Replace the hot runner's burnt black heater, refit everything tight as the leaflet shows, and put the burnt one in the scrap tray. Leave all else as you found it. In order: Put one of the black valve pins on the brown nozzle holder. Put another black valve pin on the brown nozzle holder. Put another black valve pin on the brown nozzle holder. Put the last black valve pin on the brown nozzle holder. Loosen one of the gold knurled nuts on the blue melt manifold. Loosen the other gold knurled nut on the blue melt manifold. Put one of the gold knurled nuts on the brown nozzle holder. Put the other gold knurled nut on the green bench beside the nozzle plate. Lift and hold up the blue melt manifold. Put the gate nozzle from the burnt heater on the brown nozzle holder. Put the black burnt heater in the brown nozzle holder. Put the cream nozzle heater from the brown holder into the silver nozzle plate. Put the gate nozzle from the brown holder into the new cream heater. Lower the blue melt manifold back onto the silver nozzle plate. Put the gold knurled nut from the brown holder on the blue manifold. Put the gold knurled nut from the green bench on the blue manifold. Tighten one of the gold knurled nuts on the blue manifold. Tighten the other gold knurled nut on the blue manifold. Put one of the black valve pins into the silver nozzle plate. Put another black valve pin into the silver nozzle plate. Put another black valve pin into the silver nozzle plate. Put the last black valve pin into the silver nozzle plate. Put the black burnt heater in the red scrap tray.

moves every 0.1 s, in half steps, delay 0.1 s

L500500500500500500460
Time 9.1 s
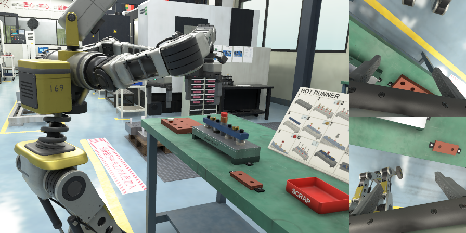C512 R524543491500600500574500433110e505504424 L483561565500600500426500567110e421501602

L492498506500490500460
L479496512500474500460
L464492522500454500462
L453490530500440500500
L446488536500432500500
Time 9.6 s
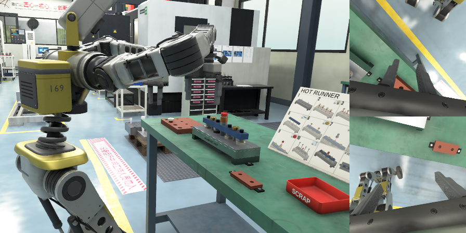C512 R524543491500600500574500433110e505504424 L477559570500600500409500542036e415498607

L444488537500428500500
L446488536500428500500
L446488536498428501500e442478522
L444488537499428503500e440476519
L444488537501428502500
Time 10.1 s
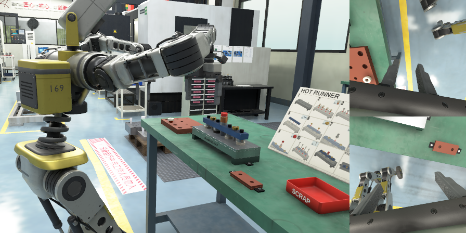C512 R524543492500600500574500433110e505504424 L464556578501600500401501484036e402494613

L445490534500430500500
L447488533500432500500
L454490529500442500500
L466494521499456503500
L481496512499474503500
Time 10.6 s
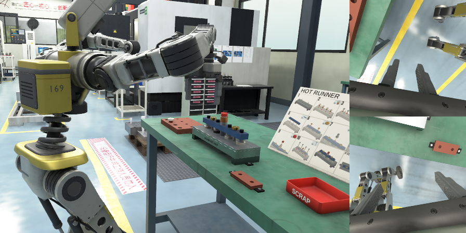C512 R524543492500600500574500433110e505504424 L449553587500600500429500429036e384491617

L494498505
hold
hold
B500500499
B501500494
B503500485
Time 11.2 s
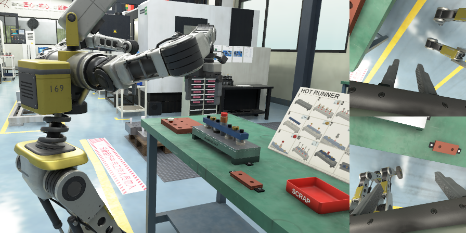C512 R524543491500600500574500433110e504504423 L449553588500600500432500426036e384491618

B505500473
B507500463
R501500497 L502500499 B508500453
B510499445
R499500498 B511499437
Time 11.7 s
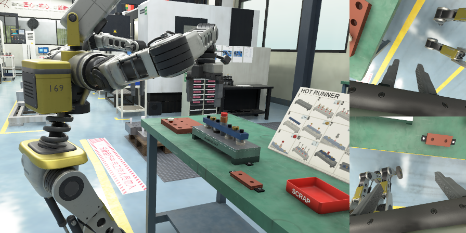C512 R524543478500600500565500424110e494504412 L462553584500600500423500436036e404491622

B512499431
B513499425
B514499422
L502500499 B514499420
B514499419
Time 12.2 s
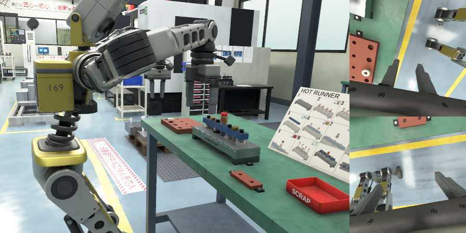C512 R518543451500600500542500409110e471504395 L486553570499600500409499458036e442491622

R499500498 B515499419
B514499421
B513499425
B512499430
B512500436
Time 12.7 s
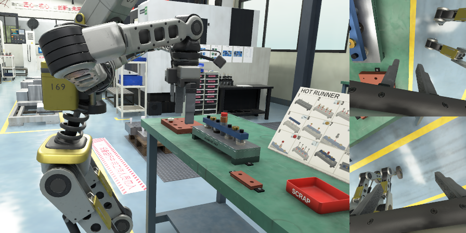C512 R504543425500600500514500401110e443504385 L508553548499600500401499486036e479491610

B510500444
R501500502 B508500452
L498500501 B507499461
B505500471
B503500482
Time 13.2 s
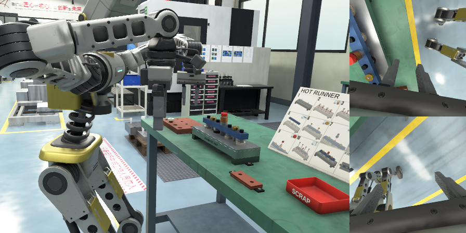C512 R491543411500600500496500400110e426504383 L517553531500600500400500505036e499491599

R501498502 L499500503 B502500493
B510500499
B524500501
R504502500 B540500500
B550500500
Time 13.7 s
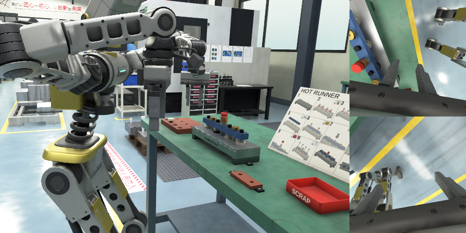C512 R496542410500600500494500400110e434504382 L524553529500600500400500507036e509491598

B552500500
B545500500
B533500500
B516500500
B504500506
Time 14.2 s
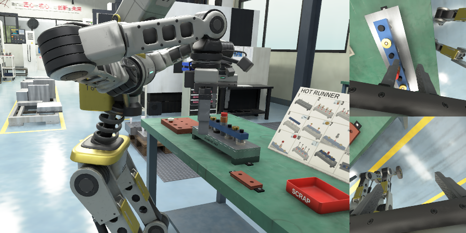C512 R520543408500600500494500400110e455504381 L548553528499600500400499507036e530491597

B501500518
B504500534
R505502502 L504502503 B509500549
L502500504500498500500 B512501561
R501500502 B513501568
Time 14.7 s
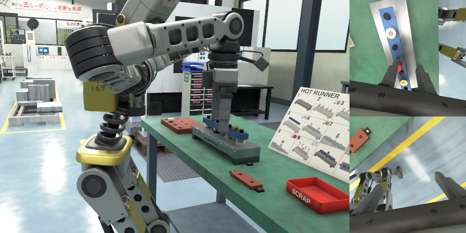C512 R533543416500600500505500400110e476504382 L547553538500600500400500495036e520491607

B513501572
R501500502 B513501572
B513501569
B511500561
B509500551
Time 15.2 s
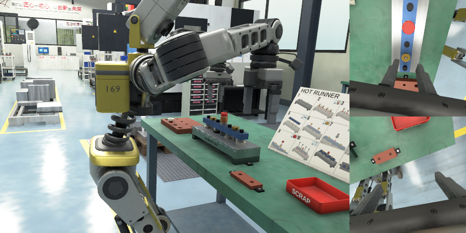C512 R559543439500600500528500404110e508505390 L544553560500600500404500471036e503491619

L499500498 B507500537
R499498498 B504500522
R499500498
R498500496
L501500497
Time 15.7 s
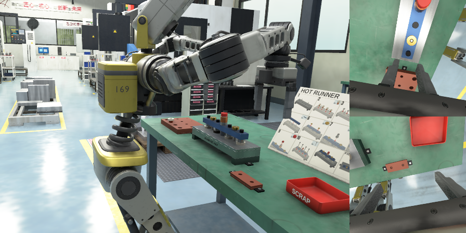C512 R570543451500600500540500408110e524504398 L541553571500600500408500460036e493491624

R500500500 L502500499
hold
hold
L500500500
R500500500500502500500
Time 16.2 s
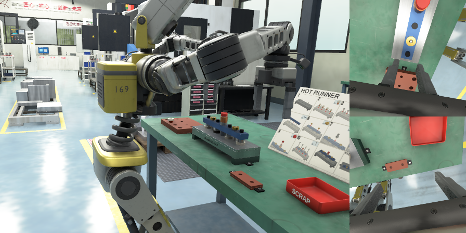C512 R569543451500600500540500408110e524504397 L541553570500600500408500460036e494491624

R502502499500504500500
R502504499503508501500e499506498
R501504497503512501500e497514495
R501504497505516502500e501518497
R502506499505520502500e501516497
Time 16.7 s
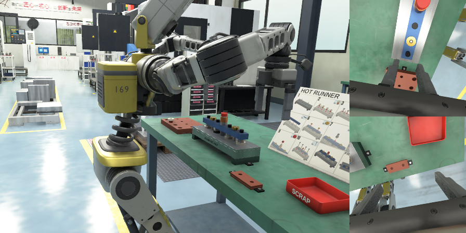C512 R570544451499600502531503405110e524507397 L541553570500600500408500460036e494491624

R503508501505524502500e502514499
R504510500505526502500e504520500
R505510502506528504500e504522498
R504510504506528504500e506522499
R504512509505530506500e512524501
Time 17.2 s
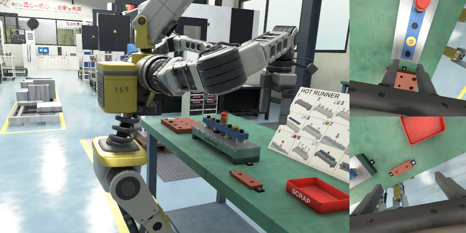C512 R571546451498600508507508401110e524512396 L541553570500600500408500460036e493491624

R507510510505532506500e514522502
R508512512505532506500e515520504
R509508513503532505500e516518505
R510508515501532506500e521514507
R511506517501532506500e520512508
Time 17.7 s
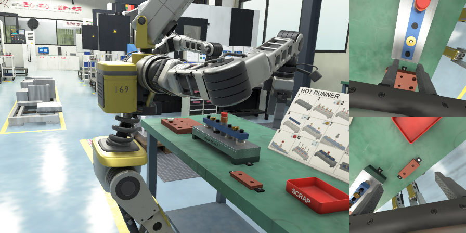C512 R573549454495599512477511403110e529517398 L541553570500600500408500460036e493491624

R511504517500532504500
R511504517498532505500
R511502517497530504500e524508513
R512498516495530503500e521496510 Le499498498
R512496514495530503500e520490513
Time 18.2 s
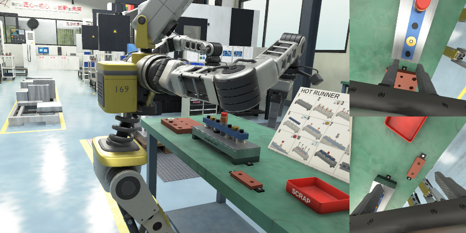C512 R576549458495599512453508412110e534519400 L541553570500600500408500460036e494491624

R513492513494534501500e520486513 Le499498498
R514492511491532500500e518486513
R513492507491530500500e515484513
R512492505493526499500e512482512
R508492503493524499500e509484509
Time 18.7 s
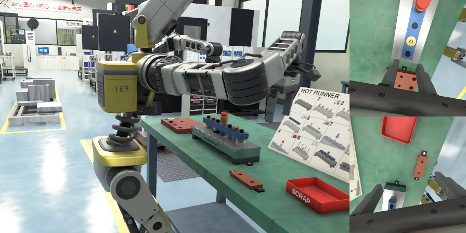C512 R579547461497600506430502429110e539515403 L541553570500600500408500460036e494490624

R507492501493522499500e508486507
R509490500495520498500e505484506
R508492498494516496500e504488504
R505494497495514498500e501488502
R504496498496510497500
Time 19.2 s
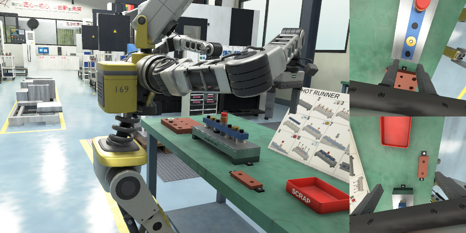C512 R581545461499600501418500442110e540511405 L541553570500600500408500460036e493490624

R502496499499508498500
R500498500
hold
hold
L500502500
L500516500
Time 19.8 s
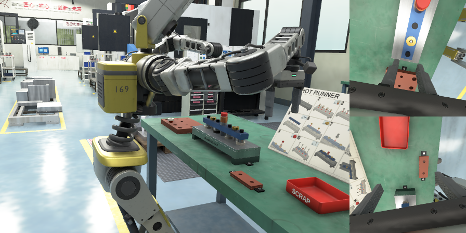C512 R581545461500600501416500445110e541511405 L541553570500600500408500460036e493490624

L498534501
L496552502
L497562504
L499560503
L500552500
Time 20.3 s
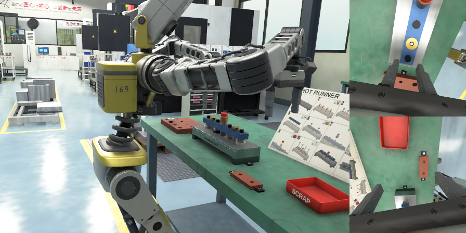C512 R581545461500600501416500445110e541511405 L541566571500600500408500460036e496496625

L500542500
L498532501
L498518501
hold
hold
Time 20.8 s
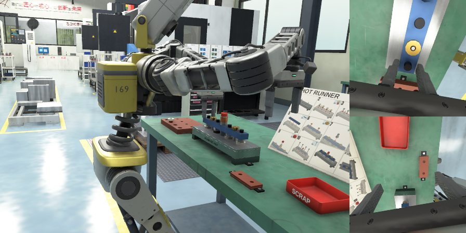C512 R581545461500600501416500445110e541511405 L540573571500600500408500460036e497499625

L500500500
L500500500500500500464
hold
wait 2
L500496500
L500478500
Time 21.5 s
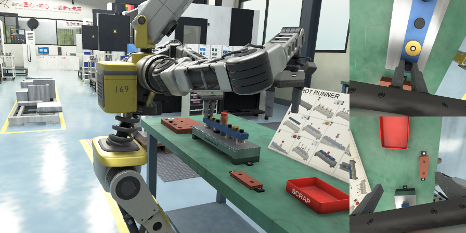C512 R581545461500600501416500445110e540511405 L540573571500600500408500460014e497499625

L502454499
L502428499
L500410500
L500406500e479456495
L499414503e479460495
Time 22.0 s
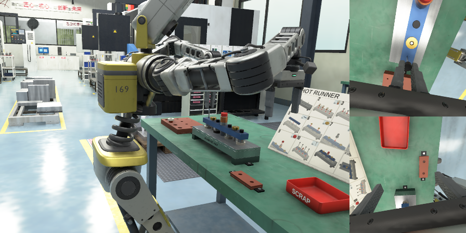C512 R581545461500600501416500445110e541511405 L540557571500600500408500460014e493491625

L496434515
L492454533
L483474564
L476490592
L473500607
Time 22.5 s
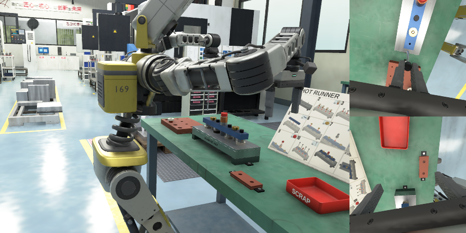C512 R581545461500600501416500445110e540511405 L538543581500600500408500460014e482491630

L472502610e423528538
L472502610e424526531
L473500612e428530527
L471500613e435530521
L470500611e441530516
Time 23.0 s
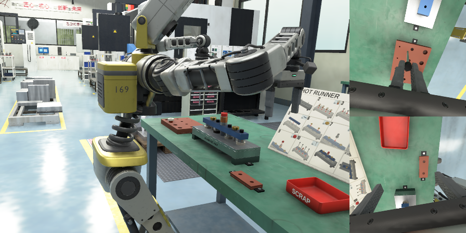C512 R581545461500600501416500445110e540511405 L531543607500600500408500460014e466497638

L472500610e447526511
L472502610e454522507
L474504609
L475510602
L478534587
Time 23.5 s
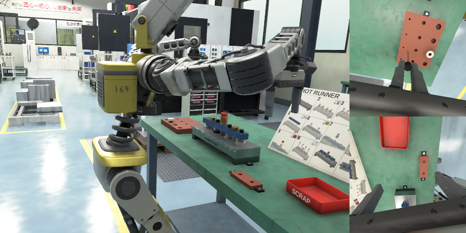C512 R581545461500600501416500445110e540511405 L523544639500600499408499460014e452505641

L485562568
L491588545
L494598528
L497586513
L499562503
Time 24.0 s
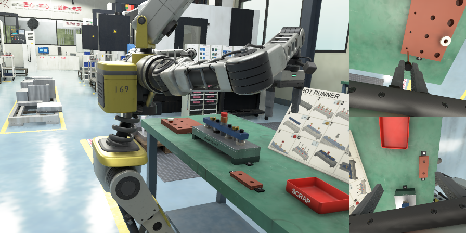C512 R581545461500600501416500445110e540511405 L519564653499600500408499460014e449512642

L500532500
hold
hold
hold
L502502499
L502506499499500498500
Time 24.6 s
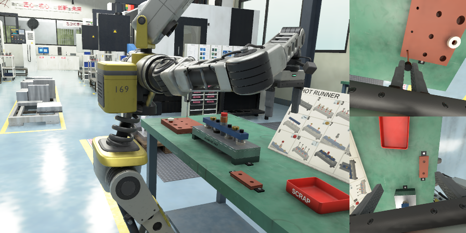C512 R581545461500600501416500445110e541511405 L519570653500600500408500460014e448513642

L502510499
L500510500
L500510500
L500510500
L500510500
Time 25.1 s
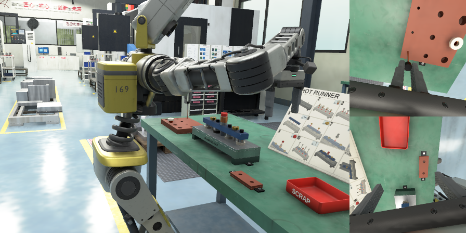C512 R581545461500600501416500445110e541511405 L520572653500600500408500460014e448514642

L500510500
L500510500
L500510500
L502510499e502492499
L500510500e504494500
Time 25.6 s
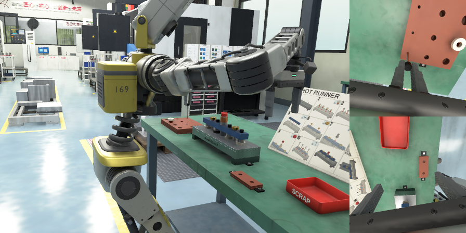C512 R581545461500600501416500445110e541511405 L520576653500600500408500460014e449514642

L502506499
hold
hold
L500500500
hold
L500500500500498500522
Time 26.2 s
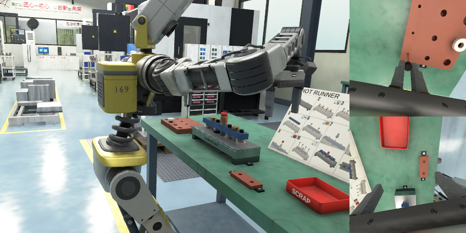C512 R581545461500600501416500445110e541511405 L520576653500600500408500460014e449513642

hold
L500500500500500500500
hold
L499488498
L502462495
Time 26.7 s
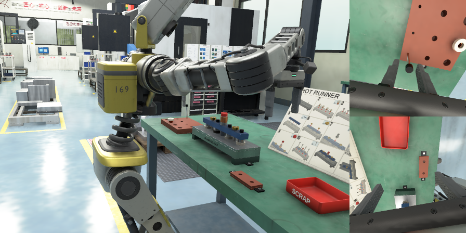C512 R581545461500600501416500445110e541511405 L520576653500600500408500460036e449513642

L505446479
L514450455
L521464429
L526482409
L529494396
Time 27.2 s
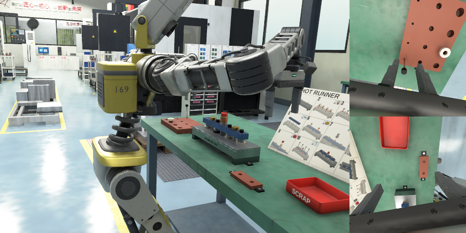C512 R581545461500600501416500445110e541511405 L524565639500600500408500460036e451510642

L532500393e547478497
L532500393e553474494
L532500393
L532500393
L532500393
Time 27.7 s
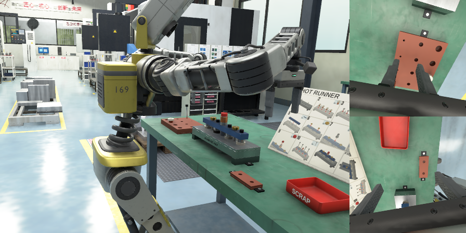C512 R581545461500600501416500445110e541511405 L532565610500600501409500460036e466505640

L532500393
L529500392e581474469
L532498393
L532498393
L532500393
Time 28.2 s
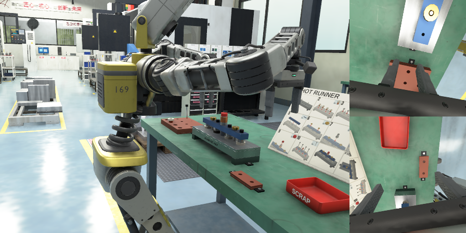C512 R581545461500600501416500445110e541511405 L540565584500600500408500460036e484500633

L530500394
L529500396e577486435
L530502403e569486432
L523512421
L514528448
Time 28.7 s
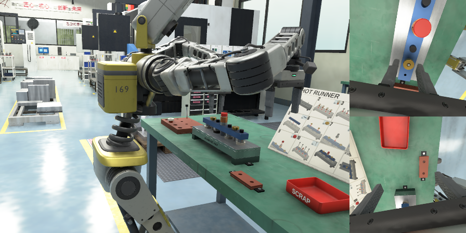C512 R581545461500600501416500445110e541511405 L548566556500600500409500460036e508496614

L508538476
L503538492
L501526497
L500512500
hold
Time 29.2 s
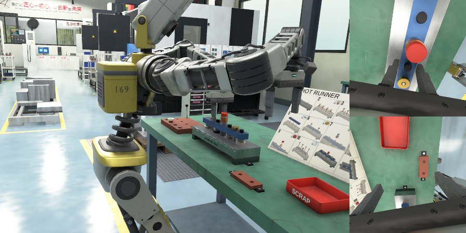C512 R581545461500600501416500445110e541511405 L549573552500600500408500460036e512500611

hold
L501500502500500500464
hold
hold
L500500500
L500496500
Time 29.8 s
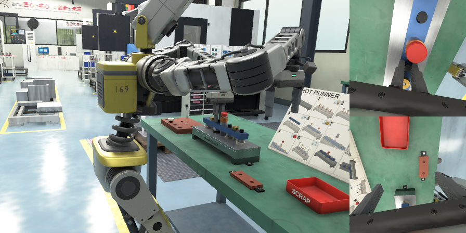C512 R581545461500600501416500445110e541511405 L549573552500600500408500460014e511500611

L500478500
L500452500
L501428502
L500412500
L500408500
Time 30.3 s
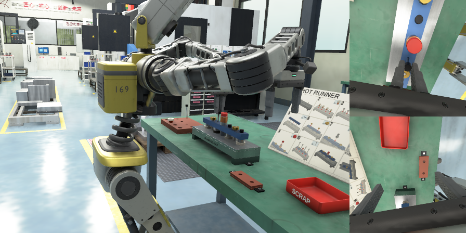C512 R581545461500600501416500445110e541511405 L549559552500600500408500460014e509494612

L499414503
L495432513
L493452530e472478516
L485476559e458490537
L477492585
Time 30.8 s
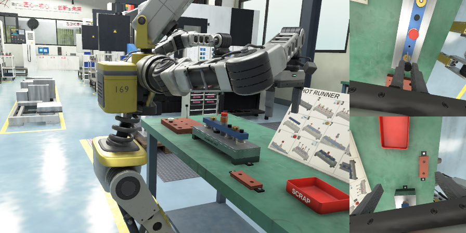C512 R581545461500600501416500445110e541511405 L547543559500600500408500460014e502488616

L474498600
L473500603
L473500603
L472500605
L472502605e427520541
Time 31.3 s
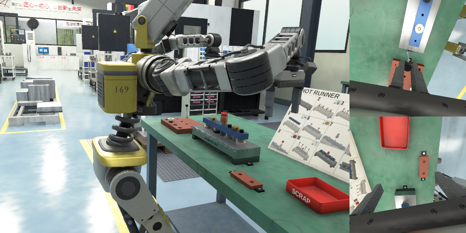C512 R581545461500600501416500445110e541511405 L540543586500600500408500460014e483494631

L472502605
L473498603
L473500603
L471500604
L472502605
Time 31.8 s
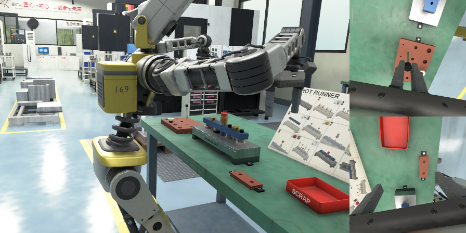C512 R581545461500600501416500445110e540511405 L532543614500600500408500460014e465501639

L476506599
L477516589e461514506
L481540574
L484566557
L490588538
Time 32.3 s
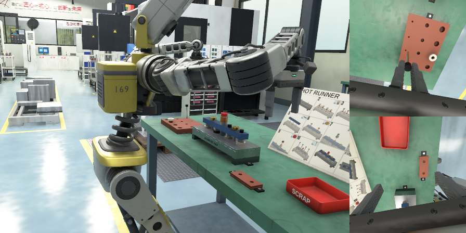C512 R581545461500600501416500445110e540511405 L527552636500600500408500460014e455507641

L495594522
L498580510500502500500
L499556503
L500528500
hold
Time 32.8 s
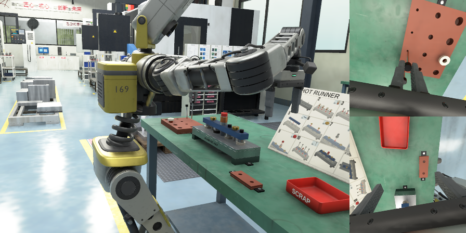C512 R581545461500600501416500445110e540511405 L526570639500600500408500461014e454512642

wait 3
L500500500
L500504500502500499500
L500508500
L499510498
L500512500499500498500
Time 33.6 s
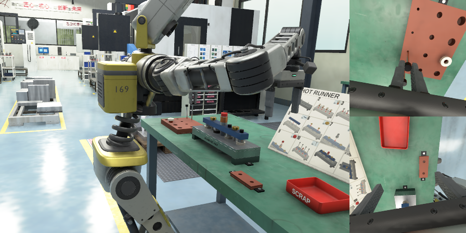C512 R581545461500600501416500445110e541511405 L526571639500600500408500460014e454513642

L500512500
L500510500
L500510500
L500510500
L500510500
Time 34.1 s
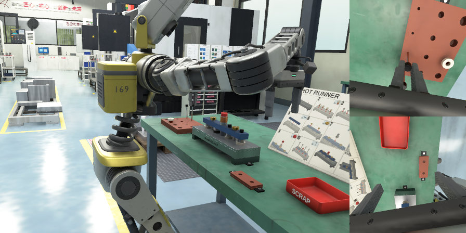C512 R581545461500600501416500445110e541511405 L526574639501600500408501460014e453514642

L500510500
L500510500
L500510500
hold
hold
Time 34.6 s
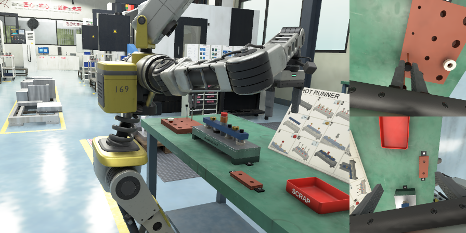C512 R581545461500600501416500445110e541511405 L526576639501600500408501460014e454514642

hold
L500500500500500500522
hold
hold
hold
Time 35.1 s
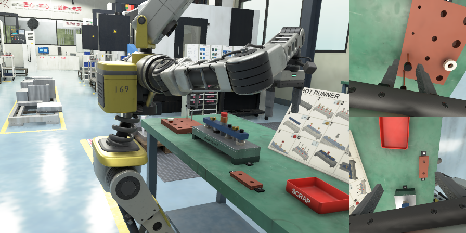C512 R581545461500600501416500445110e541511405 L526576639501600500408501460036e454514642

L502486499
L501458497
L504432489
L506416477e507470496
L514424455
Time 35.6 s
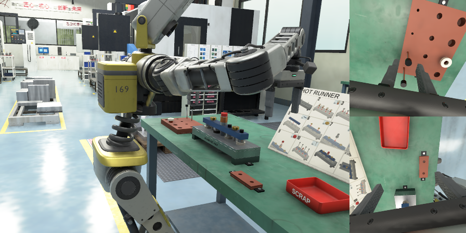C512 R581545461500600501416500445110e541511405 L526566638501600500408501460036e454511642

L520448432
L524476414
L530492403
L533498395
L532500393e567472482
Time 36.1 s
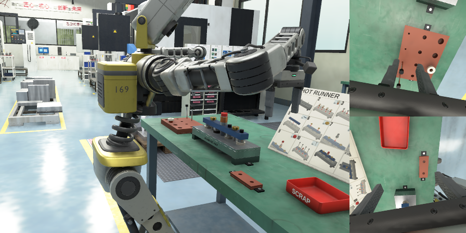C512 R581545461500600501416500445110e541511405 L533556617501600500408501460036e466505640

L532500393
L532500393
L532502393
L532500393
L533500395500500500500
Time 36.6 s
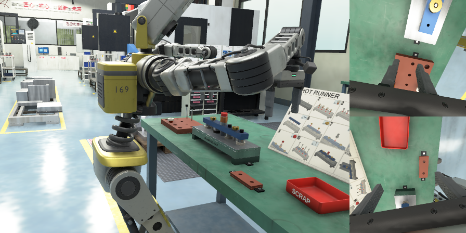C512 R581545461500600501416500445110e541511405 L541557588501600500408501460036e486499632

L533500395e580478445
L533500395498500501500e578480437
L532500393e574486432
L532500393e569492428
L532500393e566494421
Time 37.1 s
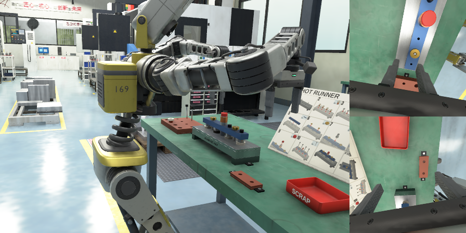C512 R581545461500600501416500445110e541511405 L549557560500600500408500460036e507495614

L530500398
L527500406
L523508424
L517526445
L512548465
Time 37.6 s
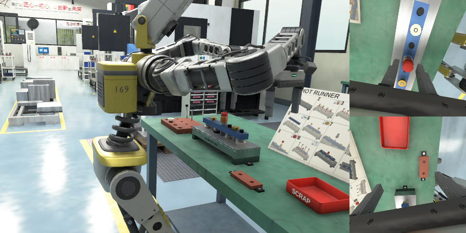C512 R581545461500600501416500445110e541511405 L556558535500600500408500460036e519496595

L507568483
L504570494
L501552497
L500530500
hold
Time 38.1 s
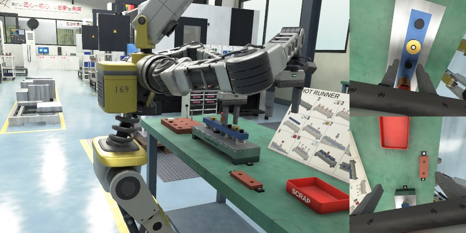C512 R581545461500600501416500445110e541511405 L558573532500600500408500460036e523503593

hold
hold
hold
L500500500500500500464
hold
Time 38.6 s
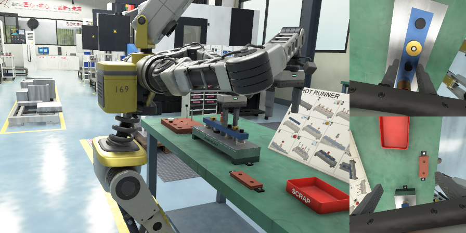C512 R581545461500600501416500445110e541511405 L558574532500600500408500460022e522503593

hold
hold
L500496500
L500478500
L500452500
L501428502
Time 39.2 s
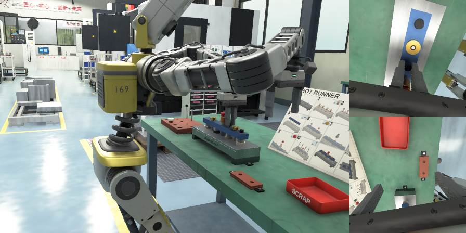C512 R581545461500600501416500445110e541511405 L557569532500600500408500460014e522501593

L502412499
L502408499e486452494
L501414502
L504434513
L512454528
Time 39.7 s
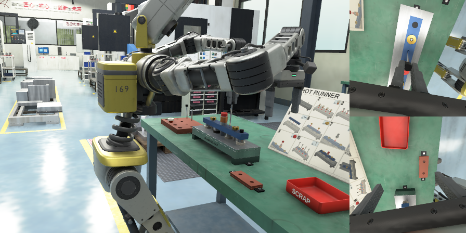C512 R581545461500600501416500445110e540511405 L558547533500600500408500460014e518491593

L518476554
L514490578
L498500595
L478500600
L466500602
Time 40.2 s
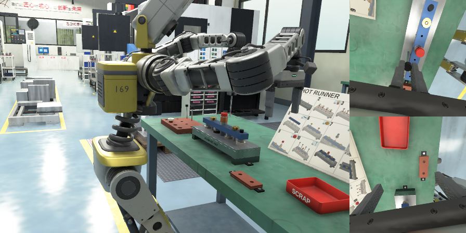C512 R581545461500600501416500445110e540511405 L559544553500600500408500460014e511491608

L463500601
L462500599e434506569
L460500600e429508564
L461500602e428512558
L463500601e428516553
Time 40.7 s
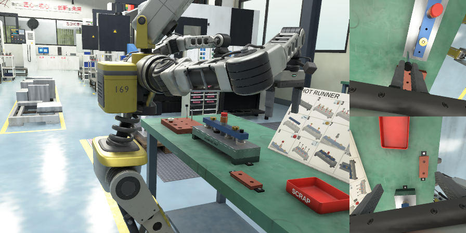C512 R581545461500600501416500445110e540511405 L548544580501600500408500460014e493494626

L463500601e429518546
L462500599e428520540
L462500599e432522534
L462500599e434522528
L465506596e437518522
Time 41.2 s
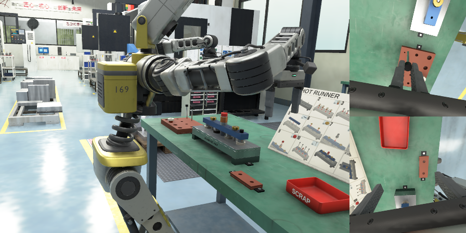C512 R581545461500600501416500445110e540511405 L539544607500600500408500460014e473500637

L468516588e446524518
L473540571e454532516
L480568555e466534512
L486588536e478534509
L493594521e487530506
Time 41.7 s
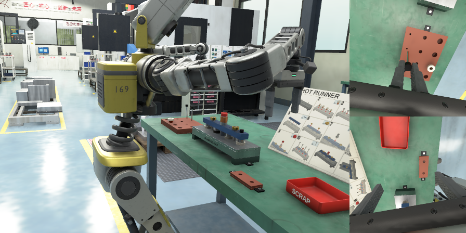C512 R581545461500600501416500445110e540511405 L532557624500600500408500460014e462508641

L496578511
L499556503
L499528498
L500508500
hold
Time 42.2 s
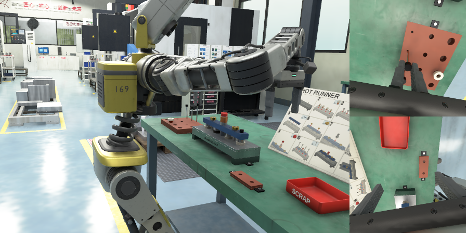C512 R581545461500600501416500445110e540511405 L532570626500600500408500460014e461512642

hold
L500500500
L500504500
L502508499
L502510499
L499510498
L499512498499500498500
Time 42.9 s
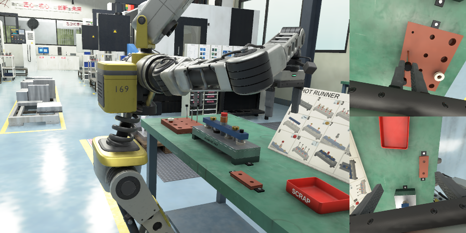C512 R581545461500600501416500445110e540511405 L532571626500600500408500460014e461512642

L500512500
L500510500
L500508500
L500510500
L500512500
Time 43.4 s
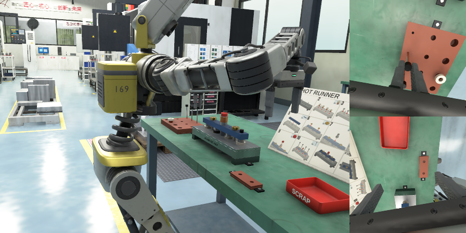C512 R581545461500600501416500445110e540511405 L532574626501600500408501460014e461513642

L500512500
L500510500
hold
hold
hold
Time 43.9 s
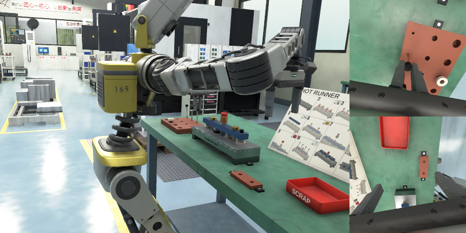C512 R581545461500600501416500445110e540511405 L532577626501600500408501460014e461514642

L500500500500500500522
hold
hold
hold
L500484500
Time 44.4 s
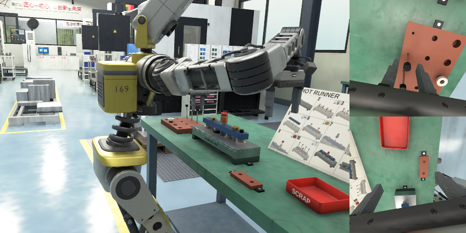C512 R581545461500600501416500445110e540511405 L532577626501600500408501460036e461514642

L501458497
L504432489
L508416476
L515422454e525464492
L522448431
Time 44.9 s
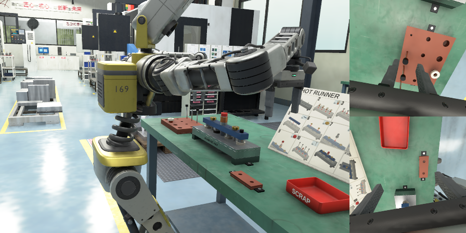C512 R581545461500600501416500445110e541511405 L534560621501600500408501460036e464508641

L525474412501500502500
L530492398
L532498393
L533502392
L533502392e579476461
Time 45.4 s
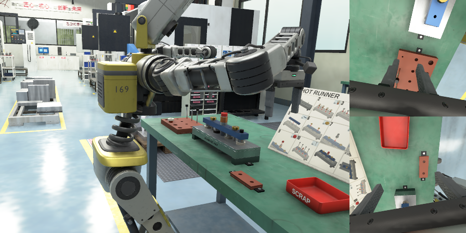C512 R581545461500600501416500445110e541511405 L541556594500600500408501460036e482503635

L533500392
L533498392
L533500392
L533500392
L532500393
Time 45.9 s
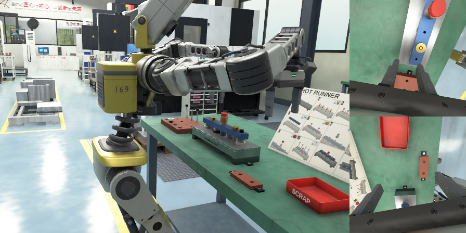C512 R581545461500600501416500445110e541511405 L550556565500600500408500460036e503498620

L532500393e567488420
L533500392
L533500392
L533500392498500501500
L532500393
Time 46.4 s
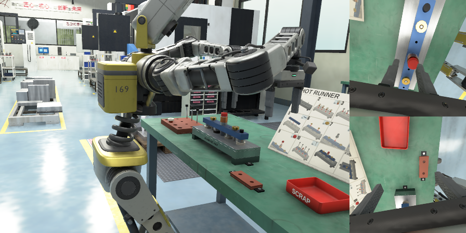C512 R581545461500600501416500445110e541511405 L559556536500600500408500460036e519497596

L531500395
L527508411
L522524431
L515548454
L509570473
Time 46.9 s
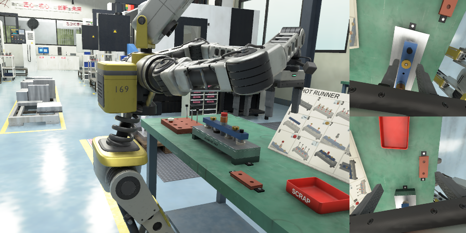C512 R581545461500600501416500445110e541511405 L565562515499600500408499460036e526502576

L505570488
L503552496
L500530500
hold
hold
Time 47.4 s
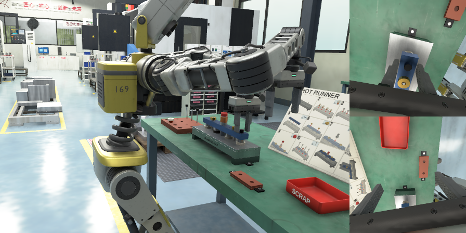C512 R581545461500600501416500445110e541511405 L565573513500600500408500460036e528508574

hold
L500500500500500500464
hold
hold
hold
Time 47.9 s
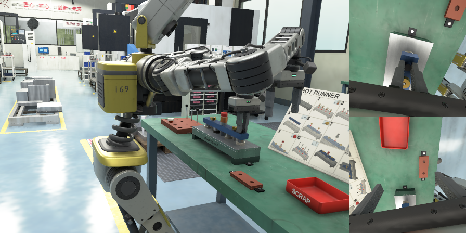C512 R581545461500600501416500445110e540511405 L565573513500600500408500460014e528508574

L500488500
L500466500
L500440500
L501418502
L501408502
L500408500
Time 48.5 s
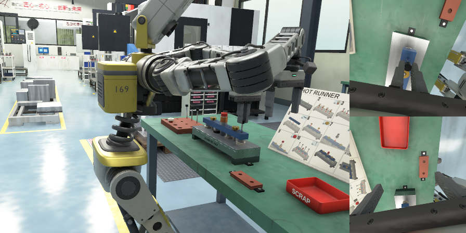C512 R581545461500600501416500445110e540511405 L565559513500600499408500460014e526500574

L499422507
L499442521
L496464546
L493484575e482484567
L490496597
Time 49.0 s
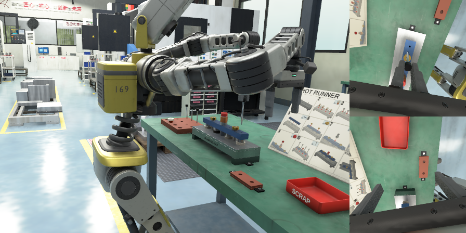C512 R581545461500600501416500445110e541511405 L565543520500600500408500460014e522493582

L488500606
L483502609
L477502607
L472500605
L467500604
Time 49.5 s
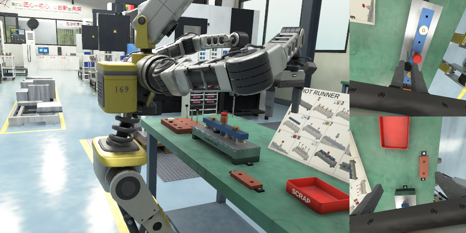C512 R581545461500600501416500445110e540511405 L560543548500600499408500460014e513494606

L464500603
L462500604
L462498604e432504565
L463498601
L463498601
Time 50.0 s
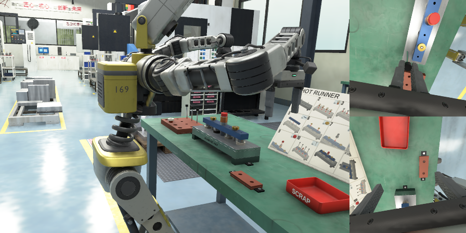C512 R581545461500600501416500445110e540511405 L551543576500600499408500460014e495496625

L464502603
L465504600
L467508595
L469526582
L476552568
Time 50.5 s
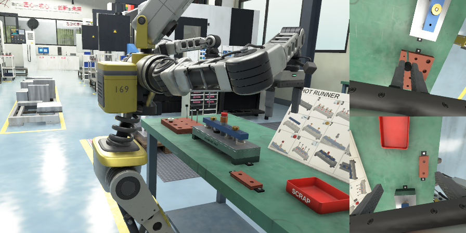C512 R581545461500600501416500445110e540511405 L541545602500600499408500460014e477502637

L484578548e464532518
L490594529e473530513
L494588514
L496568506
L499542503
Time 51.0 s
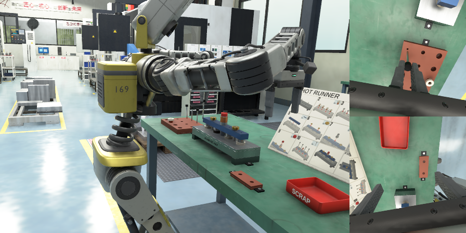C512 R581545461500600501416500445110e540511405 L538566612499600500408499460014e471510640

L500518500
L500504500
hold
hold
L500502500
L500506500
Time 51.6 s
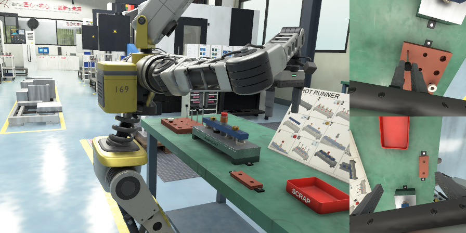C512 R581545461500600501416500445110e541511405 L538570612500600500408500460014e471511640

L500510500
L502510499
L500510500
L500510500
L500512500
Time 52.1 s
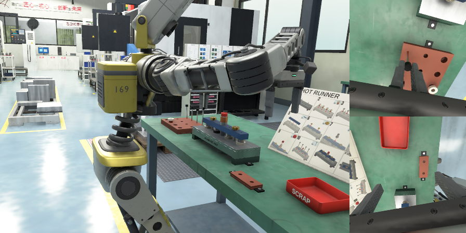C512 R581545461500600501416500445110e541511405 L538572612500600500408499460014e472512640

L500512500
L500510500
L500510500
L500510500
L500510500
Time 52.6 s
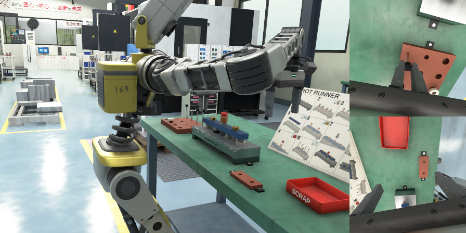C512 R581545461500600501416500445110e541511405 L538575612500600500408500460014e472514640

L500508500
hold
hold
hold
R500500500498500501460 L500500500500502500528
R500500500498500501460
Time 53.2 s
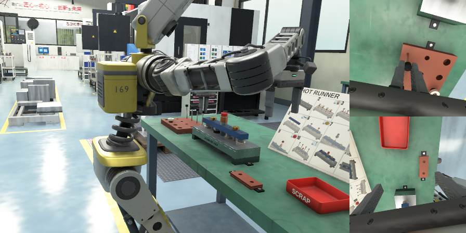C512 R581545461500600500416500445108e541511405 L538576612500600500408500461026e472514640

R500500500500500500460
R500500500500500500465
hold
hold
R499502507500512500500 L500486500
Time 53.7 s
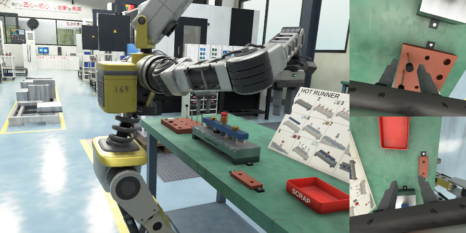C512 R581545461500600500416500445042e541511405 L538576612500600500408500461042e472514640

R495506521500534500500 L501462497500502500500
R487510538500556500500 L503446487500514500500
R482512549499576498500 L505444473502536499500
R483514555499588498500 L506458454500560500500
R482514558500592500500e524476526 L508476440500578500500e532482488
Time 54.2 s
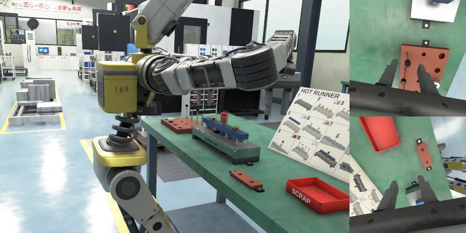C512 R578547470500600499401500488042e544509408 L539565608500600500402500478042e473511639

R482514558502594499500e523472529 L508492436500588500500
R482514558502594499500 L509496433500590500500
R480514559500592500500 L508500431498590501500
R482516558500592500500 L509500433498590501500
R482514558500594500500 L509500433500590500500
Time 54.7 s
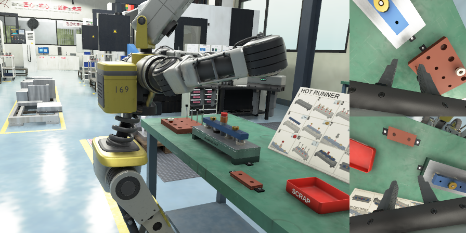C512 R573551487500600499431501573042e553502418 L541563589500600500422500562042e485508635

R481514556502594499500e524472544 L509500433500590500500
R481514556502592499500e523472547 L509500433500590500500
R482514558500592500500e522470549 L509500433499590498500
R482516558500594500500 L509502433500588500500
R482514558502594499500 L508506436498586501500e546500466
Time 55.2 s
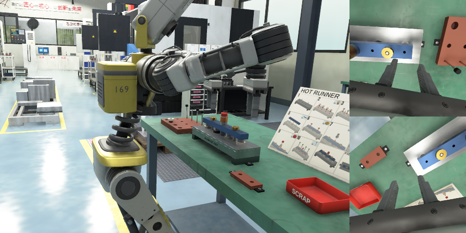C512 R568555502500600499509501600042e559494431 L543564571500600501493499600042e498509627

R482516558502592499500 L508510445498574501500
R482516558500592500500 L505516462500554500500
R480522559500592500500 L503514479499530498500
R481528556500592500500 L501508493499512498500
R486534547500578500500e509486558 L499502498
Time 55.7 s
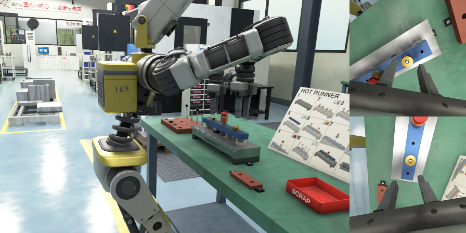C512 R563561518500600499581501559042e564489448 L545566562500600500535500594042e505510622

R489538532502554499500
R494530519502528499500
R496514506500510500500
hold
hold
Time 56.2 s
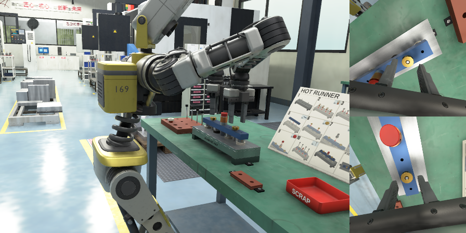C512 R562567522500600499593500536042e565489454 L544567561501600500535500594042e505510622

R498516501502500499500 L500516500
R496532502 L500530500
R497534499 L500534500
R498526501 L500528500
R498516501 L500516500
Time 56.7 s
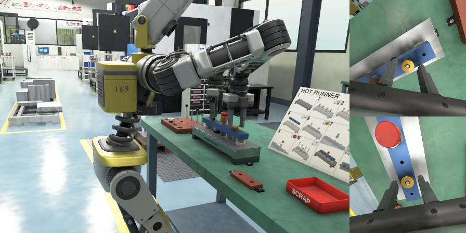C512 R561573522500600500593500536042e566491456 L545573562500600500535500594042e505513622

R500506500
hold
hold
R500500500500500500460 L500500500501500502460
R500500500500500500460 L500500500501500502460
R500500500500500500472 L500500500500500500460
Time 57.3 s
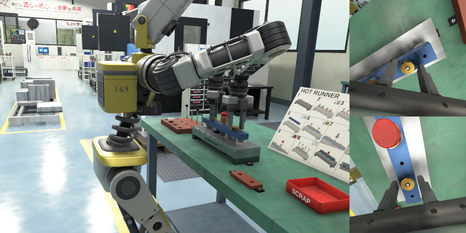C512 R561574522500600500593500536027e566492456 L544573561500600500535500594029e505514622

L500500500500500500490
R500500500500492500500 L500500500500492500490
R500500500500454500500 L500500500500454500490
R500500500500412500500 L500500500500412500500
R500500500500392500500 L500500500500392500500e501492497
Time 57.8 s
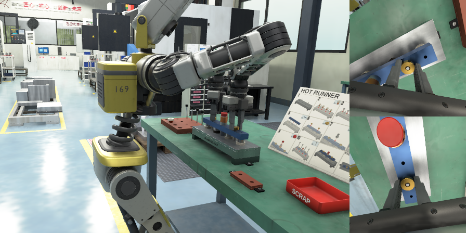C512 R561574522500600500583500556026e567493455 L544573561500600500513500599027e505514622

R500500500500388500500 L500500500500388500500
R500500500500386500500 L500500500500386500500
R500500500500386500500e503510496 L500500500500386500500
R499500498498388501500 L500500500500388500500e499486498
R499500498498388501500 L500500500500388500500
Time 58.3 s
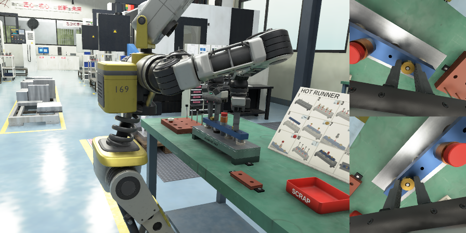C512 R561574523500600500495500600026e568497454 L544573561500600500422500562027e505511622

R499500498498386501500 L500500500501386502500
R499500498498386501500 L500500500501386502500
R499500498498388501500e503506496 L500500500501388502500
R499500498500388500500 L500500500501388502500
R499500498500388500500 L500500500501386502500
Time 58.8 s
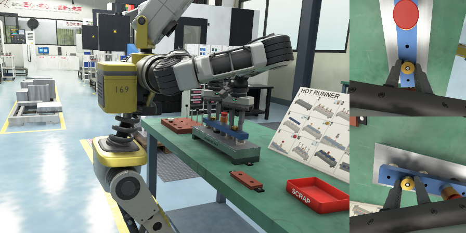C512 R561574523500600500412500547026e569500453 L545573561500600500406500465027e505510621

R499500498500386500500 L500500500501386502500
R501500497500386500500e502506499 L500500500501388502500e500488496
R501500497499386498500 L500500500500386500500
R501500497499388498500 L500500500500386500500
R501500497500388500500 L500500500501388502500
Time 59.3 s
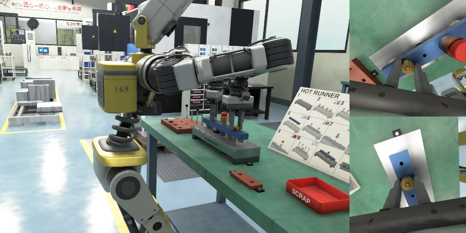C512 R561574523500600500415500448026e570503452 L545573561500600500483500401027e505507621

R501500497500386500500e501506497 L500500500501388502500
R501500497499386498500 L500500500500386500500
R502500499499388498500 L500500500502386499500e500484496
R502500499500388500500 L500500500503388501500
R502500499500388500500 L500500500501388502500
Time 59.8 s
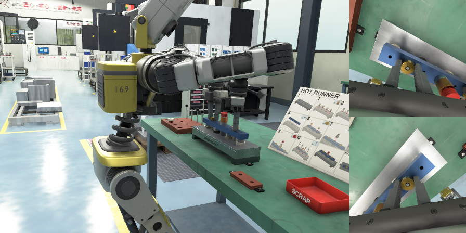C512 R561573523500600500501500400026e570505452 L545573561500600500576500435027e505505620

R502500499500386500500e500502500 L500500500501386502500
R502500499500386500500 L500500500501386502500
R502500499500394500500 L500500500501394502500
R502500499500434500500 L500500500501434502500
R502500499500476500500 L500500500501476502500
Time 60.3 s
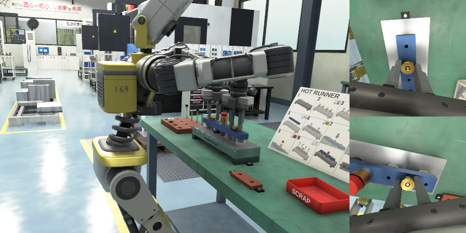C512 R561573522500600500580500440026e570507452 L545573561500600500598500520027e505503620

R500500500500496500500
hold
R500500500500500500510 L500500500500500500510
R502500499500500500509 L500500500500500500509
hold
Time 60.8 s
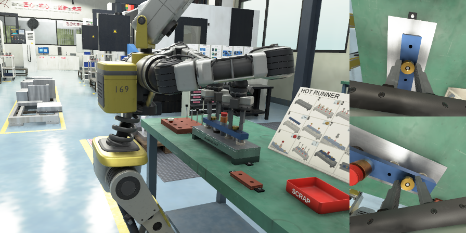C512 R561573522500600500586500449036e570507451 L545573561500600500595500531036e505503620

hold
R498500501500508500500 L500500500501508502500
R498500501500546500500 L500500500500546500500e500500500
R500500500500588500500 L500500500498586501500
R500500500500608500500e498488501 L500500500500608500500
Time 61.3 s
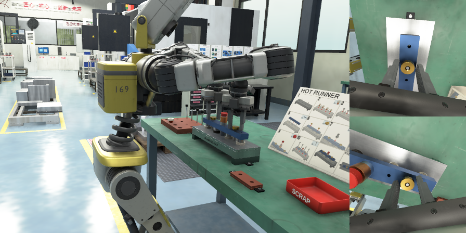C512 R561573522500600500573500431035e570507452 L545573561500600500600500509036e505503620

R500500500500612500500 L500500500500612500500
R500498500500614500500 L500500500500614500500
R500500500500614500500 L501500502498614501500
R500500500500612500500e499490503 L501500502500612500500e497508504
R500500500500612500500 L500500500500612500500
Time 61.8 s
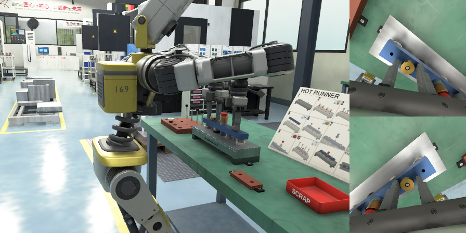C512 R561573522500600500479500402035e570504452 L545573562499600500559500419036e505506621

R500498500500614500500 L499500498499612498500
R500500500500614500500e498490501 L500500500497612499500
R501500502500612500500 L500500500500614500500
R500500500500612500500 L500500500500614500500e502504499
R500500500500612500500 L502500499500612500500
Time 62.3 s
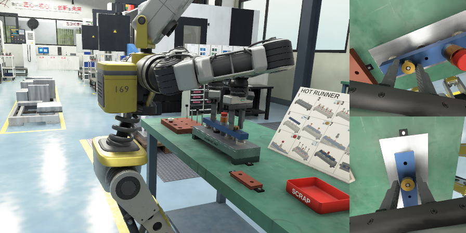C512 R561573523500600500409500459035e570502453 L545573562500600500471500404036e505508621

R500500500499612498500e497486504 L500500500500612500500
R500500500499614498500 L500500500500614500500
R500500500500614500500 L500500500500614500500
R500500500500612500500e496486502 L500500500498612501500
R500500500500612500500 L500500500498612501500
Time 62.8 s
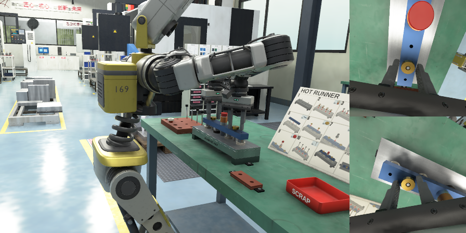C512 R561573522500600500425500566035e569499453 L545573561500600500401500487036e505511621

R500500500500612500500 L500500500500612500500e499504503
R500500500500614500500 L500500500500612500500
R500500500499614498500 L500500500500614500500
R500500500499612498500e494482505 L500500500498614501500e501502502
R500500500500612500500 L500500500498612501500
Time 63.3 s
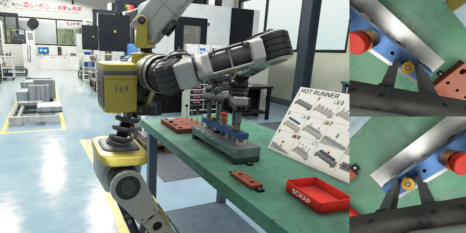C512 R561573522500600500518500598035e568495454 L545573562500600500438500579036e505512622

R500500500500612500500 L500500500500612500500
R500500500500614500500 L500500500499612498500
R500500500500606500500e494482505 L500500500499606498500
R500500500500566500500 L500500500500568500500
R500500500500524500500
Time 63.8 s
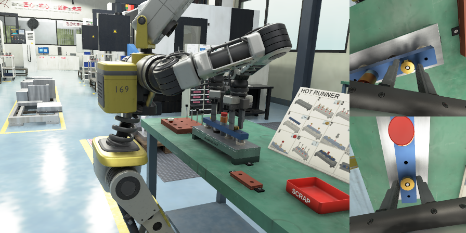C512 R561573522500600500589500546035e567492455 L545573562500600500524500597036e505514622

R500500500500504500500
L500500500500500500500
hold
hold
R500500500500500500464 L500500500500500500464
hold
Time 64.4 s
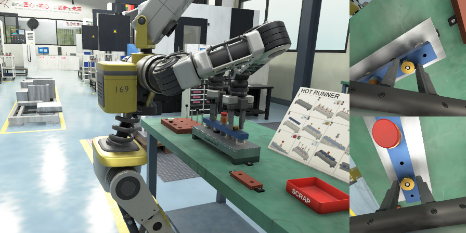C512 R561573522500600500593500536027e566491456 L545573561500600500535500594034e505514622

hold
hold
R500500500500492500500 L500500500500492500500
R500500500500454500500 L500500500500454500500
R500500500500412500500 L500500500500412500500e498490501
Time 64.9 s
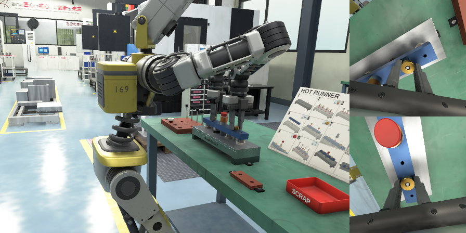C512 R561573522500600500588500548026e567492455 L545573561500600500522500598026e505514622

R500500500500392500500 L500500500500392500500
R500500500500388500500 L500500500500388500500
R500500500500388500500 L500500500501386502500
R500500500500386500500e503510496 L500500500501386502500
R500500500500386500500 L500500500502388499500
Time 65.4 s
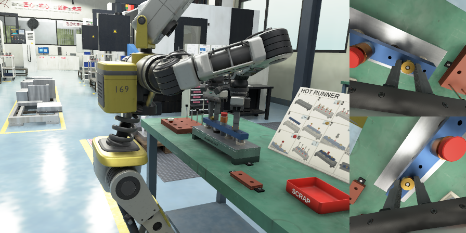C512 R561573523500600500505500600026e568496454 L545573562500600499428500570026e505512622

R500500500500388500500 L500500500502388499500e501488497
R500500500500388500500 L500500500501386502500
R499500498500386500500 L500500500501386502500
R499500498500386500500 L500500500501388502500
R499500498498388501500e502508499 L500500500500388500500
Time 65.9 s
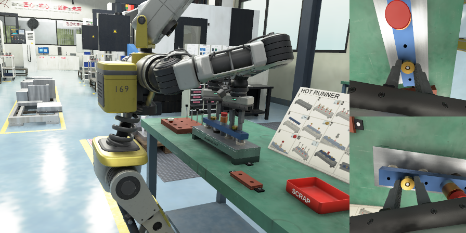C512 R561573523500600500417500555026e569500453 L544573562500600500403500475026e505510622

R499500498498388501500 L500500500500386500500e499488498
R499500498500386500500 L500500500501386502500
R499500498500386500500 L500500500501388502500
R501500497500386500500 L500500500501388502500
R501500497500388500500e500504500 L500500500500386500500
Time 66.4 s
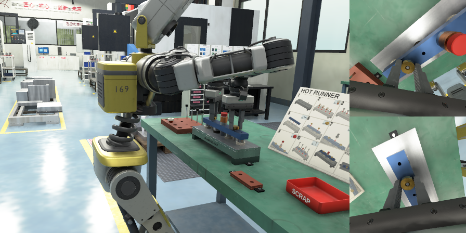C512 R561573523500600501406500466026e570502452 L544573561500600500462500407026e505509621

R501500497499388498500 L500500500500386500500e500486496
R501500497499388498500 L500500500500386500500
R502500499500386500500 L500500500501388502500
R502500499500386500500 L501500502501388502500
R502500499500388500500e501504497 L501500502500386500500
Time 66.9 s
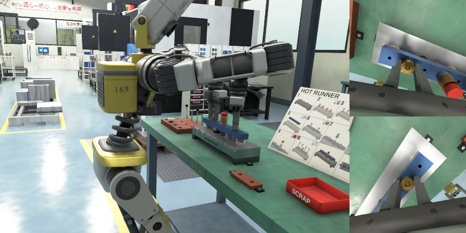C512 R561573523500600500481500402026e570505452 L544573561500600500561500420026e505506621

R502500499499388498500 L501500502503386501500
R502500499499388498500 L501500502503388501500
R502500499500386500500 L501500502501388502500e501482493
R502500499500394500500 L501500502500394500500
R502500499500432500500 L501500502501432502500
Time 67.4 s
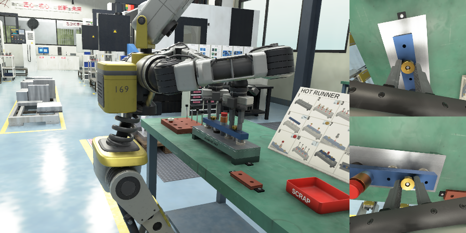C512 R561573522500600500580500440026e570507451 L545573561500600499598500520026e505502620

L501500502501474502500
hold
hold
R500500500500500500510 L500500500502500499510
R500500500500500500509
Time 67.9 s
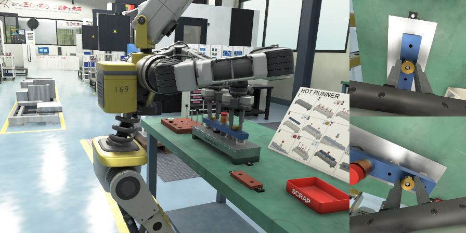C512 R561573522500600500586500449026e570508451 L545573561500600500595500531026e505502620

L500500500501502502500
hold
R501500502500508500500 L500500500500508500500
R500500500500546500500e498490505 L500500500500546500500
R500500500500588500500 L500500500500588500500
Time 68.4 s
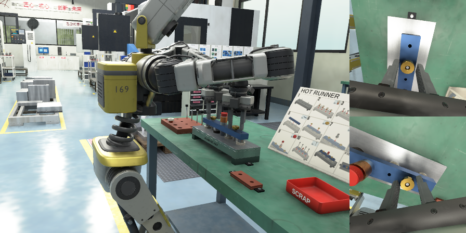C512 R561573522500600500579500438035e570507452 L545573561500600500598500518036e505502620

R500500500500610500500 L500500500500608500500
R500500500500612500500 L500500500500612500500
R500500500500612500500e498488501 L500500500498614501500
R500500500500612500500 L500500500498614501500
R500500500500614500500 L500500500499612498500
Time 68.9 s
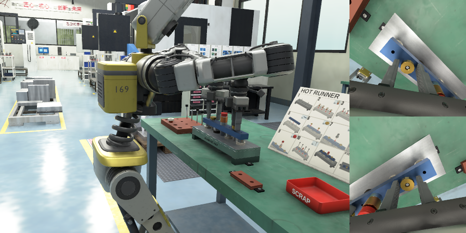C512 R561573522500600500489500401035e570505452 L545573561499600500567500426036e505506621

R500500500500614500500 L500500500499612498500e499508503
R500500500500612500500 L500500500500612500500
R500500500500612500500e497486499 L500500500500612500500
R500500500500614500500 L500500500500614500500
R498498501502614499500 L500500500500614500500
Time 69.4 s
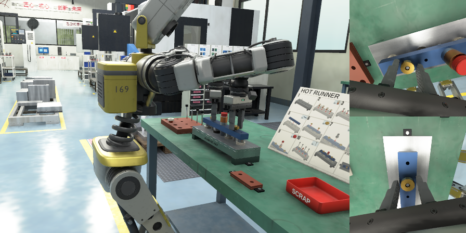C512 R561573522500600500409500459035e569502452 L545573561500600500471500404036e505508621

R500500500500612500500 L500500500500612500500e499504503
R500500500500612500500 L500500500500612500500
R500500500500612500500e496484504 L500500500500614500500
R500500500500612500500 L500502500500614500500
R500500500500612500500 L500500500498612501500
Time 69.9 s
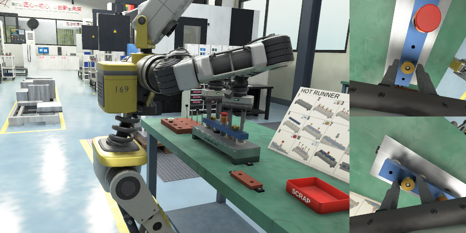C512 R561573522500600500418500557035e569499453 L545573561500600500403500477036e505511621

R500500500500614500500 L500500500498612501500e497500504
R500500500500614500500 L500500500500612500500
R500500500500612500500e496484504 L500500500500614500500
R500500500500612500500 L500500500500614500500
R500498500500612500500 L500500500500612500500
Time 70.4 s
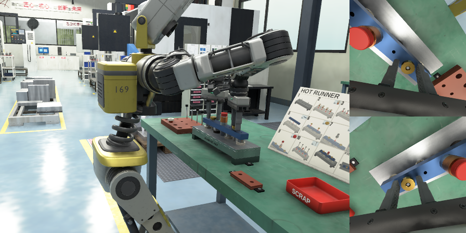C512 R561573523500600500507500600035e568496454 L545573561500600500430500572036e505512622

R500500500500614500500 L500500500500612500500
R500500500500614500500e495482507 L500500500500614500500
R500500500500612500500 L501500502500612500500
R500500500500604500500 L500500500500604500500
R500500500500566500500 L500500500500568500500
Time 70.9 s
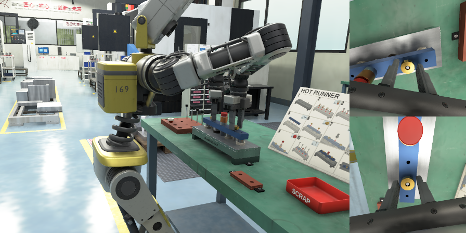C512 R561573523500600500588500547035e567492455 L545573562500600500524500597036e505514622

R500500500500526500500
hold
hold
R500500500500498500464 L500500500500500500464
hold
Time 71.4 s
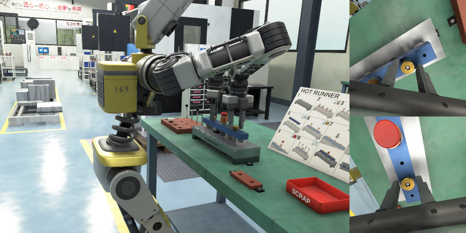C512 R561573523500600500593500536035e566492455 L545573562500600500535500594036e505514622

hold
hold
R500500500500492500500 L500500500500492500500
R500500500498454501500 L500500500500454500500e498488501
R500500500498414501500 L500500500500412500500
R500500500500392500500 L500500500500392500500
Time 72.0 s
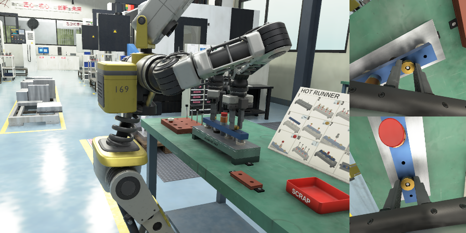C512 R561573523500600500583500556026e567493455 L545573561500600500513500599025e505513622

R500500500501388502500e504512494 L500500500500388500500
R500500500501388502500 L500500500500386500500
R500500500500388500500 L500500500500386500500
R500500500500386500500 L500500500500388500500
R500500500500386500500 L500500500500388500500e501492497
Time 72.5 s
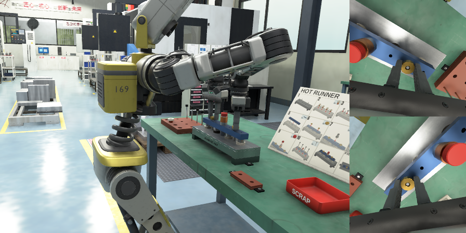C512 R561573523500600500495500600026e568498453 L545573561500600500422500562025e505512622

R500500500500386500500 L500500500500386500500
R500500500500388500500e502506499 L500500500500386500500
R500500500500388500500 L500500500500388500500
R500500500500386500500 L500500500500388500500e499488498
R500500500500386500500 L500500500501386502500
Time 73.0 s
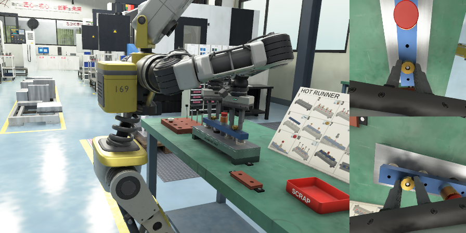C512 R561573523500600500411500546026e569500453 L544573561500600500406500465025e505510622

R500500500500388500500 L500500500501386502500
R500500500500388500500e502508499 L500500500500388500500
R500500500500386500500 L500500500501388502500
R500500500500386500500 L500500500501386502500
R500500500500386500500 L500500500500386500500e500484496
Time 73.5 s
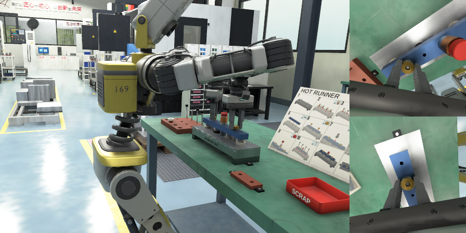C512 R561573523499600500415499448026e570503452 L544573561500600500482500402025e505508621

R500500500500386500500 L500500500500388500500
R500500500500388500500e501504497 L500500500500388500500
R500500500500388500500 L500500500500386500500
R500500500500386500500 L500500500501386502500
R500500500500386500500e501506497 L500500500500388500500
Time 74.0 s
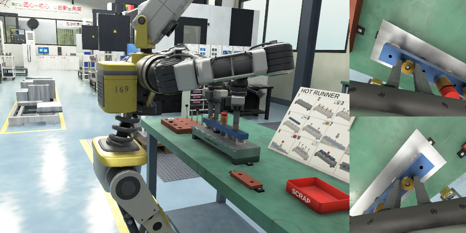C512 R561573523500600500501500400026e570506452 L544573561500600500576500435025e505505620

R500500500500388500500 L500500500500388500500
R500500500500388500500 L500500500501386502500
R500500500501394502500 L500500500500394500500e500484496
R500500500501432502500 L500500500500432500500
R500500500500474500500
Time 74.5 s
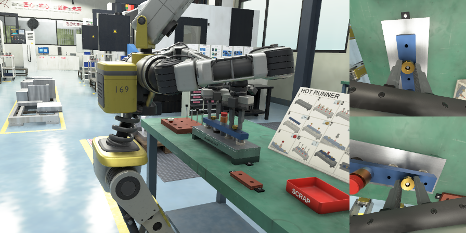C512 R561573523500600500584500445026e570508452 L545572561500600500596500526025e505502620

hold
hold
R500500500500500500510 L500500500500500500511
hold
hold
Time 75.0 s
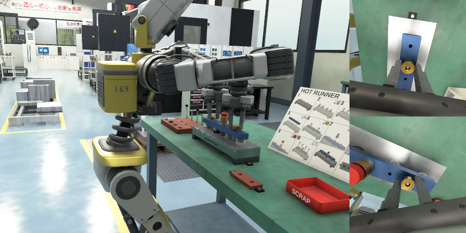C512 R561573522500600500586500450036e570508452 L545572561500600500595500531036e505502620

hold
R500500500500526500500 L500500500500526500500
R500500500500570500500e498490501 L500500500500568500500
R500500500500600500500 L500500500500600500500
R500500500500610500500 L500500500500612500500
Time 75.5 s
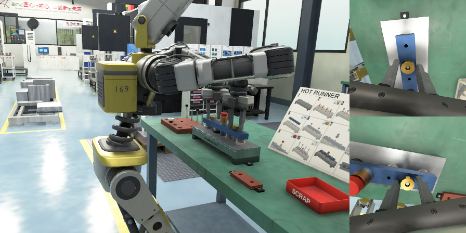C512 R561573523500600500558500418036e570506452 L544572561500600500599500489036e505503620

R500500500500612500500 L500500500500614500500
R500500500500614500500e498490501 L500500500500612500500
R500500500500614500500 L501500502500612500500
R500500500500614500500 L500500500500612500500e499506503
R500500500500612500500 L500500500500612500500
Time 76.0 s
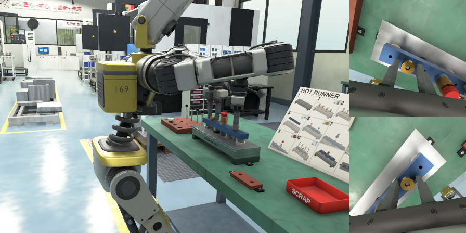C512 R561573523500600500459500409036e570505452 L545573561500600500542500409036e505506621

R500498500500612500500e497488504 L500500500500614500500
R500500500500612500500 L500500500498614501500
R500500500500614500500 L500500500497612499500
R500500500499614498500e497486504 L500500500499612498500
R500500500499612498500 L500500500500614500500
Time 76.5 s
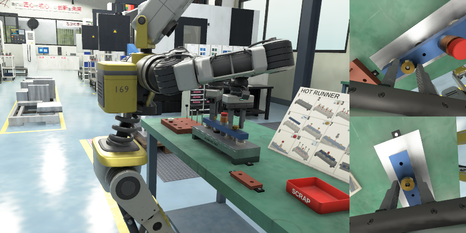C512 R561573523499600500402499479036e570503452 L545572561500600499452499412036e505509621

R500500500500612500500 L500500500500614500500e502504499
R501500502500612500500 L499500498500614500500
R500500500500612500500 L500500500499612498500
R499500498500612500500e495484503 L500500500500612500500
R499500498500614500500 L500500500500612500500
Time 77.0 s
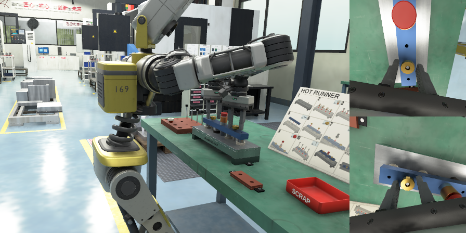C512 R561573522500600500439500579036e569499453 L545572562500600500400500507036e505511622

R500500500500614500500 L500500500500614500500e500500500
R500500500500612500500 L500500500500614500500
R500500500500612500500 L500500500500612500500
R500500500500612500500 L500500500498612501500
R500500500500614500500e494480505 L500500500498612501500
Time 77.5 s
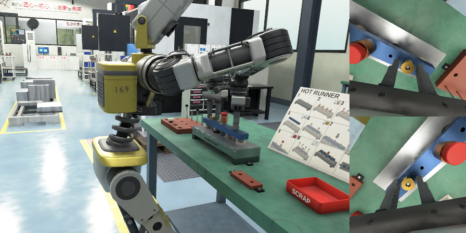C512 R561573522500600500537500593036e568496454 L545572561500600500455500589036e505513622

R500500500500614500500 L500500500500612500500
R500498500498612501500 L500500500499614498500
R500500500498588501500 L500500500500588500500
R501500502500544500500 L500500500500544500500
R500500500
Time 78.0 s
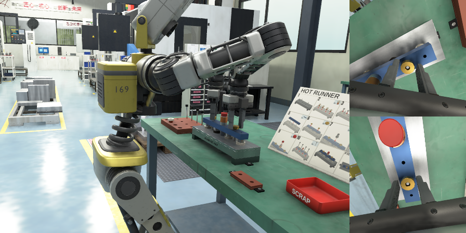C512 R561573523500600500593501538036e567492455 L544572562499600500533500594036e505514622

hold
hold
R500500500500500500464 L500500500500500500464
hold
L500500500
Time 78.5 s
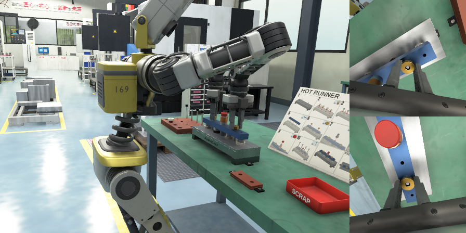C512 R561573523500600500593500536025e567492455 L545572561500600499535501594026e505514622

hold
R500500500500476500500 L500500500500474500500e501490497
R500500500499432498500 L500500500502432499500
R500500500499398498500 L500500500502400499500
R500500500500388500500e504510498 L500500500500388500500
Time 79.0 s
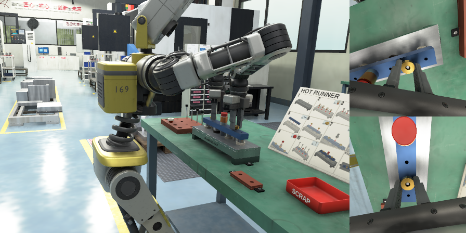C512 R561573523500600500570500572025e567494454 L545572561500600500493500600025e505513622

R500500500500388500500 L500500500500386500500
R500500500500388500500 L500500500500388500500
R500500500500386500500 L500500500500388500500
R500500500500386500500 L500500500500386500500e501492497
R500500500500388500500 L500500500500386500500
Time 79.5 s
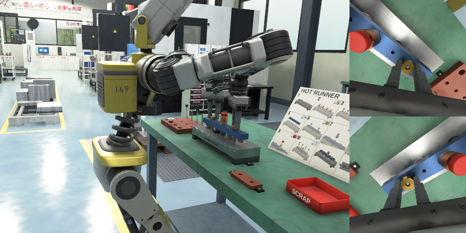C512 R561573523500600500474500597025e568498453 L545572561500600500411500545025e505512622

R500500500500388500500e502508499 L500500500500388500500
R500500500500386500500 L500500500500388500500
R500500500500386500500 L500500500500386500500e499486498
R500500500500388500500 L500500500500386500500
R500500500500388500500 L500500500500388500500
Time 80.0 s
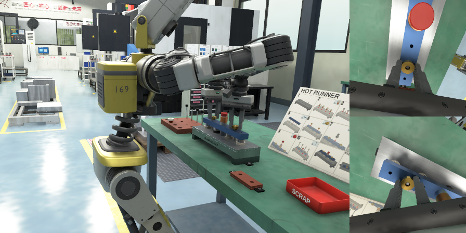C512 R561573523500600500404500527025e569501453 L544572561500600500416500446025e505509621

R500500500498386501500e502506499 L500500500500388500500
R500500500500386500500 L500500500500386500500
R500500500499386498500 L500500500499386503500
R500500500500388500500 L500500500498388501500e499488498
R500500500500386500500 L500500500500386500500
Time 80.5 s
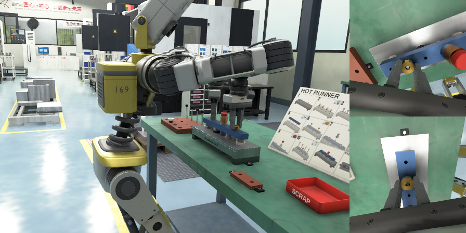C512 R561572523500600500427500431025e570504452 L544572561500600500503500400025e505507621

R500500500500386500500e501504502 L500500500500386500500
R500500500500388500500 L500500500500388500500
R500500500500388500500 L500500500500388500500
R500500500500386500500 L500500500500386500500
R500500500500386500500e502506499 L500500500500386500500e498486496
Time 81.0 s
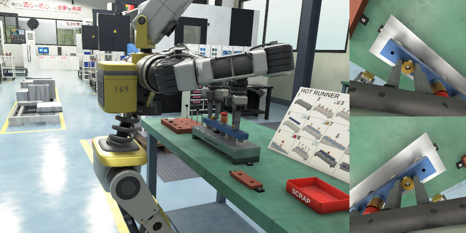C512 R561572523500600500522500403025e570506452 L544572561500600500588500452025e505505621

R500500500500388500500 L500500500500388500500
R500500500500388500500 L500500500500388500500
R500500500498412501500 L500500500500412500500
R500500500500456500500 L500500500500456500500
R500500500500488500500 L500500500500488500500
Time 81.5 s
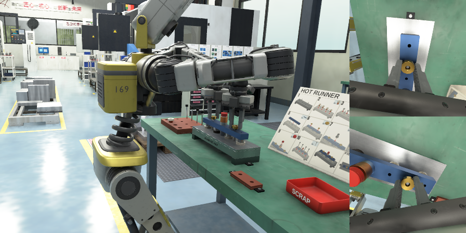C512 R561572523500600500586500449025e570508451 L545572561500600500595500530025e505502620

hold
hold
R500500500500500500511 L500500500500500500511
hold
hold
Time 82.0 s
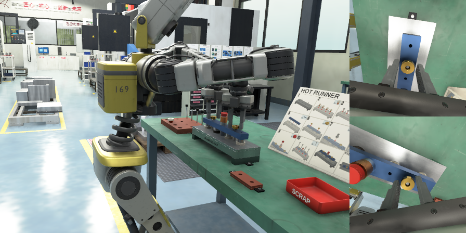C512 R561572523500600500586500449036e570508451 L545572561500600500595500531036e505502620

hold
R500500500500524500500e499494503 L500500500500524500500
R500500500500568500500 L500500500500568500500
R500500500500600500500 L501500502500600500500
R500500500500612500500e498490501 L501502502500612500500
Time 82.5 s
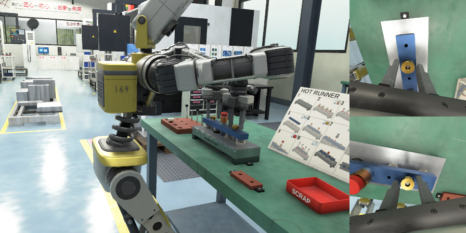C512 R561572522500600500558500419036e570507452 L545572562500600500599500489036e505504620

R500500500500614500500 L500500500500614500500e502506499
R500500500500614500500 L500500500500614500500
R500500500500612500500 L500500500500612500500
R500500500500612500500e498488501 L500502500500612500500
R500500500500612500500 L500500500500612500500
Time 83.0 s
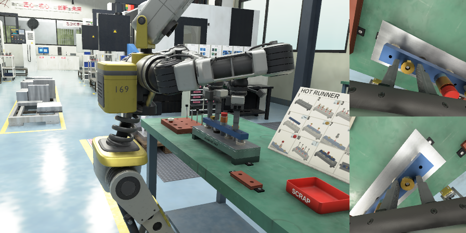C512 R561572523500600500459500409036e570504452 L545572562500600500541500409036e505506621

R500500500500614500500 L500500500500614500500
R500500500500614500500 L500500500500614500500
R500500500499612498500e497486499 L500500500498612501500
R500500500499612498500 L500500500500612500500e500502500
R500500500502612499500 L500500500500612500500
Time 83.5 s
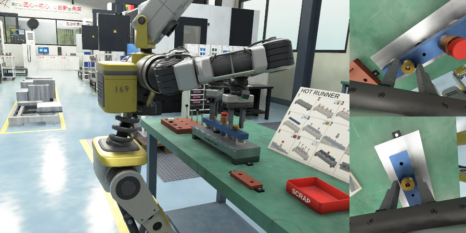C512 R561572522500600499402500478036e570502453 L545572562500600500452500412036e505509621

R500500500502614499500 L500500500500614500500
R503498501500614500500e496486506 L496502497498616501500
R500500500498612501500 L500500500499614498500
R500500500500612500500 L500500500499612498500
R500500500500614500500 L500500500500612500500
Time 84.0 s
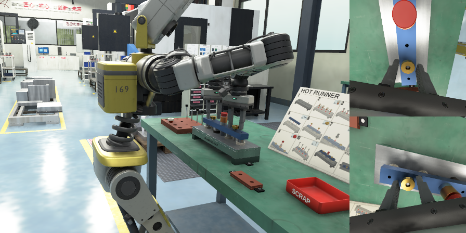C512 R561572523500600500439500579036e569499453 L545572562500600500400500507036e505511622

R500500500500614500500e496484504 L500500500500612500500e502502499
R500500500500612500500 L500502500500614500500
R500500500499612498500 L500500500500614500500
R500500500500614500500 L500500500500612500500
R500500500500614500500e494482505 L502500499500612500500
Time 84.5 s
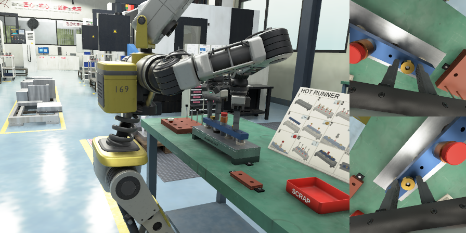C512 R561572523500600500537500593036e568495454 L545572562500600500455500589036e505513622

R500500500500612500500 L500500500500612500500
R498498501500612500500 L500500500500614500500e500498500
R500498500500588500500 L500502500500588500500
R500500500500544500500 L500500500500544500500
L500500500
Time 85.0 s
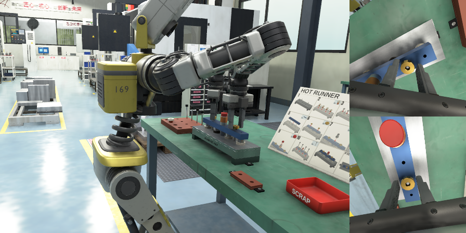C512 R561572522500600500593500537036e566492455 L545572561500600500534500594036e505513622

hold
hold
R500500500500500500464 L500500500500500500464
hold
hold
hold
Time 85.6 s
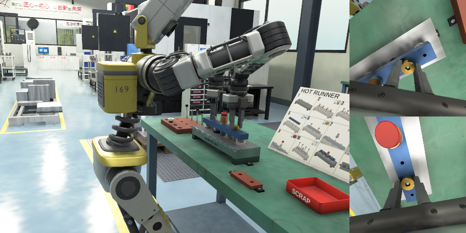C512 R561572523500600500593500536025e566492455 L545572561500600500535500594026e505513622

R500500500500476500500 L500500500500476500500
R500500500500432500500 L500500500500432500500
R500500500500398500500 L500500500500398500500
R500500500500388500500 L500500500500388500500
R500500500500388500500e503510496 L500500500500388500500
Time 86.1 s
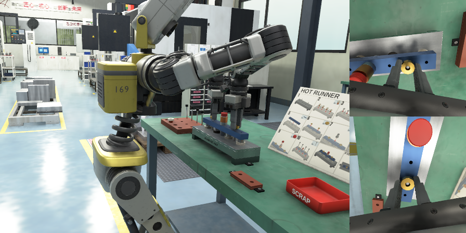C512 R561572523500600500554500584025e567495454 L545572561500600500472500596026e505513622

R500500500500388500500 L500500500500388500500e501490497
R500500500500386500500 L500500500500386500500
R500500500500386500500 L500500500500386500500
R500500500500388500500 L500500500500388500500
R500500500500388500500 L500500500501388502500e501490497
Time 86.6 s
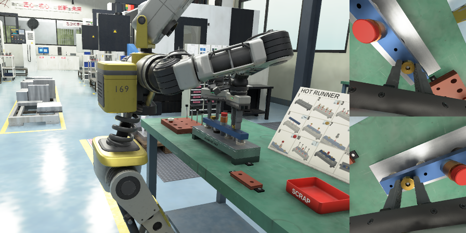C512 R561572523500600500455500589025e569498453 L545572562500600500403500526026e505512622

R500500500500386500500e502508499 L500500500501386502500
R500500500500386500500 L500500500500386500500
R500500500500388500500 L500500500500388500500
R499500498500388500500 L500500500500388500500
R499500498500386500500e501508497 L500500500500386500500
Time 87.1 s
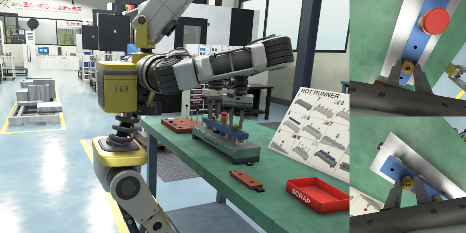C512 R561572523500600500400500507025e569502452 L544572561500600500428500430026e505509622

R500500500498386501500 L500500500500386500500
R500500500497386499500 L502500499500388500500e502486495
R500500500500388500500 L502500499500388500500
R500500500500388500500 L502500499500386500500
R500500500500386500500e501506497 L502500499500386500500
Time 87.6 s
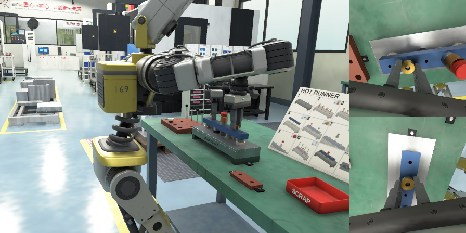C512 R561572523500600500443500418025e570504452 L544572561500600500524500403026e505507621

R500500500500386500500 L502498499500386500500
R500498500498388501500 L500498500500388500500
R500498500498388501500 L501496502500388500500e498484496
R500496500500388500500e500502500 L500496500500388500500
R500496500500388500500 L500496500500386500500
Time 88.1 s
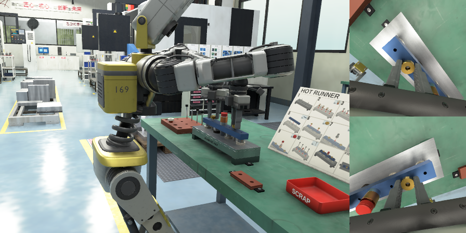C512 R561572523500600500541500409025e570506452 L545572561500600500596500471025e505504620

R500496500500386500500 L500498500500386500500
R500498500500412500500 L500498500500412500500
R500498500500456500500 L500498500500456500500
hold
hold
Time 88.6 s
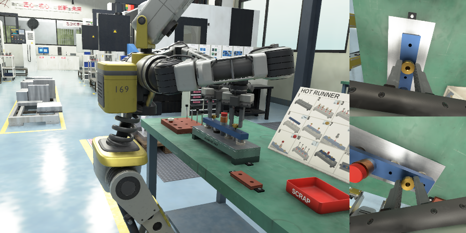C512 R561571523500600500586500449025e570507451 L545571561500600500595500531025e504502620

R500492500 L500490500
R501480497 L498480501
R504472491500506500500 L492470511500504500500
R512470483500512500500 L486468525500510500500
R522476469500522500500e488486463 L470476548500522500500
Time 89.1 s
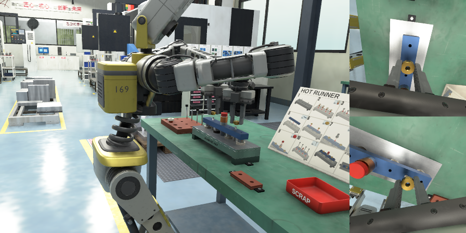C512 R562566521500600500584500446025e569505449 L543566564500600500596500528025e501500622

R531488458500532500500e486492453 L457490571500530500500
R534496452500536500500 L448498584501534502500
R535498449498536501500 L446500589501536502500
R534500447500536500500 L446500589500538500500
R534500447500536500500 L445500587500538500500
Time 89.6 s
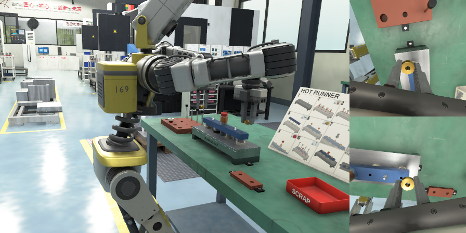C512 R570564510500600500566500424025e566505439 L532564583500600500600500500025e484502634

R535500449499536498500 L445500587503538501500e397520531
R536502451499536498500 L447500587503538501500e399520521
R535514449500536500500 L449502586501536502500e400524514
R533532450500534500500 L451508580500534500500
R527560460498528501500 L458530568500530500500
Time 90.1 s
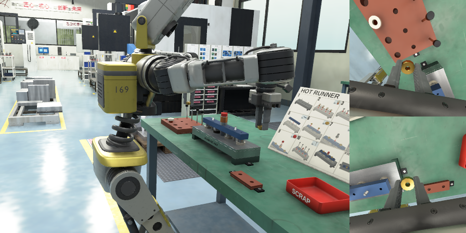C512 R580568494500600500534500406025e560509425 L516565608501600500593499464025e452511642

R522584471500522500500e495526485 L468556552501524502500
R515600481500514500500e501524497 L481582534503514501500
R508600489499506498500e505530502 L489594519502508499500
R503584496499502498500e507530505 L495584507
R500564500e507518510 L499564503
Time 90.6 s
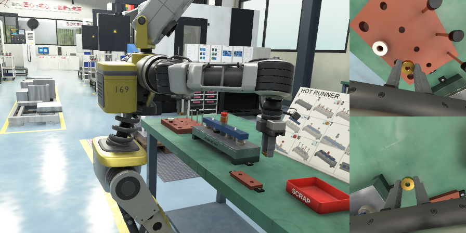C512 R583591490500600499523499403025e560517425 L511585617500600500588500452025e444517642

R500544500e504516504 L500542500
R500524500e504512503 L502524499
R500516500e500506500 L500518500
R500516500e503500505 L499516498
R500510500e503504501 L500510500
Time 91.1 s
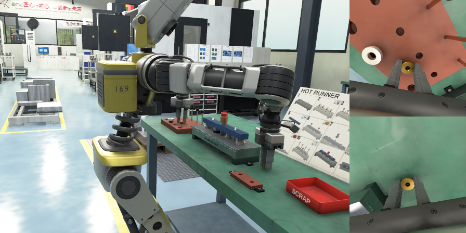C512 R583600490500600499523499403025e561520426 L511593617500600500588500453025e446519642

Re499504498
hold
hold
R500500500500500500531 L500500500500500500517
hold
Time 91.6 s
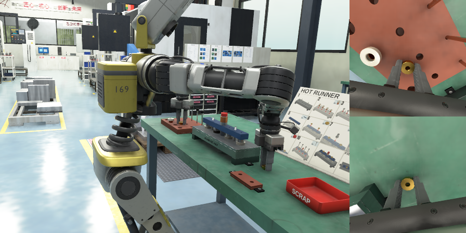C512 R583600490500600500523499403026e561520426 L511593617500600500588500453027e446519642

hold
hold
R500496500 L500496500
R500480500 L500474500
R500458500 L502446499500502500500
R500434500 L504422496500518500500
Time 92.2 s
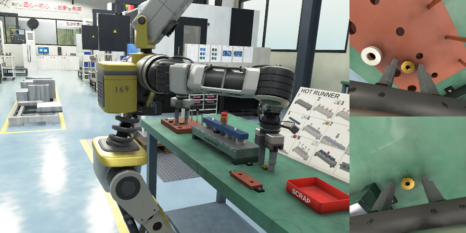C512 R583597490501600500523500403056e561519425 L511590617500600500588500453042e445518642

R498416501 L507412492500536500500
R497404504501502502500e492464493 L513424489500556500500
R495398507501506502500e494462496 L517444485501570502500
R490398516500512500500e499462507 L521462483501576502500
R485402528498520501500e506464517 L519472484500576500500
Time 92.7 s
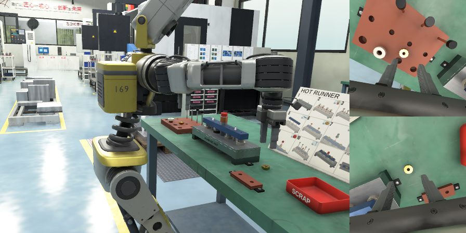C512 R583573491500600500520500402056e559510423 L514571614500600501558500419042e448513642

R475414544498534501500e513462531 L517478485498576501500
R465432560500546500500e519460547 L520480486498576501500
R455460576500558500500e524462562 L522482485500576500500
R450482588500566500500e527464576 L519486484500576500500
R447494591500570500500 L517488485500576500500
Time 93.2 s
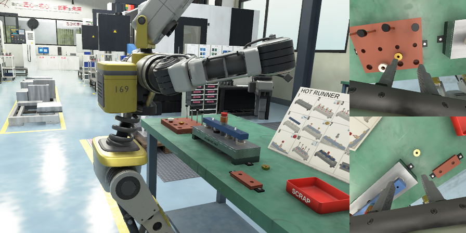C512 R575556504501600500487500401056e563502433 L519566610500600500499500400042e454511642

R445498592501572502500 L517490485500576500500
R445500592503572501500 L519490484500576500500
R445502592502572499500e507470595 L519492484500576500500e525488496
R448504588502570499500e500470594 L519494484499574498500e522488496
R451508582502564499500 L517494485499570498500
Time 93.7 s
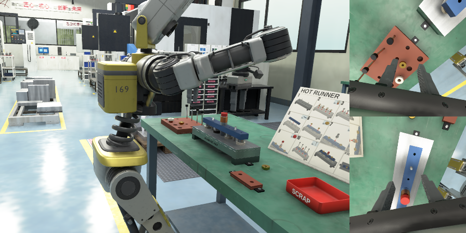C512 R559555530500600499425500434056e567492462 L524563605500600500430500429042e462508641

R465524560500548500500 L513494487500558500500
R478544538500530500500 L509496491500540500500
R492564515503514501500 L504498496500520500500
R497574504 L502500499
R500570500
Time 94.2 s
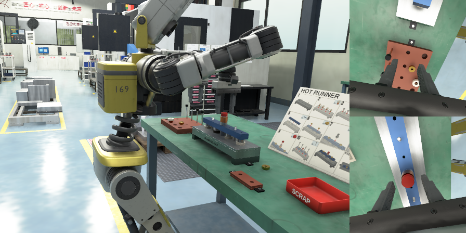C512 R553566542500600500408500460056e568496474 L527562603500600500408500460042e465508641

R500560500 L500500500500500500500
R500546500500500500500 L500500500
R499532498e502510508
R500516500
hold
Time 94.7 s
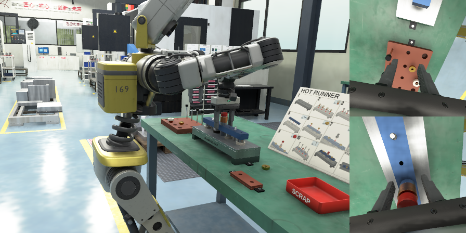C512 R552579542500600500408500460056e570501476 L527562603500600500408500461042e465508641

hold
R500500500
R500500500500500500460
R500500500500500500460
R500500500500500500460
R500500500500500500490
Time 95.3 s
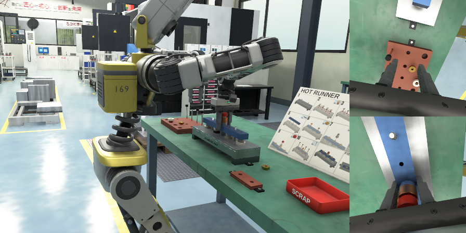C512 R552579542500600500408500460036e570501476 L527562603500600500408500460042e465508641

R500498500500500500490
R500490500500500500490
R500480500
R500464500
R500448500
R500438500
R502438499 L500500496
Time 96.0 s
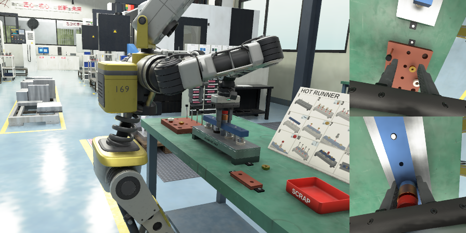C512 R552574542500600500408500460036e569498474 L527562603500600500408500460042e465508641

R508428494 L508502476
R520436486 L517502454
R539456470 L530504429
R559476453 L537506412e584480472
R577484439e499506431 L540506404e591480464
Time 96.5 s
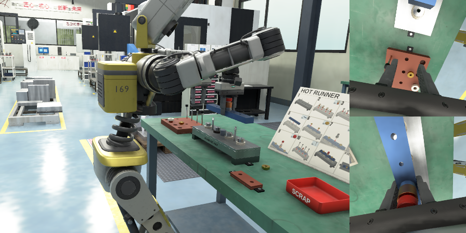C512 R557563539500600500408500460036e568494468 L531562594500600500408500461042e474506638

R586486430e498508428 L540506404e590484456
R588488430e495510431 L538508405e589490449
R588488430e494512438 L541506406e583492443
R588492430e493514445 L538506410e577494439
R586498430e493516454 L534508416
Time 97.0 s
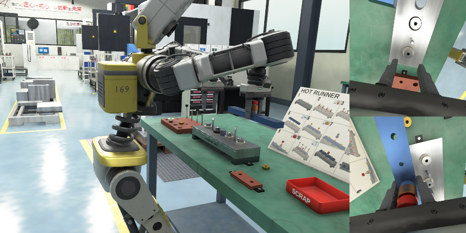C512 R582562519500600500409500460036e567499447 L543564566500600501408500460042e502502622

R578514437e496516469 L525518434
R569532446e499526476 L517534454
R555554457e504528489 L511556472
R540570469e506536495 L505568484
R522584482e509538504 L502556495
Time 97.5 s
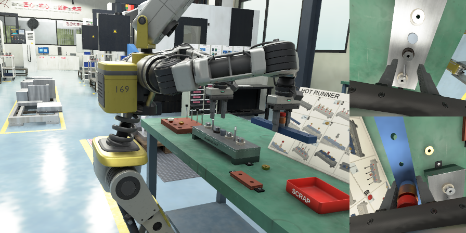C512 R600574504500600500408500460036e567507441 L548574553500600500408500461042e512507613

R510588493e511538513 L498536501
R501576502e509534513 L498522501
R497556504e508524516 L497516499
R496532506e504514513 L497510499e502506499
R497516504e504510507
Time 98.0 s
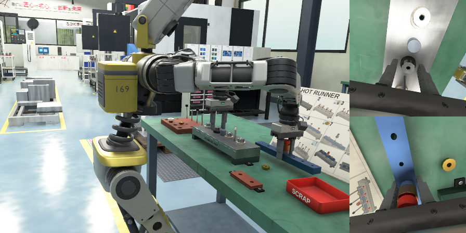C512 R603597502500600500408500460036e569516444 L549583552500600500408500460042e513511613

R497506504e501502502
R496504502e503504505
R498500501e502504504
Re502502504 L498498501
hold
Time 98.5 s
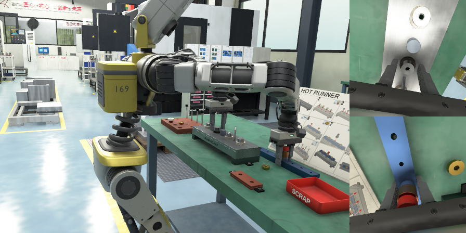C512 R603600502500600500408500460036e570517444 L548583552500600500408500461042e513510613

hold
L500500500500500500460
L500500500500500500460
L500500500500500500460
hold
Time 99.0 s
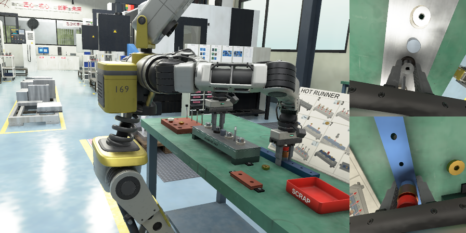C512 R603600502500600500408500460036e570517444 L549583552500600500408500460025e513510613

L500496500
L500480500
L500458500
L498436501
L498420501
L500412500
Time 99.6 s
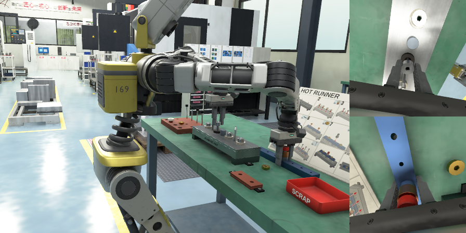C512 R603600502500600500408500460036e570517444 L548575552500600500408500461025e512506613

L501412502
L495420513
L487434529
L474460555
L464482580
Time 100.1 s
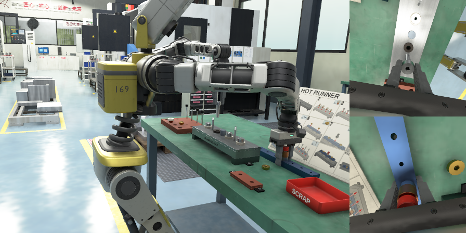C512 R603600502500600500408500460036e570517444 L547552556501600500408501460025e504497618

L456494596
L452498602e412512566
L451500605e405514561
L451500605e403522552
L454504601e407524542
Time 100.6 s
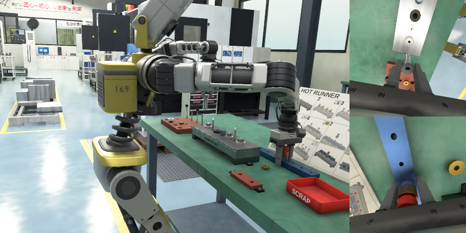C512 R603600502500600500408500460036e570517444 L535551582501600500408500460025e481501635

L455512594501500502500e411526533
L463536579
L470564562
L481588543
L488598526
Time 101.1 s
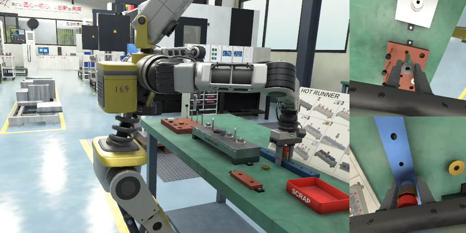C512 R603600502500600500408500460036e570517444 L525561604500600500408500460025e463510641

L494586510
L497560504
L500530500
hold
hold
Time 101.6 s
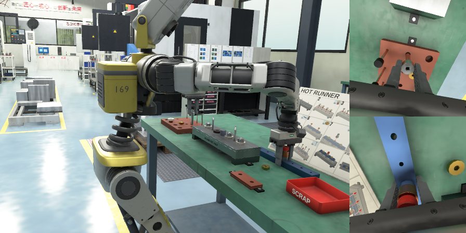C512 R603600502500600500408500460036e570517444 L524578606500600500408500461025e462515642

hold
hold
L498500501
L498504501
L498508501
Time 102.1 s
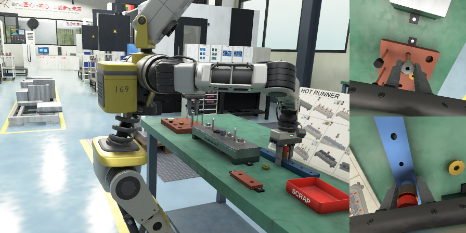C512 R603600502500600500408500460036e570517444 L524578606500600500408500460025e462516642

L500510500
L500510500
L499510498
L500510500
L500510500e500494500
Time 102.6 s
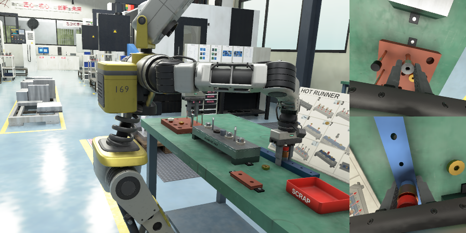C512 R603600502500600500408500460036e570517444 L524581606500600500408500460025e462517642

Re500496500 L500510500
L500508500e498500501
Re500494500 L498510501
L498510501e498510501
L500508500
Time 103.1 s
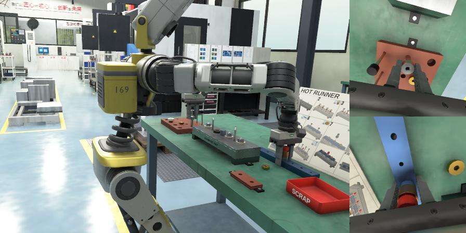C512 R603600502500600500408500460036e570517444 L524584606500600500408500461025e463516642

hold
hold
hold
L500500500500500500521
hold
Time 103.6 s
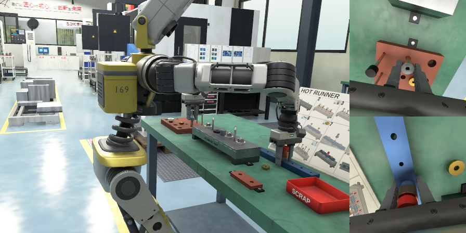C512 R603600502500600500408500460036e570518444 L524585606500600500408500460043e463517642

hold
hold
L500488500
L500462500
L503438492
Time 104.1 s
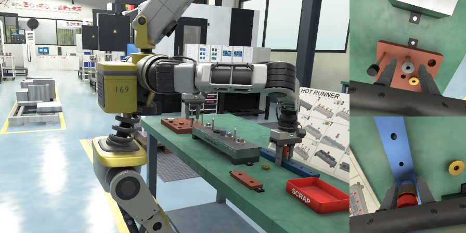C512 R603600502500600500408500460036e570518444 L524581606500600500408500460046e463516642

L510422479
L518430460
L526450440
L534474425e575474481
L540488413e585474473
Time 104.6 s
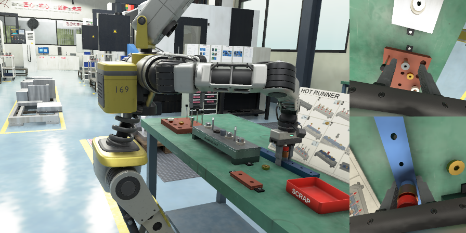C512 R603600502500600500408500460036e570518444 L530566594500600500408500460046e474509639

L543498407e595478462
L541500404
L542500405
L542500405
L541502411
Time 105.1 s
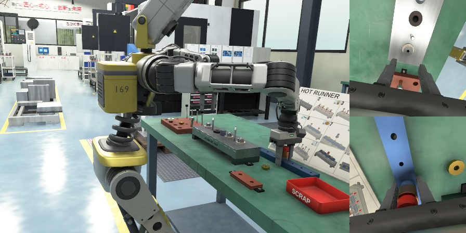C512 R603600502500600500408500460036e570518444 L541566568499600500408499460046e499505626

L535502422
L528516439
L520538454
L513560471
L506572486
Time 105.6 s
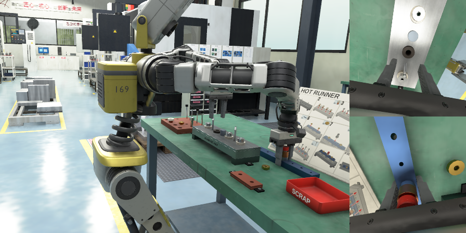C512 R603600502500600500408500460036e570517444 L548573553499600500408499460046e511509614

L502568495e509528496
L501550497
L500528500
L500512500
hold
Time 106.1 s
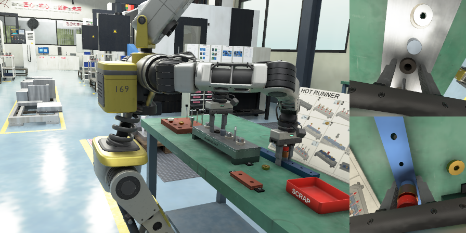C512 R603600502500600500408500460036e570517444 L549585552500600500408500460046e513514613

hold
hold
L498500501500500500460
L498500501500500500460
L500500500500500500460
L500500500500500500490
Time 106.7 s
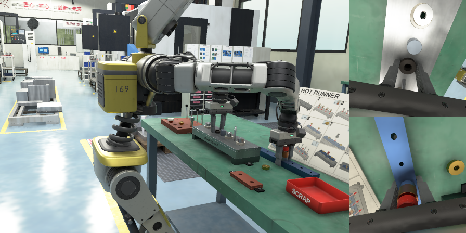C512 R603600502500600500408500460036e570517444 L548585552500600500408500460033e513514613

L500486500500500500490
L498462501500500500490
L500434500
L500412500
L496404504
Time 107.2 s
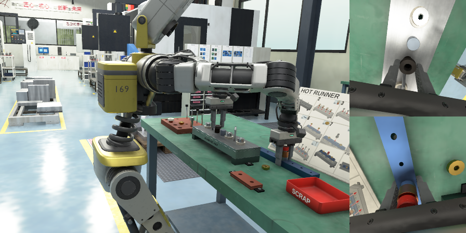C512 R603600502500600500408500460036e570517444 L548575552500600500408500460033e512508614

L490410512
L478432524
L467460541
L452484557
L440496572e427500561
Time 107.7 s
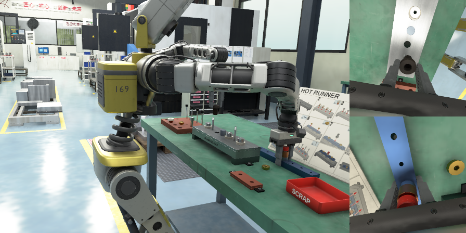C512 R603600502500600500408500460036e570517444 L543558559500600500408500460033e502501622

L433500580e410504567
L429500582e401510565
L429500582e398516555
L430500584e390520548
L433504580e391522536
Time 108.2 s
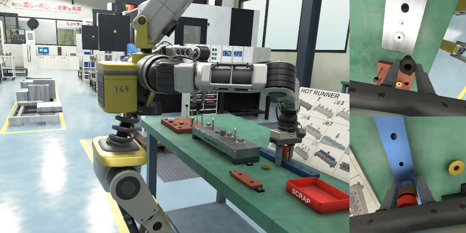C512 R603600502500600500408500460036e570517444 L527557578500600500408500460033e482503635

L439510575
L447530564
L456558551
L469580536500502500500
L480594523
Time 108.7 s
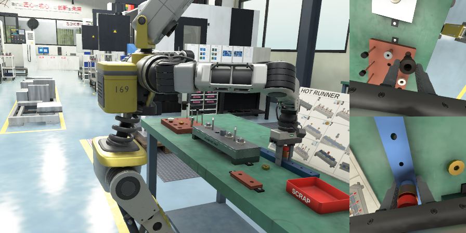C512 R603600502500600500408500460036e570518444 L511566597500600500408500460033e453514642

L490588512
L496568504
L498540501
L500516500
L500502500
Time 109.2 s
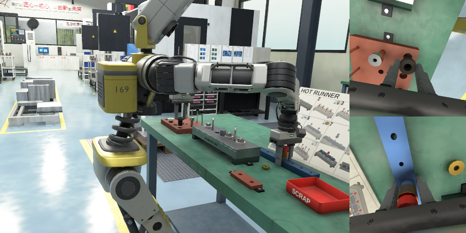C512 R603600502500600500408500460036e570518444 L509584600500600500408500461033e452519642

hold
hold
L500502500
L500506500500498500500
L500510500
L500510500
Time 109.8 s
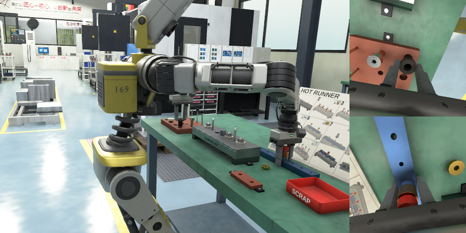C512 R603600502500600500408500460036e570518444 L509585600500600500408500460033e452519642

L498510501
L497510499
L500512500
L500510500
L500508500
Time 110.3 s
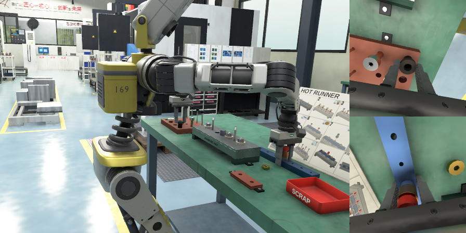C512 R603600502500600500408500460036e570518444 L509588600500600500408500460033e452520642

L500510500
L500510500
L500510500
L500508500
hold
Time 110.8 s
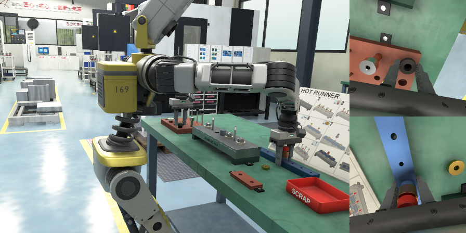C512 R603600502500600500408500460036e570518444 L509591599500600500408500460033e453521642

hold
hold
L500500500502500499515
hold
L498500501
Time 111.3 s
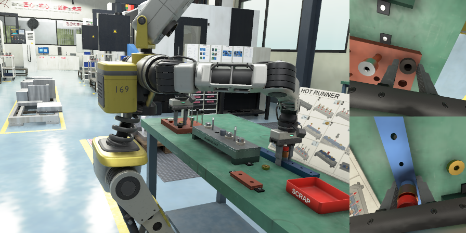C512 R603600502500600500408500460036e570518444 L509591599500600500408500460048e453521642

hold
L498490501
Re500502500 L498470501e494484501
Re502498504 L495462512
L487468529
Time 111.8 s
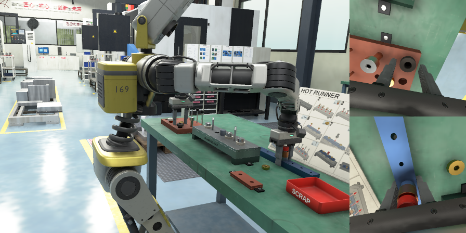C512 R603600502500600500408500460036e570518444 L509587600500600501408500461048e451519642

L476480554498500501500
L468490576
L463500588
L459504589
L466510575
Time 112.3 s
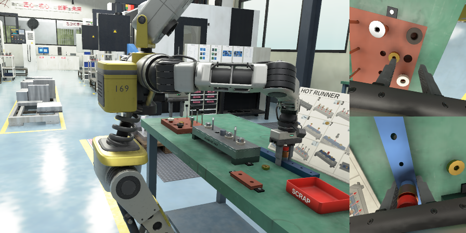C512 R603600502500600500408500460036e570518444 L503583615500600500408500460048e435520640

L477522552
L487532529
L495534512
L499524503
L501512497
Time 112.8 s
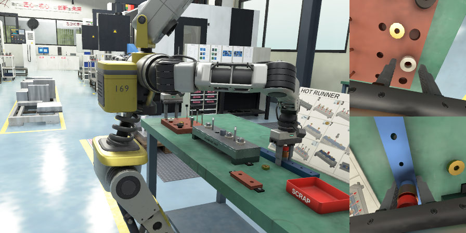C512 R603600502500600500408500460036e570518444 L497590627500600500408500460048e427521637

hold
L500500500
hold
L500500500500500500460
L500500500500500500460
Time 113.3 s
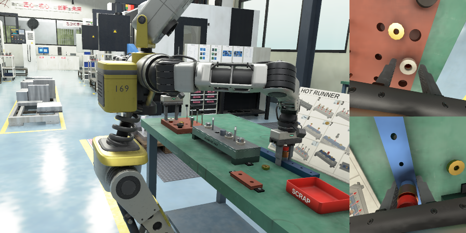C512 R603600502500600500408500460036e570518444 L497591627500600500408500460048e427521637

L500500500500500500460
L500500500499500498490
L500490500499500498490
L500472500500500500490
L500450500
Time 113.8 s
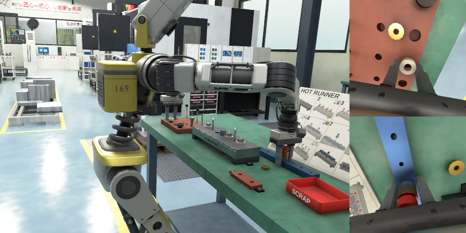C512 R603600502500600500408500460036e570518444 L497590627500600499408500460033e427521637

L500432500
L499416498
L502402495
L512402483
L522414469
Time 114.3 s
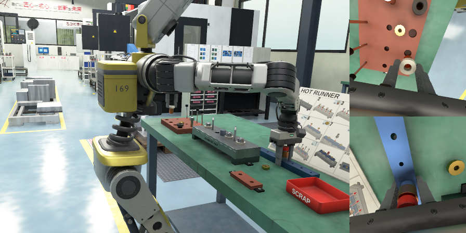C512 R603600502500600500408500460036e570518444 L498568626500600500408500460033e427519637

L532436453
L544464436500500500500
L553486422e586470515
Re502498504 L558496415
L562498413
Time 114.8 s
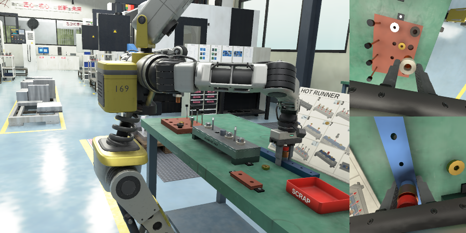C512 R603600502500600500408500460036e570518444 L509557610500600500408500460033e448513642

L561500412
L561500412
L560500410
L562500409e611472467
L561500412e606472456
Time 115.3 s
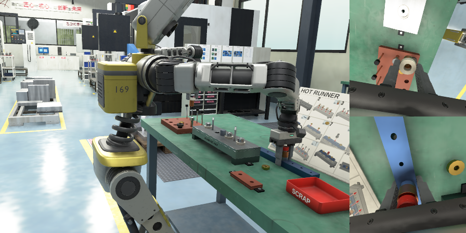C512 R603600502500600500408500460036e570518444 L525557586500600500408500460033e478505637

L561498412
L561498412
L560498414
L555500421
L546508435
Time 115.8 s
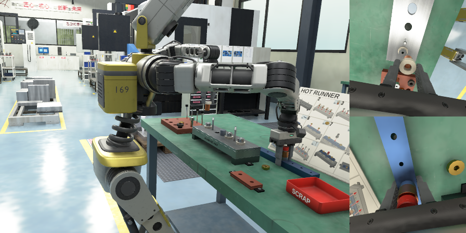C512 R603600502500600500408500460036e570518444 L541556563499600500408500460033e503501621

L534520452
L522544469
L514572479
L508582489e516534492
L503568496
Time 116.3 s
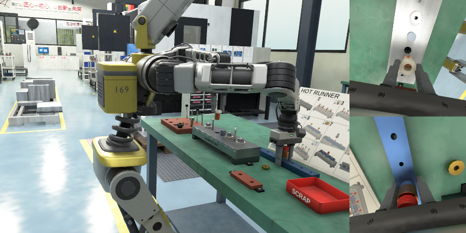C512 R603600502500600500408500460036e570518444 L548568553500600500408500460033e511508614

L499542498
hold
hold
hold
hold
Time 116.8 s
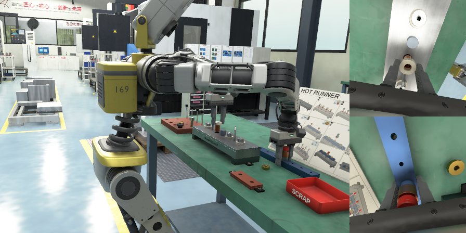C512 R603600502500600500408500460036e570518444 L548576552500600500408500460033e512510614

L501506502
L501512502
L500514500
L499512498
hold
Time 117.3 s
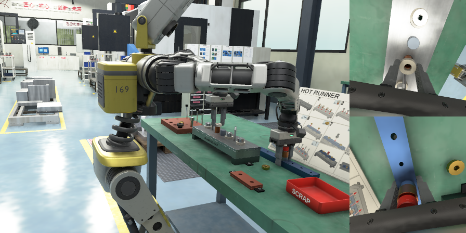C512 R603600502500600500408500460036e570518444 L549578552500600500408500460033e512512614

L498502501
hold
hold
L500514500
L500528500
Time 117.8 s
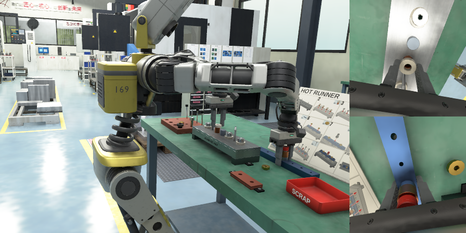C512 R603600502500600500408500460036e570518444 L548579552500600500408500460033e512512614

L500528500
L500520500
L500514500
L500510500
hold
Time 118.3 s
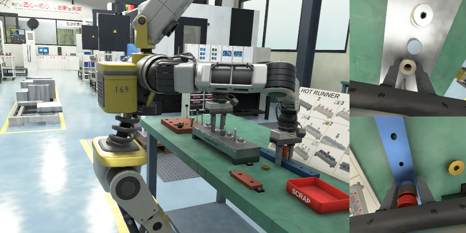C512 R603600502500600500408500460036e570518444 L549585552500600500408500460033e513515614

L500504500
hold
hold
L500504500500500500511
hold
hold
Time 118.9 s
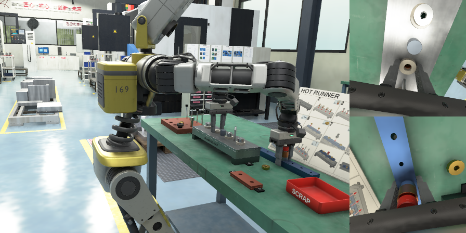C512 R603600502500600500408500460036e570518444 L549585552500600500408500460044e513515614

hold
L498486501
L498462501
L498434505
L495416512
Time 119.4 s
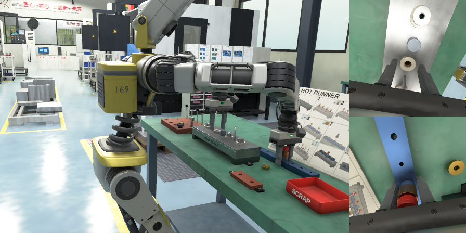C512 R603600502500600500408500460036e570518444 L548578553500600500408500460044e512512614

L489422523
L483448533
L476474550
L468490570
L460498587e426498559
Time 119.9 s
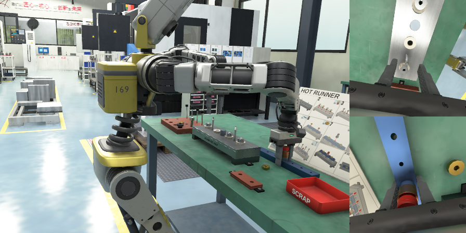C512 R603600502500600500408500460036e570518444 L544566562500600500408500460044e505506620

L458500595
L456500596
L456500596
L456502596
L456504596
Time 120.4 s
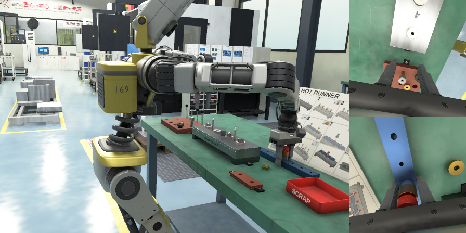C512 R603600502500600500408500460036e570518444 L532566589501600500408500460044e477509638

L459518585
L467538568
L478558546e457518508
Re502498504 L487570529
L495564513
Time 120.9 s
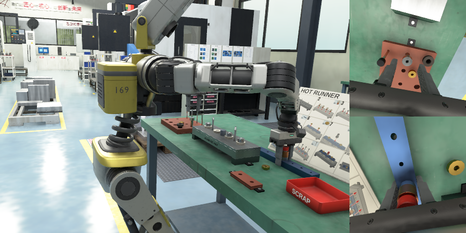C512 R603600502500600500408500460036e570518444 L524577605500600500408500461044e462515642

L497550504
L498530501
hold
L500502500
hold
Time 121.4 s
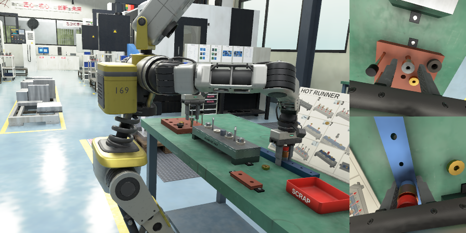C512 R603600502500600500408500460036e570518444 L524585606500600500408500460044e462517642

hold
L500500500500500500460
L500500500500500500460
L500500500500500500464
hold
L500492500
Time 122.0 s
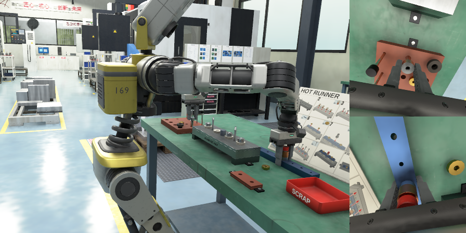C512 R603600502500600500408500460036e570518444 L524585606500600500408500460025e463517642

L500478500
L500458500
L498442501
L499424498
L502404495
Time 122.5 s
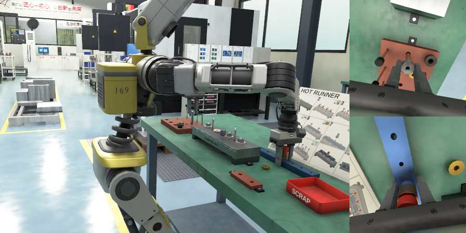C512 R603600502500600500408500460036e570518444 L524572606500600500408500460025e461514642

L508398485
L514404471e531456491
L521426452
L530454434
L536480420
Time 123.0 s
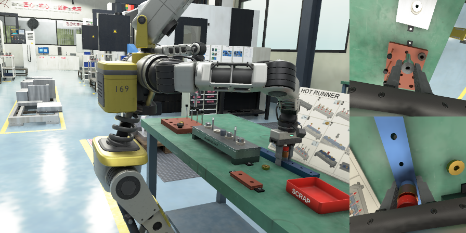C512 R603600502500600500408500460036e570517444 L529551596500600500408500460025e471504639

L541492408
L545498402e591472455
L546500399
L545500402
L543500403
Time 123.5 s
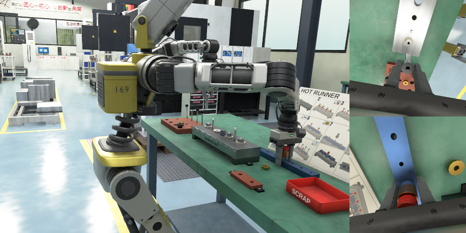C512 R603600502500600500408500460036e570517444 L539550573500600500408500460025e490499629

L538502414
L531508431
L522530454
L514562471e529518477
L509576482e522528487
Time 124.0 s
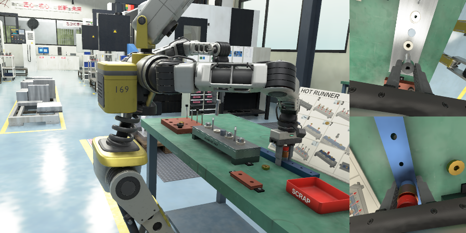C512 R603600502500600500408500460036e570517444 L548555554500600500408500460025e507498615

L503564492
L499542498
hold
L500502500
hold
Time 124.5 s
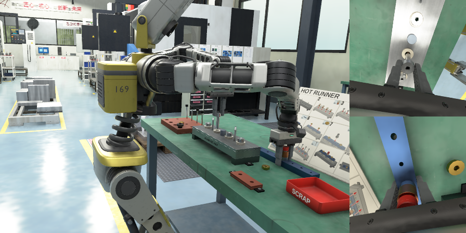C512 R603600502500600500408500460036e570517444 L548567553500600500408500460025e511503614

hold
L498504501
L500512500
L500514500
L500512500
L498508501
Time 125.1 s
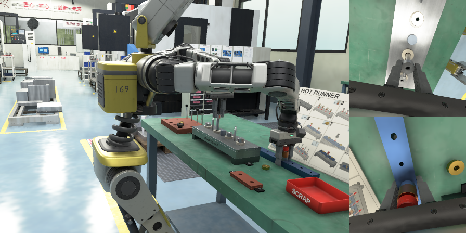C512 R603600502500600500408500460036e570517444 L549569553500600500408500460025e511505614

hold
hold
hold
L500514500
L500532500
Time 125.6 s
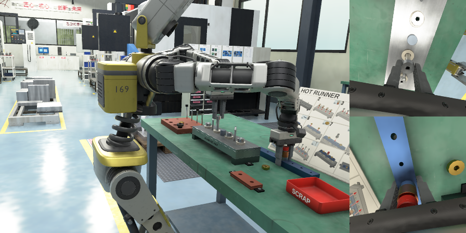C512 R603600502500600500408500460036e570517444 L548571553500600500408500460025e511506614

L499540498
L499540498
L498536501500502500500
L498530501
L500520500
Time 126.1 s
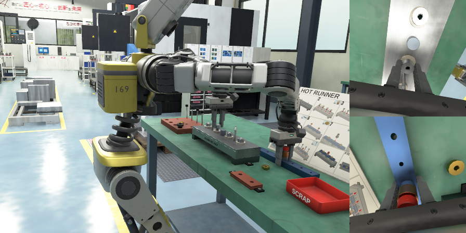C512 R603600502500600500408500460036e570517444 L548581553500600500408500461025e513511614

L500512500
hold
hold
L500500500
hold
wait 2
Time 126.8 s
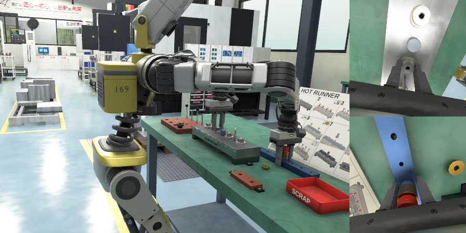C512 R603600502500600500408500460036e570517444 L549582552500600500408500461025e513512613

hold
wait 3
L500500500500500500521
hold
hold
hold
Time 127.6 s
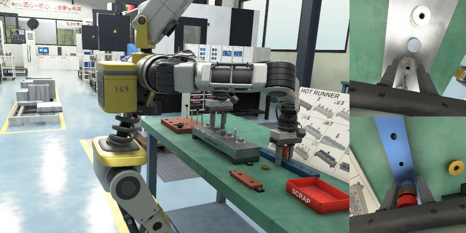C512 R603600502500600500408500460036e570517444 L549582552500600500408500461046e513512613

R498494501 L498494501
R498484501 L498476501
R498470501 L498452501
R500446500 L495428507
R502422504 L488420517
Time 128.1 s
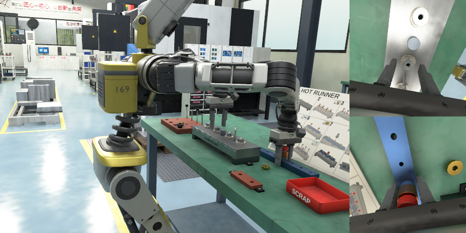C512 R602600502499600499408499460036e569517444 L549577553500600500408500461046e512509614

R500400504 L483438533
R496388506 L477462549
R487384513 L469480569
R473390522 L463490583
R459406534e493456508 L458496590
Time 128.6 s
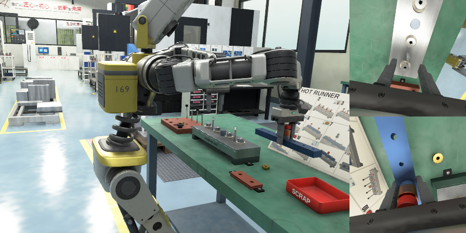C512 R601575503500600500408500460036e567506441 L543563565500600500408500461046e498504626

R446424545e497460517 L457496593e415504553
R429446555e500468527 L458496595e412504548
R418462565e504476536 L459494592
R413478568e505478547 L458496590
R414484570e505478551 L461496584
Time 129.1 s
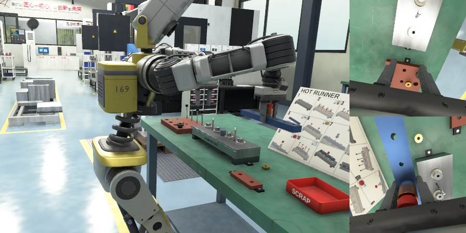C512 R584562517500600499408500461036e568499449 L532562590500600500408500461046e475506638

R413488568e505480560 L470496566
R411488569e502478566 L480496546
R413490568e500482572 L489498523
R419490562e497486571
R435500550e496492560
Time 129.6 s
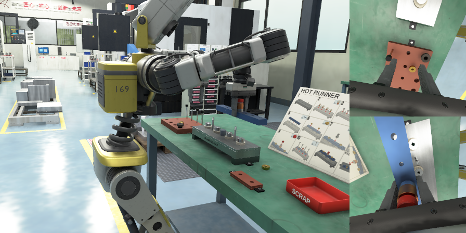C512 R561562535500600499408500461036e568495467 L527561603500600500408500461046e465508641

R455510536e495498545
R478516518e498506528
R490516507e502508513
R498506501e502504504
Re498498501
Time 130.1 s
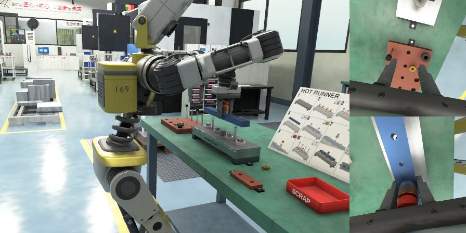C512 R552568542500600500408500460036e569496474 L527561603500600500408500461046e465508641

hold
hold
hold
hold
R498494501
R498500501
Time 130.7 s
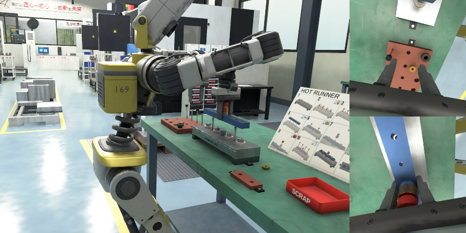C512 R553568542500600500408500460036e568496474 L527562603500600500408500461046e465508640

R497504499
R497502499
R497496499
hold
hold
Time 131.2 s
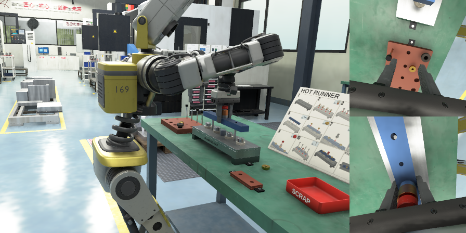C512 R552572542500600500408500460036e569498474 L527562603500600500408500461046e465508641

hold
hold
hold
R498486501
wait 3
R498488501498500501500
R499490503494500501500
R499494503492500502500
R499498503
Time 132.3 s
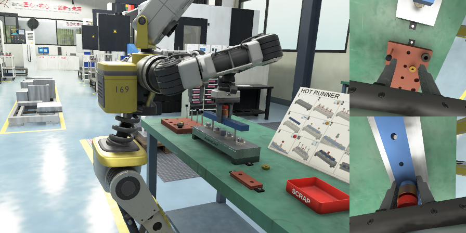C512 R553572542499600496408497460036e569498476 L527562603500600500408500461046e465508640

R499500503
R499500503
R499502503
R499502503502500499500
R498502501505500497500
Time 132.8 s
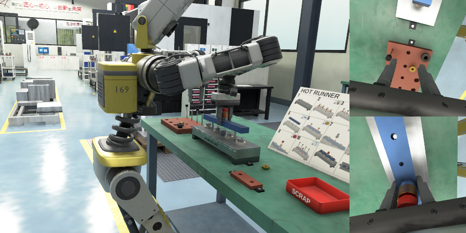C512 R553575542499600496408497460036e569500477 L527562603500600500408500461046e465508640

R498500501507500496500
R497500499505500497500
R497498499e500498500
R497498499e499498503
R498500501e499498503
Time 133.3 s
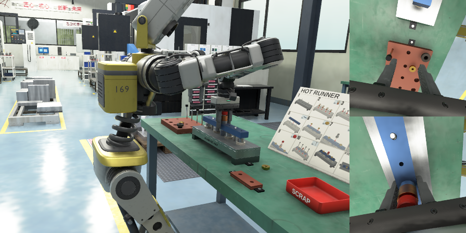C512 R552578542500600500408500460036e570501476 L527562603500600500408500461046e465508641

R498500501e499502503
R498496501e500500500
Re500498500
hold
hold
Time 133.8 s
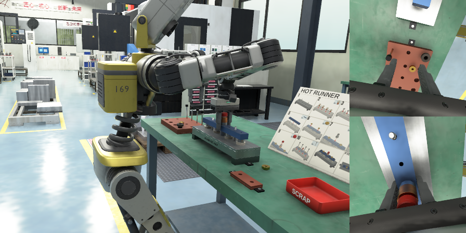C512 R552579542500600500408500460036e570502476 L527562603500600500408500461046e465508641

R498488501
hold
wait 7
R498500501500500500518
hold
hold
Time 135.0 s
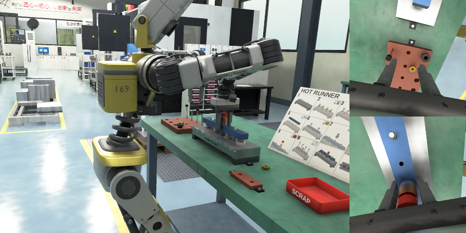C512 R552579543500600500408500460054e570502476 L527561603500600500408500461046e465508641

R500502496
R500492496
R499468498
R500440500
R500414500
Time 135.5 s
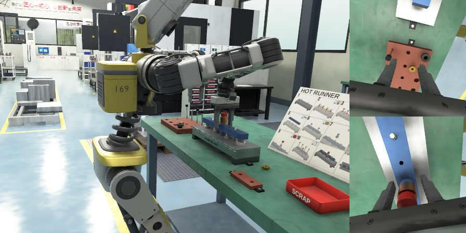C512 R552574542500600500408500460054e569498475 L527562603500600500408500461046e465508641

R502410495500496500500 L498500501500490500500
R508424485500488500500 L494502505500472500500
R519448466500474500500 L487504511500452500500
R536472442500456500500 L485506514500436500500
R546488421498440501500e502512414 L481508516500426500500
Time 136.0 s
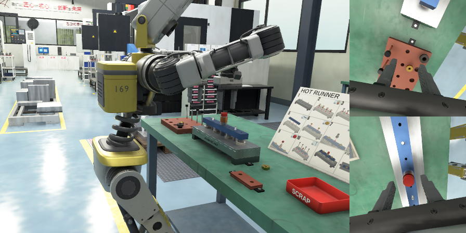C512 R555555537501600500415501448054e568493464 L525562604500600500421500439046e462509641

R552498412498434501500e498520405 L481508516500422500500
R553500409498430501500e491524406 L481508516500420500500
R555500408498428501500 L481508516500420500500
R555500408500428500500 L481508516500422500500
R554504411500430500500 L479510517501422502500
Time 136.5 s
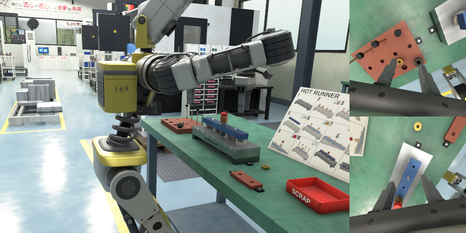C512 R569555513500600500461500408054e565500439 L520565609500600500481500402046e455511642

R551516414498432501500 L479512517501420502500
R549538422497440499500 L481516516500420500500e475506499
R540562436499450498500 L481518516500422500500e470502499
R528582453500462500500e484530468 L481522516500422500500
R518596469500476500500e492532479 L481530516500422500500
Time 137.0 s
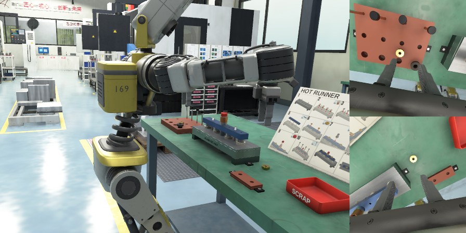C512 R581565493500600500514500401054e559510424 L515569613500600500551500414046e448513642

R510600484499486498500e500534491 L481544516500422500500
R504592494e504532500 L485552514500436500500
R501570497e505522506 L489552510500460500500e488522499
R500542500500500500500 L496540504500482500500
R500518500 L498520501
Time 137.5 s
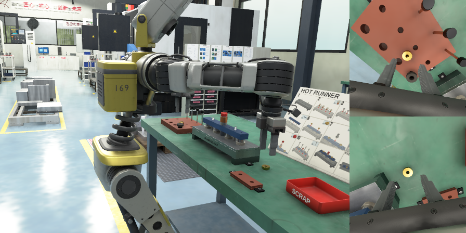C512 R583587490500600500523500403054e560516423 L511581617500600500588500452046e444517641

L500504500
hold
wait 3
R503500501
hold
hold
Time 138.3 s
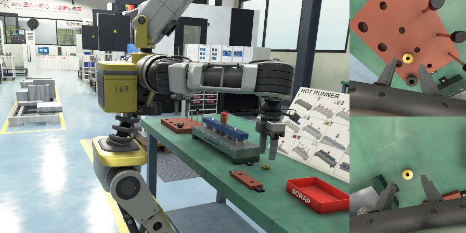C512 R583588490500600500523500403054e560517424 L511582617500600500588500453046e444517641

hold
R500516500 L500516500
R500534500 L500534500
R500542500 L500542500501500502500
R500540500 L500540500
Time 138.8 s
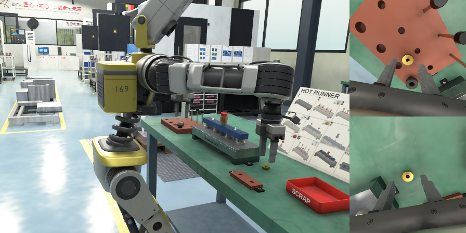C512 R583593490500600500523500403054e560519425 L511587617500600500588500453046e445518642

R500534500 L500534500
R500526500 L500526500
R500514500 L500514500
hold
hold
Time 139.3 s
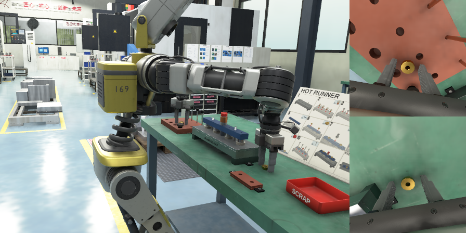C512 R583600490500600500523500403054e561521426 L511593617500600500588500453046e446519642

hold
R500500500500500500460 L500498500500500500460
R500500500500500500460 L500498500500500500460
R500500500500500500460 L500500500500500500460
R500500500500500500490 L500500500500500500490
R500484500500500500490 L500492500500500500490
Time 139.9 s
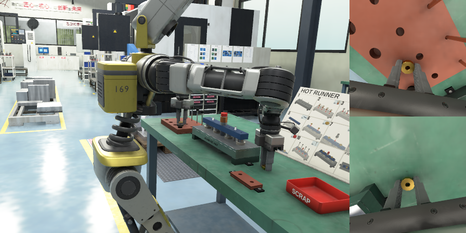C512 R583600490500600500523500403025e561521425 L511593617500600500588500453025e446519642

R500458500500500500490 L500474500500500500490
R500426500 L500452500
R500404500 L500434500
R497392504500498500500e491460491 L503416496
R495392507500496500500e495458498 L505400493500496500500
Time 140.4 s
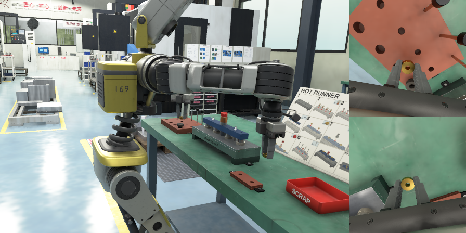C512 R583583490500600500523500403025e559514423 L511582617500600500588500453025e444517641

R487406515498488501500 L513406480500490500500
R480426528499480503500 L522428464500486500500
R475454539498472501500 L533458446499478503500e559464502
R469478546500468500500 L545482429498470501500e581464498
R467494550500464500500 L552496416500464500500e597468492
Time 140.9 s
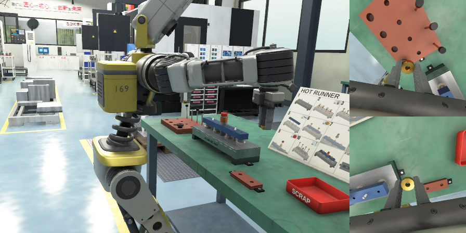C512 R579563497500600499539499408025e561507428 L517563607500600500594500465025e456509641

R465498551501464502500 L555500408500462500500e607468482
R465500551501464502500 L557500407500460500500
R465500551502464499500 L557500407499460498500
R465500551502464499500 L557500407499462498500
R465500551500464500500e516490550 L558500406499460498500
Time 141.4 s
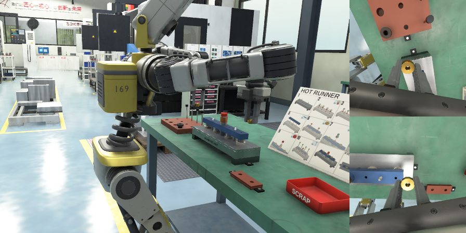C512 R569563510500600500567500426025e567506439 L531563583500600501600500500025e485502633

R466504548500466500500e514490551 L556502410499462498500
R468510547500468500500e513496549 L551508419499466498500
R474520537501474502500 L539516438499474498500
R487528522501484502500 L522528464498484501500
R494526510500492500500 L510528484498492501500
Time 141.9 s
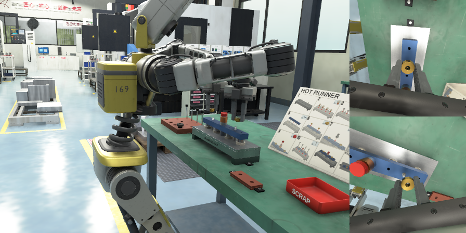C512 R561566522500600500585500448025e570506451 L544566562500600500596500529025e504501620

hold
L500504500
hold
hold
R500504500 L499504503
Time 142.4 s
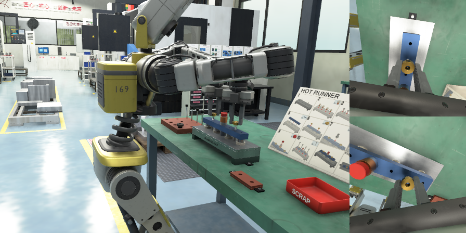C512 R561568523500600500586500449025e570507451 L545569561500600500595500531025e504502620

R500510500 L499510503501500497500
R500514500 L500514500
R500514500 L500512500500500500500
R500512500 L500512500
R500510500 L500512500
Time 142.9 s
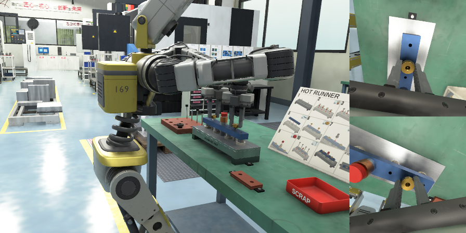C512 R561572523500600500586500449025e571508452 L545572562500600500595500531025e505503620

R500506500
hold
hold
R500502500500546500500 L500506500500546500500
R500502500500592500500e499494498 L500506500500592500500e501506502
R500502500500612500500 L500506500500612500500
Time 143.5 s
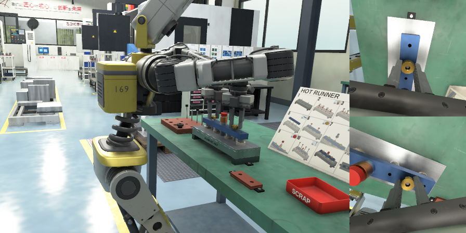C512 R561572523500600500573500432025e571508452 L545572561500600500600500510025e505504620

R500502500500614500500 L500506500500614500500
R500502500500614500500e499492498 L500506500500614500500
R500502500502612499500 L500506500500614500500
R500502500500612500500 L500506500500614500500
R500502500500614500500e498490501 L500506500500614500500
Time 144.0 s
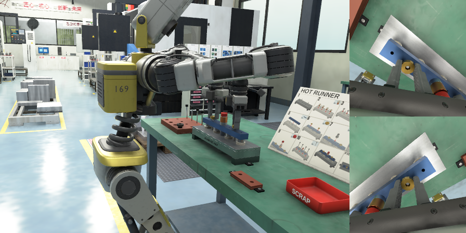C512 R561572523500600500479500402025e570506452 L544572561500600500560500420025e505507621

R500502500500614500500 L500506500500614500500e499506503
R500504500500612500500 L500506500500616500500
R500504500502612499500 L501506502500616500500
R500504500500614500500 L501506502500614500500
R500502500500614500500e498490501 L501506502500614500500
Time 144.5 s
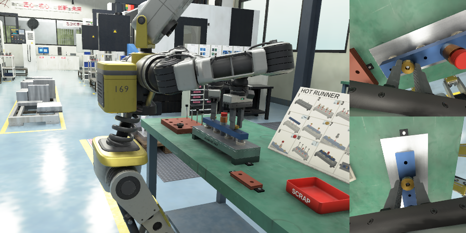C512 R561572523500600500405500468025e570504452 L544572561500600500461500408025e505509621

R500502500500612500500 L501506502500614500500
R500504500500612500500 L501506502500614500500e499506503
R500504500500614500500 L501506502500614500500
R500504500500614500500e497488504 L501506502500614500500
R500504500500612500500 L501506502500614500500
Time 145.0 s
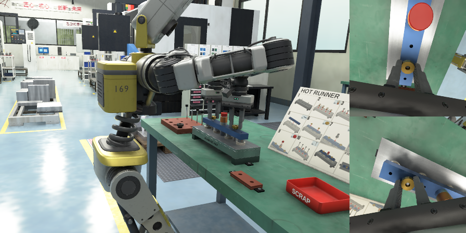C512 R561572523500600500424500566025e569501453 L544572561500600500401500486025e505511622

R500504500500612500500 L501506502500614500500
R500504500500614500500 L501506502500614500500e500502500
R500504500500614500500 L501506502500616500500
R500504500500612500500e496486506 L501506502500616500500
R500504500500612500500 L501506502500614500500
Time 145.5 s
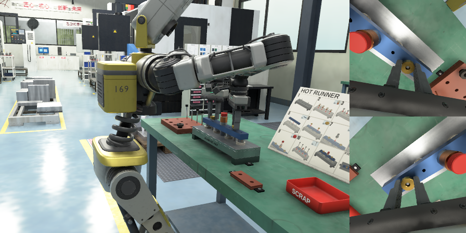C512 R561572523500600500518500598025e569499453 L545572561500600500438500578025e505512622

R500504500500612500500 L501506502500614500500
R500504500500614500500 L501506502500614500500
R500504500500606500500e496486504 L501506502500606500500
R500504500500568500500 L501506502500568500500
L501506502500528500500
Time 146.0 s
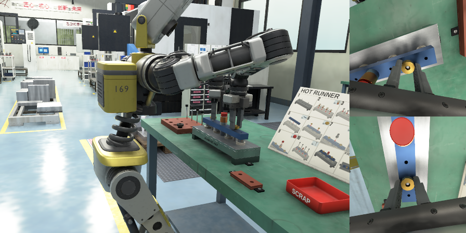C512 R561572523500600500589500546025e568496454 L545572561500600500523500597025e505513622

hold
hold
R500500500500500500500 L500500500
hold
hold
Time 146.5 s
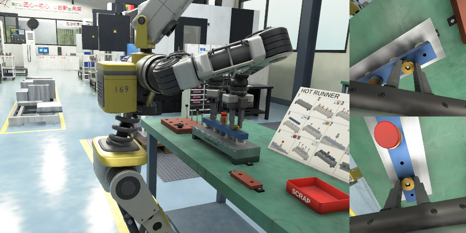C512 R561572523500600500593500536025e568495454 L545572561500600500535500594025e505514622

hold
R500500500500500500511 L500500500500500500511
hold
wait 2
R501500502500496500500 L500502500500496500500
R500502500500462500500 L500502500500462500500
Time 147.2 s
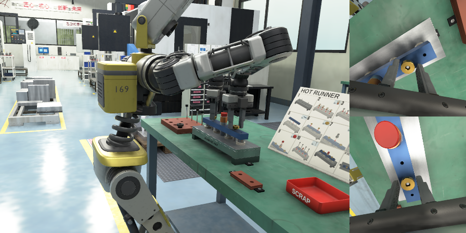C512 R561572523500600500593500536036e568495454 L545572561500600500535500594036e505514622

R500502500500418500500 L501504502500420500500
R501502497500394500500 L500504500500394500500
R500502500500388500500 L500502500500388500500
R500500500500386500500e502508499 L500500500500388500500e500492500
R500500500500386500500 L500500500500388500500
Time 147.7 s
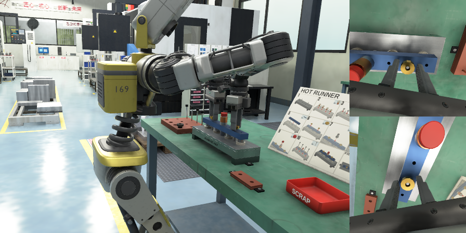C512 R561573523500600500539500592036e569499453 L545573562500600500457500590036e505513622

R500500500500388500500 L500500500500386500500
R500500500500388500500 L500500500500386500500
R500500500500388500500e502508499 L500500500500388500500
R500500500500388500500 L500500500500388500500e498488501
R500500500500386500500 L500498500499386498500
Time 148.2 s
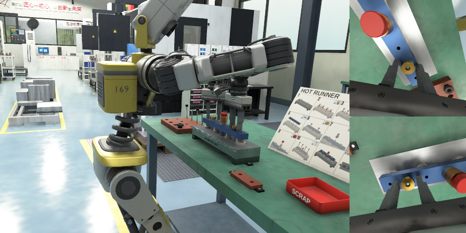C512 R561573523500600500441500581036e569501453 L545573562500600500400500510036e505512622

R500500500500386500500 L500498500500386500500
R500502500500388500500 L500500500500388500500
R500500500500388500500e501506497 L500500500500388500500
R500500500500386500500 L500500500500388500500
R500500500500386500500 L500500500500386500500e499488498
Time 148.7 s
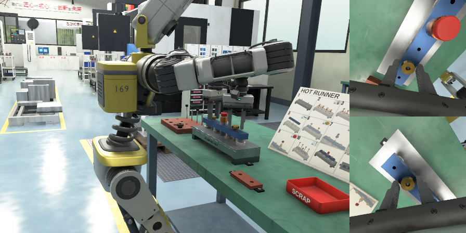C512 R561573523500600500400500491036e570504452 L545573562500600500441500419036e505510622

R500500500500388500500 L500500500500386500500
R500498500500388500500 L500500500500388500500
R500500500500388500500e501504497 L500500500500388500500
R500500500500386500500 L500500500500388500500
R500500500500386500500 L500498500500388500500
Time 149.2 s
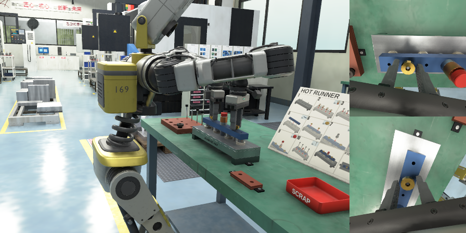C512 R561573523500600500448500415036e570506452 L545573562500600500530500405036e505508621

R500500500498388501500 L500498500500386500500
R500500500498388501500e500502500 L500500500500386500500e501488497
R500500500500386500500 L500500500500388500500
R500500500500386500500 L500500500500388500500
R500500500500390500500 L500500500500390500500
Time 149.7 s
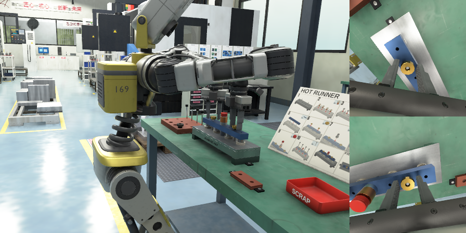C512 R561572523500600500556500417036e571508451 L545572562500600500599500487036e505505621

R500500500500426500500 L500500500500424500500
R500500500500468500500 L500500500500468500500
hold
hold
R500500500500502500464 L500500500500500500464
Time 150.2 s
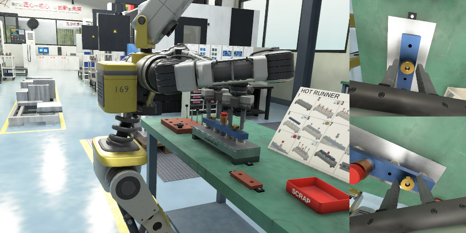C512 R561572523500600500586500450036e571509451 L545572562500600500595500531036e505505621

hold
hold
hold
R500500500500502500500 L500500500500504500500e499492498
R500500500500536500500e498488501 L500500500500538500500
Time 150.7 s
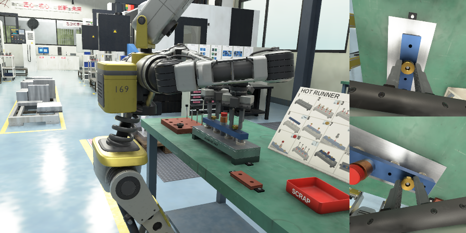C512 R561572523500600500586500449025e571509451 L544572562500600500595500531026e505505621

R500500500500582500500 L500500500500582500500
R500500500500606500500 L500500500498606501500
R500500500500612500500 L500500500500612500500
R500500500500612500500 L500500500500612500500
R500500500500614500500e499490498 L500500500500612500500
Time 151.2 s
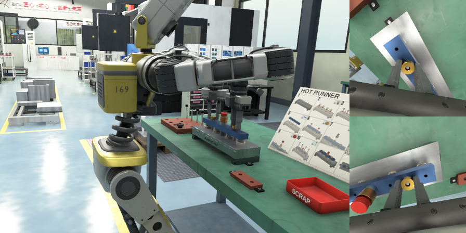C512 R561572523500600500524500403025e570508452 L545572562500600500588500453026e505506621

R500500500500614500500 L500500500500612500500
R500500500500612500500 L500500500500614500500
R500500500500612500500e498490501 L500500500500614500500e500502500
R500500500500614500500 L500500500500612500500
R500500500500614500500 L498500501500612500500
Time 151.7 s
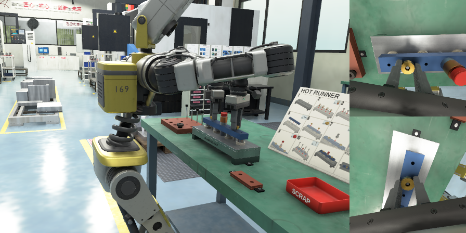C512 R561572523500600500422500438025e570505452 L545573561500600500495500400026e505509621

R500500500500612500500 L498500501500614500500
R500500500500612500500e497488504 L498500501500614500500
R500500500500614500500 L498500501500612500500
R500500500500614500500 L499500503500612500500
R500500500498614501500 L500500500502616499500e502502499
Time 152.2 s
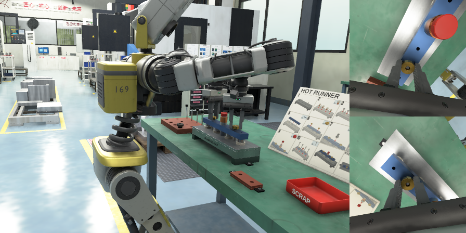C512 R561573523500600500406500535025e570503452 L544573561500600500412500453025e505511622

R500500500500612500500 L500500500500614500500
R500502500500612500500e497486504 L500500500500614500500
R500502500500614500500 L500500500500612500500
R500502500500614500500 L500500500500612500500
R500502500500612500500 L500500500500614500500
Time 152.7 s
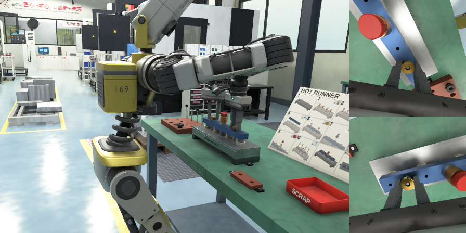C512 R561573523500600500473500596025e569501453 L545573561500600500410500543025e505512622

R500502500500612500500e497486504 L500500500500614500500e498500501
R500502500500614500500 L500500500500612500500
R500502500500614500500 L500500500498612501500
R500502500500612500500 L500500500498614501500
R500502500500610500500e495484503 L500500500500610500500
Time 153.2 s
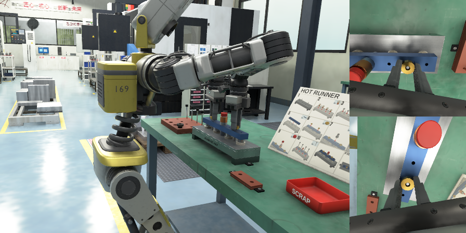C512 R561573523500600500576500565025e568497454 L545573561500600500501500600025e505514622

R500500500500576500500 L500500500500576500500
R500500500500532500500 L500500500500532500500
hold
hold
R500500500500500500511 L500500500500500500511
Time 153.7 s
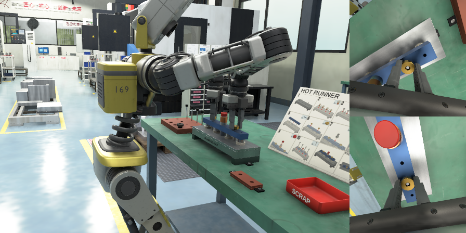C512 R561573523500600500593500536025e568495454 L545573561500600500535500594025e505515622

hold
hold
hold
R500500500500496500500 L500500500500496500500
R500500500500462500500 L500500500500462500500e498490501
R500500500500420500500 L500500500500420500500
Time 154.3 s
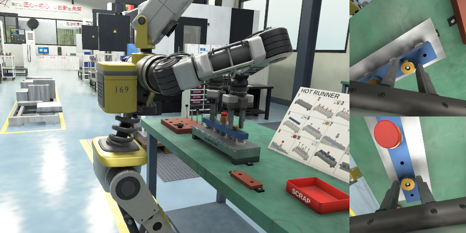C512 R561573523500600500592500540036e568496454 L545573561500600500531500595036e505514622

R500500500500394500500 L500500500500394500500
R500500500500388500500 L500500500500388500500
R500502500500388500500e504508498 L501500502500388500500
R500500500500388500500 L500500500500388500500
R500500500500386500500 L500500500500386500500
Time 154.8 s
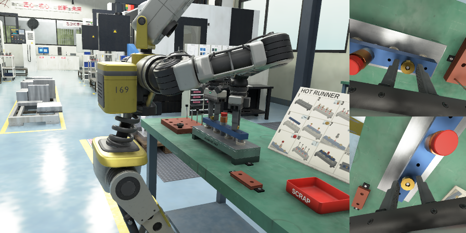C512 R561573523500600500520500598036e569499453 L545573562500600500440500580036e505513622

R500500500500386500500 L500500500500386500500
R500500500500388500500 L500500500500388500500
R500500500500388500500e501506497 L500500500500388500500e498490501
R500500500500388500500 L500500500500386500500
R500500500500386500500 L500500500500386500500
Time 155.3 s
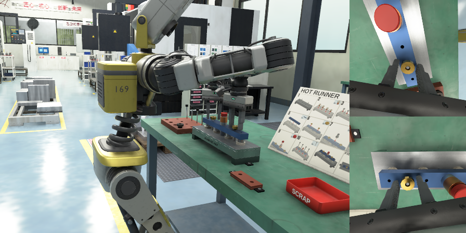C512 R561573523500600500426500567036e569502452 L545573562500600500401500489036e505511622

R500502500500386500500 L500500500500388500500
R500500500500388500500e501504497 L500500500500388500500
R500500500500388500500 L500500500500388500500
R500500500500386500500 L500500500500386500500e499488498
R500500500498388501500 L500500500500386500500
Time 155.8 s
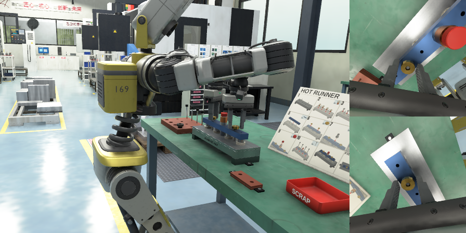C512 R561573523500600500405500470036e570505452 L545573562500600500459500409036e505510622

R500500500500388500500 L500500500500388500500
R500500500500386500500e501502497 L500500500501388502500
R500500500500386500500 L500500500501388502500
R500500500500388500500 L500500500500386500500
R500502500500388500500 L500500500500386500500
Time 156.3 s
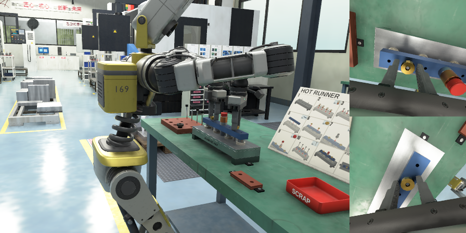C512 R561573523500600500467500406036e570506452 L545573562500600500549500413036e505508621

R500500500500388500500 L500500500500388500500e497484499
R500500500500388500500 L500500500500388500500
R500500500500386500500e500500500 L500500500500388500500
R500500500500390500500 L500500500501390502500
R500500500499424498500 L500500500501424502500
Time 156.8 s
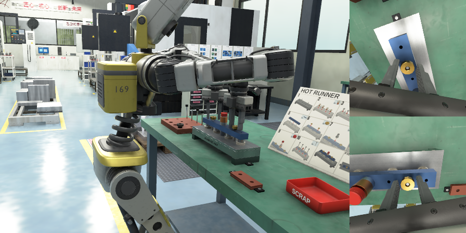C512 R561573523500600500572500430036e571508451 L545573562500600500600500507036e505505621

R500500500499468498500 L500500500500468500500
hold
hold
R500500500500500500464 L500500500500500500464
hold
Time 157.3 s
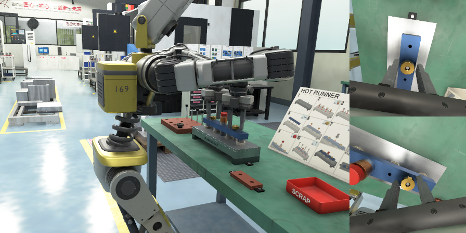C512 R561573523501600500586500449036e571509451 L545573562500600500595500531036e505505621

hold
hold
R500500500500504500500 L500500500500504500500
R500500500499538503500 L500500500500538500500
R500500500499582503500 L500500500500580500500
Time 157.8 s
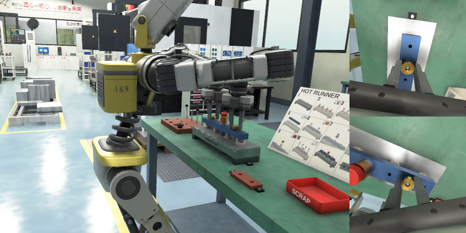C512 R561573523500600500584500446026e571509451 L544573562500600500596500527026e505505621

R500500500500606500500e499492498 L500500500500606500500
R500500500500612500500 L500500500500612500500
R500500500500612500500 L500500500500614500500
R500500500500612500500e498490501 L500500500500612500500
R500500500499614498500 L500500500500612500500
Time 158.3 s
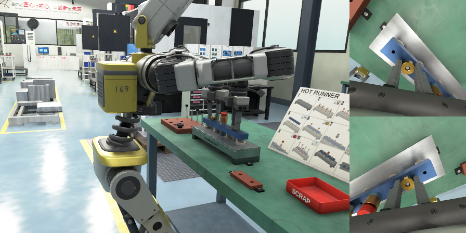C512 R561573523499600500504500400025e570508452 L545573562500600500577500436026e505507621

R500500500499614498500 L500500500500614500500e499506503
R500500500500612500500 L500500500500614500500
R500500500500612500500 L500500500500612500500
R500500500500614500500e498488501 L500500500498612501500
R500500500500614500500 L500500500498614501500
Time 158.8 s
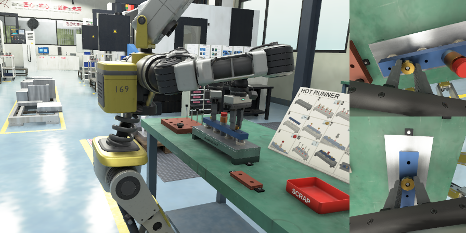C512 R561573523500600500411500455025e570505452 L545573561500600500475500403026e505510621

R500500500500614500500 L500500500500614500500
R500500500500612500500 L500500500500612500500e500502500
R500500500500612500500 L500500500498612501500
R500500500498614501500e497486504 L500500500500614500500
R500500500498614501500 L500500500499614498500
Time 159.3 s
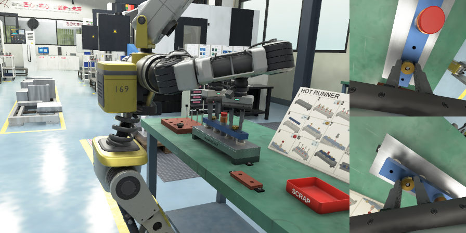C512 R561573523500600500411500545025e570504452 L545573561500600500407500462026e505511622

R500500500500614500500 L500500500500614500500
R500500500499612498500 L500500500500614500500e500498500
R500500500499612498500 L500500500500612500500
R500500500499612498500e497486504 L500500500500612500500
R500500500500614500500 L500500500500614500500
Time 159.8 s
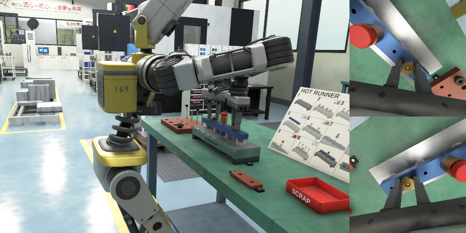C512 R561573523500600500503500600025e569500453 L544573561500600500427500568026e505513622

R500500500500614500500e496482504 L500500500500614500500
R500500500500612500500 L500500500500612500500
R500500500500612500500 L500500500500612500500
R500500500500610500500 L500500500498610501500
R500500500500576500500 L500500500498576501500
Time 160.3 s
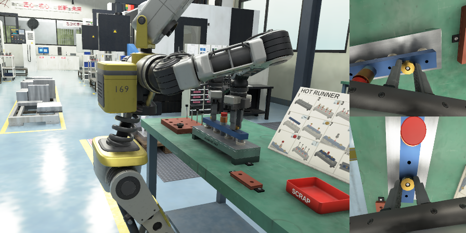C512 R561573523500600500587500549025e568497454 L544573561500600500521500598026e505515622

R500500500500532500500 L500500500500532500500
hold
hold
R500500500500500500511 L500500500500500500510
hold
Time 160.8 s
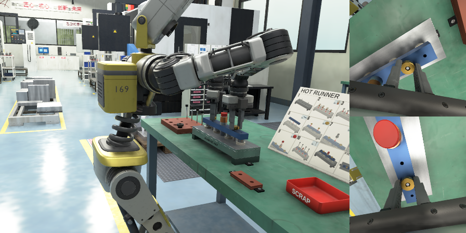C512 R561573523500600500593500536025e568496454 L544573561500600500535500594030e505515622

hold
hold
R500500500498498501500 L500500500500496500500
R500500500498464501500 L500500500500462500500
R500500500500418500500e501504497 L500500500500420500500e498492501
R500500500502394499500 L500500500500394500500
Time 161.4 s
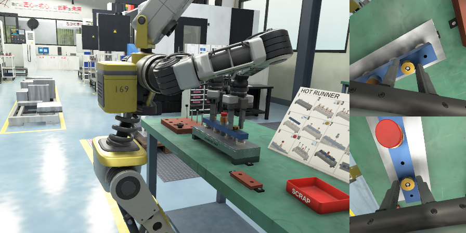C512 R561573523500600499585501552036e568497454 L544573561500600500516500599036e505514622

R500500500500388500500 L500498500500388500500
R500500500500386500500 L500500500500388500500
R502500499500386500500 L500500500500388500500
R500500500500388500500e501506497 L500500500500386500500e501490502
R500500500500388500500 L500500500500386500500
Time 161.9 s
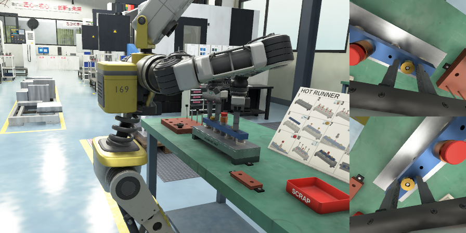C512 R561573523500600500499500600036e569500453 L544573561500600500424500565036e505513622

R500500500500388500500 L500500500500388500500
R500500500500388500500 L500500500500388500500
R500500500501386502500e502508499 L500500500500388500500
R500500500500386500500 L500500500500388500500
R500500500500388500500 L500500500500386500500
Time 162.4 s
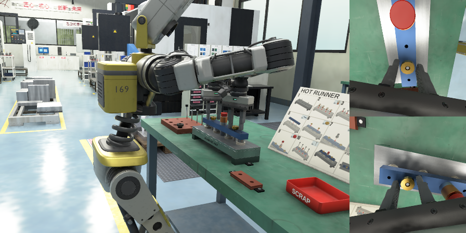C512 R561573523500600500413500550036e570503452 L544573561500600500405500469036e505512622

R500500500500388500500 L500500500500386500500e499488498
R500500500500388500500 L500500500500388500500
R500500500500386500500e501504497 L500500500500388500500
R500500500500386500500 L500500500500388500500
R500500500500388500500 L500500500500386500500
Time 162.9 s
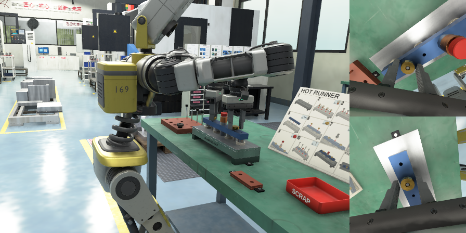C512 R561573523500600500413500451036e570505452 L545573562500600500479500402036e505509622

R500500500500388500500 L500500500501386502500
R500500500500388500500e500502500 L500500500501388502500
R500500500498386501500 L500500500500388500500
R500500500498386501500 L500500500500388500500e499486498
R500500500501388502500 L500500500500386500500
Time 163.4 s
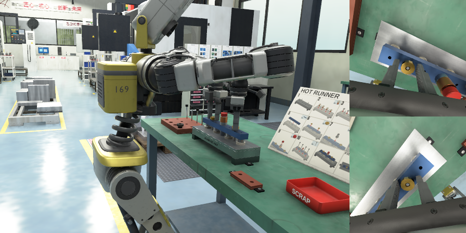C512 R561573523500600500487500401036e570507452 L544573561500600500566500424036e505509621

R500502500501388502500 L500500500500386500500
R500502500500388500500 L500500500500388500500
R500500500500390500500e500502500 L500500500500390500500
R499500498500424500500 L500500500500424500500
R500500500500468500500 L500500500500468500500
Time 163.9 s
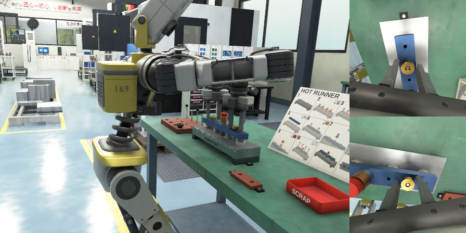C512 R561573522499600500582500443036e571509451 L544573561500600500597500525036e505506621

hold
L500500500
R500500500500500500464 L500500500500500500464
hold
hold
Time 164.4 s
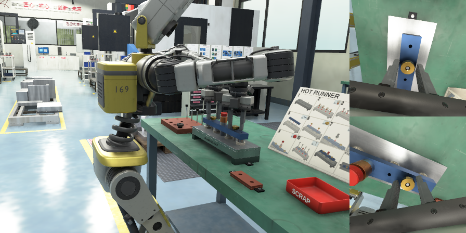C512 R561573523500600500586500449026e571509452 L544573561500600500595500531027e505506621

hold
R500500500500504500500 L500500500500504500500
R500500500500538500500 L500500500500538500500
R500500500500580500500 L500500500500582500500e502502499
R500500500499606498500 L500500500500606500500
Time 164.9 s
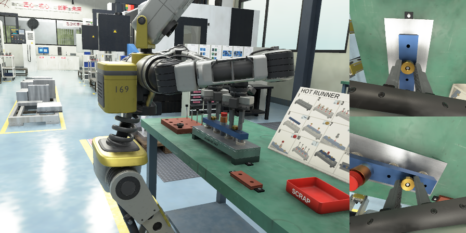C512 R561573523499600500568500427026e571509452 L545573561500600500600500503026e505506621

R500500500499612498500 L500500500500612500500
R500500500500612500500 L500500500500612500500
R500500500500612500500e498488501 L500500500500612500500
R500500500500614500500 L500500500500614500500
R500500500500614500500 L500500500500614500500
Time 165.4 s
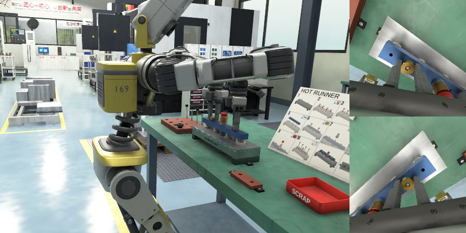C512 R561573523500600500473500404026e570507452 L545573561500600500554500416026e505509621

R500500500500614500500 L500500500500614500500e500504500
R500500500500612500500e498490501 L500500500500612500500
R500500500500612500500 L500500500500612500500
R500500500500614500500 L500500500500614500500
R500500500500614500500 L500500500500614500500
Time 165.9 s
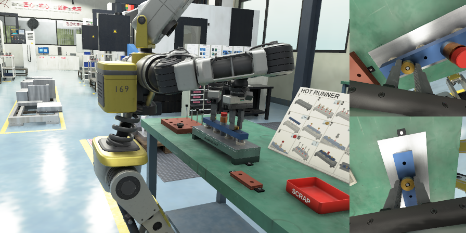C512 R561573523500600500403500475026e570505452 L545573561500600500455500411026e505510621

R500500500500612500500e497488504 L500500500500612500500
R500500500500612500500 L500500500498612501500
R500500500498614501500 L500500500500614500500
R500500500500614500500 L500500500500614500500e500500500
R500500500500614500500 L501500502500614500500
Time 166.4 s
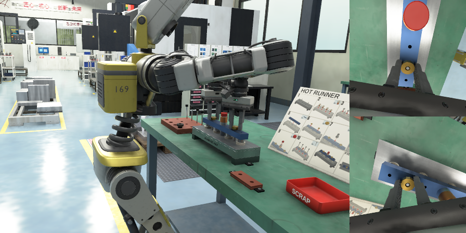C512 R561573523500600500429500570025e570503452 L544573561500600500400500493026e505512622

R500500500500612500500e496484506 L501500502498612501500
R500500500500612500500 L501500502498612501500
R500500500500614500500 L501500502500614500500
R500500500500614500500 L501500502499614498500
R500500500500612500500 L501500502499612498500
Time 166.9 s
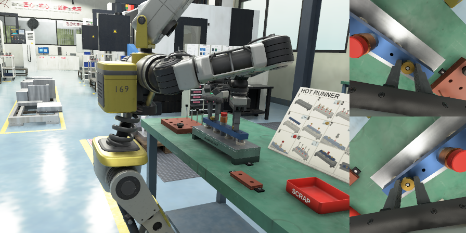C512 R561573523500600500524500597025e569500453 L544573561500600500443500582026e505514622

R500500500500612500500e496484504 L501500502500612500500e498500501
R500500500500614500500 L501500502500612500500
R500500500500610500500 L500500500500610500500
R500500500500576500500 L500500500500576500500
R500500500500532500500 L500500500500532500500
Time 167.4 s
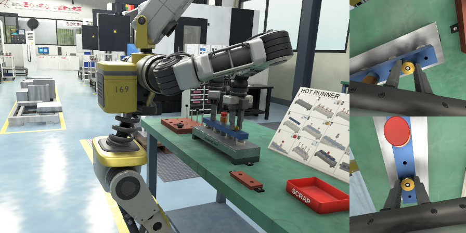C512 R561573523500600500592500539025e568497454 L544573561500600500532500595026e505515622

hold
hold
R500500500500500500510 L500500500500500500510
hold
hold
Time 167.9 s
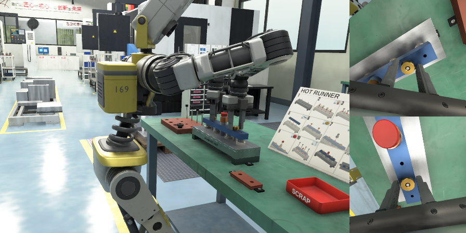C512 R561573523500600500593500536035e568497454 L544573561500600500535500594036e505515622

hold
R500500500500482500500 L500500500500482500500
R500500500500440500500 L500500500500440500500
R500500500500404500500 L500500500500404500500e498490501
R502500499500390500500e502506499 L500500500500390500500
R500500500500388500500 L500500500500388500500
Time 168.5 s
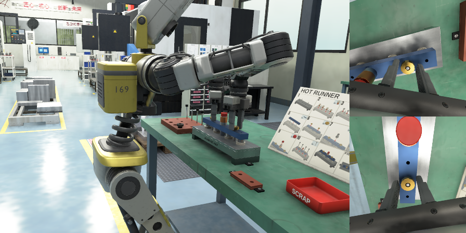C512 R561573523500600500573500569035e569499453 L544573561500600500497500600036e505514622

R500500500500388500500 L500500500500388500500
R500500500500386500500 L500502500500388500500
R500500500500386500500 L500500500500388500500
R500500500500388500500e502506499 L500500500500386500500
R500500500500388500500 L500500500500386500500
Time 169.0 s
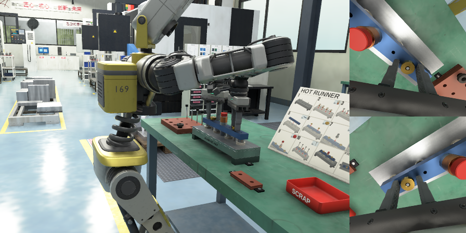C512 R561573523500600500468500595035e569502453 L545573561500600500408500540036e505513622

R500500500500386500500 L500500500500388500500
R500500500500386500500 L500500500500388500500
R500500500500388500500e501506497 L500500500500388500500e499488498
R500500500500388500500 L500500500500388500500
R500500500500388500500 L500498500500386500500
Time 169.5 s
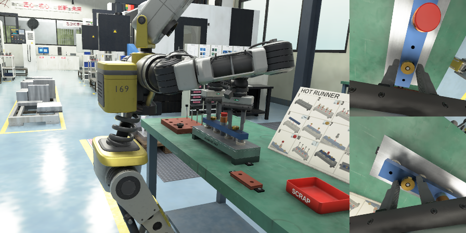C512 R561573523500600500402500522035e570504452 L545573562500600500419500441036e505511622

R500500500500388500500 L500500500501386502500
R500500500500386500500e501504497 L500500500501388502500
R500500500500386500500 L500500500501388502500
R500500500500386500500 L500500500500386500500
R500502500500388500500 L500500500502386499500e501490497
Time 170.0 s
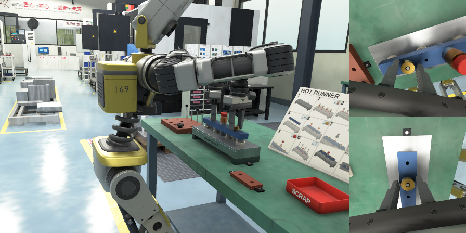C512 R561573523500600500432500427035e570506452 L544573562499600500509500400036e505510622

R500500500500388500500 L500500500502388499500
R500500500498388501500e501502502 L500500500500388500500
R500500500498386501500 L500500500500388500500e499488498
R500500500500386500500 L500500500500388500500
R500500500500388500500 L500500500501388502500
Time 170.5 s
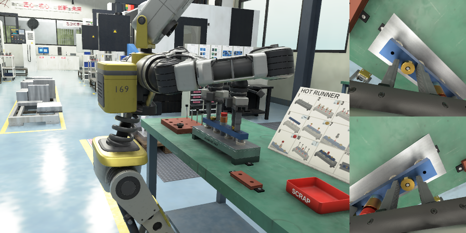C512 R561573523500600500528500404035e571508452 L545573562500600500590500457036e505507621

R500500500500388500500 L500500500501386502500
R500500500500404500500e500502500 L500500500500404500500
R499500498500446500500 L500500500500446500500
R500500500
L500500500500498500500
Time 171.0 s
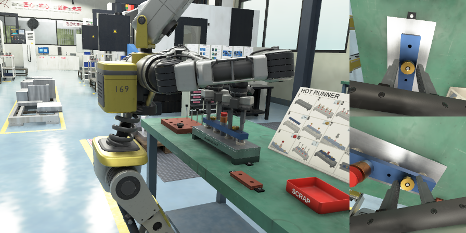C512 R561573522500600500586500449035e571509451 L544573561500600500595500530036e505506621

hold
hold
R500500500500500500464 L500500500500500500464
hold
hold
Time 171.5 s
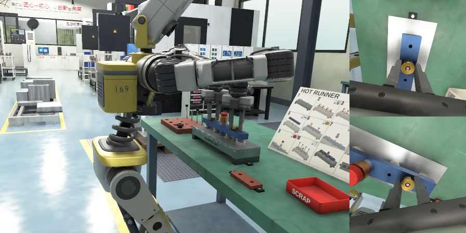C512 R561573523500600500586500449026e571509451 L544573561500600500595500531027e505506621

hold
R500500500500518500500 L500500500500518500500
R500500500498560501500 L500500500500560500500
R500500500498596501500 L500500500499596498500e497504504
R500500500500610500500 L500500500499610498500
R500500500500612500500e498490501 L500500500500612500500
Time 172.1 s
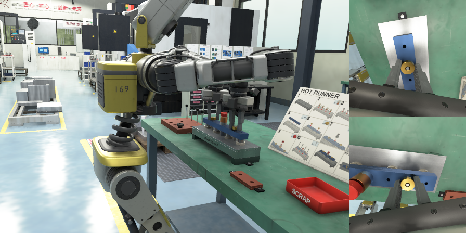C512 R561573523500600500552500415026e571509452 L545573561500600500598500483027e505507621

R500500500499612498500 L500500500500614500500
R500500500499612498500 L500500500500614500500
R500500500500614500500 L500500500499612498500
R500500500500614500500e498490501 L500500500499612498500e499504503
R500500500500614500500 L500500500500614500500
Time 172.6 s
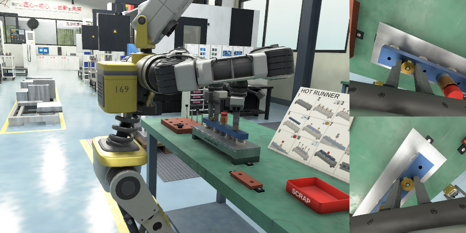C512 R561574523500600500453500412026e570507452 L545573561500600500536500407027e505509621

R500500500500612500500 L500500500498614501500
R500500500500612500500e498490501 L500500500498612501500
R500500500500614500500 L500500500500612500500
R500500500500614500500 L500500500498614501500
R500500500499612498500 L500500500498614501500e500504500
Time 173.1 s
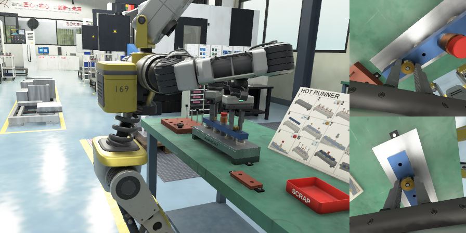C512 R561574523500600500400500495026e570505452 L545573561500600500438500422027e505512622

R500500500500614500500e497488504 L500500500499614498500
R500500500500614500500 L501500502499614498500
R500500500500612500500 L501500502500614500500
R500500500500612500500 L501500502500612500500
R500500500500614500500e497486504 L501500502499612498500
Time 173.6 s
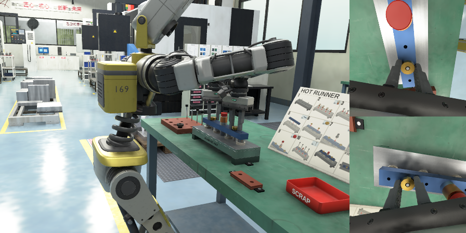C512 R561574523500600500444500583026e570503453 L544574561500600500401500514027e505513622

R500500500500614500500 L501500502499614498500
R500500500500614500500 L500500500499616498500
R500500500500616500500 L499500498500616500500e503498496
R500500500500616500500e496484504 L500500500500614500500
R500500500500616500500 L500500500500614500500
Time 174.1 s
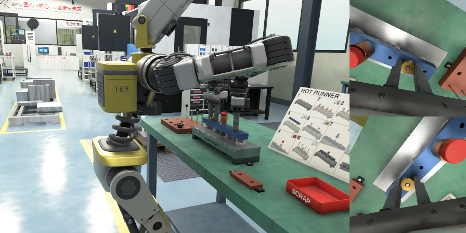C512 R561574523500600500542500591027e569499453 L545574561500600499460500592025e505514622

R500500500498616501500 L500500500500616500500
R500500500500596500500 L498500501502600499500
R500500500500554500500 L498500501500556500500
R500500500500520500500 L500500500500520500500
hold
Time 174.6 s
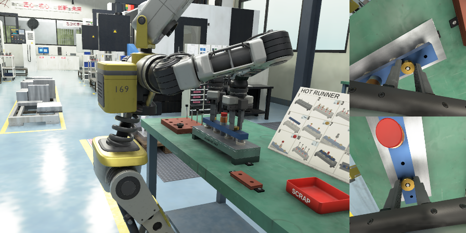C512 R561574523500600500592500538025e568497454 L544574561500600500534501594026e505515622

hold
R500500500500504500524 L501502502500500500514
hold
L500500500
hold
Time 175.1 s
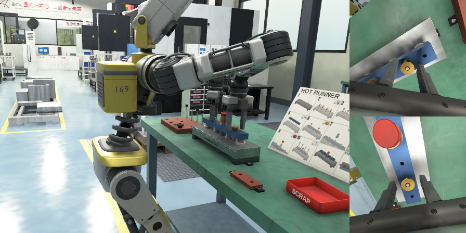C512 R561574523500600500593500537049e568497454 L545574562500600500535500594040e505515622

R500490500 L500490500
R500466500 L499468503500498500500
R502442495500496500500 L498450510500486500500
R507430479500488500500 L496450524500466500500
R514434457500478500500 L494462541500444500500
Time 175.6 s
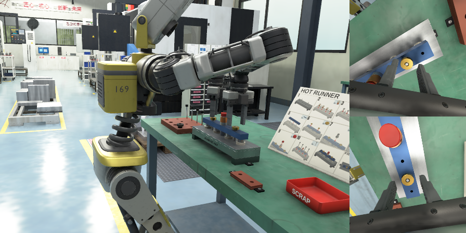C512 R561565522500600500592500538049e566494450 L544566563500600500528500596040e503511624

R523450433500466500500e474494426 L493480557500426500500e457482530
R531466413498456501500e470508412 L492494564500414500500
R534474403498450501500e466522405 L491500567501410502500
R533478401498448501500e463532407 L490500570501408502500
R535480400500448500500e457534414 L490500570500408500500
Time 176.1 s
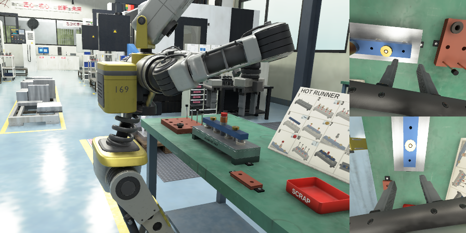C512 R568554501500600500573500569049e558497427 L542563579500600500457500590040e491509632

R535480400500448500500 L490500570500410500500
R536480397498448501500 L492500569501410502500
R536480397497448499500 L491500567501408502500
R536480402499448498500 L491500567502408499500
R532480411499454498500 L491504567502410499500
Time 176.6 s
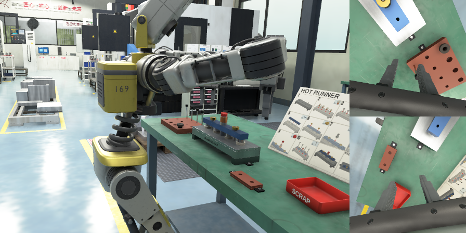C512 R578548474500600500533500594049e545507409 L540563597500600499404500528040e478510638

R525484429498464501500 L493514566500414500500
R517490454498476501500 L494530559500424500500
R510496479 L494548541500446500500e479510506
L495558522501468502500e488512504
Re500498500 L500550509
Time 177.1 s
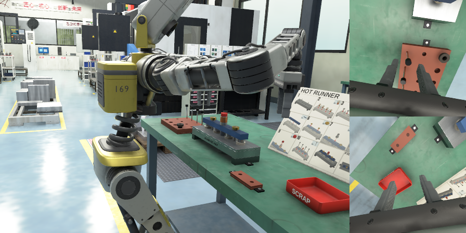C512 R582545461499600500510500599049e541511405 L538570611500600500407500464040e471513640

L501536502
R500500500 L500516500
hold
hold
L500500500500500500460
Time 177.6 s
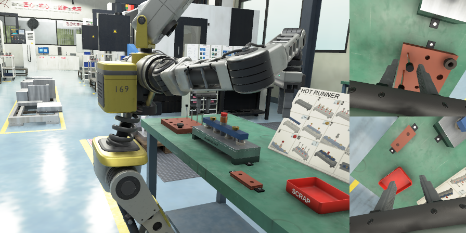C512 R582546461499600500510500599049e541510405 L538577612500600500408500461040e472514640

hold
hold
hold
hold
hold
L500482500
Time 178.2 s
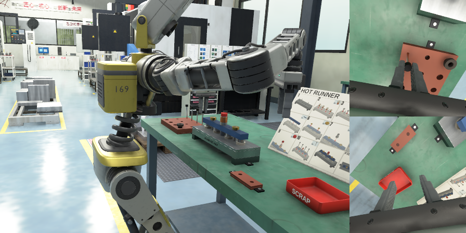C512 R582546461499600500510500599049e541510405 L538577612500600500408500461014e472514640

L500464500
L500444500
L502430499
L502412495
L505402487
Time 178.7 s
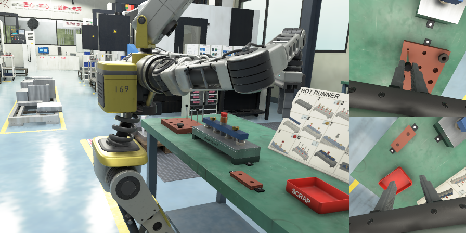C512 R582546461499600500510500599049e541510405 L538561612500600500408500461014e471509640

L511408472500500500500
L517422454
L523448435
L531472418
L534492407
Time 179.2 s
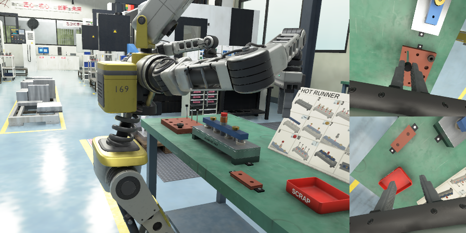C512 R582546461500600500510500599049e541510405 L543543598500600500408500461014e482501634

L536498402e569478459
L535500400e570478452
L535500400e569478446
L537500399e569484441
L537500399
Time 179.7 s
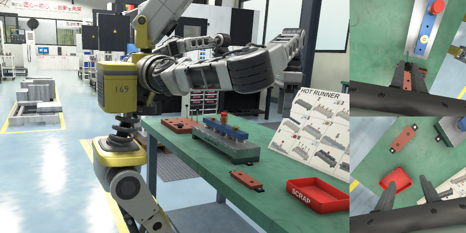C512 R582545461500600500510500599049e541510405 L552543571499600500408500461014e501496621

L535500400
L535500400
L535500400502500499500
L532500399
L524498396
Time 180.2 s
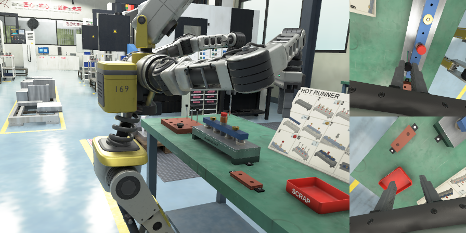C512 R582546461500600500510500599049e541510405 L562543544499600501408500461014e517494600

L516498396
L511500396
L511502401
L510508417
L506516439
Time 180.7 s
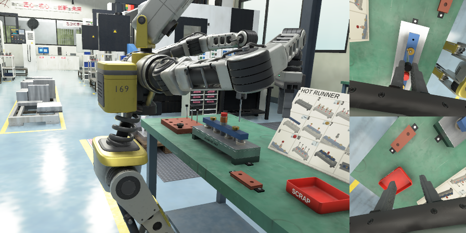C512 R582546461500600500510500599049e541510405 L565544518499600501408500461014e524494577

L504530467
L502536486
L500524496
L499508498
hold
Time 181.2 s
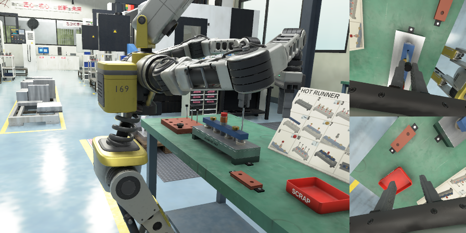C512 R582546461500600500510500599049e541510405 L565550513500600501408500461014e525497573

hold
L500506500501498502500
L500512500
L500514500
L500514500
hold
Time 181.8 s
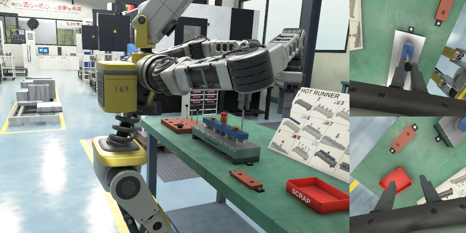C512 R582546461499600500510500599049e541510405 L565552513499600501408500460014e526499573

hold
hold
L500510500
L498520501
L498526501
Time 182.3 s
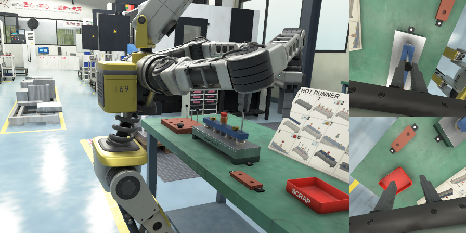C512 R582546461499600500510500599049e541510405 L565555513499600501408500460014e526500573

L500526500
L500532500
L500538500
L500546500
L500552500
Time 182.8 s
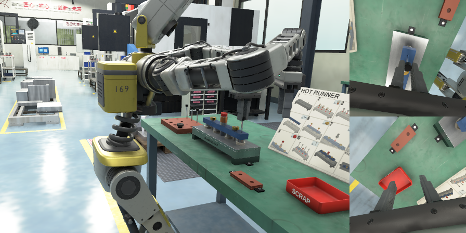C512 R582546461499600500510500599049e541510405 L565564513499600501408500460014e527504574

L500548500
L500540500
L500528500
L500518500
hold
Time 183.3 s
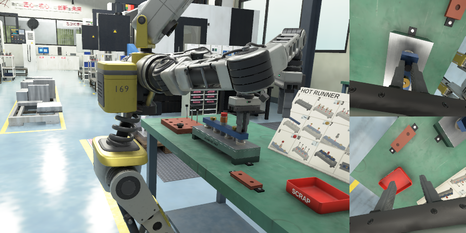C512 R582546461499600500510500599049e541510405 L565574513499600501408500460014e528509574

hold
hold
L498502501500500500526
hold
hold
hold
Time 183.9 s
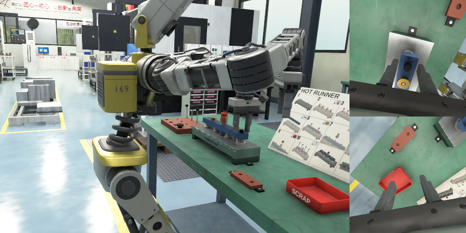C512 R582546461499600500510500599049e541510405 L565574514499600501408500460040e528509574

L500486500
L500460500
L500436504e491460504
L497420513
L492430524
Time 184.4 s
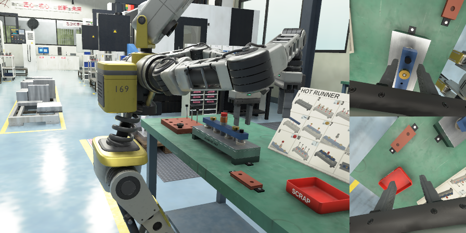C512 R582546461499600500510500599049e541510405 L565562515499600501408500460040e526502575

L488458539
L484484557
L478496578
L473498594
L468500603
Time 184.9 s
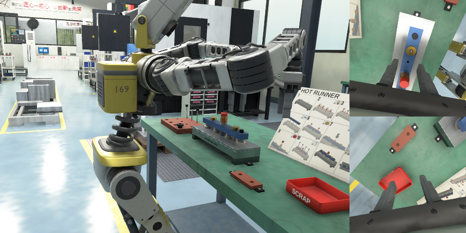C512 R582546461499600500510500599049e541510405 L561556529500600501408500460040e523498587

L468500603500500500500
L468500603
L468500603
L469500605
L468500603e434504573
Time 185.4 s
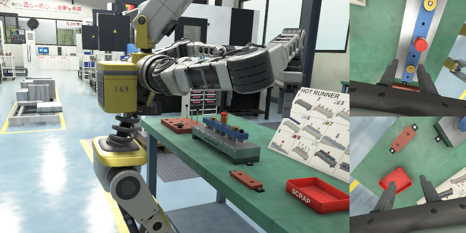C512 R582546461499600500510500599049e541510405 L552556556500600501408500460040e511499612

L468502603e428504567
L470500602
L470500602
L468500603500500500500
L468500603
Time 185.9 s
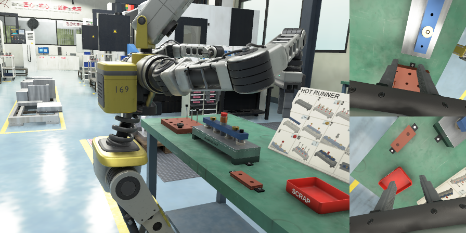C512 R582546461499600500510500599049e541510405 L543556587500600500408500460040e487502632

L468500603
L470500602e427514529
L470502602e431514523
L470504602e433512518
L474518591
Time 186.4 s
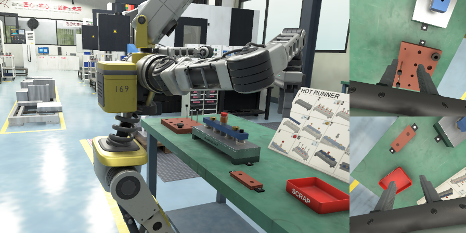C512 R582546461499600500510500599049e541510405 L535557614500600500408500460040e468507640

L478536573500500500500
L485560550
L492574529
L495572513
L498556505
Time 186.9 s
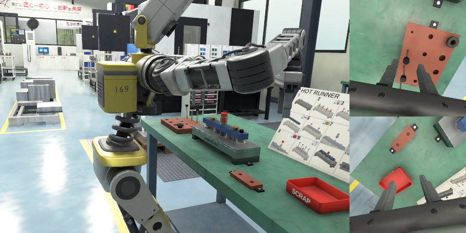C512 R582546461499600500510500599049e541510405 L532570626500600500408500460040e461512642

L500532500
L502512499
hold
L500500500
hold
L500500500500500500460
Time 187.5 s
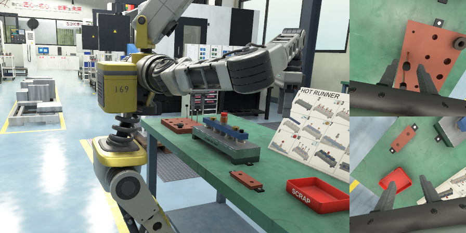C512 R582546461500600500510500599049e541510405 L532576626500600500408500460040e461515642

hold
hold
hold
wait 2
L500484500
L500464500
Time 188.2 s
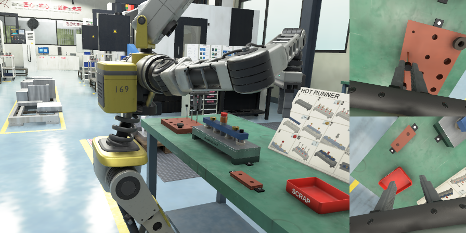C512 R582546461499600500510500599049e541510405 L532576626500600500408500460014e461514642

L500444500
L499428498
L502410495e504466496
L506396486
L513402467
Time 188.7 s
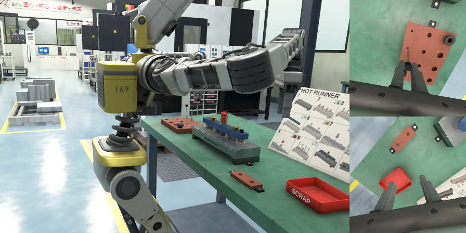C512 R582545461500600500510500599049e541510405 L532557626500600500408500460014e462507641

L521422447
L530454425
L534478407
L538494396e569470472
L541498393500500500500
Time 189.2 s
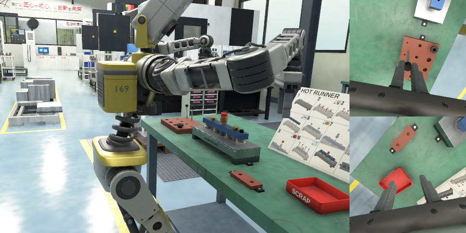C512 R582546461499600500510500599049e541510405 L538543610500600501408500460014e472501638

L541500395
L541500393500500500500
L541500393
L541500393500500500500
L541500393e572480433
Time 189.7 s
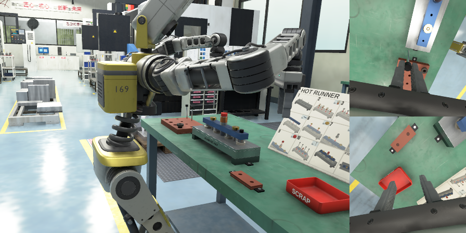C512 R582545461500600500510500599049e541510405 L549543578499600501408500460014e497494623

L541500393
L540500395
L537500395500500500500
L527500393
L513500395502500499500
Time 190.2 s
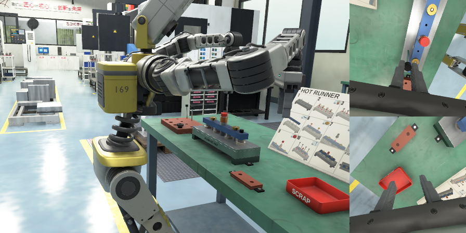C512 R582546461500600500510500599049e541510405 L559543550499600502408499460014e514491601

L495506413502500499500
L481514436503500501500
L481528462
L491536482
L497526495
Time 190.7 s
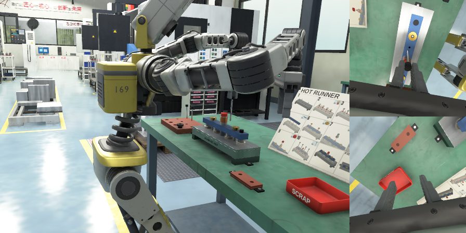C512 R582546461500600500510500599049e541510405 L557547532498600504408500460014e520492591

hold
hold
hold
L500506500
L500512500
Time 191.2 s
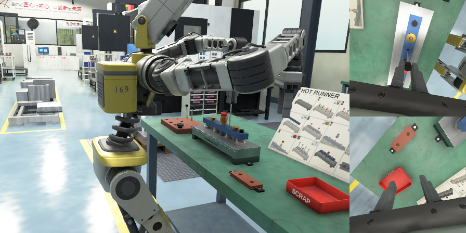C512 R582546461499600500510500599049e541510405 L557549532498600503408500460014e520493591

L500516500
L500514500
L500508500
hold
hold
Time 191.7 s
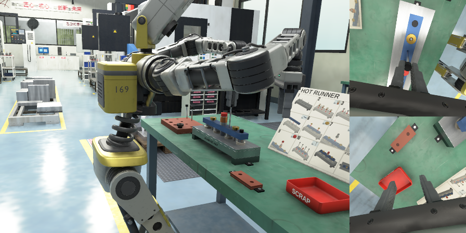C512 R582546461499600500510500599049e541510405 L557552532498600504408500460014e520494591

L501510502
L500522500
L500526500
L500526500
L500532500e503506501
L500538500
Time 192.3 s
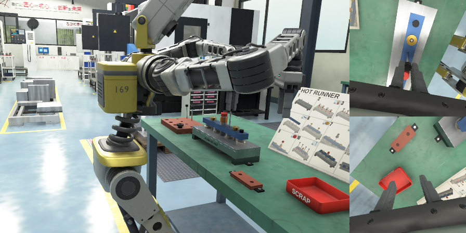C512 R582546461499600500510500599049e541510405 L557557532498600503408500460014e521497592

L500546500
L500552500
L500548500
L500540500
L500526500
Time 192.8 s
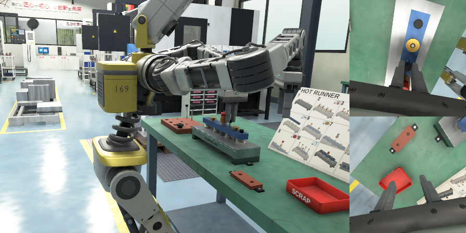C512 R582546461499600500510500599049e541510405 L557570532498600503408500460014e523502591

L498516501
L498508501
hold
hold
L500500500
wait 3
L500500500500500500526
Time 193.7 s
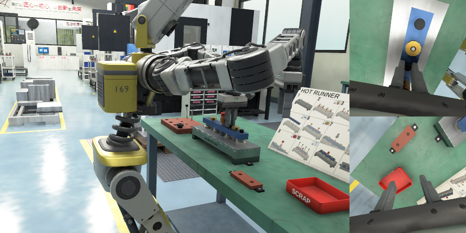C512 R582546461499600500510500599049e541510405 L557573532498600504408500460014e523503591

hold
hold
hold
L500490500
L500466500
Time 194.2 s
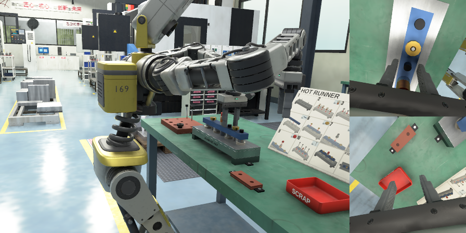C512 R582546461499600500510500599049e541510405 L557573532498600504408500460040e523503591

L498442505
L495426513
L493430526
L489454541
L482482558498500501500
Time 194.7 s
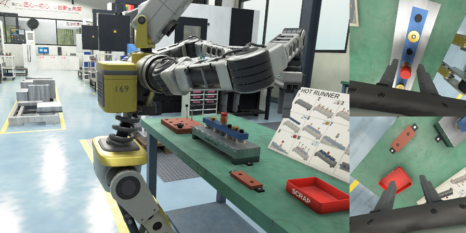C512 R582546461499600500510500599049e541510405 L556557537499600503408500460040e519496596

L476496581
L471500599
L470500606499500498500
L468500607e432502579
L468500607
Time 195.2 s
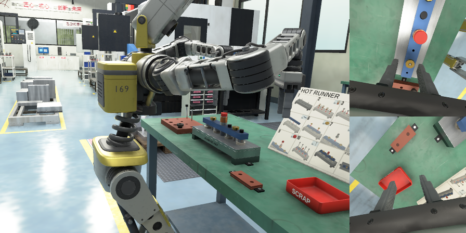C512 R582546461499600500510500599049e541510405 L549556562500600502408500460040e504496618

L467500605
L469500605
L469500605
L468502607498500501500
L468502607e417514539
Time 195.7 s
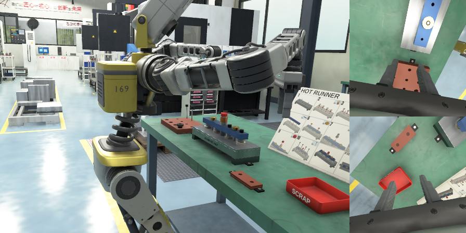C512 R582546461499600500510500599049e541510405 L541556588500600502408500460040e488500631

L468500607
L469498605
L470500606500500500500
L470502606
L469504605
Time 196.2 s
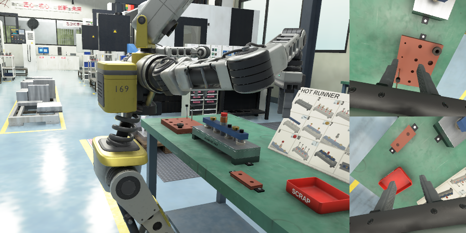C512 R582546461499600500510500599049e541510405 L532557619500600500408500460040e463506640

L470512597500500500500
L476532581
L483554560
L491574536
L495576518e492516502
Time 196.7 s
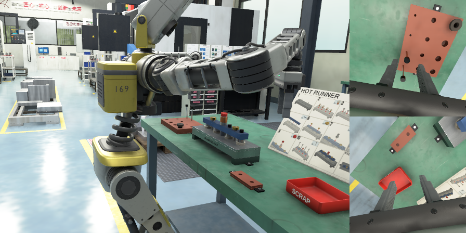C512 R582546461500600500510500599049e541510405 L526567638500600500408499460040e455513642

L499560507e498508501
L501536502
L502516499
L499504498
hold
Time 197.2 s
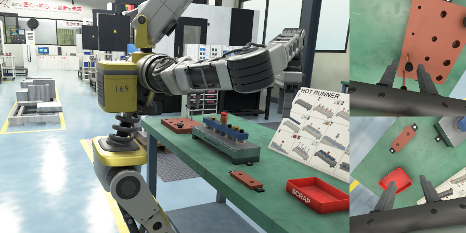C512 R582546461499600500510500599049e541510405 L526576639500600500408500460040e455514642

L500500500
L500500500500500500460
L500500500
hold
hold
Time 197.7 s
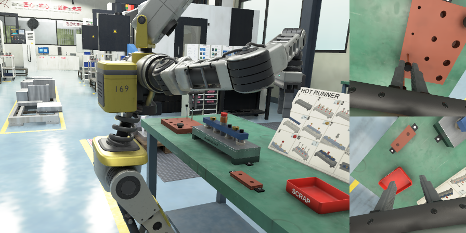C512 R582546461499600500510500599049e541510405 L526576639500600500408500460015e455514642

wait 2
L500482500
L500464500
L500444500
L500430500
L502410495
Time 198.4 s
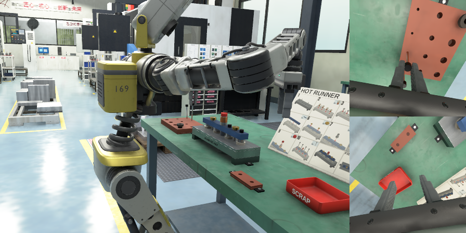C512 R582546461499600500510500599049e541510405 L526568639500600500408500460014e454512642

L505398484500500500500
L510404466e517462494
L514422446
L519452421
L525478403
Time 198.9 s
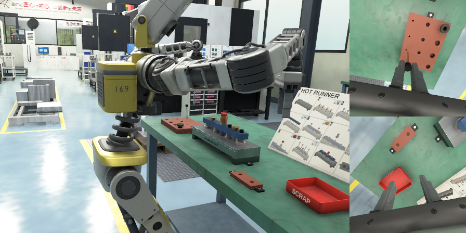C512 R582546461499600500510500599049e541510405 L528544630500600500408500460014e460504640

L527494393497500499500
L530498389
L530500389e562474481
L530500389e567470473
L530500389e569470468
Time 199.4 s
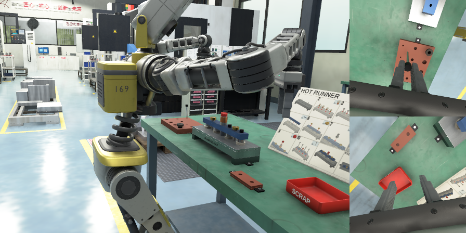C512 R582545461500600500510500599049e541510405 L536543601500600500408500460014e475497636

L529500387
L530500389
L528500390497500499500
L528500390
L527500393e569478437
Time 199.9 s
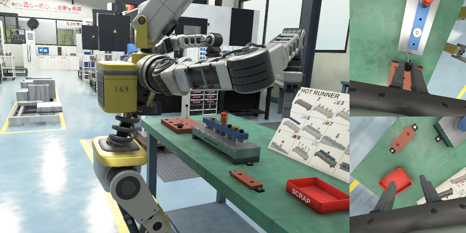C512 R582546461500600500510500599049e541510405 L543543575500600499408500460014e492492626

L525506407e557482440
L521514429
L511528459
L505536482
L500526496
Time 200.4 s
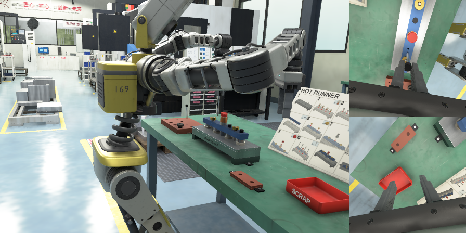C512 R582546461499600500510500599049e541510405 L548547553501600499408500460014e506490612

L499510498
hold
hold
L501506502
L503512501
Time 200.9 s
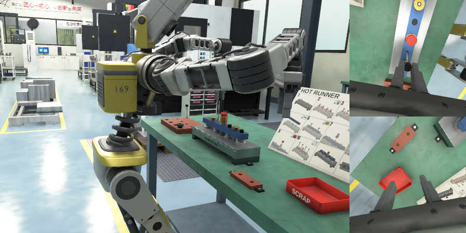C512 R582546461500600500510500599049e541510405 L548550552501600498408500460014e507491612

L500514500
L500512500
L500508500
hold
hold
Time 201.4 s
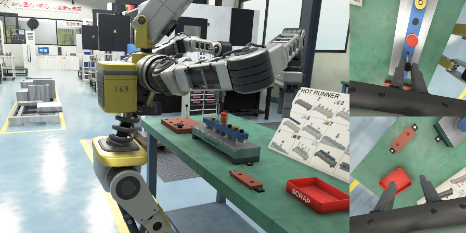C512 R582546461499600500510500599049e541510405 L549553552501600498408500460014e507492613

hold
L500510500
L500520500
L500526500
L500526500
L500532500
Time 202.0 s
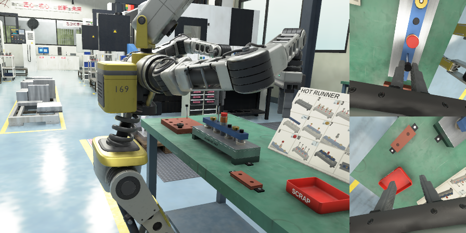C512 R582546461499600500510500599049e541510405 L548557552501600498408500460014e508495613

L500538500
L500546500
L500552500
L500548500
L500540500
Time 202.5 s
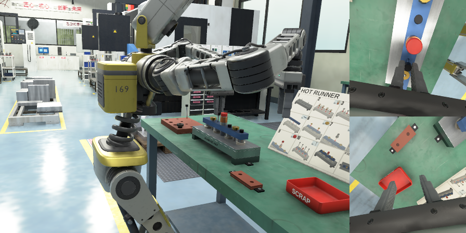C512 R582546461499600500510500599049e541510405 L549569552501600498408500460014e510501613

L500526500e504506498
L500516500
L500506500
hold
hold
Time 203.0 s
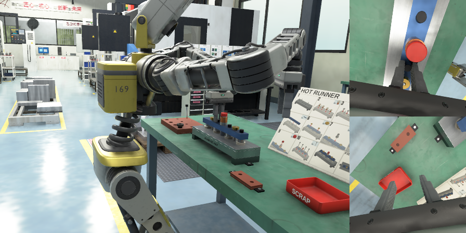C512 R582545461500600500510500599049e541510405 L549573552501600498408500460014e511502613

L500504500500500500526
hold
hold
hold
L500484500
L499460503
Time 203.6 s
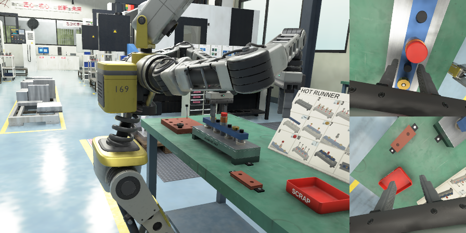C512 R582546461499600500510500599049e541510405 L548574552501600499408500460040e511501613

L496452515
L491462536
L484478562
L476492586
L470498602
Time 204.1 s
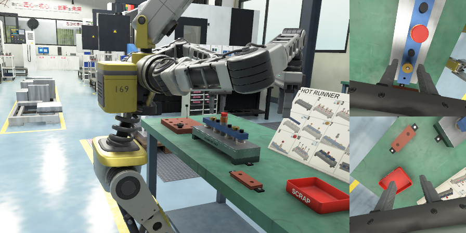C512 R582546461499600500510500599049e541510405 L546565562501600498408500460040e501499622

L468500607e418508561
L468500607e415508553
L468502607e414514547
L469502609e415518540
L469500609
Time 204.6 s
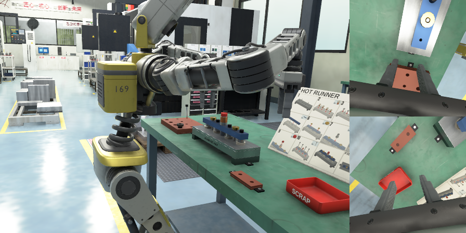C512 R582546461499600500510500599049e541510405 L538565590501600498408500460040e478502636

L468500607503500501500
L468500607
L469500609
L469500609
L469502609
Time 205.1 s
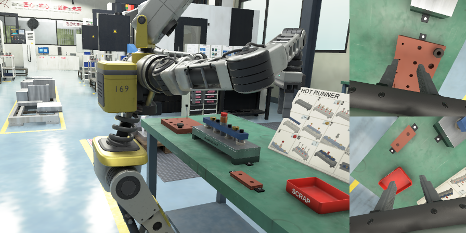C512 R582546461499600500510500599049e541510405 L530565617501600499408500460040e462507641

L468502607e456510502
L468504607
L471508604503500501500
L476522588
L485540559
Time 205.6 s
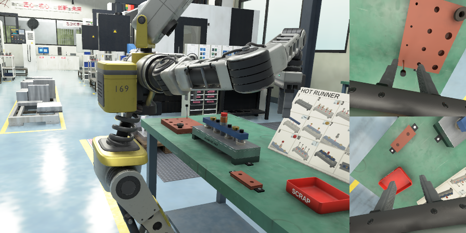C512 R582545461500600500510500599049e541510405 L521566648500600499408500460040e449512642

L491548531
L496544511
L499530503
L500514500
hold
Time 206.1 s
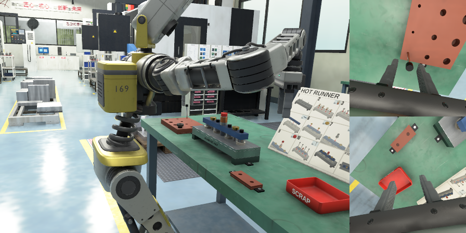C512 R582546461499600500510500599049e541510405 L520576654500600500408500460040e449514642

hold
L502500499500500500460
hold
hold
hold
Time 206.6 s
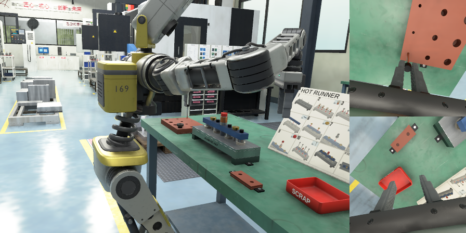C512 R582546461499600500510500599049e541510405 L520576654500600500408500460014e449514642

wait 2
L500484500
L500464500
L500444500
L500428500
L500410496
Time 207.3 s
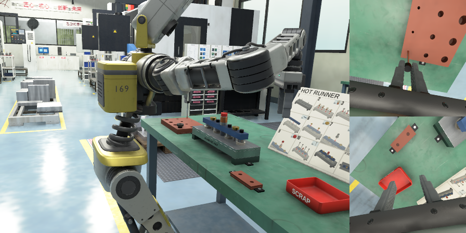C512 R582546461499600500510500599049e541510405 L520568654500600500408500460014e448512642

L504400485e507468496
L508406467
L514420448
L519450426
L524476408501500502500
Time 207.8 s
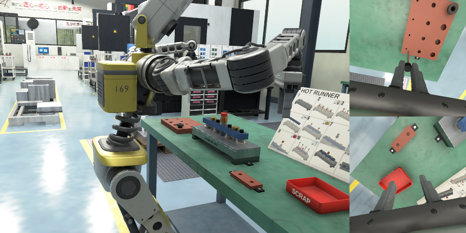C512 R582546461499600500510500599049e541510405 L522545645500600500408500460014e452505641

L525494398
L527498393500500500500e535476494
L527500393
L527500393500500500500
L529500392500500500500
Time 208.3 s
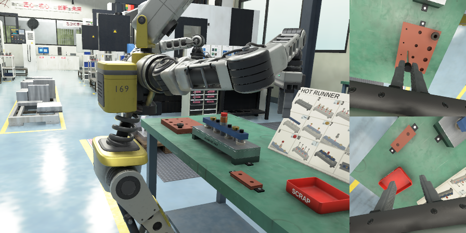C512 R582546461499600500510500599049e541510405 L529543618500600501408500460014e463499639

L529500392
L527500393500500500500e569468472
L527500393e572464464
L527500393500500500500e575466458
L526500395501500502500e575472454
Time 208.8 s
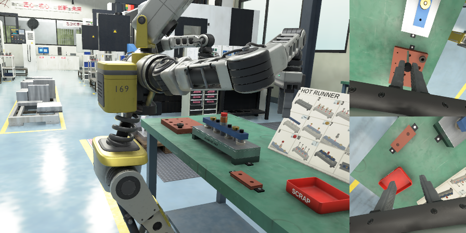C512 R582546461500600500510500599049e541510405 L536543589499600502408500460014e482491631

L522506413e565480456
L518516433
L510528462499500498500
L505536482
L502526495
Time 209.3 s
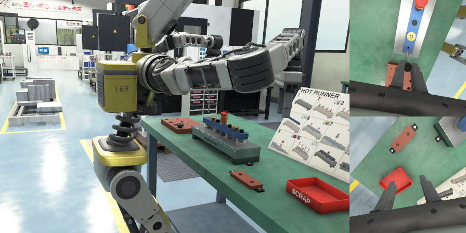C512 R582546461500600500510500599049e541510405 L541547571499600503408500460014e494489623

hold
hold
hold
L499506503
L499512503
L499516503
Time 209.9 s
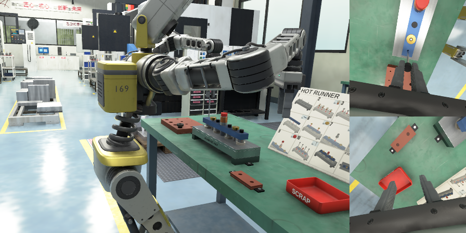C512 R582546461499600500510500599049e541510405 L541550571499600503408500460014e494491624

L500514500
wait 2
L500500500
hold
L500502500
L500510500
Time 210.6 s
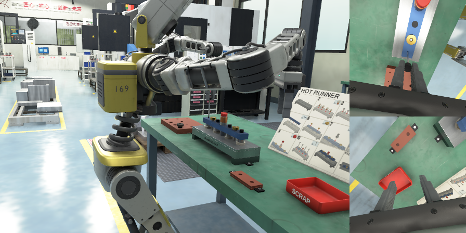C512 R582546461499600500510500599049e541510405 L541553571499600503408500460014e495491624

L500520500
L500524500
L500526500
L500532500
L500538500
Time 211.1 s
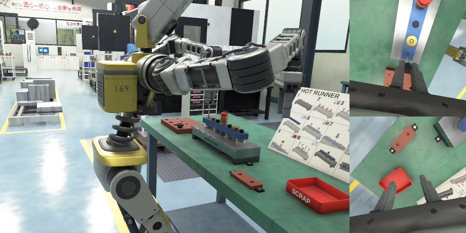C512 R582546461499600500510500599049e541510405 L541558571499600503408500460014e496494624

L500546500
L500550500e512516496
L500548500
L500540500
L500528500
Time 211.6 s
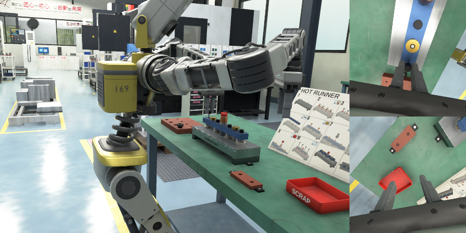C512 R582546461499600500510500599049e541510405 L541571571499600503408500460014e498499624

L500516500
L500508500
hold
hold
L500500500
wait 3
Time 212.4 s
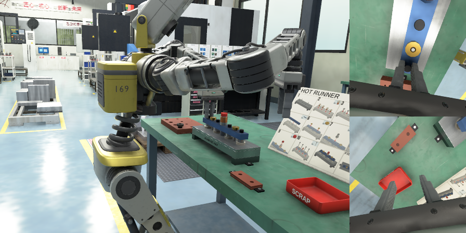C512 R582546461499600500510500599049e541510405 L541573571499600503408500460014e499500624

L500500500500500500534
hold
hold
hold
L500492500
L499474503
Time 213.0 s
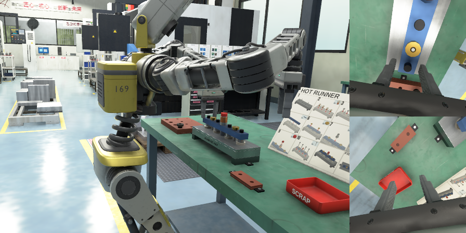C512 R582546461499600500510500599049e541510405 L541573571499600503408500460048e499500624

L493462508
L480464519
L462476532
L444490550
L431498563497500499500
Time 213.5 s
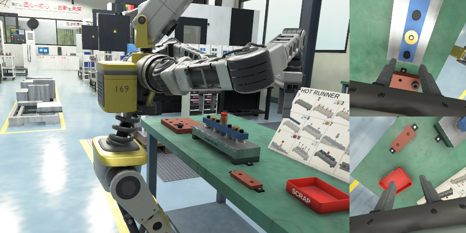C512 R582546461499600500510500599049e541510405 L537566574499600503408500460048e492497628

L426500568
L426506568497500499500e390522539
L429518564
L435536557498500501500
L449560545
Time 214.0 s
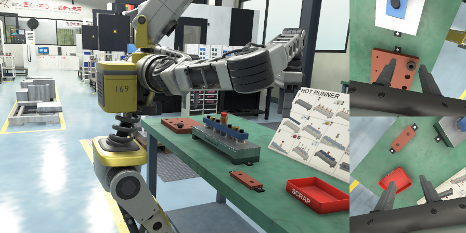C512 R582546461499600500510500599049e541510405 L516568593501600500408501460048e459506641

L465576533
L480580519
L491574509
L496558502
L500536500e510502502
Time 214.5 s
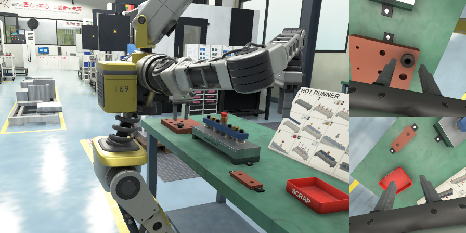C512 R582545461499600500510500599049e541510405 L509586599500600500408500460048e454514642

L500516500
hold
hold
hold
L500500500500500500460
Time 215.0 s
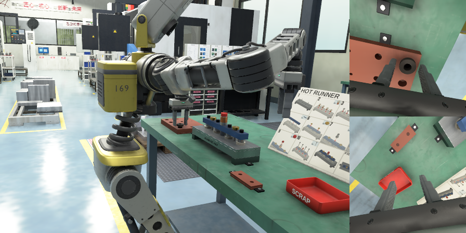C512 R582546461499600500510500599049e541510405 L509591599500600500408500460048e455514642

L500500500500500500460
L500500500500500500467
hold
L500494500
L500482500
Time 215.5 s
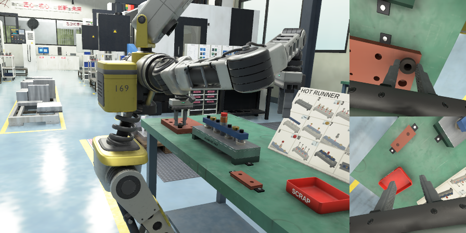C512 R582546461499600500510500599049e541510405 L509591599500600500408500460033e455514642

L500468500
L500452500
L503434501
L508412503
L515400504
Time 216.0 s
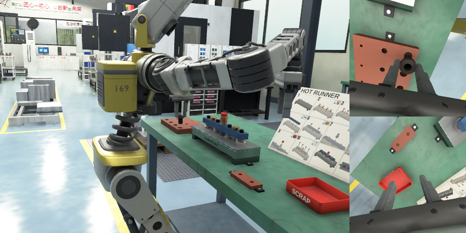C512 R582546461499600500510500599049e541510405 L510575600500600500408500460033e452511642

L528398506e513458494
L541402511
L554408514
L556422514
L546444513
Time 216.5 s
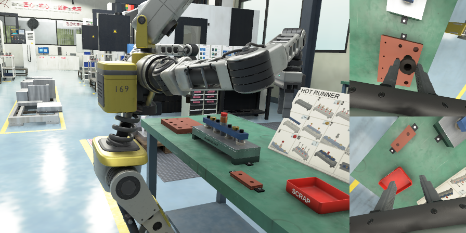C512 R582545461500600500510500599049e541510405 L521550602500600500408500460033e459500640

L531464509
L515484504
L505496502499500498500
hold
L500500500
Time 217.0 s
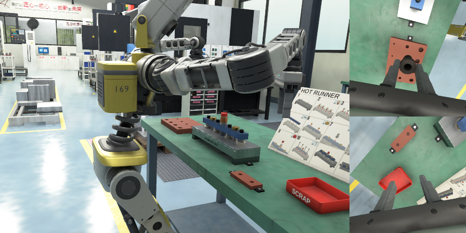C512 R582546461500600500510500599049e541510405 L525546604500600500408500460033e462498639

B500500499
B500500494
B500500486
B500500477
R499500498 B500500469
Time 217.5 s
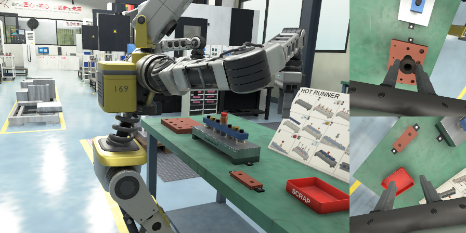C512 R580546457499600500514500599049e537510403 L528546601500600500407500464033e467498639

B500500462
R499500498 B500500454
L502500499 B500500447
B500500441
B500500435
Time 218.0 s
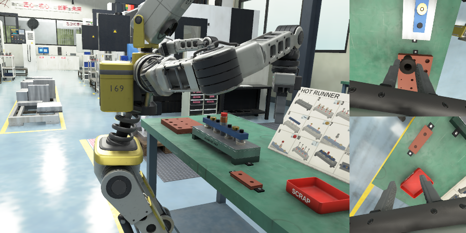C512 R570546439499600500529500596049e522510394 L542546590500600500402500478033e484498637

B500500430
R499500498 L499498498 B500500426
B500500422
B500500419
L500500500 B500500417
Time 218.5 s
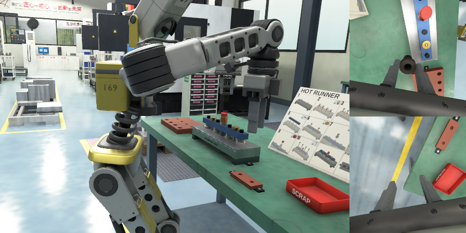C512 R544546411500600500556500583049e481510382 L562546564500600500400500509033e523498625

B500500416
B500500415
B500500416
B500500417
B500500420
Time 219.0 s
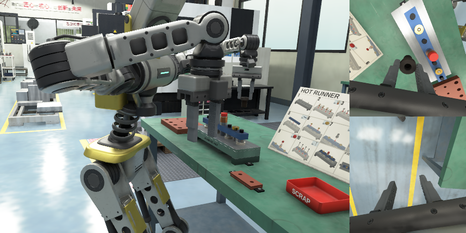C512 R509546392500600500579500561049e440510383 L573546531500600500408500539033e555498601

B500500423
B500500427
B500500431
B500500436
B500500442
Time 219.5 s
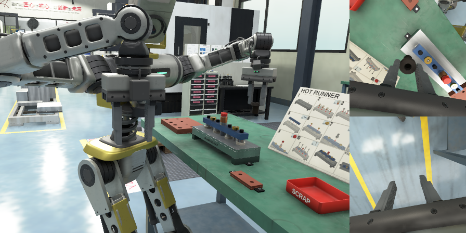C512 R476546384500600500592500538049e407510394 L574546502500600500421500562033e575498574

B500500449
B500500456
R503500501 B500500463
L501500502 B500500471
B500500480
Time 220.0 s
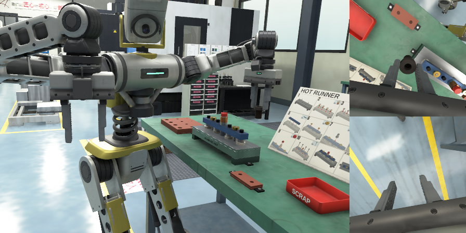C512 R456546384500600500597500523049e390510405 L571546485500600500432500573033e584498556

B500500488
R502500499 L501500502
hold
hold
hold
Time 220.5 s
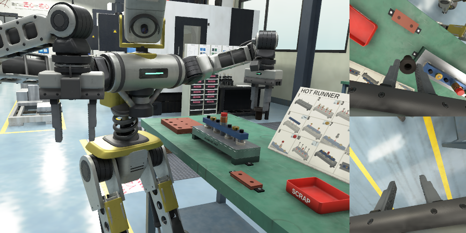C512 R454546384500600500598500521049e388510406 L571546483500600500433500575033e585498554

hold
L516508479
L535518454
L550528430
L557534418
L562536413e504502418
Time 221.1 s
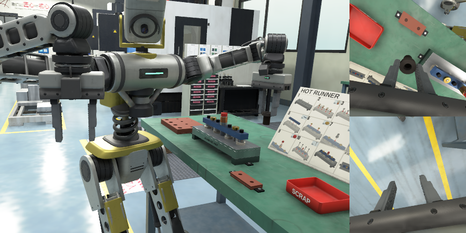C512 R454546384500600500598500521049e388510406 L579550473499600500433499575033e586499542

L566536412e499504413
L565534410
L563536411
L562540413
L558544420499502498500
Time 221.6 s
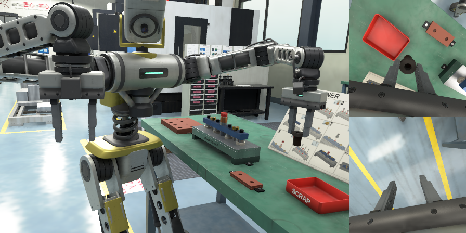C512 R454546384500600500598500521049e388510406 L596560449499600500433499575033e584503518

L542544441
L525540465
L513524485
hold
hold
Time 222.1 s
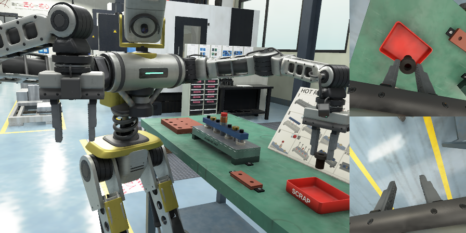C512 R454546384500600500598500521049e388510406 L604569438500600500434500575033e581509507

hold
hold
L500524500
L500552500
L500578500
L500584500
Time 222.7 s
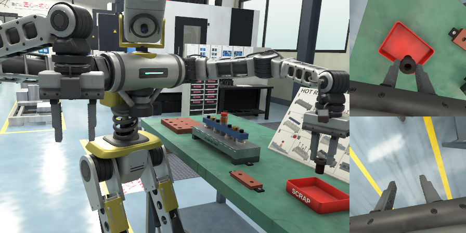C512 R454546384500600500598500521049e388510406 L604576438500600500434500575033e581514506

L500570500
L500546500
L500528500
L500520500
hold
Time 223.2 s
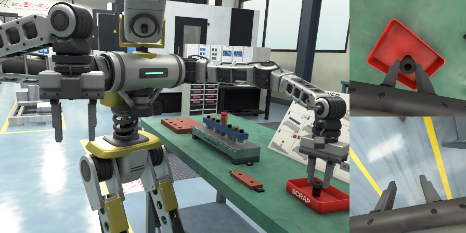C512 R454546384500600500598500521049e388510406 L604591438500600500434500575033e581520505

L500502500
hold
hold
L500502500500498500523
hold
hold
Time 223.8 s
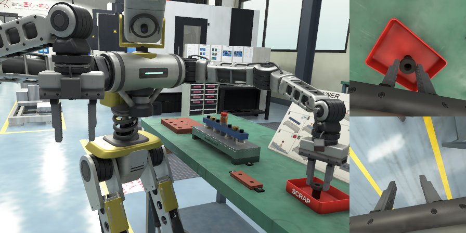C512 R454546384500600500598500521049e388510406 L604591438500600500433500575050e581520505

hold
L500486500
L500464500
L500436500
L497414504e503450510
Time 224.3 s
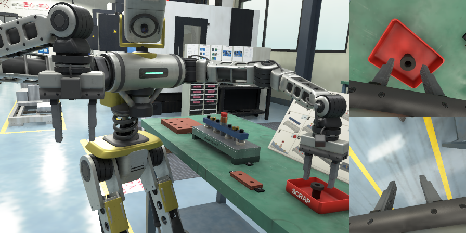C512 R454546384500600500598500521049e388510406 L604584438500600500433500575056e581517506

L491404509
L482404522
L469416536
L457428548
L455448549
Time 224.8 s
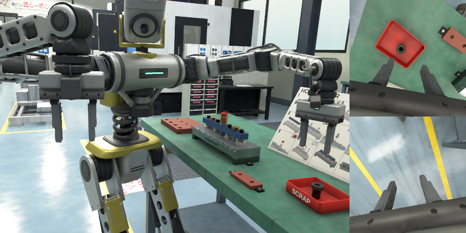C512 R454546384500600500598500521049e388510406 L597561445500600499433501575056e584503517

L464466540
L478484527
L490494512
hold
hold
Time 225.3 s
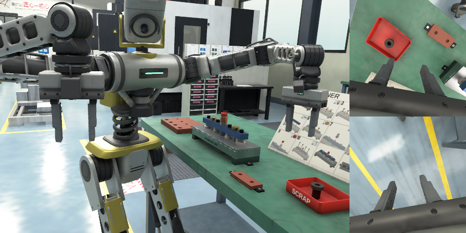C512 R454546384500600500598500521049e388510406 L592556451500600500433500575056e585500524

hold
hold
hold
hold
hold
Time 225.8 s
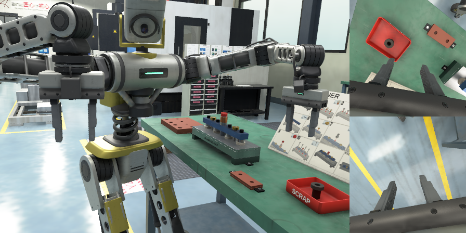C512 R454546384500600500598500521049e388510406 L592556451500600500433500575056e585500523

hold
hold
hold
hold
hold
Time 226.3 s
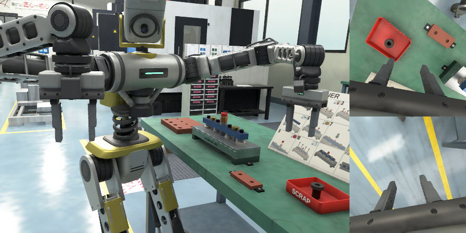C512 R454546384500600500598500521049e388510406 L592556451500600500433500575056e585500523

done
